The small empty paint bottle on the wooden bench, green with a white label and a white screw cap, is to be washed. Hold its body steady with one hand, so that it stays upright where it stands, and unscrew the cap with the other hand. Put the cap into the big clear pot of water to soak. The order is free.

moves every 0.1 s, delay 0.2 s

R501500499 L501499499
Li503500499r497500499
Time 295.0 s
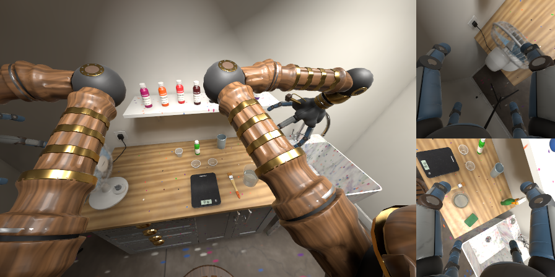C541 R592599385470587538583505555196t500390679i609500679m500609679r391500679e512532340 L331584333490584553599502515195t500610679i610500679m500390679r390500679e432533335

Li513500495r487500495
Li523500489r477500489
L501499498i529500483r471500483
Li523500484r477500484
Li514500489r486500489
Li508500494r492500494
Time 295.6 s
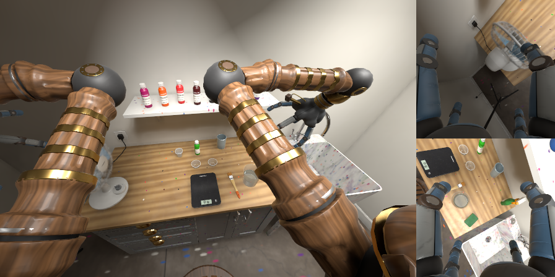C541 R592599385470587538583505555196t500390679i609500679m500609679r391500679e511532340 L331584333491584553599502515195t500610679i635500666m500390679r365500666e432533335

hold
Lt500499500m500501500
R498501500501498501500t500506500i494500500m500494500r506500500 L506498500501502500500t500494500m500506500
R493505502502495502500t500512500i489500500m500489500r511500500 L514496502501504501500t500489500m500512500
R486510505503492503500i489500500m500489500r511500500 L525494505501508501500t500489500m500512500
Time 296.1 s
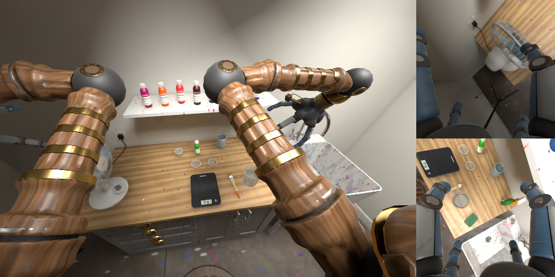C541 R592599385469587538583505555196t500391679i609500679m500609679r391500679e511532340 L331584333491584554599502514195t500609679i646500658m500391679r355500658e432533335

R480514508504488504500t500509500i489500500m500489500r511500500 L535493508502511501500t500491500m500511500
R474517511506485506500t500506500i489500500m500489500r511500500 L542493509503513502500t500494500m500511500e531495498
R470519513507484507500t500505500i489500500m500489500r511500500 L548493510503515501500t500495500m500511500e536488494
R468520513508485507500t500505500i489500500m500489500r511500500 L551495511503515501500t500495500m500511500e540476487
R466520514509485506500t500507500i489500500m500489500r511500500e505493500 L551498511503515500500t500493500m500511500e540479487
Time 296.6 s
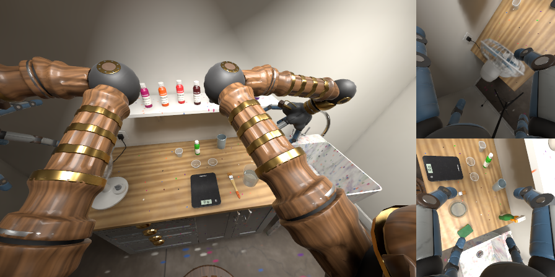C541 R580606390455581537569506572166t500406679i591500679m500592679r408500679e512533340 L348581337499582558600505496166t500594679i646500658m500409679r355500659e443531335

R466519515509485506500t500508500i489500500m500489500r511500500e507492500 L550502511503514500500t500492500m500512500e537492490
R466518515509486507500t500508500i489500500m500489500r511500500 L549506511503513499500t500492500m500512500e536502493
R465519516509487507500t500508500i489500500m500489500r511500500 L548510512503512499500t500492500m500512500e535505493
R465519517510487506500t500509500i489500500m500489500r511500500 L547514513502511499500t500492500m500512500e535507493
R465519516510488506500t500509500i488500500m500488500r512500500 L545519512502509498500t500492500m500512500e534510493
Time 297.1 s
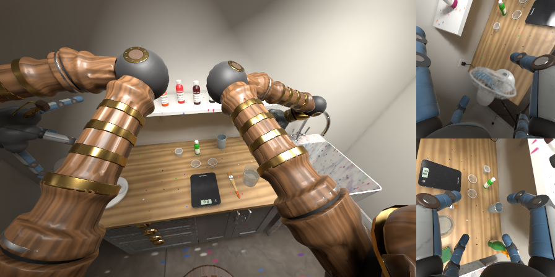C541 R560616399435569533546500589139t500417679i575500679m500575679r425500679e513532341 L376582345513578561595507470138t500583679i646500658m500426679r355500659e465524329

R465518516511489507500t500509500i488500500m500488500r512500500e510503506 L543524512503507497500t500492500m500512500e531512493
R465518517511489507500t500509500i488500500m500488500r512500500e512502506 L540527513503506497500t500492500m500512500e529514494
R466516517511489507500t500511500i489500500m500489500r511500500 L538530513503504497500t500490500m500512500e526516494
R465518517512489507500t500512500i494500500m500494500r506500500 L533535515502502496500t500489500m500512500e523518496
R464518517513490507500t500512500i496500500m500496500r504500500 L528538517502501496500t500488500m500513500e519520498
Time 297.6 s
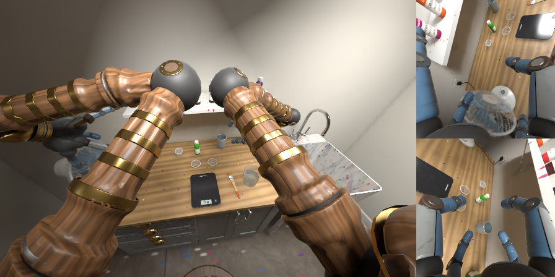C541 R540627409421554528525486596109t500431679i558500679m500559679r441500679e516537344 L401595353525574562590506457108t500571679i646500658m500443679r355500659e483529324

R464518517513491507500t500501499i497500499m500497499r503500499 L524540519503500496500t500488500m500513500e516520499
R464518517513491507500t500507498i487500497m500487497r513500497 L519541521503498497500t500487500m500513500e512521500
R464517518513491508500t500504500i499500500m500499500r501500500 L515541524502497497500t500487500m500512500e508523502
R465517518514491509500t500504500 L511540527502496497500t500487500m500506500e506522503
R466518517515492509500t500500501i505500501m500505501r495500501 L506538531503496497500t500487500m500505500e499521506
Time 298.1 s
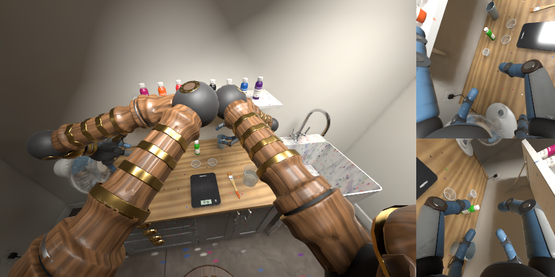C541 R519636419409536522509465593086t500443678i548500678m500548678r452500678e517550348 L415617364530570565591502457071t500552679i646500658m500462679r355500659e494539323

R466518517516493509500t500502500i503500500m500503500r497500500 L502536535503496498500t500487500e496521507
R468516516515494509500 L497532539502496498500t500496498i499500501m500507497r499500499e495521508
R471514514514494509500 L494528541502496499500t500489495i495500505m500518492r502500502e494524508
R476511511513496508500e511539503 L492521542503497500500t500498499i501500500m500501499r499500499e494527508
R481510508511497507500e510536501 L492516541503498500500t500492498i498500502m500507497r501500500e489524509
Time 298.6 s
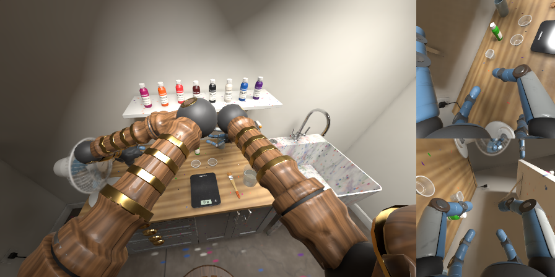C541 R501645429402514513503442581086t500447679i552500679m500552679r448500679e522567351 L417637384529566570593498463046t500536678i645500658m500470678r355500659e493550325

R484508506508498505500 L491510537t500488496i497500503m500512494r503500503e489515508
R488506505505499504500 L490506532502499501500t500485493i491500507m500518490r507500506e486511508
R492503503503500502500 L492503526t500505503i502500498m500492504r495500495e489507506
L494501519t500511506i505500495m500482508r494500495
L495499510m500480509r495500496
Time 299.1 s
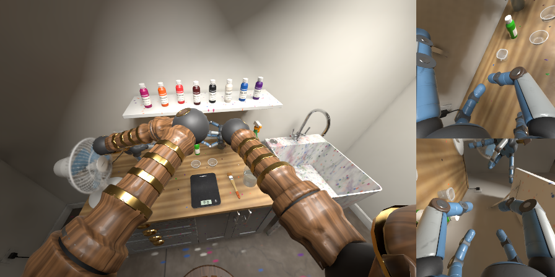C541 R492649433400502509505430571086t500447679i552500679m500552679r448500679e527582352 L414644403528563572594499465015t500521673i641500662m500487670r360500663e488560329

L498498503r495500496
Lr496500497
Lt500499500
Lt500501500
Lt500501500
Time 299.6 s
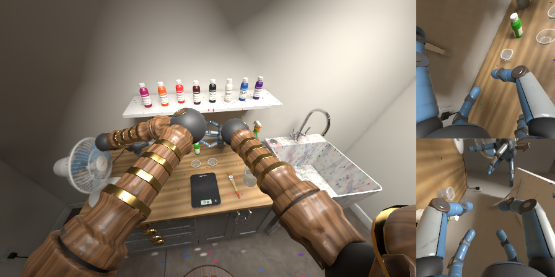C541 R491649434400502509505429571086t500447679i552500679m500552679r448500679e527582352 L412644409527563573594499465043t500532679i645500658m500469678r355500659e486560331

R500499498 Lt500501500
R500498497 L499499498
hold
hold
hold
Le502512500
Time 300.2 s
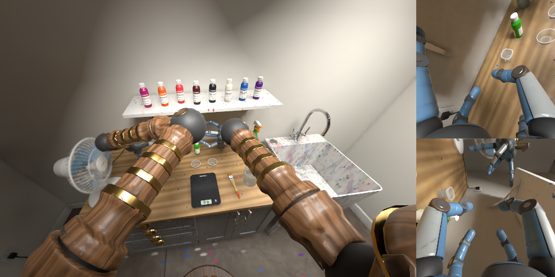C541 R491649433400502509505429571086t500447679i552500679m500552679r448500679e527582352 L412644409527563573594500465044t500532679i646500657m500468678r354500657e486560330

Re505507501 L499499498e506527498
Re504506500 Le508537497
L500499499501500500500e507539496
Le505541495
Le504541494
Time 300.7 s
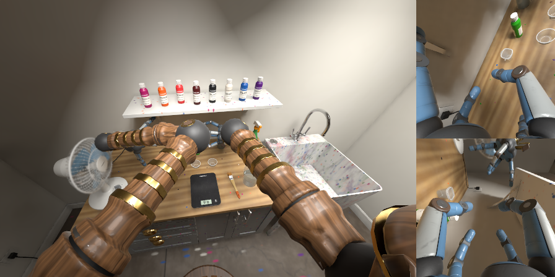C541 R491649434400502509505429571086t500447679i552500679m500552679r448500679e526583351 L412644408527563572594500465044t500532679i646500657m500468678r354500657e489570329

Le501539494
Le499539493
R499499498 Le498539492
Le495539492
Le494538491
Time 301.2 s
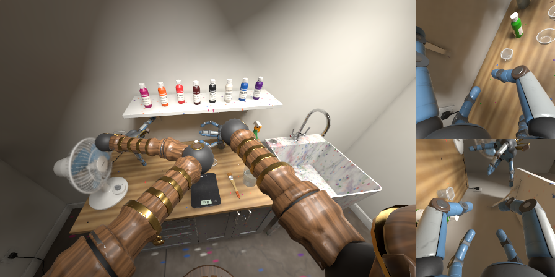C541 R491649433400502509505429571086t500447679i552500679m500552679r448500679e526583351 L412644409527563572594500465044t500532679i646500657m500468678r354500657e492591325

Le492537491
Le490536491
Le489535490
Le487534489
Le486533489
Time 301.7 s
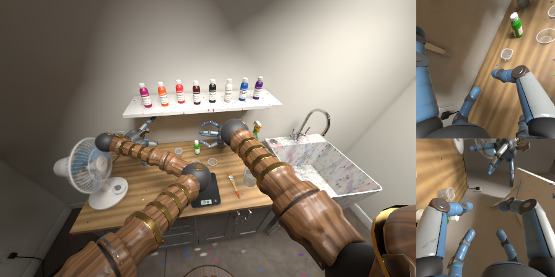C541 R491649433400502509505429571086t500447679i552500679m500552679r448500679e526583351 L412644409527563573594500466044t500532679i646500657m500468678r354500657e490610320

Le485532489
Le483530489
Le482529489
Le481528488
Le480527488
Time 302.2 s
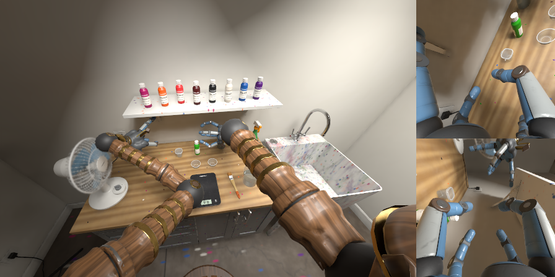C541 R491649433400502509505429571086t500447679i552500679m500552679r448500679e526583351 L412644409527563573594500466044t500532679i646500657m500468678r354500657e483628313

Le479525488
Le479523488
Le478522489
Le477521489
Le477519489
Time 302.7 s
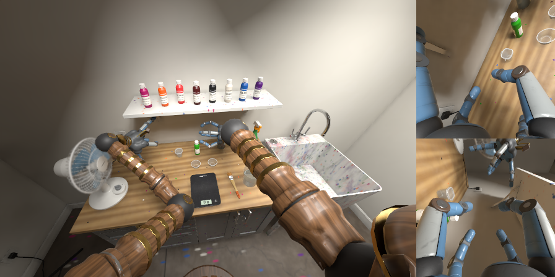C541 R491649434400502509505429571086t500447679i552500679m500552679r448500679e526583351 L412644409527563573594500466044t500532679i646500657m500468678r354500657e473643306

Le477517489
Le477516489
Le477514489
Le477513490
Le477512490
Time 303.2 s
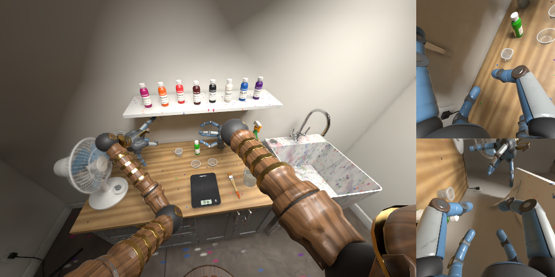C541 R491649434400502509505429571086t500447679i552500679m500552679r448500679e527583352 L412644409527563573594500466044t500532679i646500657m500468678r354500657e461653300

Le478511491
Le479509491
Le482507493
hold
hold
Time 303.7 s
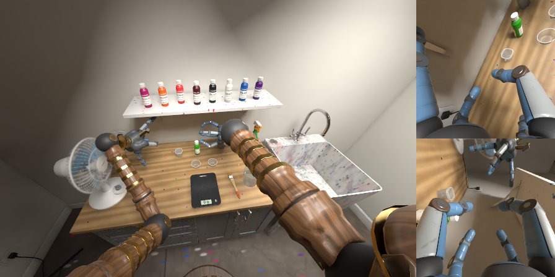C541 R491649434400502509505429571086t500447679i552500679m500552679r448500679e527583352 L412644409527563573594500466044t500532679i646500657m500468678r354500657e449660294

hold
R501501499 L500502499
R501508498e506513501 L500508499e499507502
R500516498e505521501 L500515499e499516502
R500522499e505528501 L500522499e500521501
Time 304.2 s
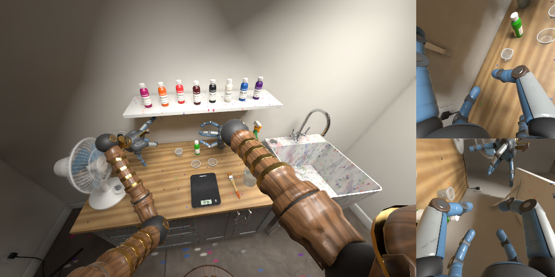C541 R491650434400502509505429571086t500447679i552500679m500552679r448500679e527583352 L412645409527563573594500465044t500532679i646500657m500468678r354500657e447661292

R500524499e506529501 L500524499e500521499
R501523499e506528501 L501523499e500520499
R500518498e505525501 L501519498e500518502
R500516498e504523501 L501517498e500518503
R500518498e504525500 L500518499e499519503
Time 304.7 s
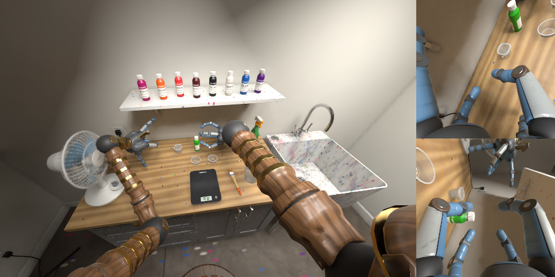C541 R491651434400502509505429571086t500447679i552500679m500552679r448500679e528583352 L412647409527563573594500465044t500532679i646500657m500468678r354500657e447661291

R500518499e504525500 L500518499e499519503
R500514499e502521501 L500513499e500516506
Re502513501 L500505499e500508506
hold
hold
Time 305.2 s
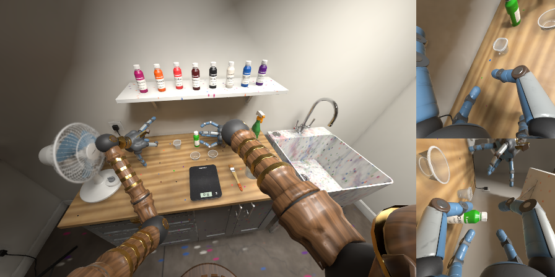C541 R491649434400502509505429571086t500447679i552500679m500552679r448500679e527582352 L412645409527563573594500465044t500532679i646500657m500468678r354500657e447661292

hold
hold
R498501500 L509499502499502501500
R495502500 L518498505499504501500
R493504501 L526497507498505502500
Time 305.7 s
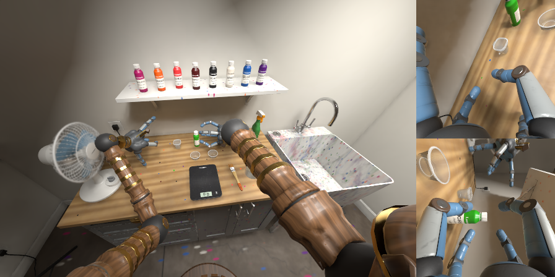C541 R491649434400502509505429571086t500447679i552500679m500552679r448500679e527583352 L412644409527563573594500465044t500532679i646500657m500468678r354500657e447661293

R492505501 L532496509498507502500
R492506501500499500500 L538496511497508502500
R491506501 L542497513497510503500
R491507502 L542497513497511503500
R492508502 L542497513497511502500
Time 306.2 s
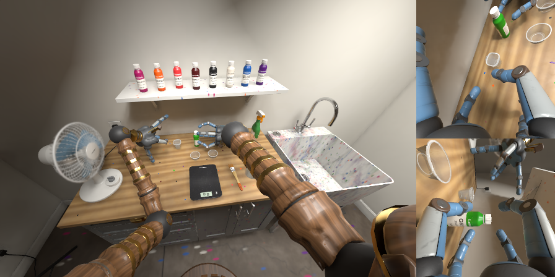C541 R487652435400502508505429571086t500447679i552500679m500552679r448500679e527586352 L429643414534567566588501453044t500532679i646500657m500468678r354500657e450658296

R494509501500500500500 L542499514497512502500
R495510501 L542499515497513502500
R496511500 L540500516497514502500
R497511500500500500500 L539500516497514502500
R498509500 L536500516497514501500
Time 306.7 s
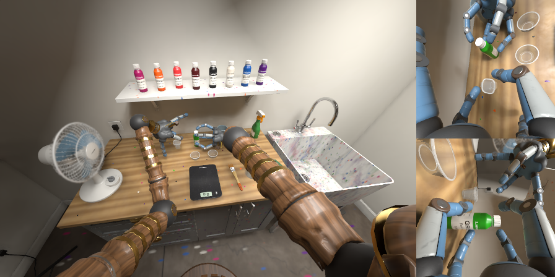C541 R483658437400502508504429571086t500447679i552500679m500552679r448500679e529591351 L453643422544573552575502434044t500532679i646500657m500468678r354500657e455651304

R499508499 L531500515498513501500
R499505498 L525500513499509500500
R499503498 L519500510500504500500e506486511
R499501498 L513500507500501500500
L509499505
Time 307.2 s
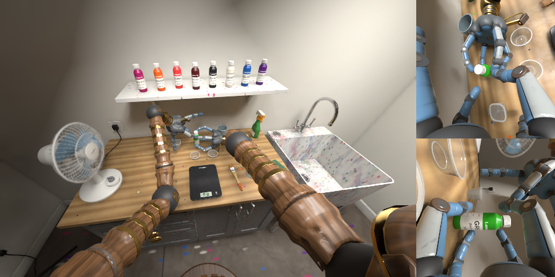C541 R482663437400501507504429571086t500447679i552500679m500552679r448500679e532597350 L471644431553576538559500419044t500532679i646500657m500468678r354500657e457640314

L504500502
hold
L499499499
hold
Rt500502500i498500500m500498500r502500500
R500499499t500504500i496500500m500496500r504500500
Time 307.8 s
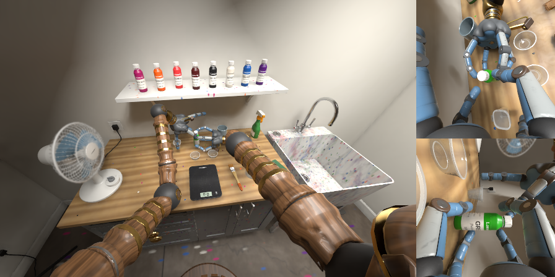C541 R482663437400502508504430571086t500447679i552500679m500552679r448500679e532597350 L474644433553576538558500419044t500532679i646500657m500468678r354500657e459638315

Rt500504500
Rt500504500i496500500m500496500r504500500
Rt500504500i496500500m500496500r504500500 L500499499
Rt500504500i496500500m500496500r504500500 L502500500
Rt500504500i496500500m500496500r504500500 L504501502
Rt500504500i496500500m500496500r504500500 L505502503
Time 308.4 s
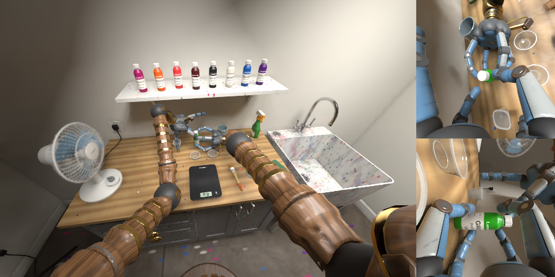C541 R482663437400501508504429571075t500453679i548500679m500548679r452500679e533598350 L474644433553576538558500419044t500532679i646500657m500468678r354500657e459638315

Rt500504500i496500500m500496500r504500500 L506503504
Rt500504500i496500500m500496500r504500500 L506503504
Rt500504500i496500500m500496500r504500500 L506503504
Rt500504500i496500500m500496500r504500500 L505503503
Rt500499500i496500500m500496500r499500500 L503502501
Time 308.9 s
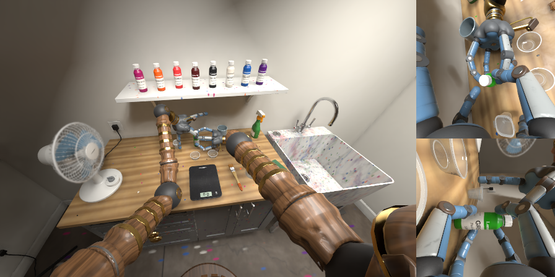C541 R482663437400501508504429571062t500460679i541500679m500541679r458500679e533598350 L477647436553576538558500419044t500532679i646500657m500468678r354500657e460637316

Ri495500500m500501500 L501501499
Rt500503499i497500499m500497499r505499499
Rt500508498i492500497m500492497r511500497
Rt500511497i488500495m500486495r515500495
Rt500512496i484500493m500483493r517499493 Lt500497500m500502500
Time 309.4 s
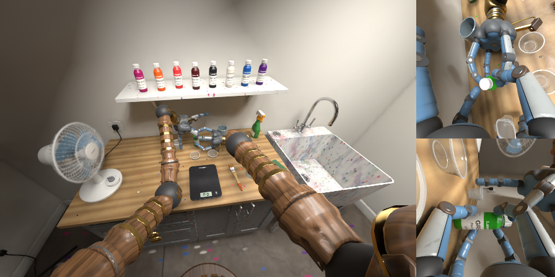C541 R482663437400501508504429571059t500461679i538500679m500540679r459500679e533598350 L479648437553576538558500419044t500532679i646500657m500468678r354500657e460637316

Rt500519491i473501486m501472486r526497487 L499499499t500495500m500504500
Rt500524487i468504482m503466481r533495482 L498499498t500495500
Rt500523487i471507484m506470484r531493483 Lt500495500m500504500
Ri473510485m508472485r530490484 Lt500495500m500504500
Rt500520489i474513485m510473485r528486484 Lt500495500m500504500
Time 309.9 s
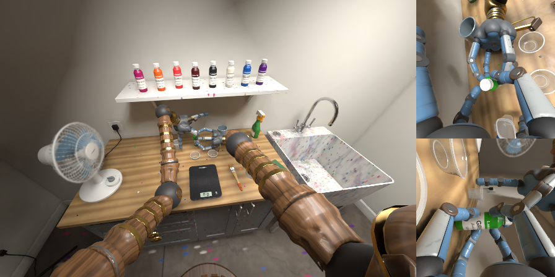C541 R482663437400501508504429571043t500468676i530493675m494531675r468507676e533598350 L478648437553576538558500419036t500527679i646500657m500472678r354500657e460637316

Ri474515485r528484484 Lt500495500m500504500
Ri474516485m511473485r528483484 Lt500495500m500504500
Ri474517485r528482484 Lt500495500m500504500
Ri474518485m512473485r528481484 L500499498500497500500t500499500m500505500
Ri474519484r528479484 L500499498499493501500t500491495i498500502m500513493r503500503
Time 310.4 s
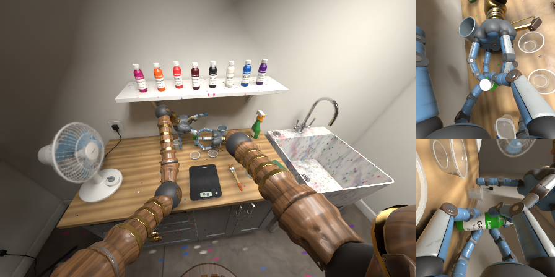C541 R482663437400501508504429571042t500468676i529493675m494530675r469508675e533598350 L478648437553576538558500419025t500521679i646500657m500476679r354500657e460637316

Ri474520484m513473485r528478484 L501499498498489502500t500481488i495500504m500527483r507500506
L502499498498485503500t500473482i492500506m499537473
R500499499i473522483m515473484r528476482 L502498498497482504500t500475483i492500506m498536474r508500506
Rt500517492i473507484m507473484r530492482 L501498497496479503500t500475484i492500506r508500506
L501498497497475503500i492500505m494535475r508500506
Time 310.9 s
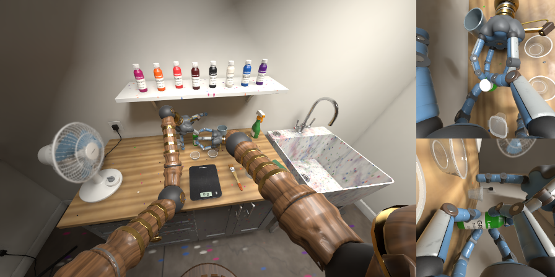C541 R481663437400502507504429571039t500471674i529493675m493530676r468508677e532598350 L479648437542579545573500432019t500518678i640500662m503479678r360500663e463639313

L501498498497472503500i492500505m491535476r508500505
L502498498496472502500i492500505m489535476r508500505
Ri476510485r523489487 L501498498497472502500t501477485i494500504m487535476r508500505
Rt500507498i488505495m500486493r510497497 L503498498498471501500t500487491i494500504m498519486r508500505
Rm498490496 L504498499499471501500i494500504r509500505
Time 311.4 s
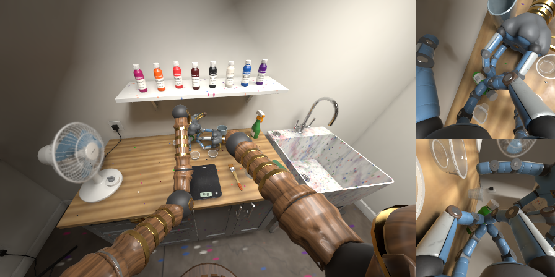C541 R481663437400502507504429571006t500486668i510497665m502511666r491500663e533598350 L479648436515584552597499474000t500507672i629500669m502494670r372500671e472641309

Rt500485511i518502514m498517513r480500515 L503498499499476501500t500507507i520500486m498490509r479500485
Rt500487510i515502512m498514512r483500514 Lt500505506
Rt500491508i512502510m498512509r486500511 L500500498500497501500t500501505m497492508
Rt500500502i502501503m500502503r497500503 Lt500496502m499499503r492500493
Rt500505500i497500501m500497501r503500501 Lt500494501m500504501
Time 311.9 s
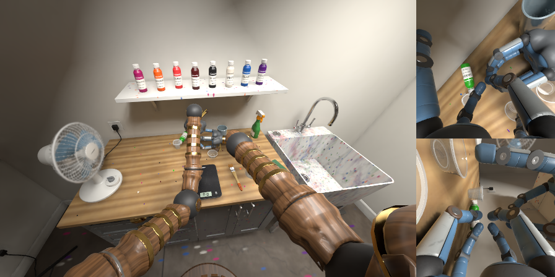C541 R481663437400501508504429571029t500474678i522499677m500523677r477500677e532598350 L479647436494585552599500513005t500512678i642500661m500487677r358500661e480638308

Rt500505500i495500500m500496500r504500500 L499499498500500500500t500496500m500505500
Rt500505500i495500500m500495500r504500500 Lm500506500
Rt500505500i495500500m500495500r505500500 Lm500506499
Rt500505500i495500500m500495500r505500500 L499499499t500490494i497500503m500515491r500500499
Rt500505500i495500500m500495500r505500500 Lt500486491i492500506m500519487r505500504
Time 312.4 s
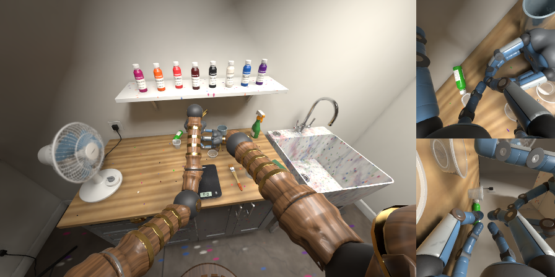C541 R481663437400501508504429571020t500480679i519500679m500520679r480500679e533598350 L479648436493585552599500513000t500507680i646500657m500489680r356500660e480638307

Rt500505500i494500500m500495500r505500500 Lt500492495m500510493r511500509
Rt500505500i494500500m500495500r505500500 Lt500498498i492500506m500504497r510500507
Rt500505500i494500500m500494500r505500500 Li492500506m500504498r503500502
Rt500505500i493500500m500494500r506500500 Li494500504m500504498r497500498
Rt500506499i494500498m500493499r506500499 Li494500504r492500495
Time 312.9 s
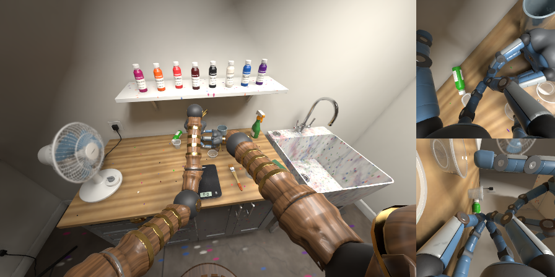C541 R481663437400501508504429571006t500487679i512500680m500513679r486500679e533598350 L479648436493585552599500513000t500506679i637500664m500491679r370500670e480638308

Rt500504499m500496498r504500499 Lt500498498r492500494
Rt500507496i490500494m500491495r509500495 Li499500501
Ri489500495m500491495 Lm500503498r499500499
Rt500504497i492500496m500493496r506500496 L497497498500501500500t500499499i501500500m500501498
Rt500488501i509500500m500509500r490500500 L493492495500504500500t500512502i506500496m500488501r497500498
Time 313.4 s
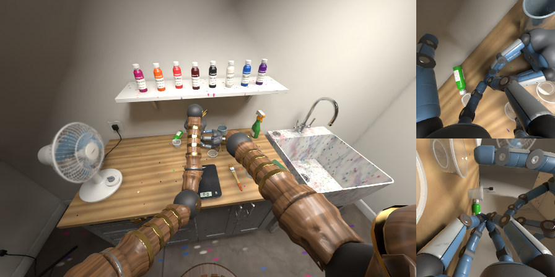C541 R481663437400501508504429571003t500489680i511500681m500511681r488500681e533598350 L479648436493585552599500513000t500507678i630500669m500491679r364500666e480638308

Rt500466502i529500500m500531500r473500501 L485488493501508500500t500529502i512500492m500472502r492500493
Rt500459501i541500499m500536500r463501501 L475487492501510499500t500533502i514500489m500466501r490500492
Rt500473499i533500499m500530499r469500499 L466489491500511499500t500521499r495500495
Rt500486497i521500498m501520498r479500498 L459491493501512499500t500513499
R500496498i509500499 L456494494501512499500t500506499r495500496
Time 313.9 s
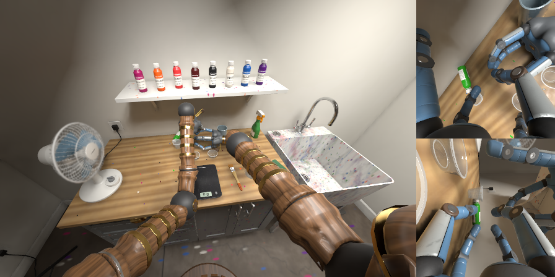C541 R481663437400501508504429571064t500455682i539500680m499538680r462500681e533598350 L471643434500585553600500501051t500536680i643500660m500465679r359500662e477640308

R500490497m500506500 L454496495501511500500r497500497
R502484496 L456498495501510500500t500501500m501500500r497500497
R507479494 L461499496501509499500m500501500r495500496
R512477491 L467500497501506499500r497500497
R518477489 L474500497501503500500r497500497
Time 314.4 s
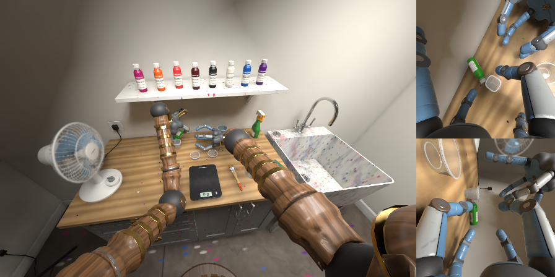C541 R482660437400501508505429571086t500447679i552500679m500552679r448500679e531594351 L451641431510584554598500481069t500544679i646500657m500456679r359500662e464642310

R523479488 L483500498r495500496
R527483487 Lr497500497
R529488486 L499499499r497500497
R531492487 Lr495500496
R530496488 Lr497500497
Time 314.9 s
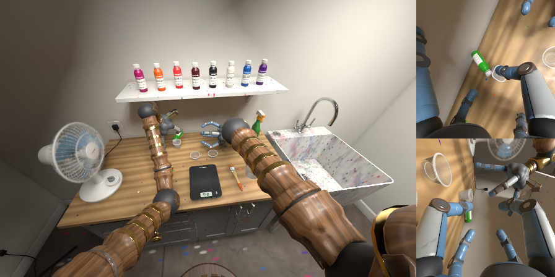C541 R495648431400502509505429571086t500447679i552500679m500553679r447500679e527581352 L439641431514583554597500475068t500544679i646500657m500456679r359500662e458642312

R528499489 Lr493500494
R523500491e519501504 Lr495500496
R517500494e521500505
R512499496e518500504
R505500497
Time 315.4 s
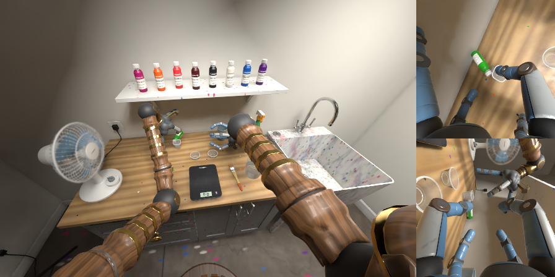C541 R509647426400501508505430571086t500447679i552500679m500553679r447500679e533578354 L439641431514583554597500475068t500544679i646500657m500457679r356500659e458642312

hold
hold
hold
Lr498500498
Lr506500505
Lr506500505
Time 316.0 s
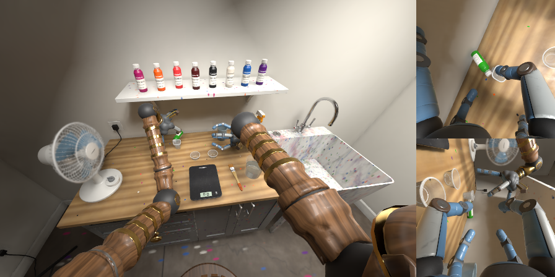C541 R511647425400501508504429571086t500447679i552500679m500553679r447500679e536577355 L439641431514583554597500475068t500544679i646500657m500457679r354500658e458642312

hold
Lr506500505
Lr506500505
Lr506500505
Lr506500504
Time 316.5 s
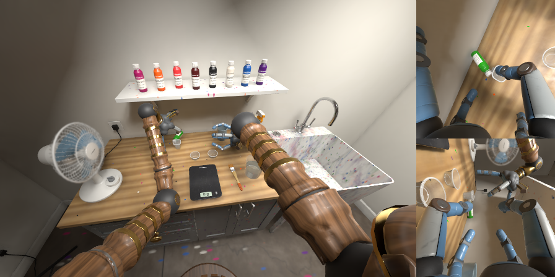C541 R511647425400501508504429571086t500447679i552500679m500553679r447500679e536577355 L439641431514583554597500475068t500544679i646500657m500457679r361500664e458642312

Lr506500504
Lr506500504
Lr507500504
Lr507500504
Lr507500504
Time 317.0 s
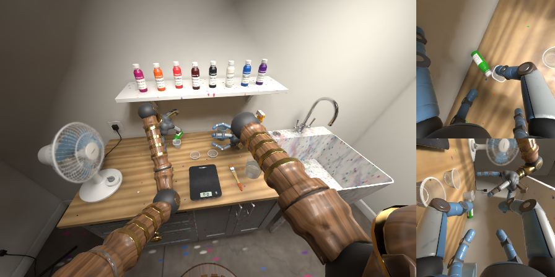C541 R511647425400501508504429571086t500447679i552500679m500553679r447500679e536577355 L439641431514583554597500475068t500544679i646500657m500457679r370500670e458642312

Lr507500504
Lr507500504
Lr507500503
Lr507500503
Li502500498r507500503
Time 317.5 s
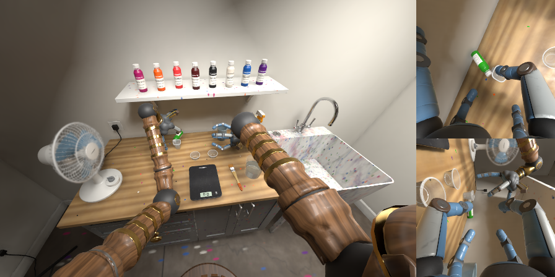C541 R511647425400501508504429571086t500447679i552500679m500553679r447500679e536577355 L439641431514583554597500475068t500544679i646500657m500457679r381500676e458642312

Li497500503r507500503
Li494500505r507500503
Li494500505r507500503
Li494500505r507500503
Li494500505r507500502
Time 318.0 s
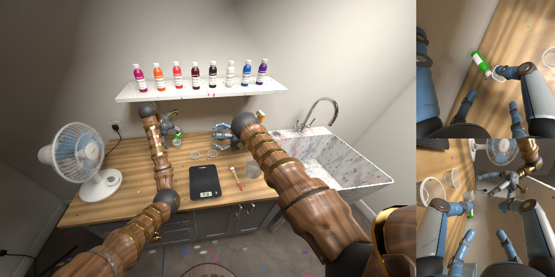C541 R511647425400501508504429571086t500447679i552500679m500553679r447500679e536577355 L439641431514583554597500475068t500544679i643500660m500457679r391500680e458642312

Li494500505r507500502
Li494500505r507500502
Li494500504r507500502
Li494500504r507500502
Li494500504r507500502
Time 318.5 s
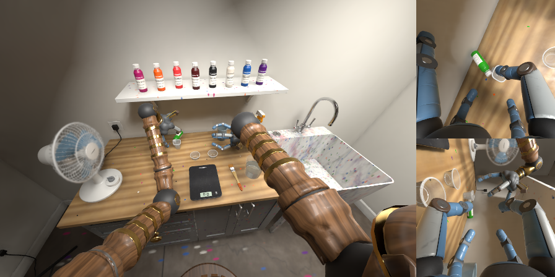C541 R511647425400501508504429571086t500447679i552500679m500553679r447500679e536577355 L439641431514583554597500475068t500544679i635500667m500457679r401500684e458642312

Li493500504r507500502
Li493500504r507500502
Li493500504r507500501
Li493500504r507500501
Li493500504r507500501
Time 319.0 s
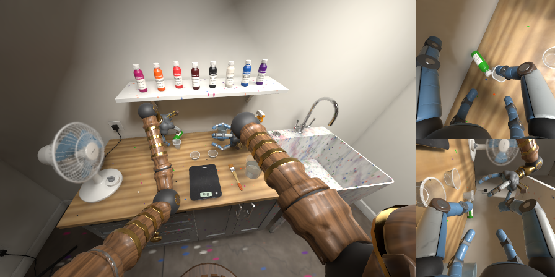C541 R511647425400501508504429571086t500447679i552500679m500553679r447500679e536577355 L439641431514583554597500475068t500544679i625500673m500457679r411500687e458642312

Li493500503r507500501
Li493500503r507500501
Li493500503r508500501
Li493500503r508500501
Li493500503r508500500
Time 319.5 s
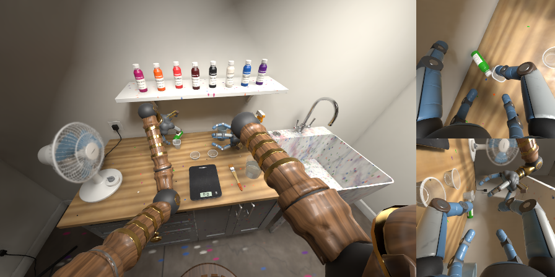C541 R511647425400501508504429571086t500447679i552500679m500553679r447500679e536577355 L439641431514583554597500475068t500544679i615500678m500457679r421500688e458642312

Li493500503r508500500
Li493500503r508500500
Li493500502r507500500
Li493500502r507500500
Li493500502r507500500
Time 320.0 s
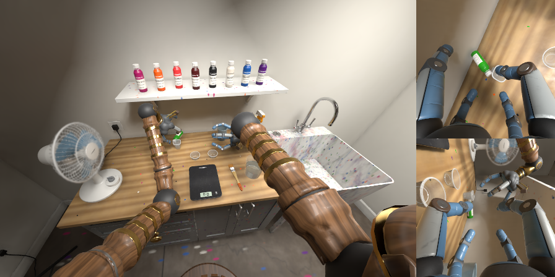C541 R511647425400501508504429571086t500447679i552500679m500553679r447500679e536577355 L439641431514583554597500475068t500544679i605500682m500457679r433500688e458642312

Li493500502r507500500
Li493500502r507500499
Li493500502r507500499
Li493500502r507500499
Li493500502r507500499
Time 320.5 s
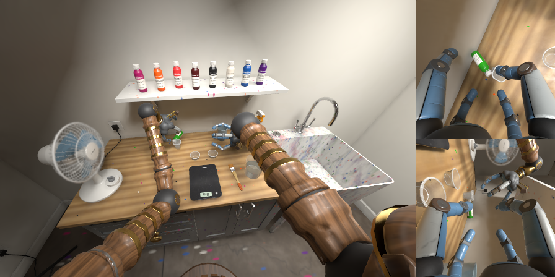C541 R511647425400501508504429571086t500447679i552500679m500553679r447500679e536577355 L439641431514583554597500475068t500544679i594500685m500457679r443500688e458642312

Li493500501r507500499
Li493500501r507500499
Li492500501r507500499
Li493500501r507500499
Li492500501r507500498
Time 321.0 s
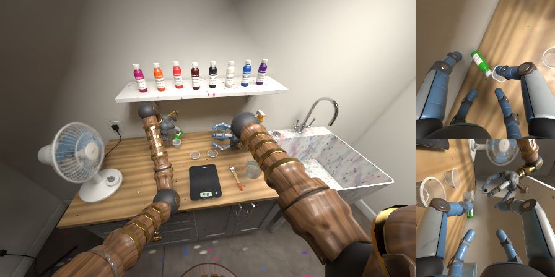C541 R511647425400501508504429571086t500447679i552500679m500553679r447500679e536577355 L439641431514583554597500475068t500544679i584500687m500457679r453500687e458642312

Li492500501r507500498
Li492500501r507500498
Li492500500r507500498
Li492500500r507500498
Li492500500r507500498
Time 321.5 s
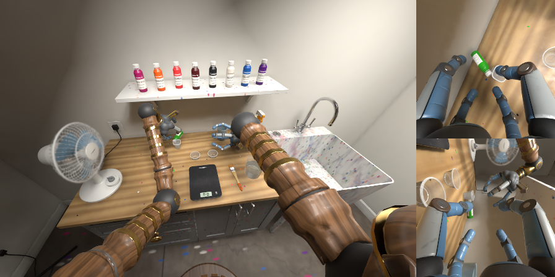C541 R511647425400501508504429571086t500447679i552500679m500553679r447500679e536577355 L439641431514583554597500475068t500544679i573500689m500457679r463500684e458642312

Li493500500r507500498
Li493500500r507500498
Li493500500r507500497
Li493500500r507500497
Li493500499r507500497
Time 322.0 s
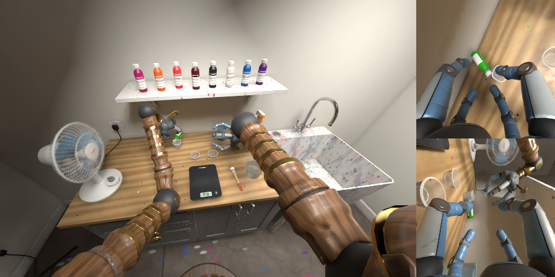C541 R511647425400501508504429571086t500447679i552500679m500553679r447500679e536577355 L439641431514583554597500475068t500544679i562500689m500457679r473500681e458642312

Li493500499r507500497
Li493500499r506500497
Li493500499r506500497
Li493500499r506500497
L499501499i493500499r506500497
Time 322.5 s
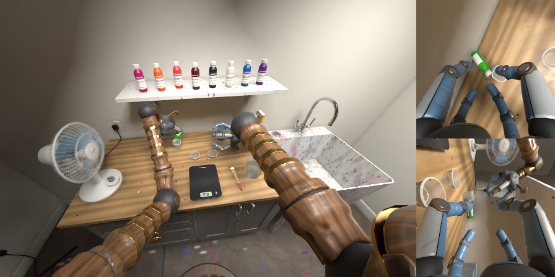C541 R511647425400501508504429571086t500447679i552500679m500553679r447500679e536577355 L439641431514583554597500475068t500544679i552500688m500457679r482500677e458642312

L499503500499500500500i493500499r506500496
L499505502498500500500i493500498r506500496
L499507503i493500498r506500496
L499508504498500501500i493500498r506500496
L500508504498501501500i493500498r506500496
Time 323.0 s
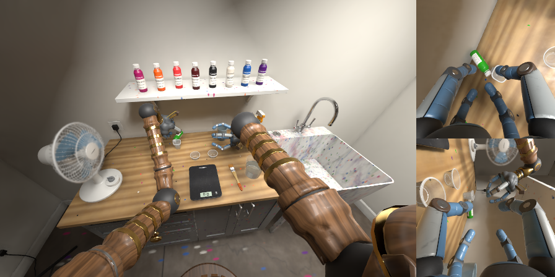C541 R511647425400501508504429571086t500447679i552500679m500553679r447500679e536577355 L439643432514584553597500475068t500544679i542500686m500457679r491500672e458642312

L500506504498501501500i493500498r506500496
L500507504i493500498r506500496
L499507505499500500500i493500498r506500496
L499507505498500500500i493500498r505500496
L499506505498500501500i493500497r505500496
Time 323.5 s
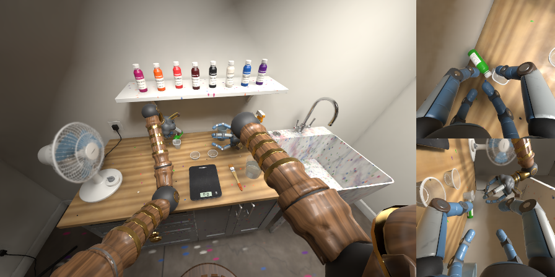C541 R511647425400501508504429571086t500447679i552500679m500553679r447500679e536577355 L439648435513586549597500474068t500544679i532500683m500457679r499500666e457640314

L499506505498501501500i493500497r505500495
L499506505498501501500i493500497r505500495
L499506506498500501500i493500497r505500495
L500505507498500500500i493500497r505500495
L500504507498501500500i494500497r505500495
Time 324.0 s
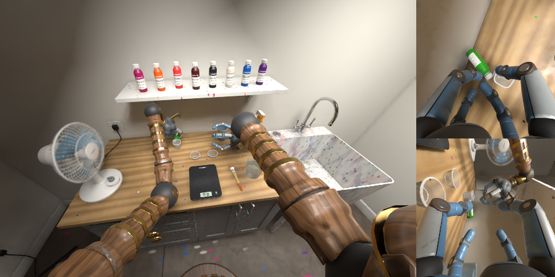C541 R511647425400501508504429571086t500447679i552500679m500553679r447500679e536577355 L439653438512588545596501473068t500544679i522500679m500457679r507500660e456638316

L500504506498501501500i494500497r505500495
L499505507498500501500i494500497r505500495
L499504508498500500500i494500497r505500495
L499503507498500500500i494500497r504500495
L499503507498501501500i494500496r504500495
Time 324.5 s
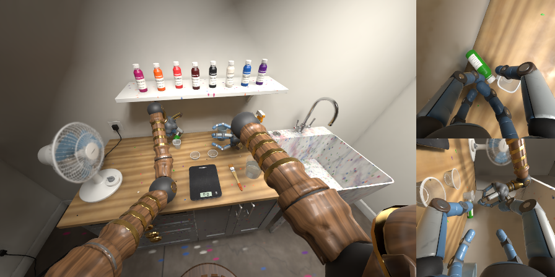C541 R511647425400501508504429571086t500447679i552500679m500553679r447500679e536577355 L439656443512591541596500472068t500544679i515500676m500457679r514500653e454633320

L500502508498501501500i494500496r504500495
L500502507i494500496r504500495
L499501506499500500500i494500496r504500495
L499501503i494500496r504500495
L500499502499500501500r504500495
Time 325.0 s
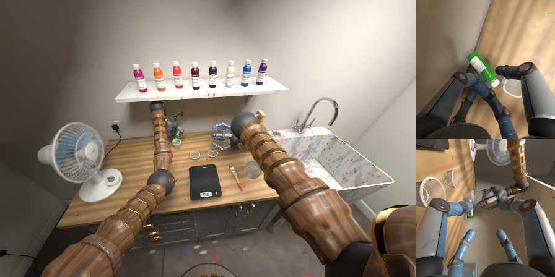C541 R511647425400501508504429571086t500447679i552500679m500553679r447500679e536577354 L439658448511592537596500471068t500544679i512500673m500457679r518500646e453627324

L500499501i494500496r504500495
Lr504500495
Li494500496r504500494
hold
Lr504500494
Li494500496r504500494
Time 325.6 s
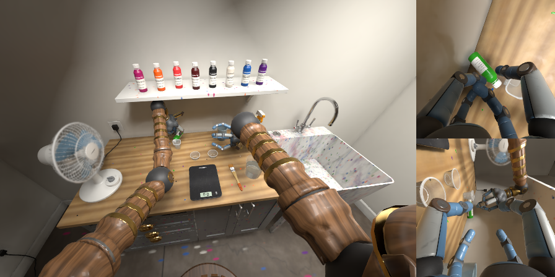C541 R511647425400501508504429571086t500447679i552500679m500553679r447500679e536577354 L438658449510593536596500471068t500544679i510500672m500457679r521500641e452624326

hold
Li494500496r503500494
Li494500496r503500494
Lr503500494
Li494500496r503500494
Li494500496r503500495
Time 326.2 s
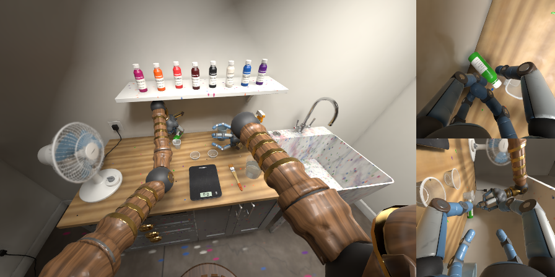C541 R511647425400501508504429571086t500447679i552500679m500553679r447500679e536577354 L438658449510593536596500471068t500544679i508500670m500457679r524500634e452624326

Li494500496r502500495
Li494500496r501500496
Li494500496r501500497
Li495500496r501500497
Li495500496r501500497
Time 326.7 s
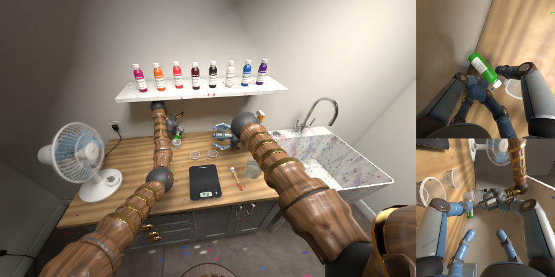C541 R511647425400501508504429571086t500447679i552500679m500553679r447500679e536577354 L438658449510593536596500471068t500544679i504500667m500457679r527500627e452624326

Li495500496
Li495500496r500500497
Li495500495
Li495500495r500500498
Li495500495r500500498
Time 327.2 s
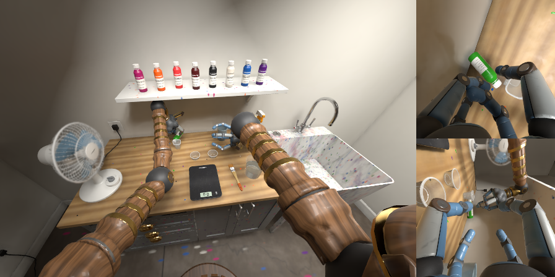C541 R511647425400501508504429571086t500447679i552500679m500553679r447500679e536577354 L438658449510593536596500471068t500544679i499500662m500457679r527500622e452624326

Li495500495r500500498
Li495500495r500500498
Li497500499r500500498
Li495500495r500500498
Lr500500498
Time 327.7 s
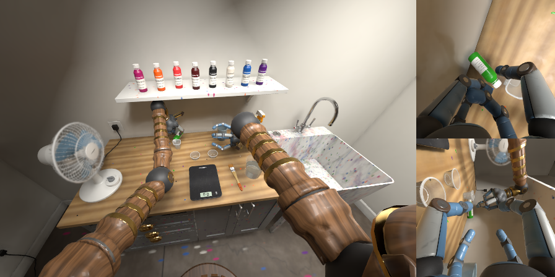C541 R511647425400501508504429571086t500447679i552500679m500553679r447500679e536577354 L438658449510593536596500471068t500544679i492500655m500457679r527500618e452624326

Li495500495r500500498
Li496500495r500500498
Li496500495r500500498
Li496500495r500500498
Li496500495
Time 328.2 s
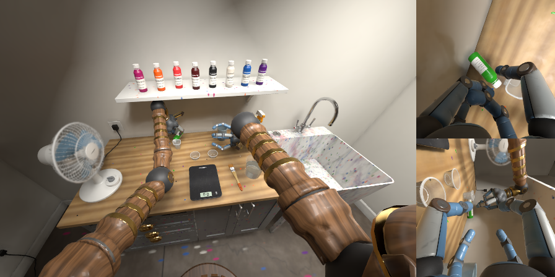C541 R511647425400501508504429571086t500447679i552500679m500553679r447500679e536577354 L438658449510593536596500471068t500544679i487500650m500457679r526500615e452624326

Li496500495r500500499
Li496500495
Li496500495
Li496500495
Li496500495
Li496500495
L500501500i496500495
L501504502
L502508504499500500500i496500495
L502510505
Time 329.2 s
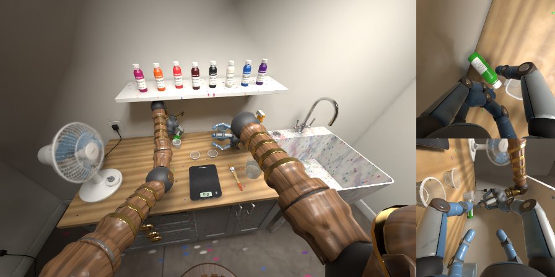C541 R511647425400501508504429571086t500447679i552500679m500553679r447500679e536577355 L439659449510593536596500471068t500544679i485500646m500457679r526500613e452624326

L501511504499500500500
L501511503i496500495
L501511502499500500500
L501512501
L500511501499500501500
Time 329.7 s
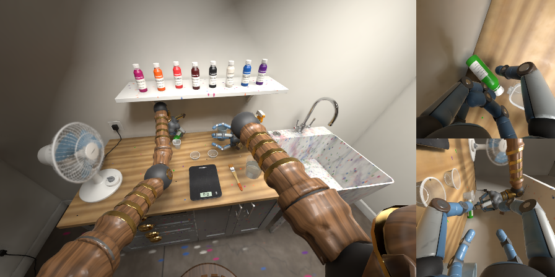C541 R511647425400501508504429571086t500447679i552500679m500553679r447500679e536577354 L440665452510594534596500471068t500544679i485500646m500457679r526500613e451622327

L500510500
L500508499i496500495
L500507498500500500500
L500505498
L500503498
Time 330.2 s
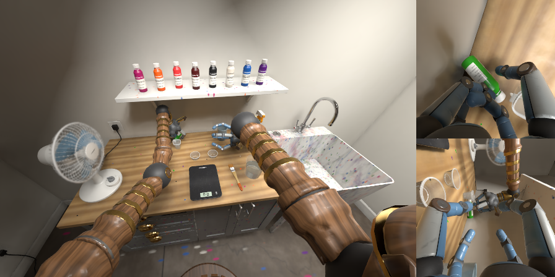C541 R511647425400501508504429571086t500447679i552500679m500553679r447500679e536577354 L440672453509594532596500471068t500544679i485500646m500457679r526500613e449620328

L500502498
Li496500495
Li496500495
hold
Lt500497501i496500495m500503500
Lt500498502m500503501
Lt500498502i496500495
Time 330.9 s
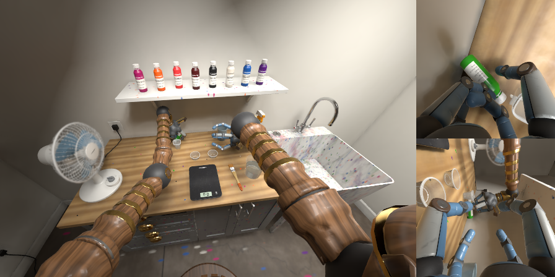C541 R511647425400501508504429571086t500447679i552500679m500553679r447500679e536577354 L440673453509594532596500471068t500544679i484500645m500457679r526500612e449621328

Lt500497502m500503501
hold
Lt500498502m500503501
Lt500498502m500503501
Lt500498502
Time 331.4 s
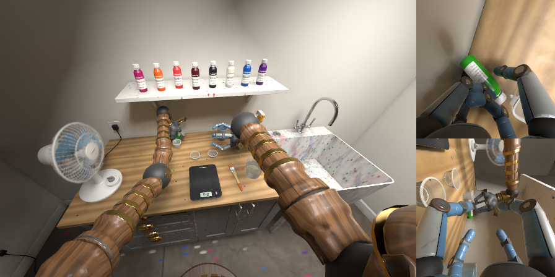C541 R511647425400501508504429571086t500447679i552500679m500553679r447500679e536577354 L440673453509594532596500471059t500539682i484500645m500461680r526500612e449621328

Lt500498502m500503501
Lt500495500m500503500
Lt500493499m500503500
Lt500491498m500503501
Lt500491497m500503500
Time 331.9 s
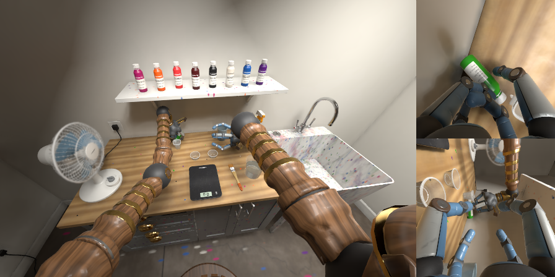C541 R511647425400501508504429571086t500447679i552500679m500553679r447500679e536577354 L440673453509594532596500471053t500537685i484500645m500464681r526500612e449621328

Lt500491497m500503500
Lt500490496m500503500
Lt500490496m500503500
Lt500490496
Lt500490496i496500495m500503500
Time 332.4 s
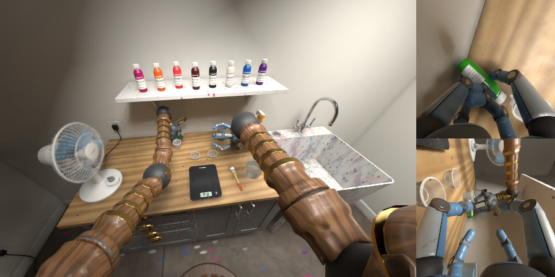C541 R511647425400501508504429571086t500447679i552500679m500553679r447500679e536577354 L440673453509594532596500471037t500524681i484500645m500467682r526500612e449621328

Lt500490496m501503500
Lt500490496
Lt500490496
L500497498500502500500t500491495
L501495498502504500500
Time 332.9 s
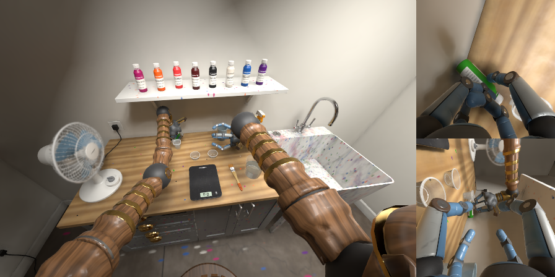C541 R511647425400501508504429571086t500447679i552500679m500553679r447500679e536577355 L440673453509594532596500471035t500517679i484500645m500462685r526500612e449621328

L502492497503506501500
L504489496504509501500
L505486497505512501500
L506486497506513502500
L506486497507513502500
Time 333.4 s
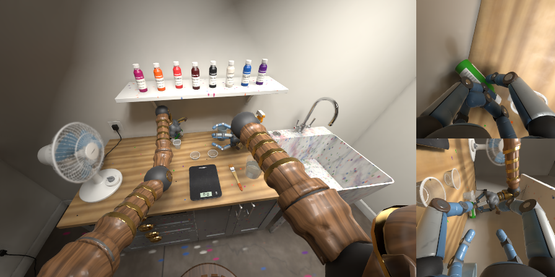C541 R511647425400501508504429571086t500447679i552500679m500553679r447500679e536577354 L442669453512593535592503460035t500513677i484500645m501459686r526500612e450623326

L506486497507514502500
L505488496507514502500
L505488496507513502500
L505489496507513503500
L506490496507514503500
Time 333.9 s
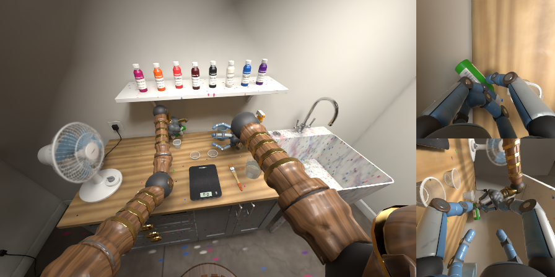C541 R511647425400501508504429571086t500447679i552500679m500553679r447500679e536577354 L445663452517589542579513441035t500513677i484500645m501459686r526500612e451629323

L506490497507513503500
L504491497507512503500
L503493497506511503500
L503494497505509503500
L502496498503505502500
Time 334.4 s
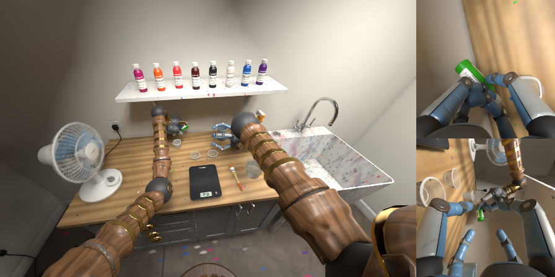C541 R511647425400501508504429571086t500447679i552500679m500553679r447500679e536577355 L449658451523584549561526426035t500513677i484500645m501459686r526500612e450634319

hold
hold
L500498498502503500500
L502496497505506502500
L503495496507509504500
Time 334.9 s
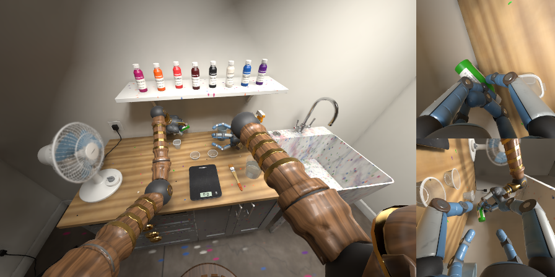C541 R511647425400501508504429571086t500447679i552500679m500553679r447500679e536577354 L450656451525582551553532422035t500513677i484500645m501459686r526500612e450636318

L504493496509512506500
L504494496511515508500
L505494496513517510500
L505495496515517512500
L504496496516518514500
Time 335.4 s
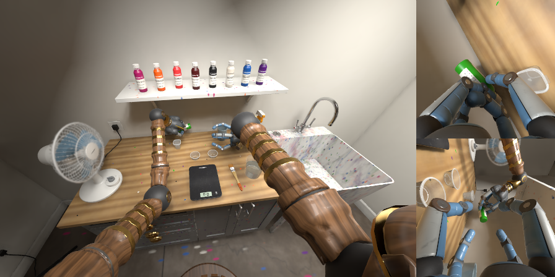C541 R511647425400501508504429571086t500447679i552500679m500553679r447500679e536577355 L452654450528577557534547419035t500513677i484500645m501459686r526500612e448641315

L503497496516518516500
L503497496517516517500
L504498497517515518500
L503499497516515519500
L503499496515514520500
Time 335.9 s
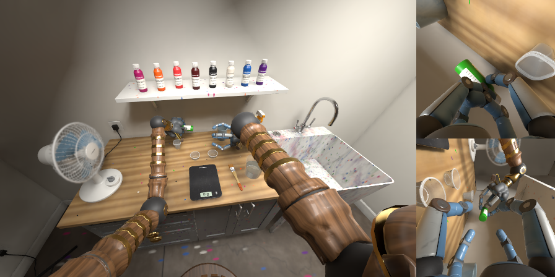C541 R511647425400501508504429571086t500447679i552500679m500553679r447500679e536577355 L454652449528567569491573433035t500513677i484500645m501459686r526500612e445650306

L504500495515513520500
L505500495515513521500
L506500494514513521500
L508501494514512521500
L508501493514512522500e499511485
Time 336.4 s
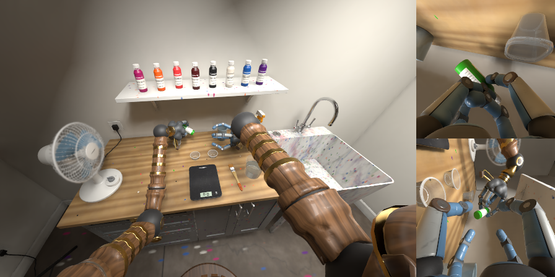C541 R511647425400501508504429571086t500447679i552500679m500553679r447500679e536577355 L457651447524554580442574467035t500513677i484500645m501459686r526500612e441658297

L511503492514512522500
L513503491514513522500
L514504490514513522500
L516505489514512521500
L517507488514512520500
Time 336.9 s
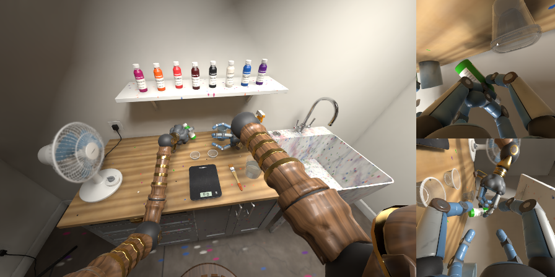C541 R511647425400501508504429571086t500447679i552500679m500553679r447500679e536577355 L463652444524542587411546501035t500513677i484500645m501459686r526500612e440665288

L517506489513511518500
L516506489511509515500
L515506490509508512500
L511505492507507509500
L508504494506505507500
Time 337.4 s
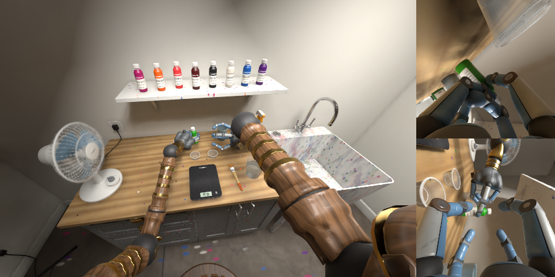C541 R511647425400501508504429571086t500447679i552500679m500553679r447500679e536577355 L473656439529531591404510527035t500513677i484500645m501459686r526500612e438670278

L505502496
hold
hold
hold
L499501499500500500500
L499503499499500501500
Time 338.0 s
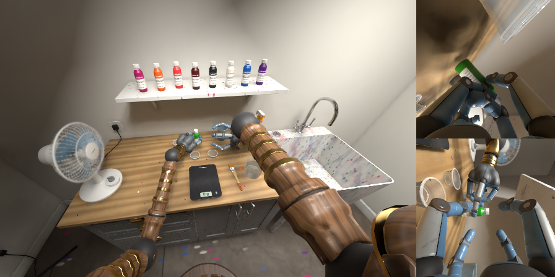C541 R511647425400501508504429571086t500447679i552500679m500553679r447500679e536577355 L476657437532527591406500533035t500513677i484500645m501459686r526500612e438671275

L499505500
L500505500499500501500
L500504499
L500503499
L499502499
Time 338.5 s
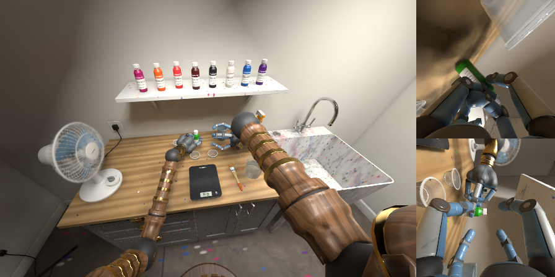C541 R511647425400501508504429571086t500447679i552500679m500553679r447500679e536577355 L476660437531529590406499533035t500513677i484500645m501459686r526500612e438671275

L499501499
hold
L500500499
hold
hold
Lt500504500m500496500
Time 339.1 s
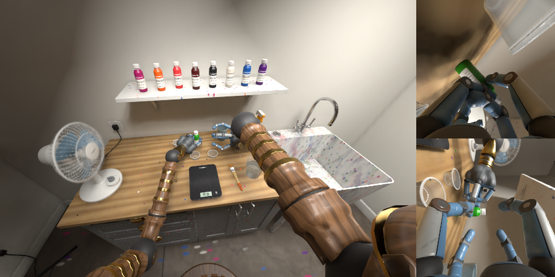C541 R511647425400501508504429571086t500447679i552500679m500553679r447500679e536577355 L476661437531529590406499533035t500513677i484500645m501459686r526500612e438672275

Lm500494501
Lt500505501m500497500
Lt500505501m499497500
Lt500505501m499497500
Lt500505501m499497500
Lt500505501m500497500
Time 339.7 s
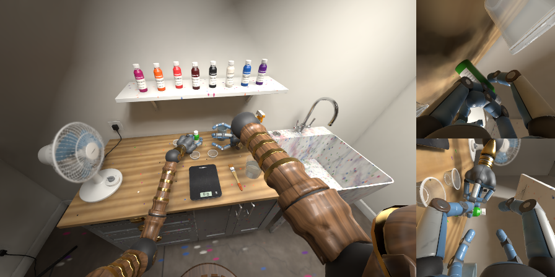C541 R511647425400501508504429571086t500447679i552500679m500553679r447500679e536577355 L476661437531529590406499533045t500519678i484500645m501455686r526500612e437671275

Lt500505501m500497500
Lt500505500m500497499
Lt500505500m500497499
Lt500505500m500497499
Lt500505500m500497499
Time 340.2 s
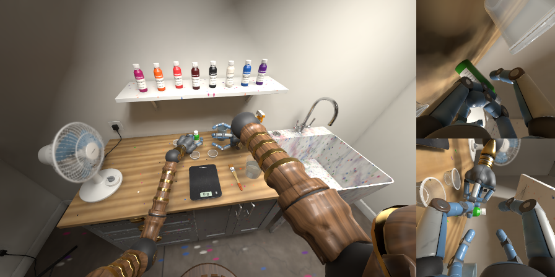C541 R511647425400501508504429571086t500447679i552500679m500553679r447500679e536577355 L476661437531529590406499533057t500527679i484500645m500451685r526500612e437671275

L500499498t500505500m500497499
L498498495t500505500m500497499
L497497491t500505500m500497499
L495495486t500505500m500497499
L494494482499500501500t500505500m500497499
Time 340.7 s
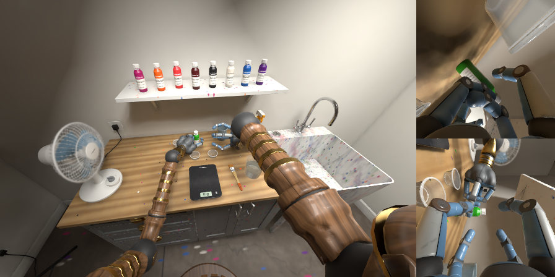C541 R511647425400501508504429571086t500447679i552500679m500553679r447500679e536577355 L475661436531529590406499533069t500535679i484500645m500446684r526500612e437672274

L494491479494499502500t500505499m500497499
L494488478489498503500t500505499m500497499
L495487481485498504500t500505499m500497499
R500499499 L497486484482497504500t500507500m500497499
L499485487481497505500t500508501m500497499
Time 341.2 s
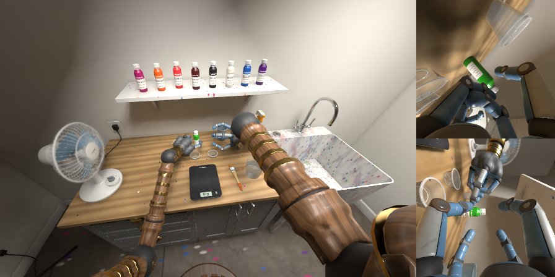C541 R511647426400501508504429571086t500447679i552500679m500553679r447500679e537577355 L472657426528540587405499531080t500542678i484500645m500443682r526500612e437673270

L500484489481497505500t500508501m500497499
L501483490481497505500t500507501m500497499
L503481492481497505500m500497499
L506480494482497505500m500497499
L507479496484497505500m500497499
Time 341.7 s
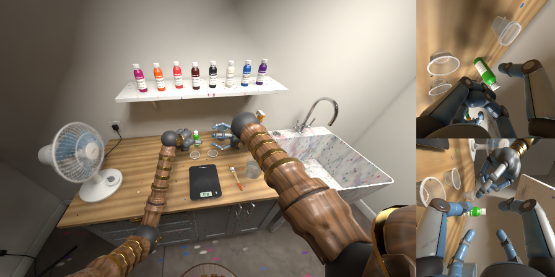C541 R511647426400501508504429571086t500447679i552500679m500553679r447500679e537577355 L471650419519569570403501525095t500553679i484500645m500438681r526500612e438666286

L508480498488498504500
L508483499491499503500m500497499
L505490499m500496499
hold
Lm500496500
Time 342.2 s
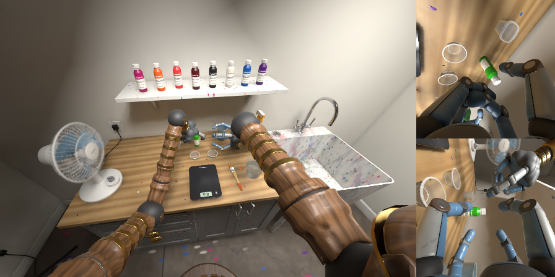C541 R511647425400501508504429571086t500447679i552500679m500553679r447500679e536577355 L475642417511584554402500521100t500555679i484500645m500435680r526500612e441652304

hold
Lt500497500i520500521m500503500r486500533
R497498500 Lt500491500i592500542m500510500r422500573
R495497501 Lt500487500i659500509m500512500r342500553
R492495502 Lt500487500i639500489m500512500r339500516
R489493503 Lt500487500m500513500
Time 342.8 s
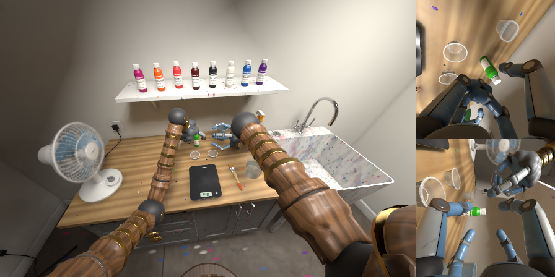C541 R511647425400501508504429571086t500447679i552500679m500553679r447500679e536577355 L475642417511584553402500522101t500553679i493500656m500432679r523500624e441651305

R488493504 Lt500494500m500513500
R489493504 Lt500494500m500513500
R489493503 Lt500496500m500513500
R488493503 Lm500514500
R488494503 Lt500497499m500505498
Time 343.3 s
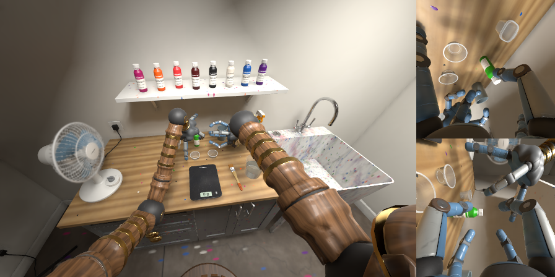C541 R506645428400501508504429571086t500447679i552500679m500553679r447500679e534575354 L475642417511584553402500522063t500535679i645500658m500453679r355500659e441651305

R488494503 Lt500489495i496500504m500516493r504500503
R488494503 Lt500500499i501500500m500505500r500500499
R489494503 Lt500495498i498500502m500510497r502500501
R491495502 Lt500490495i496500503m500516493r505500504
R494497501 Lt500503502i501500499m500498501r498500499
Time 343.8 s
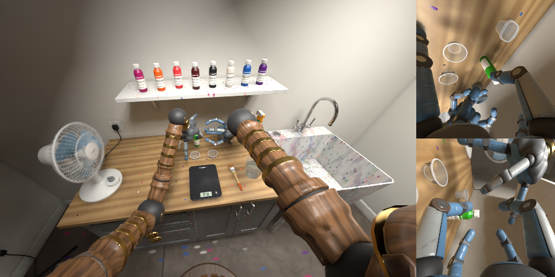C541 R500642431400501508504429571086t500447679i552500679m500553679r447500679e532573354 L475642417511584553402500522036t500526676i645500659m500470676r357500660e441651305

R497498500 Lt500507503i505500496m500493504
Li508500493
Li504500496
hold
R498499498
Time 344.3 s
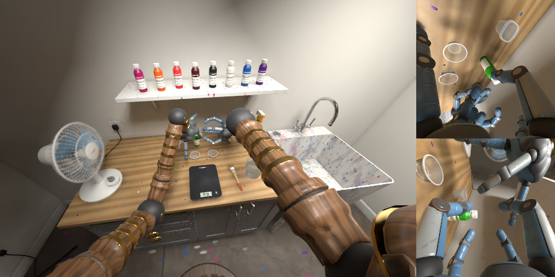C541 R497640432400501508504430571086t500447679i552500679m500553679r447500679e531572354 L475642417511584553402500522039t500529678i644500660m500471677r355500658e441651305

R494497500
R489496502
R484496504
R480497505
R478502505
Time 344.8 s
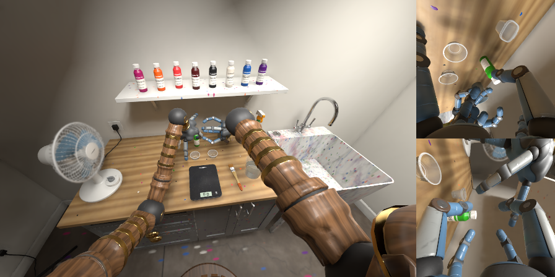C541 R495640433400501508504429571086t500447679i552500679m500553679r447500679e530572353 L475642417511584553402500522043t500531679i646500657m500468679r354500658e441651305

R479508505
R484515504e497526497
R488519503e497533496
R491522501e503531497
R494524499e509529498
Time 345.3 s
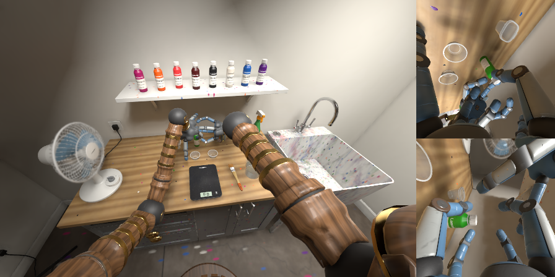C541 R484643436400502507504429571086t500447679i552500679m500553679r447500679e527577352 L475642417511584553402500522043t500531679i646500657m500468679r354500658e442651306

R497524499 L500499498
R499523499 L500499499
R500521499 L501498503
R500517498 L501497507
R500511498 L501497512e505491510
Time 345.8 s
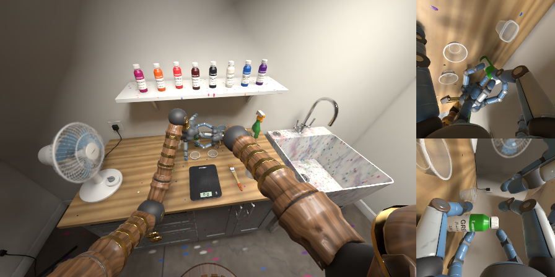C541 R481657437400501507504429571086t500447679i552500679m500553679r447500679e530591351 L475642417511584553402500522043t500531679i646500657m500468679r354500658e441651305

R501507498 L501498516
R500503499 L502499519500500500500
L503502520
L504506520500500500500
L504510518
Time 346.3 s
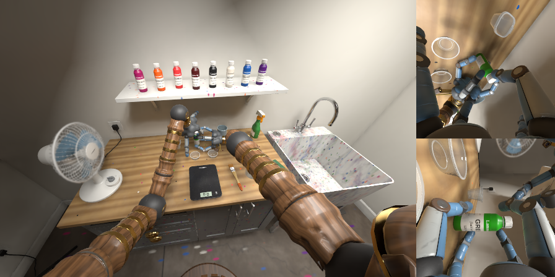C541 R481663437400501508504430571086t500447679i552500679m500553679r447500679e533597351 L476641425511584553402500522043t500531679i646500657m500468679r354500658e443647310

R500499498 L504510514
L504509510
L503507507
L501504504
L500502501
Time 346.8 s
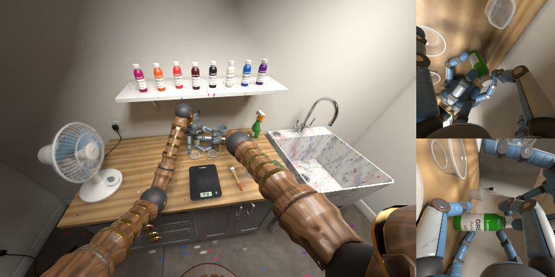C541 R481663437400502508504430571086t500447679i552500679m500553679r447500679e533597350 L479646435511585552402500522043t500531679i646500657m500468679r354500658e444642314

hold
L500499499
hold
Rt500503500i497500500m500497500r502500500
R500499499t500505500i495500500m500495500r504500500 L499499500
R500499500t500505500i495500500m500495500 L499499501
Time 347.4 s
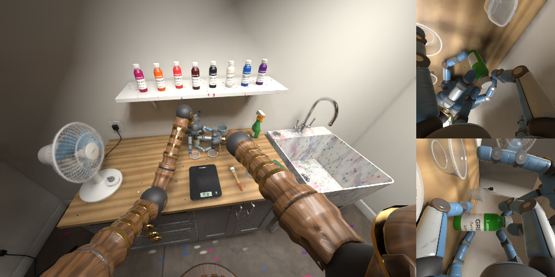C541 R481663437400502508504430571086t500447679i552500679m500553679r447500679e533597350 L479648436511584553402500522043t500531679i646500657m500468679r354500658e445642314

Rt500505500i495500500m500495500r504500500 L499499501
Rt500505500i495500500m500495500r504500500
Rt500505500i495500500m500495500r504500500
Rt500505500i495500500m500495500r504500500
Rt500505500i495500500m500495500r504500500
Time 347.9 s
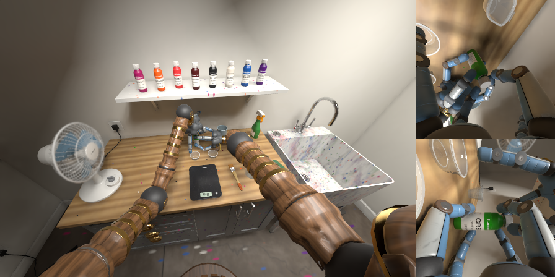C541 R481663438400501508504430571072t500455679i546500679m500546679r452500679e534598350 L479648437511584553402500522043t500531679i646500657m500468679r354500658e444642314

Rt500505500i495500500m500495500r504500500
Rt500505500i495500500m500495500r504500500
Rt500502500i495500500m500498500r504500500
Rt500499500i495500500m500500499r499500500
Rt500503499i496500499m500494498r503500499
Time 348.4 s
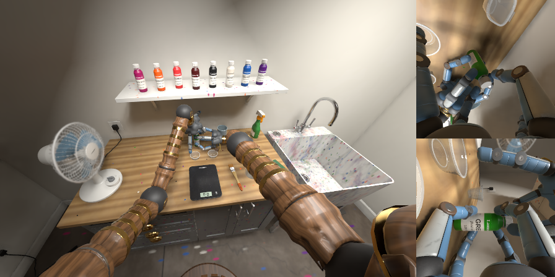C541 R481663438400501508504429571059t500462679i539500679m500540680r458500679e534598350 L479648437511584553402500522043t500531679i646500657m500468679r354500658e444642314

Rt500507497i492500496m501489496r508500497
Rt500511496i487500494m501484494r514500495
hold
Ri489502496r511498497
Ri492505497m502485494r509496497 Lt500498500m500502500
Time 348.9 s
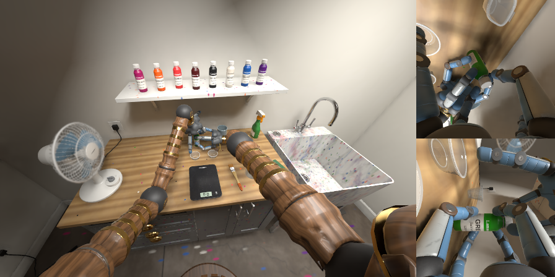C541 R481663438400501508504429571055t500464678i534498677m499539679r461502677e534598351 L479648437511584553402500522043t500531679i646500657m500468679r354500658e444642314

Ri493506497r509495497 Lt500496500m500505500
Ri493507497 L500498500t500496500
Lt500496500m500505500
Ri493507497r509494496 Lt500496500m500505500
Lt500496500m500505500
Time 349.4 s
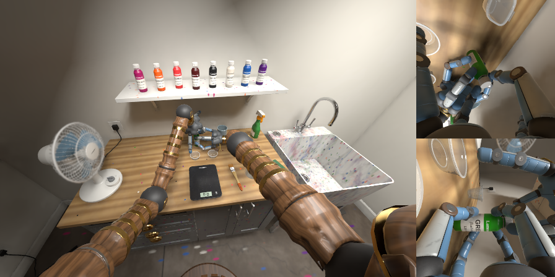C541 R481663438400501508504429571055t500465678i533497677m499539679r462503678e534598351 L479648437511584553402500522037t500528679i646500657m500472679r354500658e445642314

Ri493508497r509493496 Lt500496500m500505500
Lt500496500m500505500
Lt500496500m500500499
Lt500496500m500500499
Ri493509497m503485494r510492497 Lt500498499i500500501m500505498
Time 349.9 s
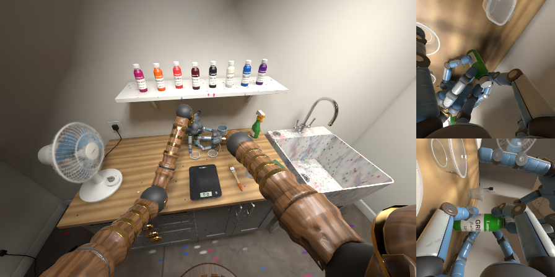C541 R481663438400501508504429571055t500465678i533498677m498539679r462502677e534598351 L479648437511584553402500522025t500522679i646500657m500477680r354500658e445642314

Lt500496497i495500504m500512495r504500503
Lt500494495i493500506m500517492r507500506
Rt500510496i490509496m504480492r513492495 Lt500490494i490500508m500519490r508500506
Rt500517492i480509490m504470485r523492489 Lt500483490i494500504m500527484r508500506
Rt500521490i475510487m504465482r529492486 L499500498t500479488i497500502m500532480r508500506
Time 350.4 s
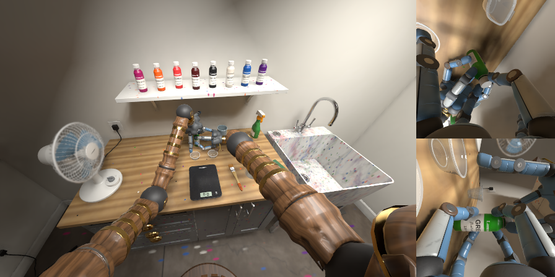C541 R481663438400501508504429571055t500465678i533498677m498539679r462502678e534598350 L479648437511584553402500522022t500521678i638500665m500479679r359500662e445642314

Ri475510487r529491486 Lt500479487i499500501r508500505
Ri475511487m505465482 Li501500500r508500505
Rt500520490m505465481r528490486 Li501500499m500531479r508500505
Lr508500505
Ri476512487 Li497500501r509500505
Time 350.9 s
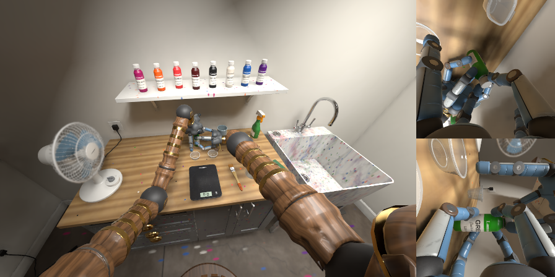C541 R481663438400501508504429571053t500466678i532498677m498538678r463503677e533598351 L479648437511584553402500522020t500520678i630500671m500480678r371500670e445642314

Li495500503r509500504
Li494500503
Ri476514488m507465482r528488486 Li493500504r505500502
Ri476514487m510468483 L499499499500499500500
L499499499500498500500i495500502m501531480
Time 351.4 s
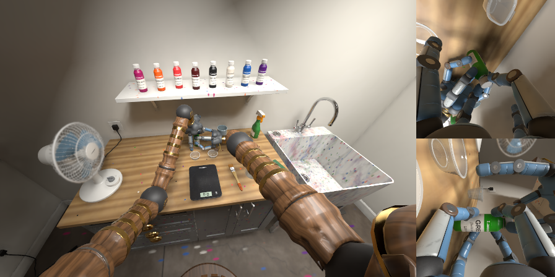C541 R481663438400502507504429571050t500466678i532498677m495535677r463503677e534598351 L479648437511584553402500522020t500520678i624500673m500480678r383500676e445642314

Rm511469483r528487486 L499499499500496500500
L500499499500493500500
Ri476515487m512468483r528486486 L500500498499491500500i497500501m500531480
L501500498499490500500
L501500499500489500500
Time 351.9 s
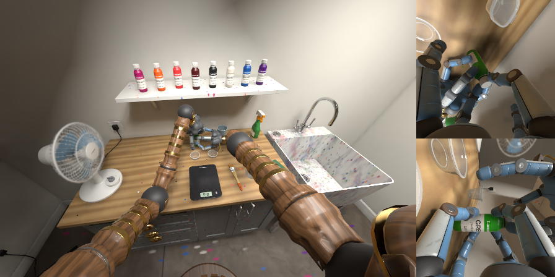C541 R481663438400502507504429571050t500466678i532498677m495535677r463503677e534598351 L479648437508584553401500514020t500520678i618500676m501480678r384500677e446642314

Ri475516487m513468483r528485486 L501500499500488501500
L500500499499489501500m496531480
Rm514468482r528484485 L500500499499493501500
hold
Lm493530481
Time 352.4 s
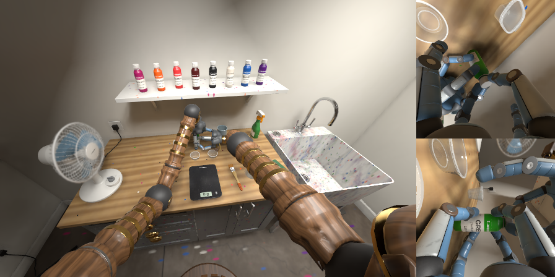C541 R481663438400501507504429571050t500466678i532498677m495535677r463503677e534598351 L480648437498585552400500495020t500520678i616500677m504481677r384500677e449640315

Rt499521489i475517486m515468482r528483485
hold
L499500499500497500500
Rt499520489m516468482r528482485 L499500499500494500500
L500500499500492500500
L500500499500490501500t501479487m493529482
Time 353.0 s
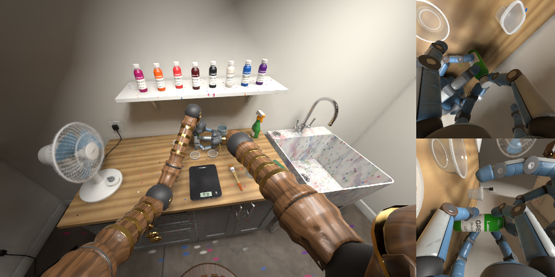C541 R481663438400501507504429571050t500466677i532498677m496536677r463503677e534598351 L480648437496585552400500493020t500520678i616500677m503481677r384500677e450640316

Rt499520490i476517487m517468482r528481485 L500500499500489501500
L500500499500488500500t501478486m491528482
Rt499520490m518468481 L499500499500489500500
L499500500500490501500
Lt501478486m488527483
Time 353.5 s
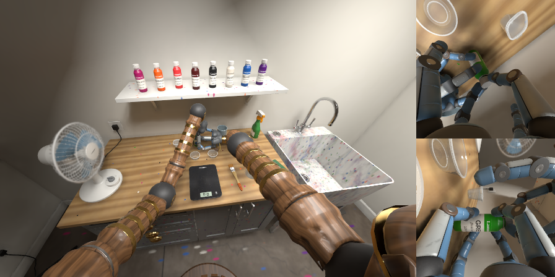C541 R481663438400501507504429571050t500466677i532498677m496536678r463503677e534598350 L480648437488586550403501475019t500520678i616500677m505482677r384500677e454638317

Rt499520490i474516486m520467481r527481485 Lt501478486
L498499500t502479487m490527484
L498499500501499500500t502479487
Lt502479487m491526484
Rt499518491i478515489m519469483r525482487 Lt501484490m493520488
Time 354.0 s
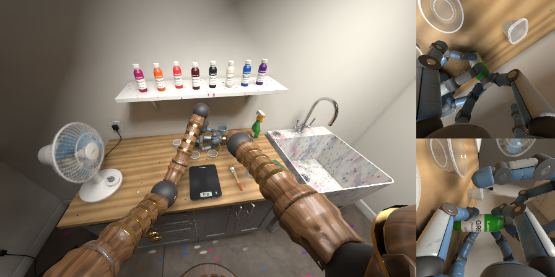C541 R481663438400502507504430571050t500466677i532499677m495536678r463502677e534598350 L480648437483586549406500467018t500519677i616500677m502482677r384500677e456636317

Rt499516493i482513491m518473486r522484489 Lt501494497m498507497
Rt499514494i484512493m517476488r520485491 Lt500501500m500499500
Rt499512495i486511494m516479490r518486492 Lt500501500m500499500
Rt499512495i487511494m515480491r516487493 Lt500502500m499499500
Rt499511495i488510494m514481491r515487493 Lm498498500
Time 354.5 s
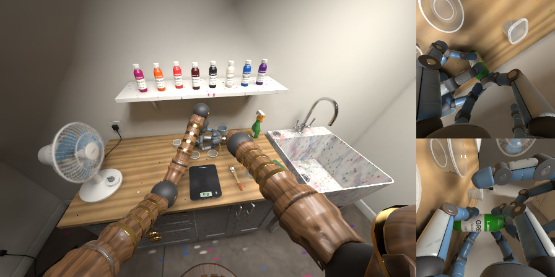C541 R481663438400502507504430571051t500466677i533499677m496536678r463503677e534598351 L480648437483585549406500467021t500521678i616500677m504481677r384500677e456636317

Rt499511496m514482492r514488494 Lt500506500i506500497m498494500r494500497
Rt499510496i489510495m513483492 Lt500508500i516500491m497491500r482500491
Rt499510496r513488495 Li517500491m496490501r480500489
Rt499510496m512484493 Lt500503501i516500490m498494502r484500490
Rt499510496r512488495 Li514500491m499498501r487500490
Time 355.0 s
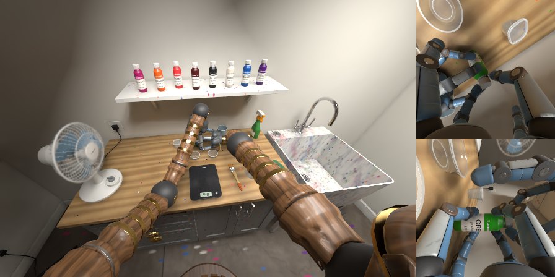C541 R481663438400501508504430571051t500465678i534498677m497536678r463503677e534598350 L480648437483585549406500466035t500528678i625500672m502473677r374500672e456636317

Rt499510495 L499498499500502500500i513500490r489500491
Rt499510496 L499497500500504500500m500501500
Rt499510496 L498497500500510500500
Rt499510496i489510495m512485493 L497497499500517500500i505500496r498500498
Rt499510496 L496498498500521500500
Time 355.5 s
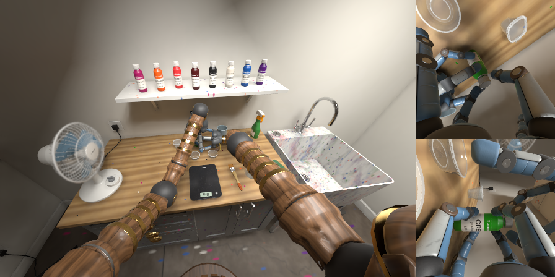C541 R481663438400501508504430571051t500465678i534498677m496536678r462503677e533598350 L480648438485585550404500471041t500530679i642500661m500470679r356500659e455636317

Rt499510496 L497500498501522499500i504500496
Rt499510495 L498500499501520499500i501500499
Rt499510495 L497499499501518500500
Rt499510496m512485494 L498500499501514499500
L498501499501510499500
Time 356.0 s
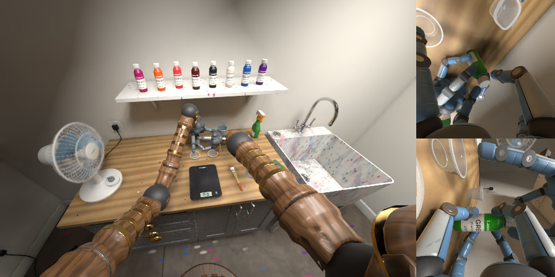C541 R481663438400501508504429571051t500465678i534498677m497536678r462503677e534598351 L479647438504585553400499509040t500530679i646500657m500470679r355500657e448640315

hold
Rt499510496
Rt499510496 L500499498500500500500
Rt499510496
Rt499513494i486512493m513481491r516488493 Lt500497500m500503500
Rt499521489i474511486m513470484r527488486 Lt500495500m500505500
Rt499525487i469511482m513464479r533488482 Lt500495500
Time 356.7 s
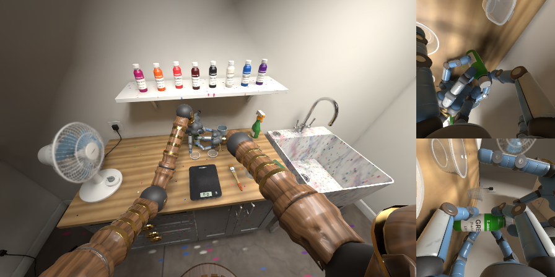C541 R481663438400501508504429571052t500465678i534498677m497536678r462503677e534598350 L479648438511584553402500521040t500530679i646500657m500470679r354500657e444641315

Rt499525487i469512482r533487482 Lt500495500m500505500
Rt499524487m514465479 Lt500495500m500505500
Rt499524487i469513483r532486482 Lt500495500m500505500
Rt499524487i470514483r532485482 Lt500495500m500500499
Rt499524487m515465479 Lt500495500m500499499
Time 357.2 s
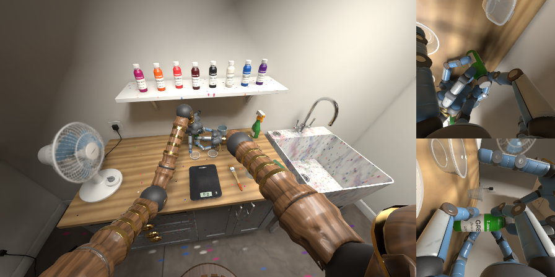C541 R481663438400501508504430571049t500466677i532497677m496535677r463503677e534598350 L479648438511584553402500521028t500523679i646500657m500475679r354500657e444641315

Rt499524487i470515483r532484482 Lt500495497i499500501m500510495r501500501
Rt499524487m516465479 Lt500486491i495500505m500526487r504500504
Rt499524487i470516483r532483482 Lt500478485i493500506m500538476r507500506
Rt499524487 Lt500476483i492500507m500538474r508500506
Rt499524487m517465479r533482481 Li490500507r508500506
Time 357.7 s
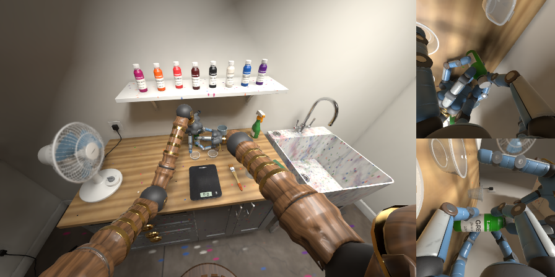C541 R481663438400501508504430571049t500466677i533497677m497535677r463503677e534598350 L479648438511584553402500521022t500518679i645500658m500477679r355500658e444641315

Rt499524487i470517483 L499499499i493500505m500537475r508500506
Rt499524487r533481481 Li494500504r508500505
Rt499524487i470518483m518465479 L499499499500500500500i492500505r508500505
Rt498524487 Lr508500505
Rt498524487r532480481 Lt500477485i494500504r508500505
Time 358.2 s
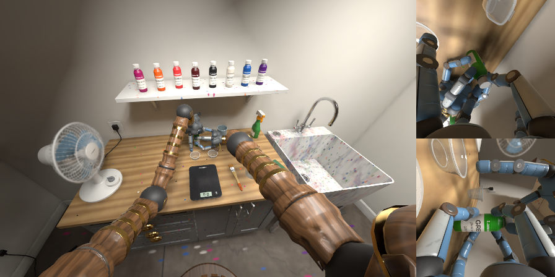C541 R481663438400501507504429571049t500466677i533497677m497535677r463503677e534598350 L479648438511584553402500521020t500518678i632500669m500478678r367500668e444641314

Rt498524487i470519482 Li495500503r509500505
Rt498524487m519464478r532479481 Lr509500504
Rt498524487i470520482 Li499500500r508500504
Rt498524487i470520483 Li499500500
Rt498524487r532478481 Li499500500
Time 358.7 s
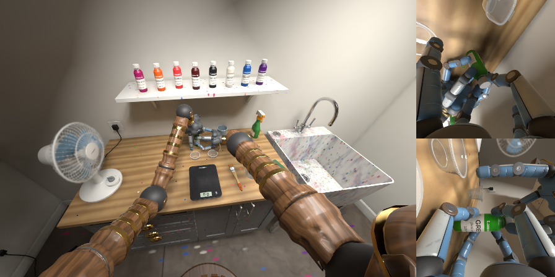C541 R481663438400501507504429571050t500466677i533498677m497535677r463503677e534598350 L479648438512584552402500522020t500518678i624500674m500478678r378500674e444641315

Rt498524487m520464478 Li497500502
Rt498524487 L500499498500497500500i496500502
Rt498524487 L500499498500494500500
Rt498525487m520464478 L500499498500490500500i499500500
Rt498525487i470521482m521464478 L501500498499487501500i499500500
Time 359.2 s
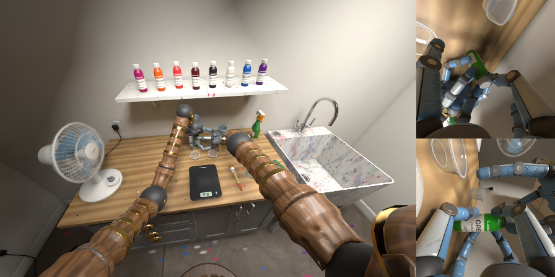C541 R481663438400501507504429571050t500466677i533497677m497535677r463503677e534598350 L479648438511584552402500520020t500518678i620500676m500478678r385500677e444641315

Rt498525487 L501500498499485501500
Rt498524487 L501500499499484501500t500476484i497500501m498536475
Rt498524487 L501500499499485500500
Rt498524487 L501500498500487500500m495535477
Rt498525487i469521482 L500500498500492501500m493534478
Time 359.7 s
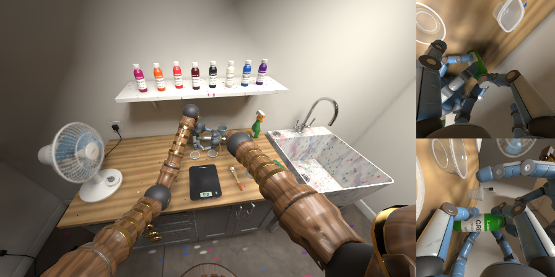C541 R481663437400501507504429570050t500466677i533497677m498535677r464503677e534598351 L479648438498585553400500496019t500519678i617500676m503480677r385500677e449640316

Rt498525487
Rt498524487
Rt498524487 Lt501475483m491533478
Rt498522488i472520484m519467480r529479483 L499500497t501480488m493526485
Rt498519491i477518488m517472485r524482488 Lt500493497m497509496
Rt498516492i480516490m515476487r520483490 Lt500501500m501500500
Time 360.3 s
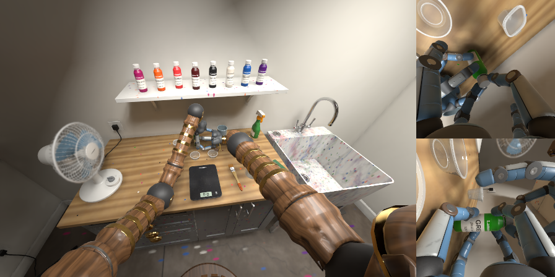C541 R481663437400501507504429570050t500466677i533497677m498535677r464503677e534598350 L479648438492585552401500484019t500519678i616500677m505480677r385500677e451638316

Rt498514494i483515492m514478490r518484492 Lm500499500
Rt498513495i484514493m513480491r516485493 Lt500501499m500499500
Rt498512495i486513494m513482492r514486494 Lt500501499m500499499
Rt499512495m512483492r513487494 Lt500507499i506500497m500495499r494500497
Rt499511495i487512494 Lt500509500i516500491m497492500r483500491
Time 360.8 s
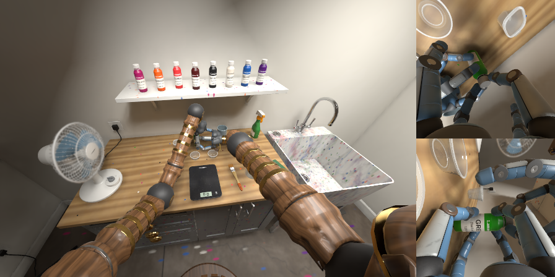C541 R481663438400501507504429571051t500465678i534497677m498536678r463503677e534598351 L479648438492585552401500484025t500522679i616500677m505477678r385500677e451639316

Rt499511495m512484493r512487495 Lt500507500i520500488m496490501r483500491
Rt499511495i488512494r512488495 Lt500503501i520500488m496495502r483500490
Rt499511495m511485493 Li516500489m498499501r485500489
Rt499510495r511488495 L500495498i510500492r488500490
Rt499510495i488511495 L500491496i505500496r491500493
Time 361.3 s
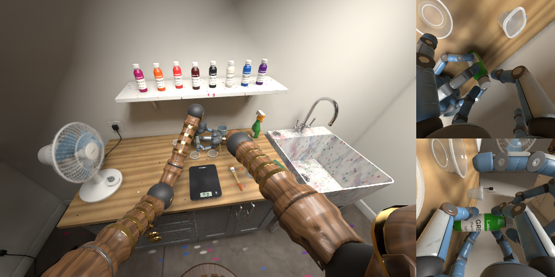C541 R481663438400501508504430571051t500465678i534497678m498536678r463503677e534598350 L479648438491585551401500484042t500530678i635500666m501468678r368500668e451639316

Rt499510495 L501487493499504502500i504500497
Rt499510496i489511495 L502485491498509506500r497500498
L502483490498514510500i503500497e499493505
L502483488497519512500e498493505
L503483487496521513500e495492507
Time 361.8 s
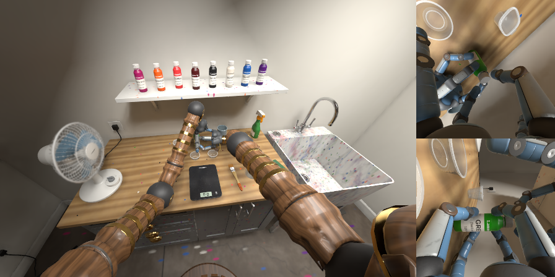C541 R481663438400501508504429571051t500465677i534497677m497536678r463503677e534598350 L480643435491586551401495490041t500530679i645500659m500469678r354500658e451637317

L503485488496521513500
L502487488496521513500r499500499
L502488488496520513500
L501491491497516511500
L501494494498512507500r498500498
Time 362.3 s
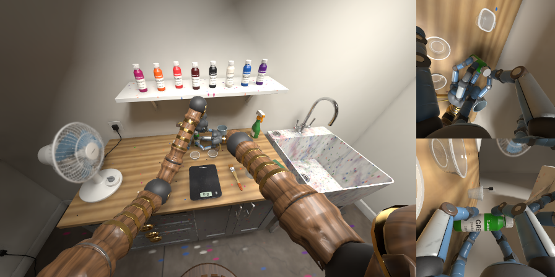C541 R481663438400501508504429571051t500465678i534497677m497536678r463503677e534598350 L482635429489586550409472530041t500530679i646500658m500469678r355500659e448635319

L500497496498506503500
L499499498
hold
hold
Lt500501500m500500501
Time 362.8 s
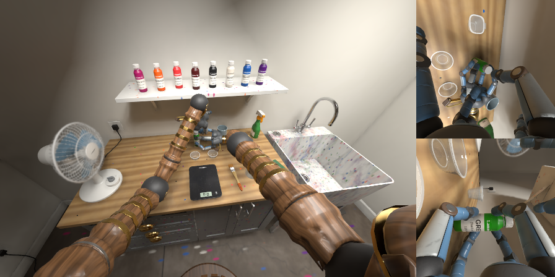C541 R481663438400501508504429571051t500465678i534497677m497536678r463503677e534598350 L482633426488587548420463547041t500530679i646500658m500469678r356500659e446633321

Lt500512504i495500504m500489504r502500502
Lt500537508i484500512m500463508r514500510
Lt500558505i472500518m500438504r526500516
Lt500562497i469500517m500433497r528500516
Lt500544492m500452492r518500508
Lt500525493r511500503
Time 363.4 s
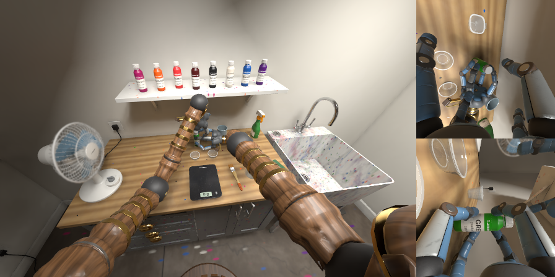C541 R481663438400501508504429571051t500465678i534497677m497536678r463503677e534598350 L482633426488587548420463547130t500575687i627500671m500426687r374500673e446633321

Lt500511497
Lt500505499r503500501
hold
Lt500493500i496500500m500503500r504500500
Lt500487500i490500500m500509500r510500500
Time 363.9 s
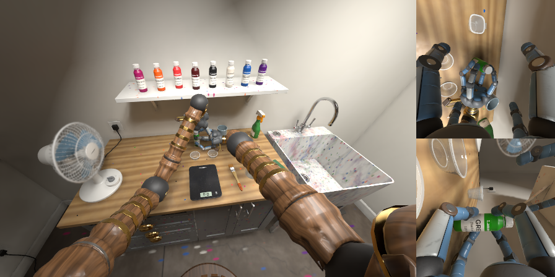C541 R481663438400501508504429571051t500465678i534497677m497536678r463503677e534598350 L482633426488587548420463547195t500611679i610500678m500391679r390500678e446633321

Lt500488500i487500500m500513500r512500500
Lt500491500i488500500m500512500r512500500
Lt500494500i488500500m500512500r512500500
Lt500495500i488500500m500512500r512500500
Lt500495500i487500500m500512500r512500500
Lt500494500i487500500m500512500r512500500
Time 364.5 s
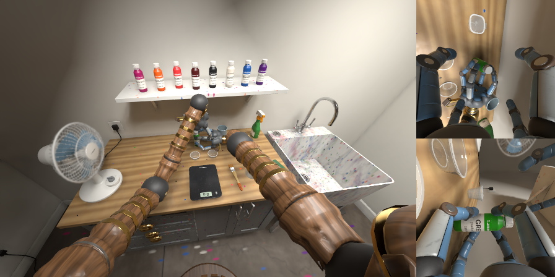C541 R481663438400501508504429571051t500465678i534497677m497536678r463503677e534598350 L482633426488587548420463547170t500596679i594500679m500406679r406500679e446633321

Lt500492500i487500500m500512500r512500500
Lt500491499i487500500m500512500r512500500
Lt500491499i488500500m500512500r512500500
Lt500491500i488500500m500512500r512500500
Lt500490500i488500500m500512500r512500500
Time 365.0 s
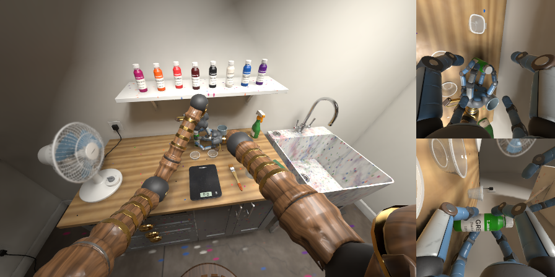C541 R481663438400501508504429571051t500465678i534497677m497536678r463503677e534598350 L482633426488587548420463547142t500585679i575500679m500424679r424500679e446633321

Lt500490500i488500500m500512500r512500500
Lt500490500i488500500m500512500r512500500
Lt500488500i488500500m500512500r512500500
Lt500488500i488500500m500512500r512500500
Lt500488500i488500500m500512500r512500500
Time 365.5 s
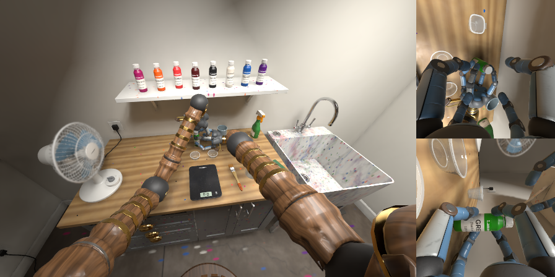C541 R481663438400501508504429571051t500465678i534497677m497536678r463503677e534598350 L482633426488587548420463547112t500572679i559500679m500440679r440500679e446633321

Lt500488500i488500500m500512500r512500500
Lt500488500i488500500m500512500r513500500
Lt500488500i488500500m500512500r513500500
Lt500488500i490500500m500511500r511500500
Lt500488500i495500500m500506500r506500500
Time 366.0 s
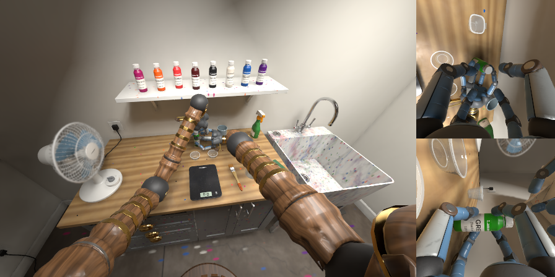C541 R481663438400501508504429571051t500465678i534497677m497536678r463503677e534598350 L482633426488587548420463547073t500551679i540500679m500459679r459500679e446633321

Lt500488500i496500500m500505500r504500500
Lt500497500i498500499m500503499r503500499
Lt500495497i488500495m500513495r512500495
Lt500498500i499500500m500501500r500500499
Lt500496501r498500501
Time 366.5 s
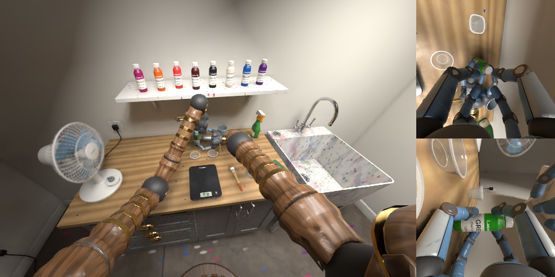C541 R481663438400501508504429571051t500465678i534497677m497536678r463503677e534598350 L482633426488587548420463547046t500535679i531500679m500469679r469500679e446633321

hold
Lt500499500i499500500m500501500r501500500
Lt500498500i501500500m500499500r499500500
hold
hold
hold
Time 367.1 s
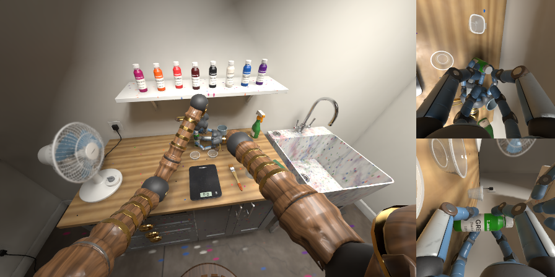C541 R481663438400501508504429571051t500465678i534497677m497536678r463503677e534598350 L482633426488587548420463547039t500530679i528500678m500472679r471500678e446633321

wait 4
L498501501t500498499i498500499m500502499r502500499
L497504504500500499500t500494498i492500497m500508497r508500497
L496507507499499498500t500498499i498500499m500502499r502500499
L496508508498499497500t500494498i492500497m500508497r508500497
L496510509498499497500t500502501i503500502m500497502r497500502
L496512509498498497500
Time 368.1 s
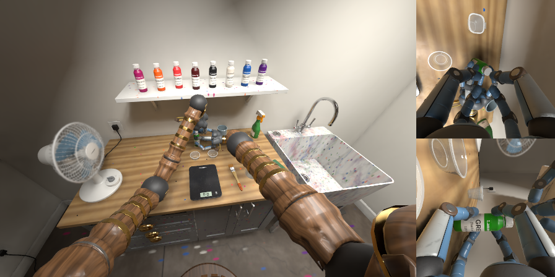C541 R481663438400501508504429571051t500465678i534497677m497536678r463503677e534598350 L481635429489587547419465547031t500526678i525500677m500475677r475500677e446633321

L497513509498498496500
L497513509498499496500r498500501
L496512507498499497500
L497511505499499498500
L499509504
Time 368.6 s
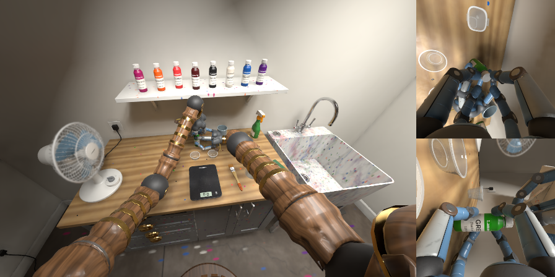C541 R481663438400501508504430571051t500465678i534497677m497536678r463503677e533598350 L480642434493590543416472546035t500527679i527500679m500473679r473500679e446631322

L499508503
L499505502
L499504500
hold
hold
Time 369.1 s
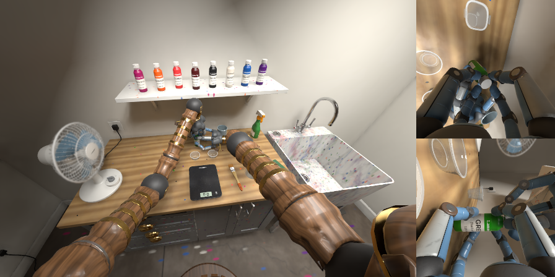C541 R481663438400501508504429571051t500465678i534497677m497536678r463503677e533598350 L479648437495591541415474545035t500527679i527500679m500473679r472500679e446631322

hold
Rt499517492i479513490m512476488r520487491 L499499499t500496500i496500500m500505500r505500500
Rt499525487i468513482m511465480r532487483
Rt499526486m512464479r532487482 Lt500495500i495500500m500505500r505500500
Rt499525486i468513482r532486482 Lt500495500i495500500m500501500r505500500
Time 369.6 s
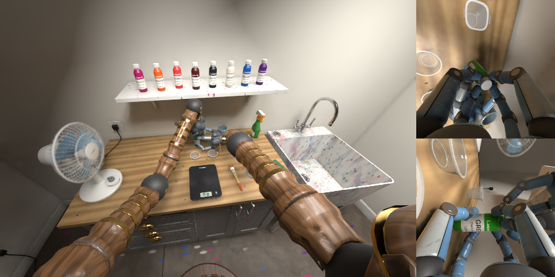C541 R481663438400501508504429571051t500465677i533497677m497535678r463503677e534598350 L479648437495591542415474545032t500526679i526500679m500474679r474500679e446631322

Rt499525487i469514482r532485482 Lt500496500i495500500r500500499
Lt500499500i498500500m500503499r503500499
Rt499524487i469515482m514464479r532484482 Lt500491495i485500492m500518491r517500491
Lt500482488i473500482m500531481r530500482
Rt499524487i469516482r532483482 Lt500482489m500529483
hold
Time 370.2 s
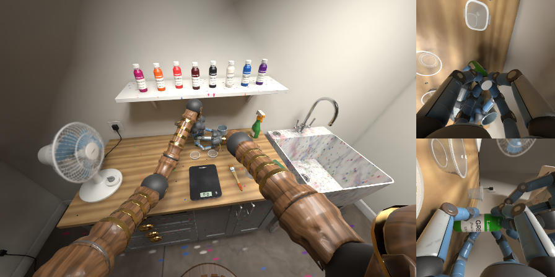C541 R481663438400501508504430571049t500466677i532497677m497535678r464504677e534598350 L479648437495591542415474545025t500521679i522500679m500476679r477500679e446631322

Rt499524487i469517482m515464479r532481482 Li476500485
Lr529500482
Li476499485
Rt499524487i469518482m516464478r532480481
hold
Rt499524487i469519482r532479481
Rt499524487i469520482m517464478
Rt499524487r532478482
Rt499524487i469521482
Rt499524487
Rt499524487m518464478
Rt499524487 L500498499501499499500
Rt499524487 L500498499501497499500
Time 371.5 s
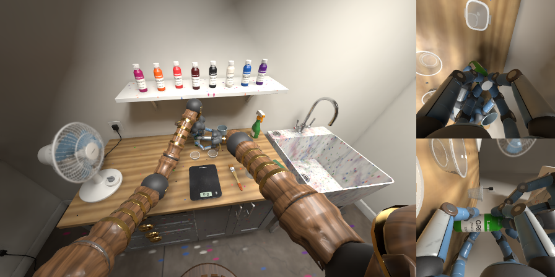C541 R481663438400501508504429570049t500466677i533497677m497535678r464503677e534598350 L479649437495591541415475546022t500520678i520500678m500478678r478500679e446631322

Rt499524487 L500498499501496500500t500482489i474498484m499529483r531501481
Rt499524487m519464477 L500498499501495501500t500481488i473498482m498530481r532501479
Rt499524487r531478482 L500498499501494500500t500478486i469498479m498533478r535502476
Rt499524487 L500498499501494500500t500476484i467497476m498536475r538502473
Rt499524487 L500499499501493500500m498536476
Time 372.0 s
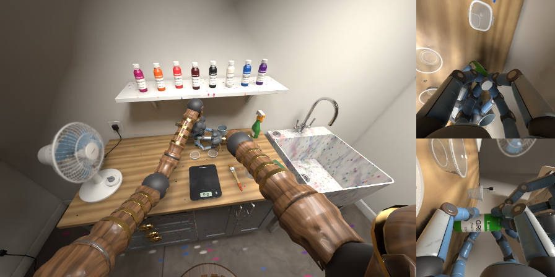C541 R481663438400501508504429570049t500466677i533497677m497535678r464504677e534598350 L479649437492591540412475540022t500520678i520501678m501478678r478499679e447630322

Rt498524487 L500499499502493500500r537503474
Rt498524487m519463477 L500498499502493500500i467495476
Rt498524487 L500498499501493500500i466494476m496535477r536504474
Rt498524487i469521481m519463477 L499498499501494500500
Rt498524487 L499498499502495501500
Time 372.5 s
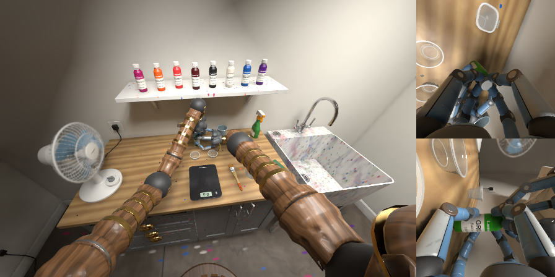C541 R481663438400501507504429570049t500467677i533497677m498535678r464504677e534598350 L480649437488591539407475529022t500520678i520503678m502479678r479498678e449629323

Rt498524487 Li466492476m495535477r535506475
Rt498524487
Rt498524487
Rt498524487 L499499499502499500500i466490476m493535477r535507475
Rt498524487
Rt498524487 L499498499502498500500
Rt498524488 L499498499502496501500i466489476r535508475
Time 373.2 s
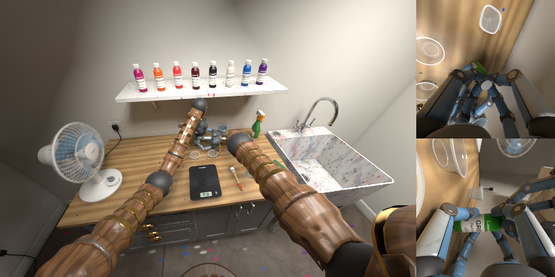C541 R481663438400501507504429570049t500467677i533497677m498535678r464504677e534598350 L480649437486591538406475524022t500520678i520503678m503479678r479498678e450628324

Rt498524488 L500498500502494501500
Rt498524487 L500498500502493500500
Rt498524488 L499499500503493500500i466487475m492534477r535509474
Rt498524488 L499499500503492500500
Rt498523487m519463476 L499499500503492500500
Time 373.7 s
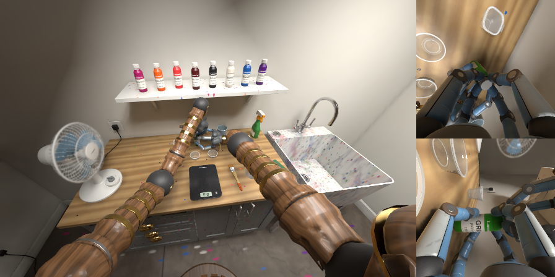C541 R481663438400501507504429570049t500467677i533497677m498535678r463504677e534598350 L480648437483591537405475517022t500520678i521504678m503479678r480498678e452627324

Rt498523487 L499499500503493500500i465485475m490534478r535511475
Rt498523487i470521482r532477481 L499499499503493501500
Rt498523488 L499499499503493501500i465483475m488534478r535512475
Rt498523488
Rt498523488 L498499500502497500500
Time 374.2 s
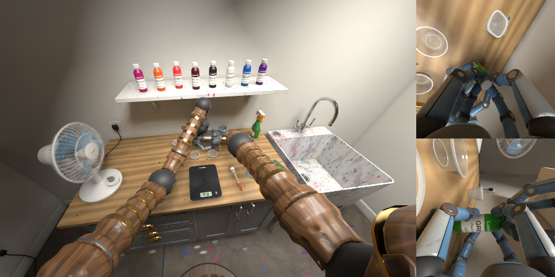C541 R481663438400501506504429570049t500467676i532497676m498536678r463504677e534599350 L480648437479591536403475506022t500520678i521505678m505479677r480498677e454626324

Rt498523488 Li465481475m487534478r535513475
Rt498523488
Rt498523488 Lt501476484i465480474r535514474
Rt498523488 L498498500503497500500
Rt498523488 L498498500503495500500
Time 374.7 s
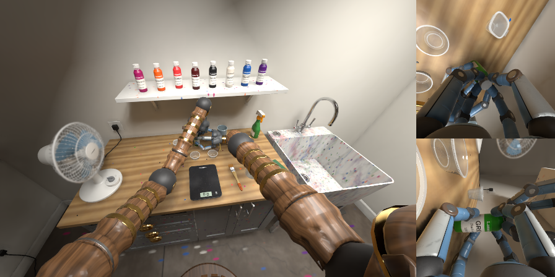C541 R481663438400501506504429570049t500467676i532497676m498536678r463504677e535599350 L480649437479591535403476504022t500520678i521505678m504479677r480498678e454625325

Rt498523488 L499499500503494500500t501476484i466479474m486534478r535515474
Rt498522488 L499499501504493500500
Rt498522488 L500499501504492500500t501476484i466478474r535516475
R501500498t498522488 L500499501504492499500
Rt498522488m520462475 L500498500504493499500t501477485i471488479m500535477r538502472
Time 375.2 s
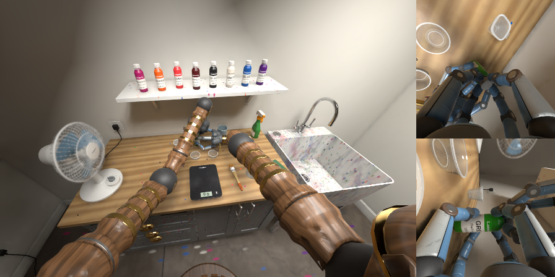C541 R481663438400501506504429570049t500467676i532497676m497536678r463504677e535599351 L480649437477591535403476497022t500520677i519499677m497478678r478503679e456625325

R496499495t498522489i473520484 L500497501504493499500t500484489i483501489m515544468r527482481
Rt498521489 L501497501504493499500i486503491m518544468
Rt498521489r533477480 L501497501504494500500t500486490i486504491m518540472
Rt498521489i474519483 L501497502504495500500i486502492m519538474r523484483
Rt498521489 Li486503491m519539473
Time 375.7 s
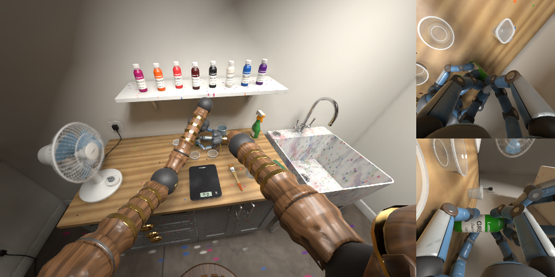C541 R482663438400500507505430571050t500468676i529499677m495537678r462504677e536599350 L479649437475591534403479486016t500512673i508489670m482476679r489517672e457625325

Rt498521489r534477480 Li485504491m519540473r524483483
Rt498521489 Lm519540472r523485484
R497498496t498521489 Li485504491m520541472
Rt498521489 Li485504491m520541471r522485484
Rt498521489 Li485505491m521541471
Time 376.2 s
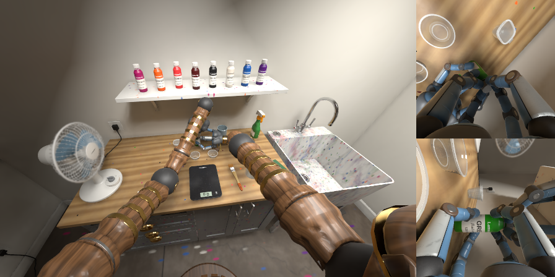C541 R482663438400500507505430571050t500468676i529499677m495537678r463504677e536600350 L479649437475591534403479484017t500512674i509490671m484476679r489516672e457624325

Rt498521489 Lt500492495i492502496m510524487r512495493
Rt498521489i474520483r534478479 Lt500499500i500499500m499500500r501500500
Rt498521489 Lt500501500i501499500m500499500r499499500
Rt498521489 Lt500501499i502499500m500498500r499498500
Rt497521489 Lt500501499i503499500m501498499r499498499
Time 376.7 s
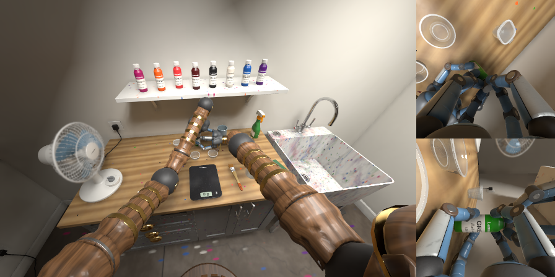C541 R482663438400500507505429571050t500468676i529499677m494537678r463504677e535599350 L480649437475591534404479484020t500514675i510491672m484475680r487519673e457624325

Rt497521489 Lt500502499i504499500m501498499r499498499
R498498497t497521490 Lt500507502i512503504m507496500r493493502
Rt497521490i475520484 Lt500510503i517504506m510497500r491493503
Rt497521490 Lt500512504i521505508m511499500r491488504
Rt497521489i474521483 Lt500507503i522506509m508500500r491489504
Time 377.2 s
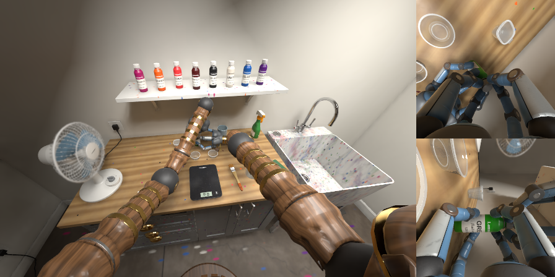C541 R482663438400501508505429570050t500468677i529498677m495537678r463504677e535599351 L480649437474591534404479483029t500519675i513493671m488471679r481516674e458624325

Rt497522488 Li521506509m505501500r495488503
Rt497522488r533478480 L502499500i519503508m503501500r497493502
Rt497522488 L502499499501503501500i513500505m502501500
Rt497523488 L501500498500507502500i508498503
R498498498t497523488 L500500498499509501500i505497502
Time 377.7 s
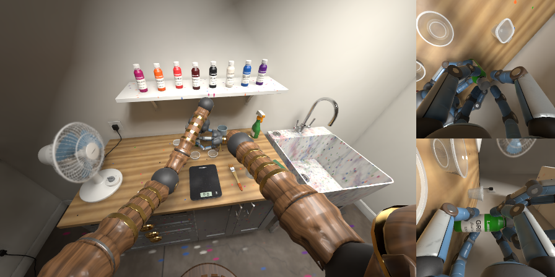C541 R481663438400501507505429570049t500467677i531496677m497536677r463504676e534598351 L480648438474590535404479483038t500529679i535506681m499471679r471501679e457624325

Rt497523488 L499500497499509501500i502496501
R497498498500500499500t497522488 L498500497499507501500i500496500
Rt497522488 Li498495499
R500499498t497523488 L500499499i496494499
Rt497523488 Li495493498
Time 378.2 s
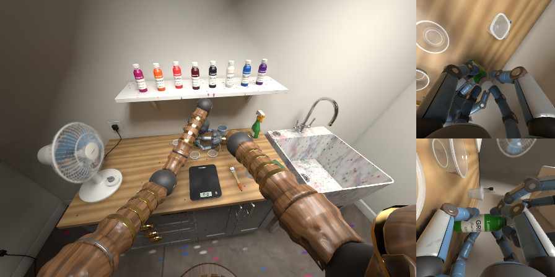C541 R481663437400502507504429571049t500467677i531496677m497536677r463504676e534598350 L479648437477590537403476498038t500529679i537505682m500472679r471500679e455626324

Rt497523488 Li493492498
Rt497519490i477520486m518468481r528480485 L500499499501502499500t500499499i493495497m500502499r502500499
Rt498516492i481518489m517472485r524482488 L499498499501505499500t500495498i489497496m500508497r508500497
Rt498514493i484517491m516475487r521483490 L498497498500510499500t500499500i497499499m500502499r502500499
Rt498512494i485516492m515477489r518484491 L497496498499514498500t500496498i492500497m500507497r507500497
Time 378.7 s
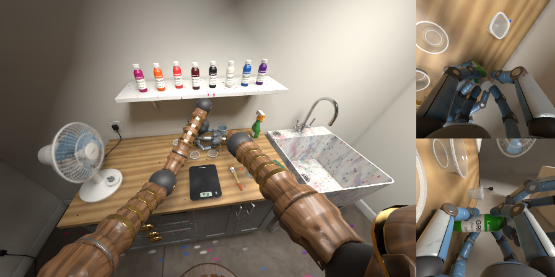C541 R481663438400501507504429571049t500467677i531496677m497536677r463504677e534598350 L480648437478590538403476500036t500528678i530501679m500472679r472500679e454626324

Rt498512495i486515493m514479490r517485493 L497497498499518497500t500493497i489500495m500511495r511500495
Rt498511495i487514494m513480491r515485493 L497497499500522497500t500501501i502500501m500497501r498500501
Rt498511495i488514494m513481491r515486494 L496498499501524497500i505500503m501495503r495499503
Rt498510495r514486494 L496498498501525497500t500505503i506500503m501493503r494498503
Rt498510496i489514495m512482492 L497500498501523497500t500502501i503500502m501497502r497499502
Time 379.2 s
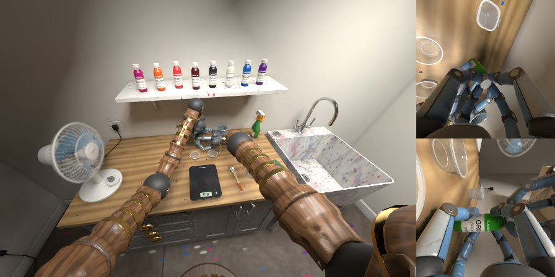C541 R481663438400502507504429571050t500466678i532496677m497536677r463504677e533598350 L480647437492591541406479528025t500523676i523500676m499478677r478501677e448630322

Rt498510496 L497501499502520497500m500499500r499500500
Rt499510496r513486495 L497501499502517497500i499500500m500501500
Rt499510496 L498500499502512498500m500501499
Rt499510496m512483493 L499500499502507499500
Rt499510496i490513495
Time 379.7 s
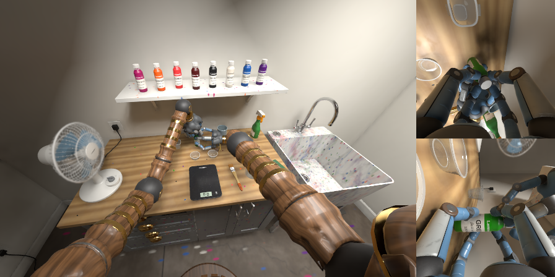C541 R481663438400502508504429571051t500466678i532496677m497536678r463504677e534598350 L479648437515589543426482564035t500527679i528500680m500472679r473500679e440634320

Rt499509496
Rt499509496
Rt499509495
Rt499509495 L499500498t500495500i494500499m500504500r505500500
Rt499509496 L500501498
Rt499509496 Lt500495500i494500500r505500500e505499501
Rt499509496 Lt500495500i498500500m500505500r500500499
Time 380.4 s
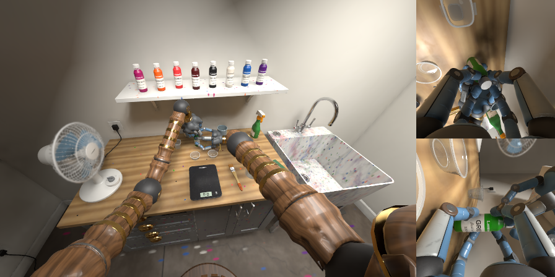C541 R481663438400502508504429571051t500466677i532496677m497536678r463504677e534598351 L479648437517589543428481567033t500526679i526500679m500474679r473500679e438635319

Rt499509496 L500499499499498500500t500495500i500500499m501500500r500500499
R499499498t499509496r513487494 L500499499499493501500t500497498i495500497m500504498r507500497
Rt499509496 L501499499498488501500t500493495i488500494m500510494r515500494
Rt499509496 L502499499498483501500t500490493i482500491m500518490r520500490
Rt499509496 L502499499498480502500t500489494i482499491
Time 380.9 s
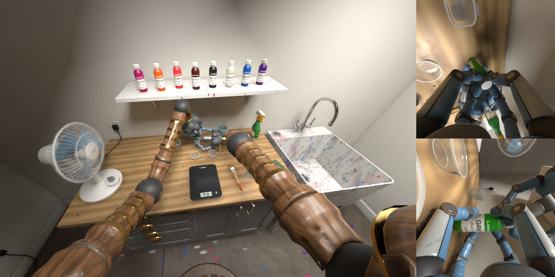C541 R481663438400502508504429571051t500466677i532496677m497536678r463504677e534598351 L479648437515589543425482564025t500520680i523500679m500476679r475500679e440635320

Rt499509497 L502498499498477502500t500490495i484498492m499515493r516501492
Rt499509497 L502498499499476501500t500489494i483497491m499516492r518501491
Rt499509496 L502498499500476501500
Rt499509496 L502498499501477502500t500491495i485496493m499514493r515501493
Rt499509496 L501498500502479502500t500490494i484496492m499515492r516501492
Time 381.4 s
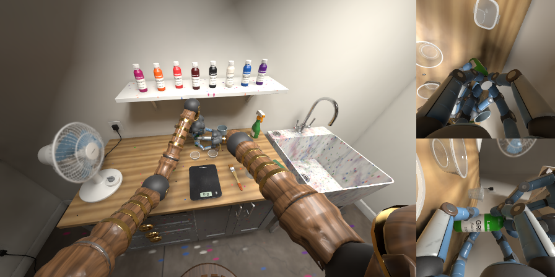C541 R481663438400502507504429571051t500466677i532496677m497536678r463504677e534598350 L479648437497591541407483531022t500520678i521502678m500478678r477499678e447632322

Rt499509496 L501498499502482502500t500489494i483497491m499516491r517501491
Rt499509496 L501499499502487502500
Rt499509496 L500498499501492501500t500491495i486497493m499513493r515501493
Rt499509496 L499498499t500489494i484496491m499515492r517501491
Rt499509496 Li483496491m499516492r518501491
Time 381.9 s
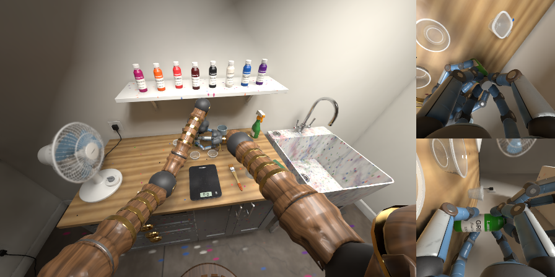C541 R481663438400502507504429571051t500466677i532496676m497536678r463504677e534598350 L480648437480590538402480496022t500520678i521501678m500478678r477500679e454628323

Rt499509496
Rt499509496
Rt499509496 Lt500494497i491498496m500508496r509500496
Rt499509496 Lt500501500i500501500m500501500r501500500
Rt499509496 Li501500500m500499500r499500500
Rt499509496 Lt500501500i502500500m500498500r498500500
Rt499509496 Lt500501499m500498499r498500499
Rt499509496 Lt500502499i502500499m500497499r497500499
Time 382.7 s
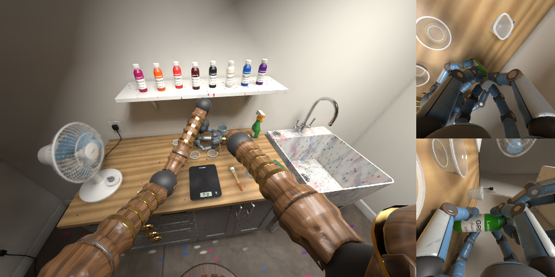C541 R481663438400502507504429571051t500466677i532496676m497536678r463504677e534598350 L480648437479590538402480493026t500522679i523501679m500477678r476500680e455627324

Rt499509496 Lt500503500i503500500
Rt499509496 Lt500502500i503499499m500499500r499500500
Rt499509496 L499499499500502500500m500501500
Rt499509496 L499498498500507499500i502499500
Rt499509496 L498498498500512499500
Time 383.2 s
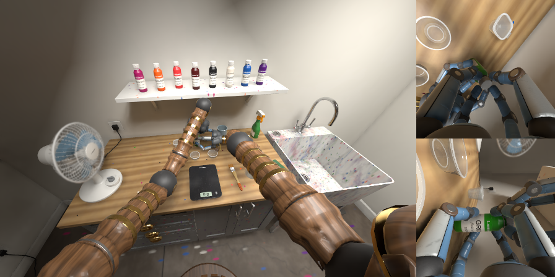C541 R481663438400502507504429571051t500466677i532496677m497536678r463504677e533598350 L480648437479590538402479494031t500525678i525501678m500474677r473500679e455627324

Rt499509496 L497498498499517499500m500500501
Rt499509496 L497498498499520498500t500501500i500500501m500499501
Rt499509496 L497499499500522498500m500498501
Rt499509496 L497499499500524498500t500502501
Rt499509496 L497498499501524498500
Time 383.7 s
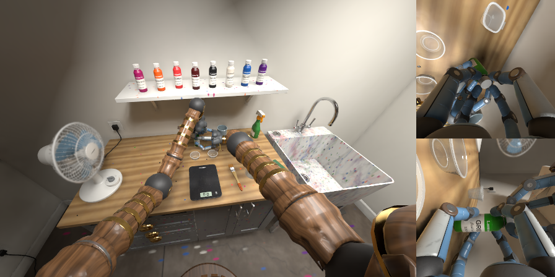C541 R481663438400502508504429571051t500466677i532496677m497536678r463504677e534598350 L479647437492591541404481522031t500526678i527501678m500475678r473500679e450630322

Rt499509496 L497499498502523498500i500499500
Rt499510496 L497501498502520498500
Rt499510496 L497501499502516498500
Rt499509496 L498500499502512498500
Rt499509496 L499500499501507498500
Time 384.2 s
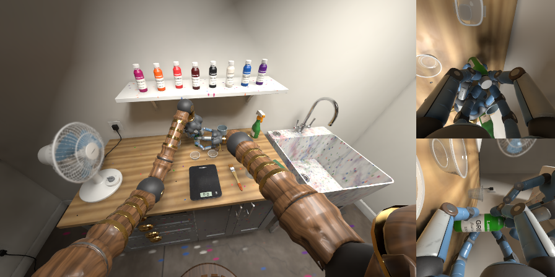C541 R481663438400502508504429571051t500466677i532496677m497536678r463504677e534598350 L479648437512590543421482559034t500527679i527500679m500473678r473500679e441634320

Rt499510496
Rt499510496
Rt499510496
Rt499510496
Rt499510496 Lt500494499i495500500m500504500r504500500
Rt499510496 L500500498
Rt499510496 Lt500495500m500504500r505500500
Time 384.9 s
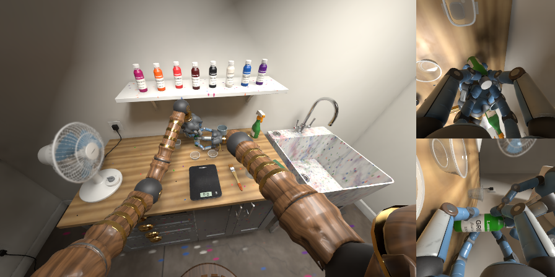C541 R481663438400502508504429571051t500466677i532496677m497536678r463504677e534598350 L479648437518589542427483566034t500527679i527500679m500473678r473500679e439635320

Rt499510496 Lt500496500i500500499m500505500r501500500
Rt499510496 L499500499t500501500r500500499
Rt499510496 Lt500498499i496500498m500502499r504500498
Rt499510496m512482492 Lt500493497i489500496m500508495r512500495
Rt499510496 Lt500488494i483500492m500514491r518500491
Rt499510496 Lt500487493i482500491m500517490r519500490
Rt499510496 L500499499m500516491
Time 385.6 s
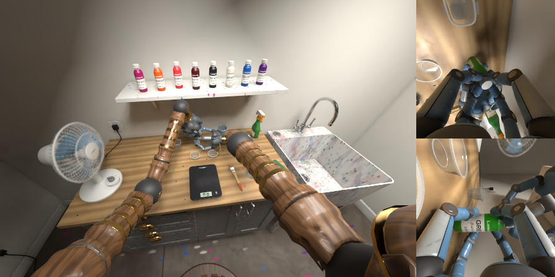C541 R481663438400502508504429571051t500466678i532496677m497536678r463504677e534598351 L479648437518589542427483566024t500522679i523500678m500478679r476500679e439635319

Rt499510496 L501499499500498501500t500489494
Rt499510496 L501499499500494501500
Rt499510496 L501499499499488501500r518500491
Rt499510496 L501498499498483501500
Rt499510496 L502498499498480502500
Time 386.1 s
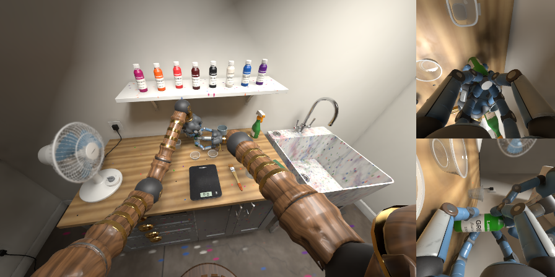C541 R481663438400502507504429571051t500466678i532496677m497536678r463504677e534597351 L479648437515589542424483563022t500520678i522500678m500479678r477500678e440635320

Rt499510496 L502498499499478502500
Rt499510496 L502498499500477502500
Rt499510496 L502498499500476502500
Rt499510496 L501498499501477501500
Rt499510496 L501498499501480502500
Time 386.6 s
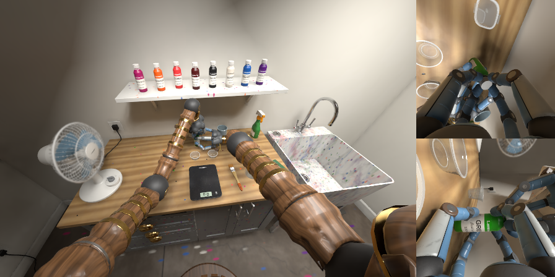C541 R481663438400502507504429571051t500466678i532496677m497536678r463504677e534598350 L479648437496591541406482531022t500520678i522500678m500479678r478500678e447631322

Rt499510496 L501499499501483502500
Rt499510496 L500499499502487502500
Rt499510496 L500498499502492502500
Rt499510496
Rt499510496
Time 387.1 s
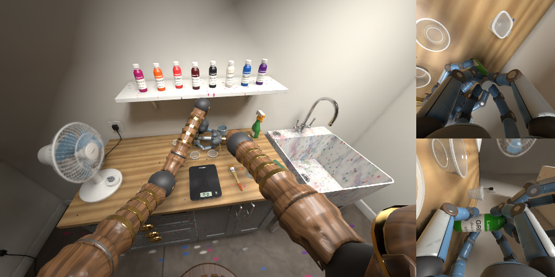C541 R481663438400501507504429571051t500466678i532496677m497536678r463504677e533598350 L480648437480590538402480496022t500521679i522500678m500479678r478500678e454627323

Rt499510496 L499499499500500500500i482499491m499515493r517501492
Rt499510495 Le504497501
Rt499510495
Rt499510495
Rt499510496
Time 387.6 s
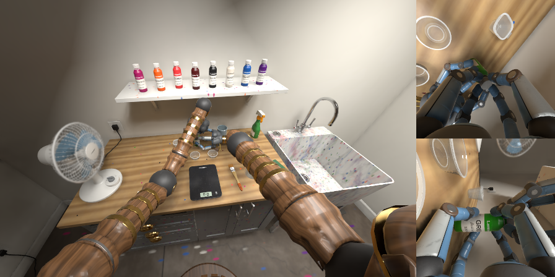C541 R481663438400501507504429571051t500466678i532496677m497536678r463504677e534598350 L480648437479590537402480493022t500521679i522500678m500479678r478500679e455627324

Rt499510496 Lt500494497i491500496m500508497r509500496
Rt499510496 Lt500499500i499500500m500501500r501500500
Rt499510496 Lt500501500i501500500m500499500r499500500
Rt499510496 Lt500501500i502500500m500498500r498500500
Rt499510496 Lt500502499i502500499m500498499r498500499
Rt499510496 Lt500502499i503500499m500497499r497500499
Rt499510496 Lt500503500i503500500m500497500
Rt499510496 Lt500502500i504499500r498500500
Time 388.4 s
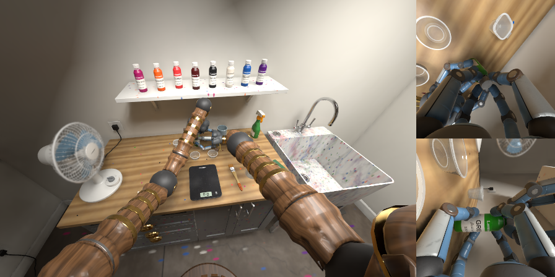C541 R481663438400501507504429571051t500466678i532496677m497536678r463504677e534598350 L480648437478590538402479493027t500523679i524501679m500477678r475500679e455627324

Rt499510495 L499498498500502500500m500500501
Rt499510495 L499497498500507499500
Rt499510495 L498498498500512499500i502499501m500501500
Rt499510496 L497498499499517499500i500500501
Rt499510496 L497498499499521498500t500501500i499500501m500499500
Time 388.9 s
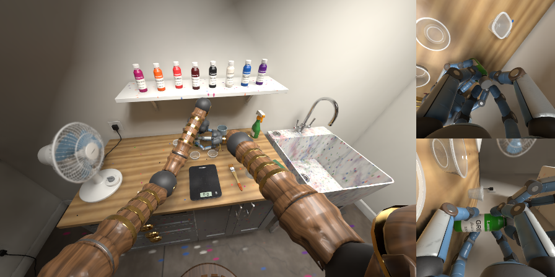C541 R481663438400501507504429571051t500466677i532496677m497536678r463504677e533598350 L480647437481590539402480498032t500526679i527500678m500474679r473500679e454628323

Rt499510496 L497499498500523498500
Rt499510496r513487495 L497499498500523498500
Rt499510496 L497498499501524498500m500499500
Rt499510496 L497500499502523498500
Rt499510496 L497501498502520498500
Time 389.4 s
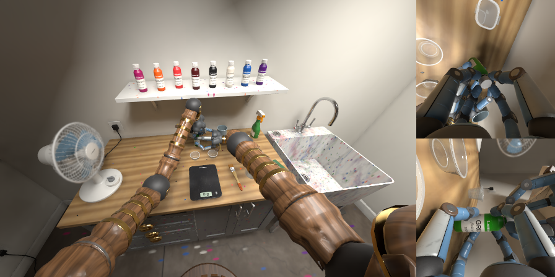C541 R481663438400502508504429571051t500466678i532496677m497536678r463504677e534598350 L479647437498591542408482536033t500527679i527500679m500474679r473500679e446632322

Rt499510496 L498501498502516498500
Rt499510496 L498500499502511498500
Rt499510495 L499500499501507498500
Rt499510495
Rt499510495
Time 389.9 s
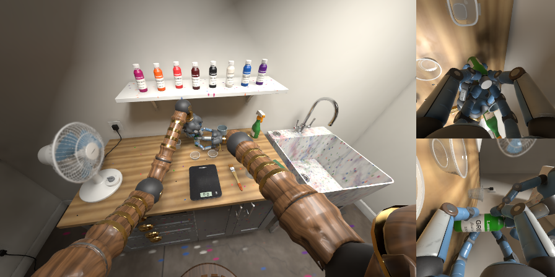C541 R481663438400502508504429571051t500466678i532496677m497536678r463504677e534598350 L479648437515589543425482564034t500527679i527500679m500473679r473500679e440635320

Rt499510496
Rt499510496
Rt499510496 Lt500495500i495500500m500504500r504500500
Rt499510496 L499500499
Rt499510496 Lt500495500i495500500m500504500r505500500
Rt499510496 Lt500495500i499500499m500505500r502500500
Rt499510496 Lt500499500i498500499m500501500
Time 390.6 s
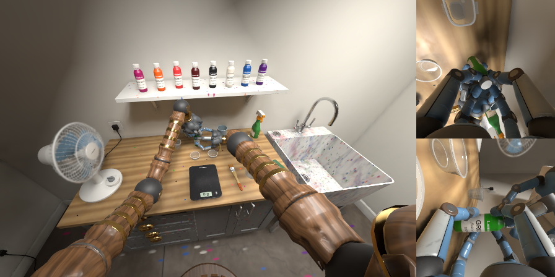C541 R481663438400502508504429571051t500466677i532496677m497536678r463504677e534598350 L479648437518589542427483566028t500523679i524500679m500476679r475500679e439635320

Rt499510496 Lt500496497i491500496m500507496r508500496
Rt499510496 Lt500491494i484500492m500514492r515500492
Rt499510496 Lt500492495i486500493m500513493r513499493
Rt499510496 Lm500511494r513499493
Rt499510496 Lm500512494
Rt499510495 L500499499500498500500r514500493
Rt499510495 L501499499500494501500t500492496i486500493
Rt499510496 L501498499499488501500m500513494
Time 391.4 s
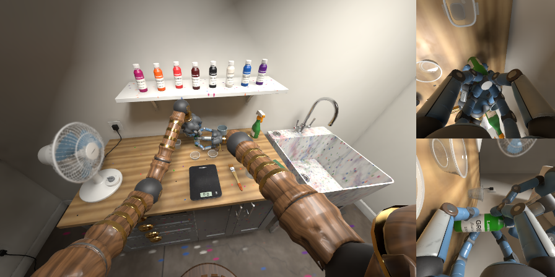C541 R481663438400502508504429571051t500466678i532496677m497536678r463504677e534597351 L479648437517589542427483566023t500521678i522500679m500478678r477500679e439635320

Rt499510496 L502498499498483501500i485499492m500513493r515500492
Rt499510496 L502498499498480502500t500491495i484499492m500515492r515500492
Rt499510496 L502498499499478502500t500490495r516500492
Rt499510496 L502498499500477502500i483498491m499516492r516501492
Rt499510496 L502498499500476502500
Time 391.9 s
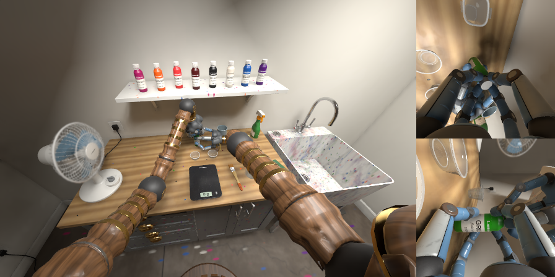C541 R481663438400502507504429571051t500466677i532496677m497536678r463504677e534598350 L479648437505591542413483547023t500521678i522501678m501478678r477500678e444633321

Rt499510496 L501498499501477502500
Rt499510495 L501498499502480502500t500489494m498515492
Rt499510495 L501498499502483502500
Rt499510495 L500498499501487502500
Rt499510496 L500498499501492501500
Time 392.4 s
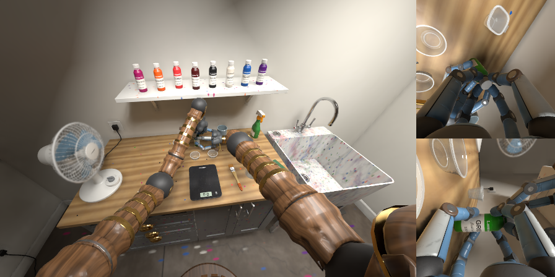C541 R481663438400502507504429571051t500466678i532496677m497536678r463504677e533598350 L480648437485591539402481506023t500521678i522501678m501479678r478500678e452629323

Rt499510496
Rt499510496
Rt499510496
Rt499510496 Li483496491r516502491
Rt499510496 Lt500494497i491498496m499508496r508501496
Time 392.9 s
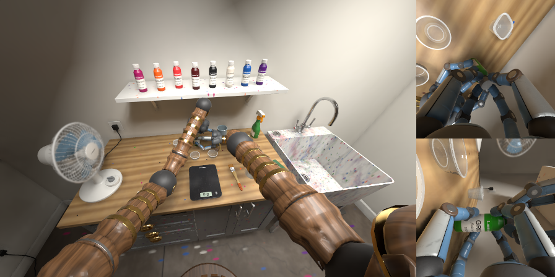C541 R481663438400502507504429571051t500466677i532496677m497536678r463504677e534598350 L480648437479590538402480493023t500521678i522501678m500479678r478500678e455627324

Rt499510496 Lt500501500i499500500m500501500r501500500
Rt499510496 Li501500500m500499500r499500500
Rt499510495 Lt500501500i502500500m500499500r498500500
Rt499510495 Lt500502499i502500499m500498499r498500499
Rt499510495 Li502500499m499498499r498500499
Rt499510496 Lt500502500m499498500
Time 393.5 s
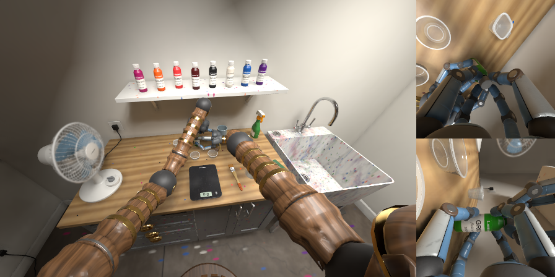C541 R481663438400502507504429571051t500466678i532496677m497536678r463504677e533598350 L480648437479590538402480493027t500523679i524501679m501477678r476500679e455627324

Rt499510496
Rt499510496 L499499498500502500500i501500500m500500501
Rt499510496 L499498498500507499500m500501500
Rt499510496 L498497498499512499500t500501500m500501500r500500501
Rt499510496 L497498498499517499500i500499500m500499500
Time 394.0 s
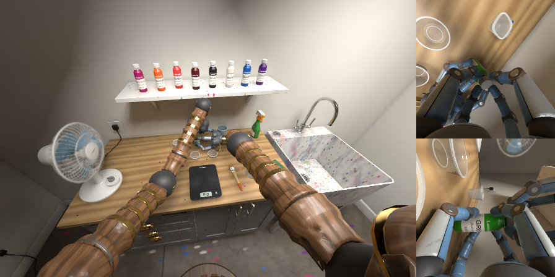C541 R481663438400502508504429571051t500466678i532496677m497536678r463504677e533598350 L480648437480590539402480496031t500525679i526501678m500475678r474500678e454627324

Rt499510495 L497498499499520498500r499500501
Rt499510495 L497499499499522498500t500501500i501499500e488506497
Rt499510495 L497499498500524498500
Rt499510496 L497499498501524498500
Rt499510496 L497499499502523498500m500499500
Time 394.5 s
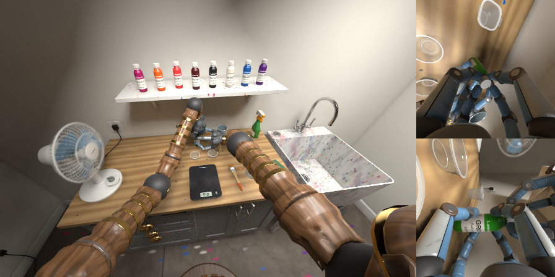C541 R481663438400502508504429571051t500466677i532496677m497536678r463504677e534597350 L480647437496591541407482531033t500527679i527500678m500474678r473500679e448631322

Rt499510496 L497500499503520498500
Rt499510496 L498501498503516498500
Rt499510496 L499500499502512498500
Rt499510496 L499500499501507499500
Rt499510496 L499500499
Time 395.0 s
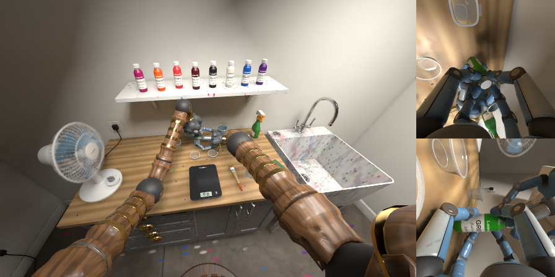C541 R481663438400502508504429571051t500466677i532496677m497536678r463504677e534597351 L479647437515589543424482563034t500527679i527500678m500473678r473500679e441635320

Rt499510496
Rt499510496
Rt499510495
Rt499510495 Lt500496500i496500500m500504500r505500500
Rt499510495 L499500499
Rt499510496 Lt500496500r505500500
Rt499510496 Lt500496500i496500500m500504500r501500499
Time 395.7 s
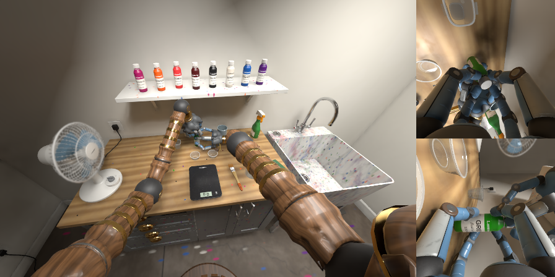C541 R481663438400502508504429571051t500466677i532496677m497536678r463504677e534597350 L479648437517589543427482566033t500526679i527500678m500473678r474500679e439635319

Rt499510496 Lt500496500i501500500m500504500r500500499
Rt499510496 Lt500495500i501500500m500499500
Rt499510496 Lt500498499i495500498m500504498r507500498
Rt499510496 Lt500494496i488500495m500511494r514500494
Rt499510496 Lt500490493i482500491m500519490r520500490
Rt499510496 Lt500491495i486499493m500516492r516500492
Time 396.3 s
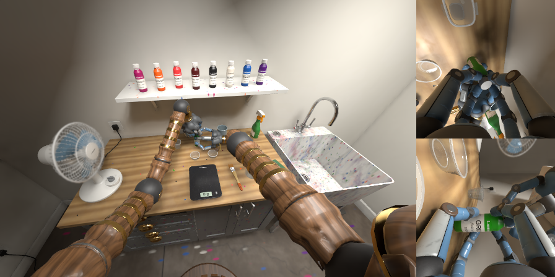C541 R481663438400502508504429571051t500466678i532496677m497536678r463504677e534597351 L479648437517589543427482566025t500521679i523500679m500476679r476500679e439635319

Rt499510495
Rt499510495 Lt500491495i486499492r516500491
Rt499510495 L500499499500498500500r517500491
Rt499510496 L501499499499494500500i485499492m500515492
Rt499510496 L501498498499488501500m500516492
Rt499510496 L502498498498483501500t500490495i485498493
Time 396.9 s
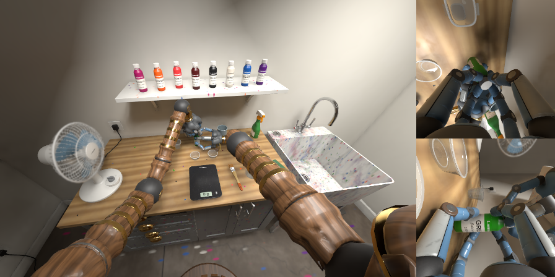C541 R481663438400502508504429571051t500466677i532496677m497536678r463504677e534597351 L479648437516589542426483565022t500520678i522501678m500478678r478500679e440635320

Rt499510496 L502498499498480502500m500517491r518500490
Rt499510496 L502498499499478502500t500490494
Rt499510496 L502498499499477502500
Rt499510495 L502498499500477502500r517500491
Rt499510495 L502498499501478502500i484497491
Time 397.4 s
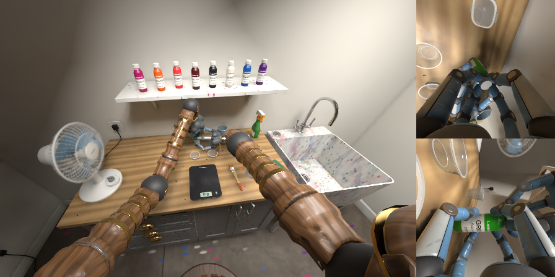C541 R481663438400502507504429571051t500466677i532496677m498536678r463504677e533597350 L479648437499591541408483535022t500520678i522501678m500478678r478500678e445632321

Rt499510496 L501498499501479502500
Rt499510496 L501498499501483502500
Rt499510496 L500498499502487502500
Rt499510496 L500498498502492501500
Rt499510496 L499498498501497501500
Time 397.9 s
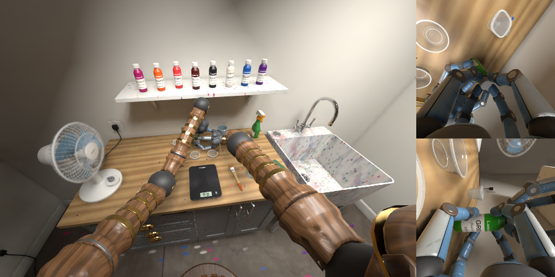C541 R481663438400501507504429571051t500466677i532496676m498536678r463504677e533598350 L480648437481591538402480498022t500520678i522501678m500478678r478501678e453627323

Rt499510496 L499498499
Rt499510496
Rt499510496
Rt499510495 Lt500495497i492499496m500508496r509499496
Rt499510495 Lt500501500i499500500m500501500r501500500
Rt499510495 Li501500500m500499500r499500500
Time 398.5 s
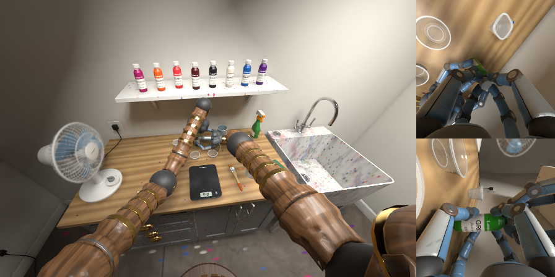C541 R481663438400501507504429571051t500466678i532496676m497536678r463504677e534598350 L480648437479590538402480493022t500520678i522500678m500478678r478501678e455627324

Rt499510496 Lt500501500i501500500m500498500r499500500
Rt499510496 Lt500501499i502500499r498500499
Rt499510496 Lt500502499m500498499r498500499
Rt499510496 Li502500499
Rt499510496 Lt500501500i501500500
Rt499510496 L499499498500502500500t500501500r499500500
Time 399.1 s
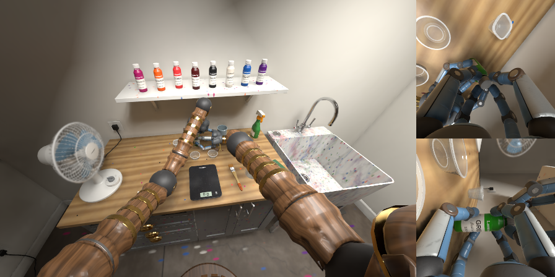C541 R481663438400502508504429571051t500466678i532496677m497536678r463504677e533597350 L480647437478590538402479493029t500524678i525501678m500475678r475501678e455627324

Rt499510496 L499498499500507499500t500502501m500499501
Rt499510495 L498498499499512498500r499499501
Rt499510495 L497498498499517498500t500502501i500499501m500499501
Rt499510495 L497498498499521499500
Rt499510496 L496498499500523499500
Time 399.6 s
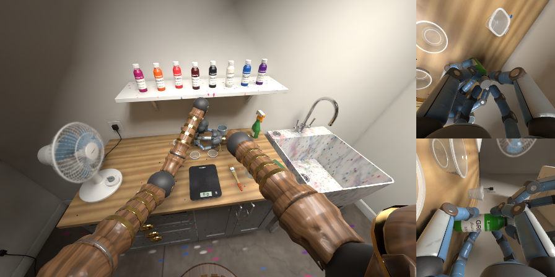C541 R481663438400502508504429571051t500466677i532496677m497536678r463504677e533597350 L480647437485591540402481507033t500526678i526501678m500474678r474501679e453628323

Rt499510496 L497499499500523498500
Rt499510496 L497499498501523498500
Rt499510496 L497499498502523498500
Rt499510496 L497500499502520498500i501500500e490504497
Rt499510496 L498501499502516498500
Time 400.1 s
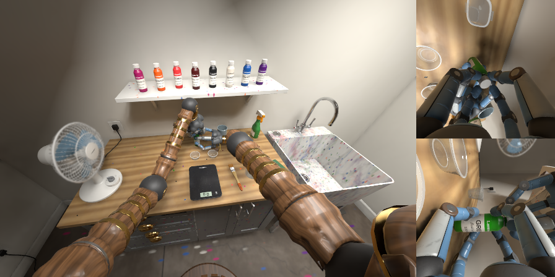C541 R481663438400502508504429571051t500466677i532496677m497536678r463504677e533597350 L479647437505590543414482548034t500527679i527500679m500473679r473500679e444632321

Rt499510496 L499501499502512498500
Rt499510496 L499500498501507498500
Rt499510496
Rt499510496 L499499499
Rt499510495
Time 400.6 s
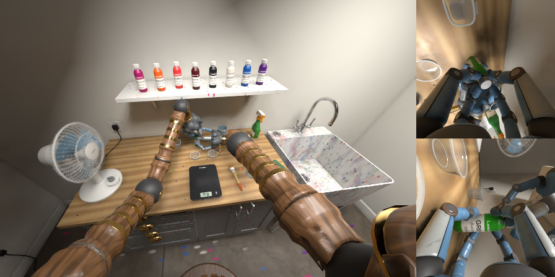C541 R481663438400502508504429571051t500466678i532496677m497536678r463504677e534598350 L479647437518589542427483566034t500527679i527500679m500473679r473500679e440635320

Rt499510495
Rt499510495 Lt500495500i495500500m500504500r506500500
Rt499510496 L500500499
Rt499510496 Li495500500m500504500r506500500
Rt499510496 Lt500495500i499500499m500505500r501500499
Rt499510496 L499500499i500500499m500499500r501500499
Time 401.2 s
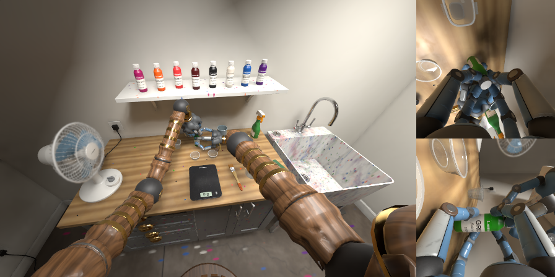C541 R481663438400502508504429571051t500466677i532496677m497536678r463504677e534598350 L479648437518589542427483566027t500522679i525500679m500476679r477500680e440635320

Rt499510496 Lt500500499i497500499m500502499r504500498
Rt499510496 Lt500496497i490500496m500508495r511500495
Rt499510496 Lt500492495i484500493m500516492r518500492
Rt499510496 Lt500489494i481500490m500519490r521500489
Rt499510496
Rt499510496 L500499499m501517491
Rt499510496 Li482499491
Rt499510495 L500499499500498500500
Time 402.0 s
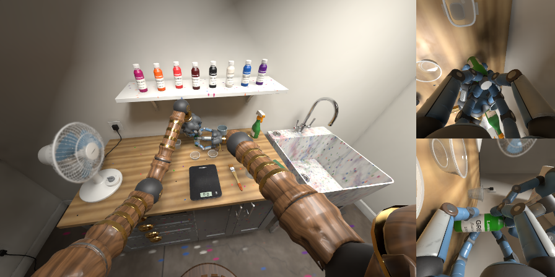C541 R481663438400502508504429571051t500466678i532496677m498536678r463504677e534598351 L479648437517589542427483566022t500520678i523500679m500478678r479501679e440635320

Rt499510495 L500499499500493501500r519499490
Rt499510495 L501499499499488501500
Rt499510496 L502498499498483501500
Rt499510496 L502498499498479501500
Rt499510496 L502498499499477501500
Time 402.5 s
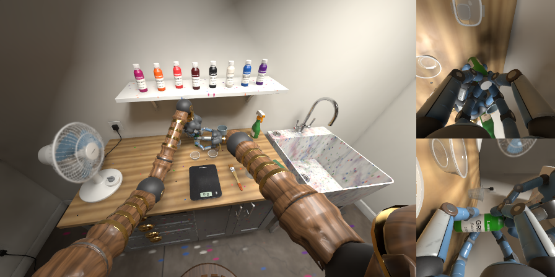C541 R481663438400502507504429571051t500466677i532496677m498536678r463504677e534598351 L479648437511590542419484556022t500520678i523501678m500478678r479500679e441634320

Rt499510496 L502498499499476501500
Rt499510496 L501498499500476501500
Rt499510496 L502498499501477501500
Rt499510496 L501498499501479501500
Rt499510496 L501498499501482501500i482497490m499517491
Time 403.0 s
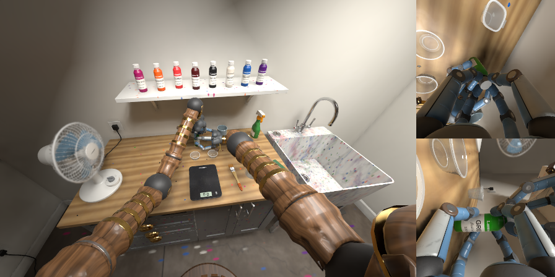C541 R481663438400502507504429571051t500466678i532496677m497536678r463504677e534598350 L479648437491591540403484516022t500520678i523501679m500478678r479500679e449631322

Rt499510496 L500498499501487501500
Rt499510495 L500498498501492501500
Rt499510495 L500497498501496501500
Rt499510495 L499496499501499501500
Rt499510496 L499494499
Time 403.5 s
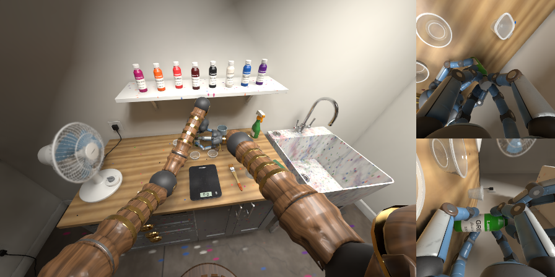C541 R481663438400502508504430571051t500466678i532496677m498536678r463504677e534598350 L480647437480590538402483490022t500519677i523500678m500478678r479500679e455627323

Rt499510496 L499492499
Rt499510496 L500491499501501500500
Rt499510496 L500492498501500501500
Rt499510496 L499494498501500501500
Rt499510496 L499496499
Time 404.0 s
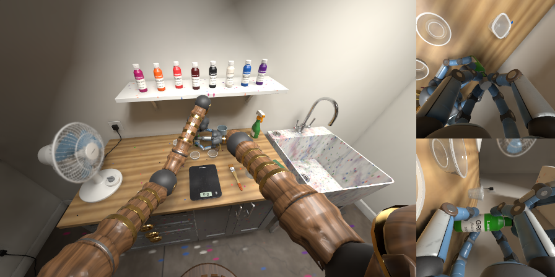C541 R481663438400502508504430571051t500466677i532496677m497536678r463504677e533598350 L480644438480590539402482490022t500519677i523500678m500478678r479500679e455626324

Rt499510496
Rt499510496
Rt499510495
Rt499510495 Lm501517491r519498490
Rt499505498i495504498m504491497r507496498 L499498497501501500500
Rt500500501i499500500m500499500r501500500 L498496495502503500500
Rt500499500i501500500m500501500r499500500 L496495491504505501500
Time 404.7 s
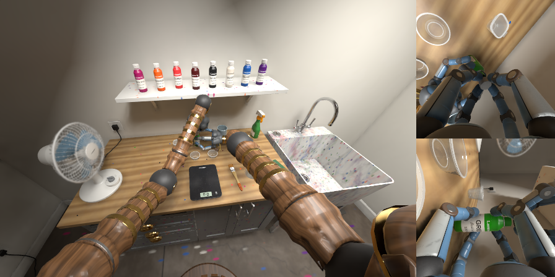C541 R481663438400502508504429571051t500466677i532496677m497536678r463504677e533598350 L480643438479589540402481490022t500519677i523500678m500478678r479500679e455626324

Rt500498500i502501500m501502500r498499500 L494495487505506502500
Rt500498500i503501500m501502500r498498500 L492495481506508502500
Rt500497500i503501500m501502500r497498500 L489496476506509502500
Rt500489500i512503501m502509500r490497500 L486498473506508502500
R499497498t500481500i517504501m502514500r482496500 L486499473506507502500i482497491r518498490
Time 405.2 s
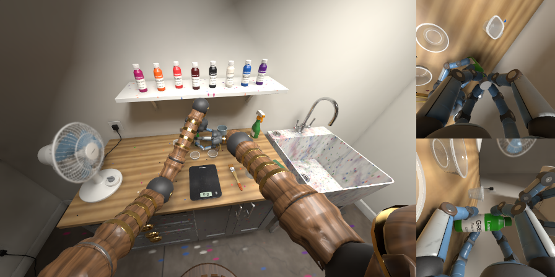C541 R481663438400502507504430571055t500464678i534495677m497538678r461506678e534598350 L478641434481586547402480497022t500519677i523500678m500478678r480500679e450635319

R499496498t500486501i515504502r487497501 L486500474504506502500
Rt500494500m501507500r494498501 L488501477503504502500
R500497499i504501501r501499501 L490502481502502502500
Rt500501500m501501500 L492502485
L495501490
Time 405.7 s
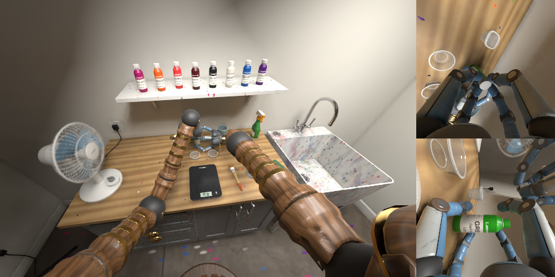C541 R481663438400502507504429571086t500447679i551499679m499552678r445501678e533597351 L471640419486579559403476509022t500519677i523500679m500478678r480500679e442650307

R500498498 Li481496490m500518491
L499499498
hold
Lt500492496m500519490r518499491
hold
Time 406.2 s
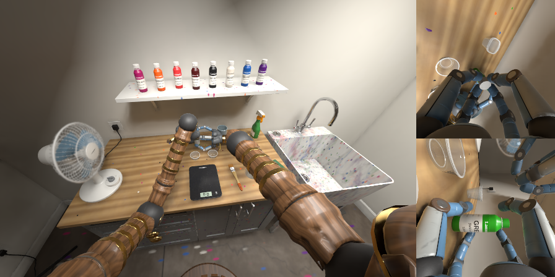C541 R481662438400502508504429571086t500447679i552500679m500553678r447500679e533597351 L469641415485579560404475509022t500519677i523500679m500477679r480499679e441653304

hold
R500498498
hold
hold
Lm500520489
hold
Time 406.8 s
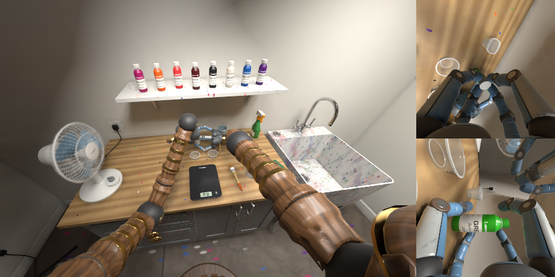C541 R481662438400502508504429571086t500447679i552500679m500553678r447500679e533596351 L469640415485579560404475509022t500519677i523499679m500477679r480499679e441653304

hold
R500495498e504503499 L500495499e503496500
R500488498e504496499 L500488499e503489500
R499480498e505488500 L499481499e501481501
R499474498e504483500 L499475498e499477503
R500473498e503482500 L500474498e500476503
R500476498e504484500 L499476499e500477503
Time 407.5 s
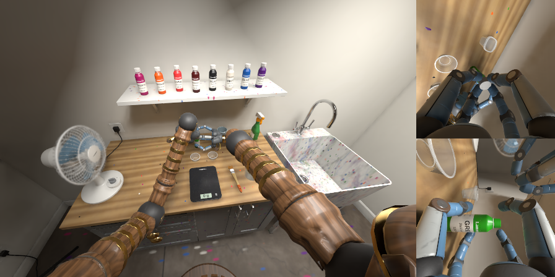C541 R481661438400502508504429571086t500447679i552500679m500553678r447500679e532597351 L469640415485579560404475509022t500519677i523499679m500477679r480499679e442654304

R500479498e506487500 L499479499e500479502
R499481498e506488500 L500481499e500480501
R499481498e507489500 L500481499t500493496e500480500
R500479498e506488500 L500479498e499479501
R500479498e506487500 L500479498e499479501
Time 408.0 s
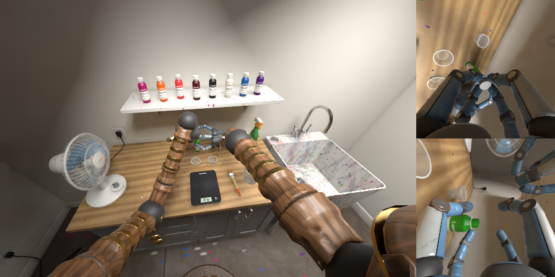C541 R481660438400502508504429571086t500447679i552500679m500553678r447500679e532595351 L469639415485579560404475509022t500519677i523499679m500477679r480499679e442653304

R500480498e506488500 L499481499i481496489m501521488r518498490e500480500
R500484498e509493499 L499485499e500482498
R500492498e509500499 L500492499e499488498
Lt501493497m501520489r517498491
hold
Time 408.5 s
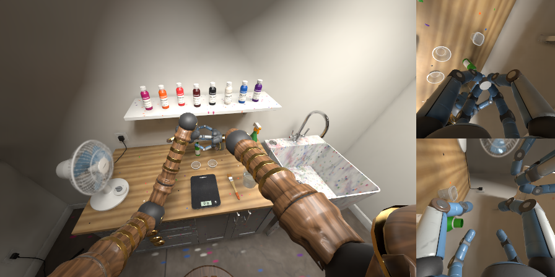C541 R481662438400502507504429571086t500447679i552500679m500553678r447500679e532596351 L469640415485579560404475509022t500519677i523499679m500478679r480500679e442653304

L499498499
hold
hold
R505496497500501500500
R514494497499502499500
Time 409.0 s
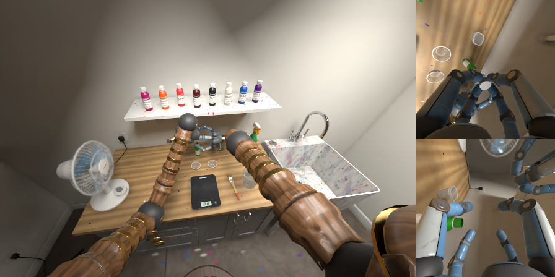C541 R481662437400502508504429571086t500447679i552500679m500553678r447500679e533596350 L469640415485579560404475509022t500519678i522499679m500478679r480500679e441653303

R524492496498504498500
R533490495496506497500
R540487495495508496500
R544486495494509495500
R545486494493511495500 L504501497500500499500
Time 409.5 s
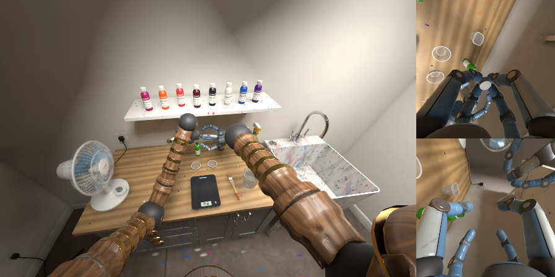C541 R494659437401506516508433573086t500447679i552500679m500553678r447500679e531588352 L469640415485579560404475509022t500519678i522499679m500478679r480500679e441653303

R544486495492513495500e497474501 L509505496499500498500
R543485494492513495500 L516508494498500497500
R544484494493512496500 L522511492498499496500
R546485494493512496500 L529513489497499496500
R547485494494511497500 L535514487497499495500
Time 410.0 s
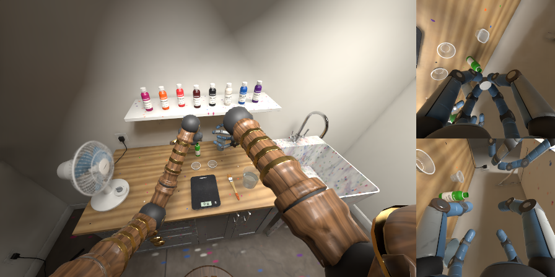C541 R516653435408517535519441579086t500447679i552500679m500553678r447500679e528571353 L473643414487580558403478509022t500519678i522499679m500478678r480499679e443653303

R547484494496509497500e514487503 L540515486496499494500
R547485494496508498500e516490503 L543515485496499494500
R546485494496507498500e517491503 L545514484496498494500
R546485494497506498500e521494504 L545513482496498494500
R543486494498505499500e520495503 L545512482496499495500
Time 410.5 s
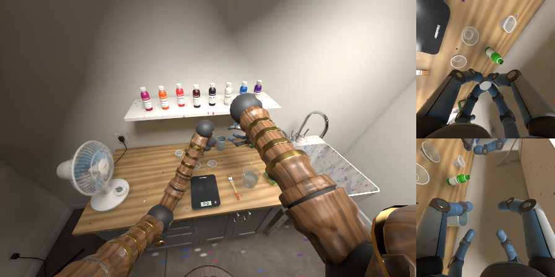C541 R545644433418527551533448579086t500447679i552500679m500553678r447500679e533559354 L495652406494585552401489508022t500519678i522499679m500478678r480499679e451654301

R539486494498505499500 L545511482496499495500
R531489495499503499500 L545511482496499494500
R522492496499502500500 L545510481496499494500
R511495498 L545510481496499495500
R504497499500501500500 L544509481496498495500
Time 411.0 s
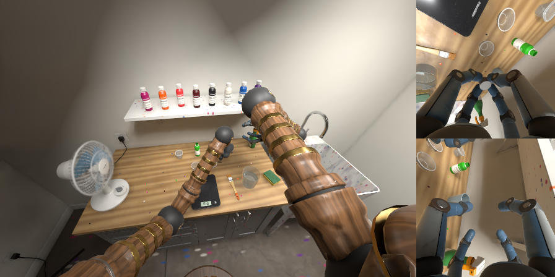C541 R566638431424531557538451578086t500447679i552500679m500553679r447500679e543554355 L521660397501589545400499505022t500519678i522499679m500478678r480499679e462654299

L544509481496498494500
L545508480496499494500
L545508479496499495500t501494497m501521488
L544509479495498495500
L540508480495498494500
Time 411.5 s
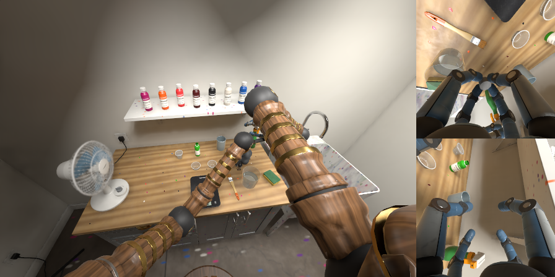C541 R569637431424531558539451578086t500447679i552500679m500553678r447500679e545553355 L544665388508592539400508501022t500519678i522499679m500478678r480499679e473651297

L534505483496499495500
L525504486497499496500
L518503489498499497500
L510502493499500498500
hold
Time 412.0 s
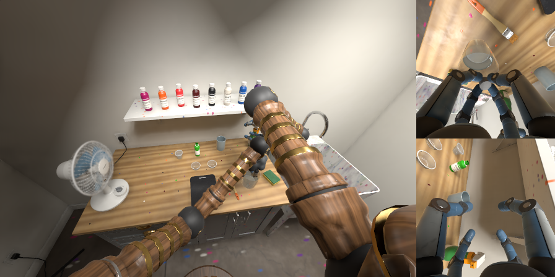C541 R568637431424531558539451578086t500447679i552500679m500553678r447500679e544553355 L565669378514594532401515497022t500519678i522499679m500478678r480500679e482648295

hold
L499498499500500499500t501494497r516497492
R499499498
hold
R498499498
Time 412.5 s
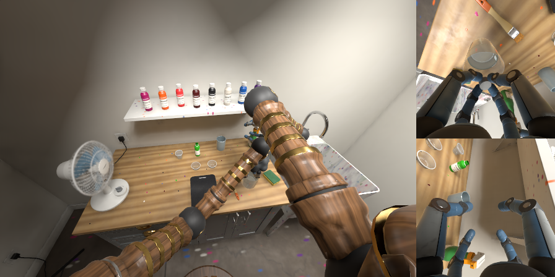C541 R568637431424531558539451578086t500447679i552500679m500553678r447500679e544553355 L568670377516594531402518496022t500519678i522499679m500478678r480500679e484648295

hold
hold
L497502498497500502500
L496504497494500503500
L497507497491500504500
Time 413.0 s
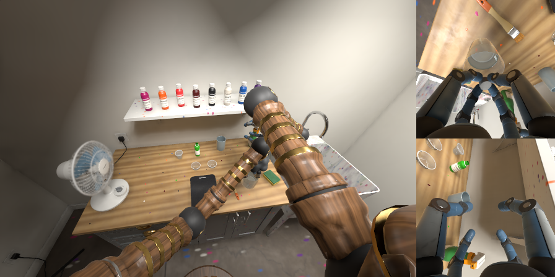C541 R568638431424531558539451578086t500447679i552500679m500553679r447500679e544553355 L568670377515594530402517496022t500519678i522499678m500478678r479500679e484648295

L497512497490500505500
L497513498493500504500
L498512498
L499508498499500500500
L498505498
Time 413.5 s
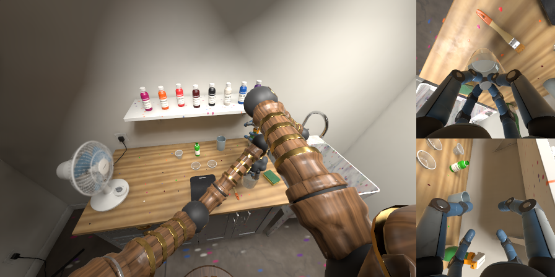C541 R568638431424531558539451578086t500447679i552500679m500553679r447500679e544553355 L567676375508598517401509494022t500519678i522499678m500478678r479500679e487643298

L499503498
L499501498
hold
hold
hold
hold
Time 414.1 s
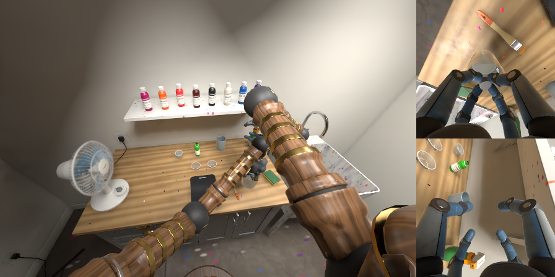C541 R568638431424531558539451578086t500447679i552500679m500553678r447500679e544553355 L567679375508598516401509494022t500519678i522499678m500478678r479500679e487643298

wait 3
Lt500497499i490499496m501511495r509498496
Lt500501500i499500500m500501500r501500500
Li501500500m500499500r499500500
Lt500501499i501499499m500498499r498500499
L498499498t500502500i502499499m500498499r498500499
Lt500503500i503499500m500498500r498500500
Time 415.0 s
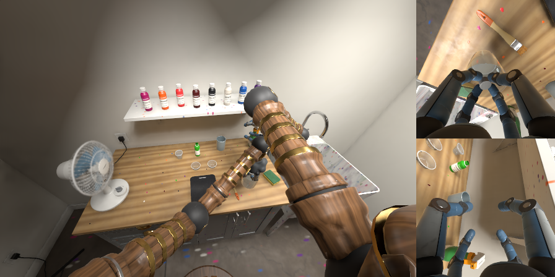C541 R568638431424531558539451578086t500447679i552500679m500553679r447500679e544553355 L567679375508598516401509494025t500521678i524500679m500476679r478500680e487643298

Lt500503500i504500500m500498500r497500500
L499499499i504500500r498500500
Li504500501m501500500r499500500
Li504500501m500501500
L499497498501500500500
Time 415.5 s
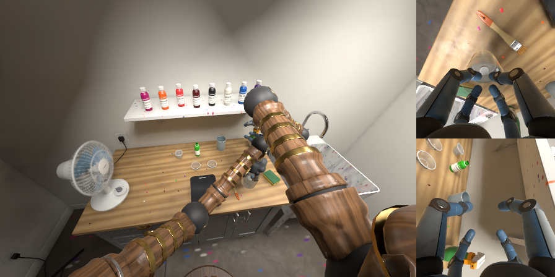C541 R568638431424531558539451578086t500447679i552500679m500553679r447500679e544553355 L566679375508598516401509494030t500524678i525499678m500474678r475500679e487643298

L498492497502500499500i504500501
L496487494504500498500i501501501r499500500
L493482492506499498500t500502500i498501500
L488478488507499498500t500502501m500499500
L482476482508499497500t500502501
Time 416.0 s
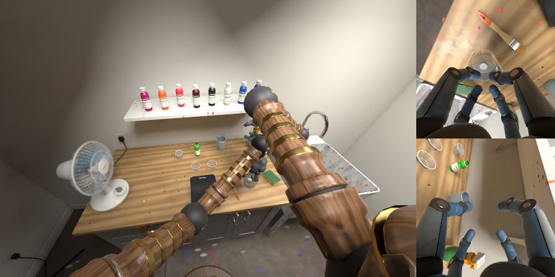C541 R568638430424531558539451578086t500447679i552500679m500553679r447500679e544553355 L566676374510598519401511495030t500524678i529499679m500474678r474500679e485645297

L478478477508499497500e486522482
L475481475507499497500r500500499
L474483474507499498500
L473486474506499498500
L476489477504499499500
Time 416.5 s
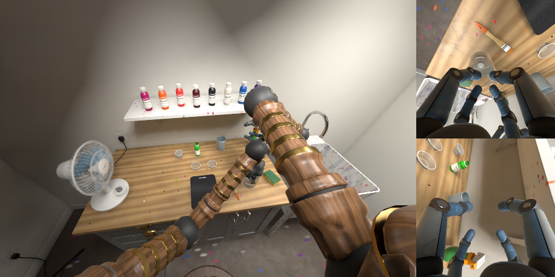C541 R568637431424531557539451578086t500447679i552500679m500553679r447500679e544553355 L556664365515593533402518495033t500526678i527500679m500474678r474500679e478656288

L481492482503499499500
L488496488502499500500
hold
hold
L499499499
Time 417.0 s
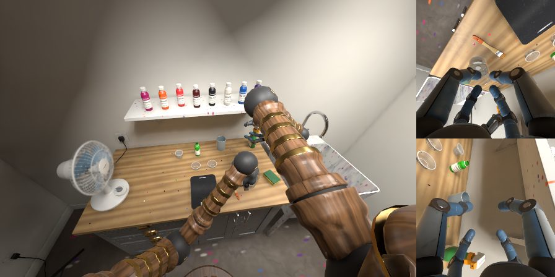C541 R568637431424531557539451578086t500447679i552500679m500553679r447500679e545553356 L546659355518589541402522495033t500526679i527500679m500474678r474500678e470664280

hold
hold
hold
hold
hold
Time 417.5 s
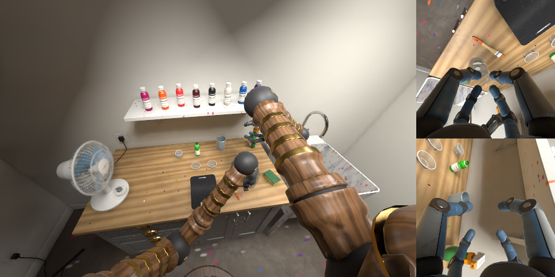C541 R568637431424531558539451578086t500447679i552500679m500553678r447500679e544553355 L545659355517590541402521495033t500526679i527500679m500474678r474500678e470664280

hold
hold
L499499499
hold
hold
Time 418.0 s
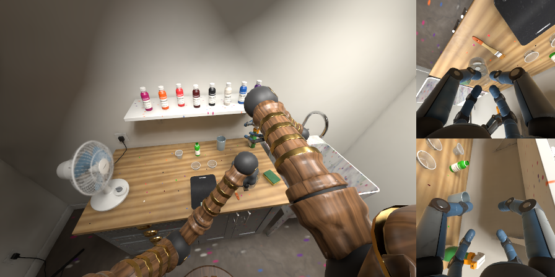C541 R568637431424531558539451578086t500447679i552500679m500553679r447500679e544553356 L545659355517590541402521495033t500526679i527500679m500474678r474500678e470664280

hold
hold
hold
hold
hold
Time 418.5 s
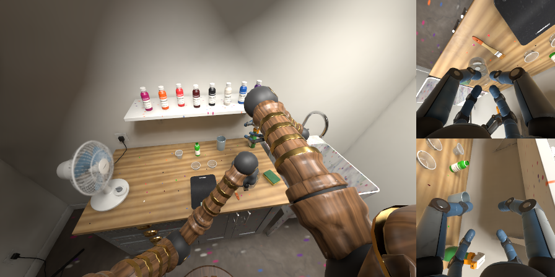C541 R568637431424531558539451578086t500447679i552500679m500553678r447500679e544553356 L545659355517590541402521495033t500526679i527500679m500474678r474500678e470664280

done
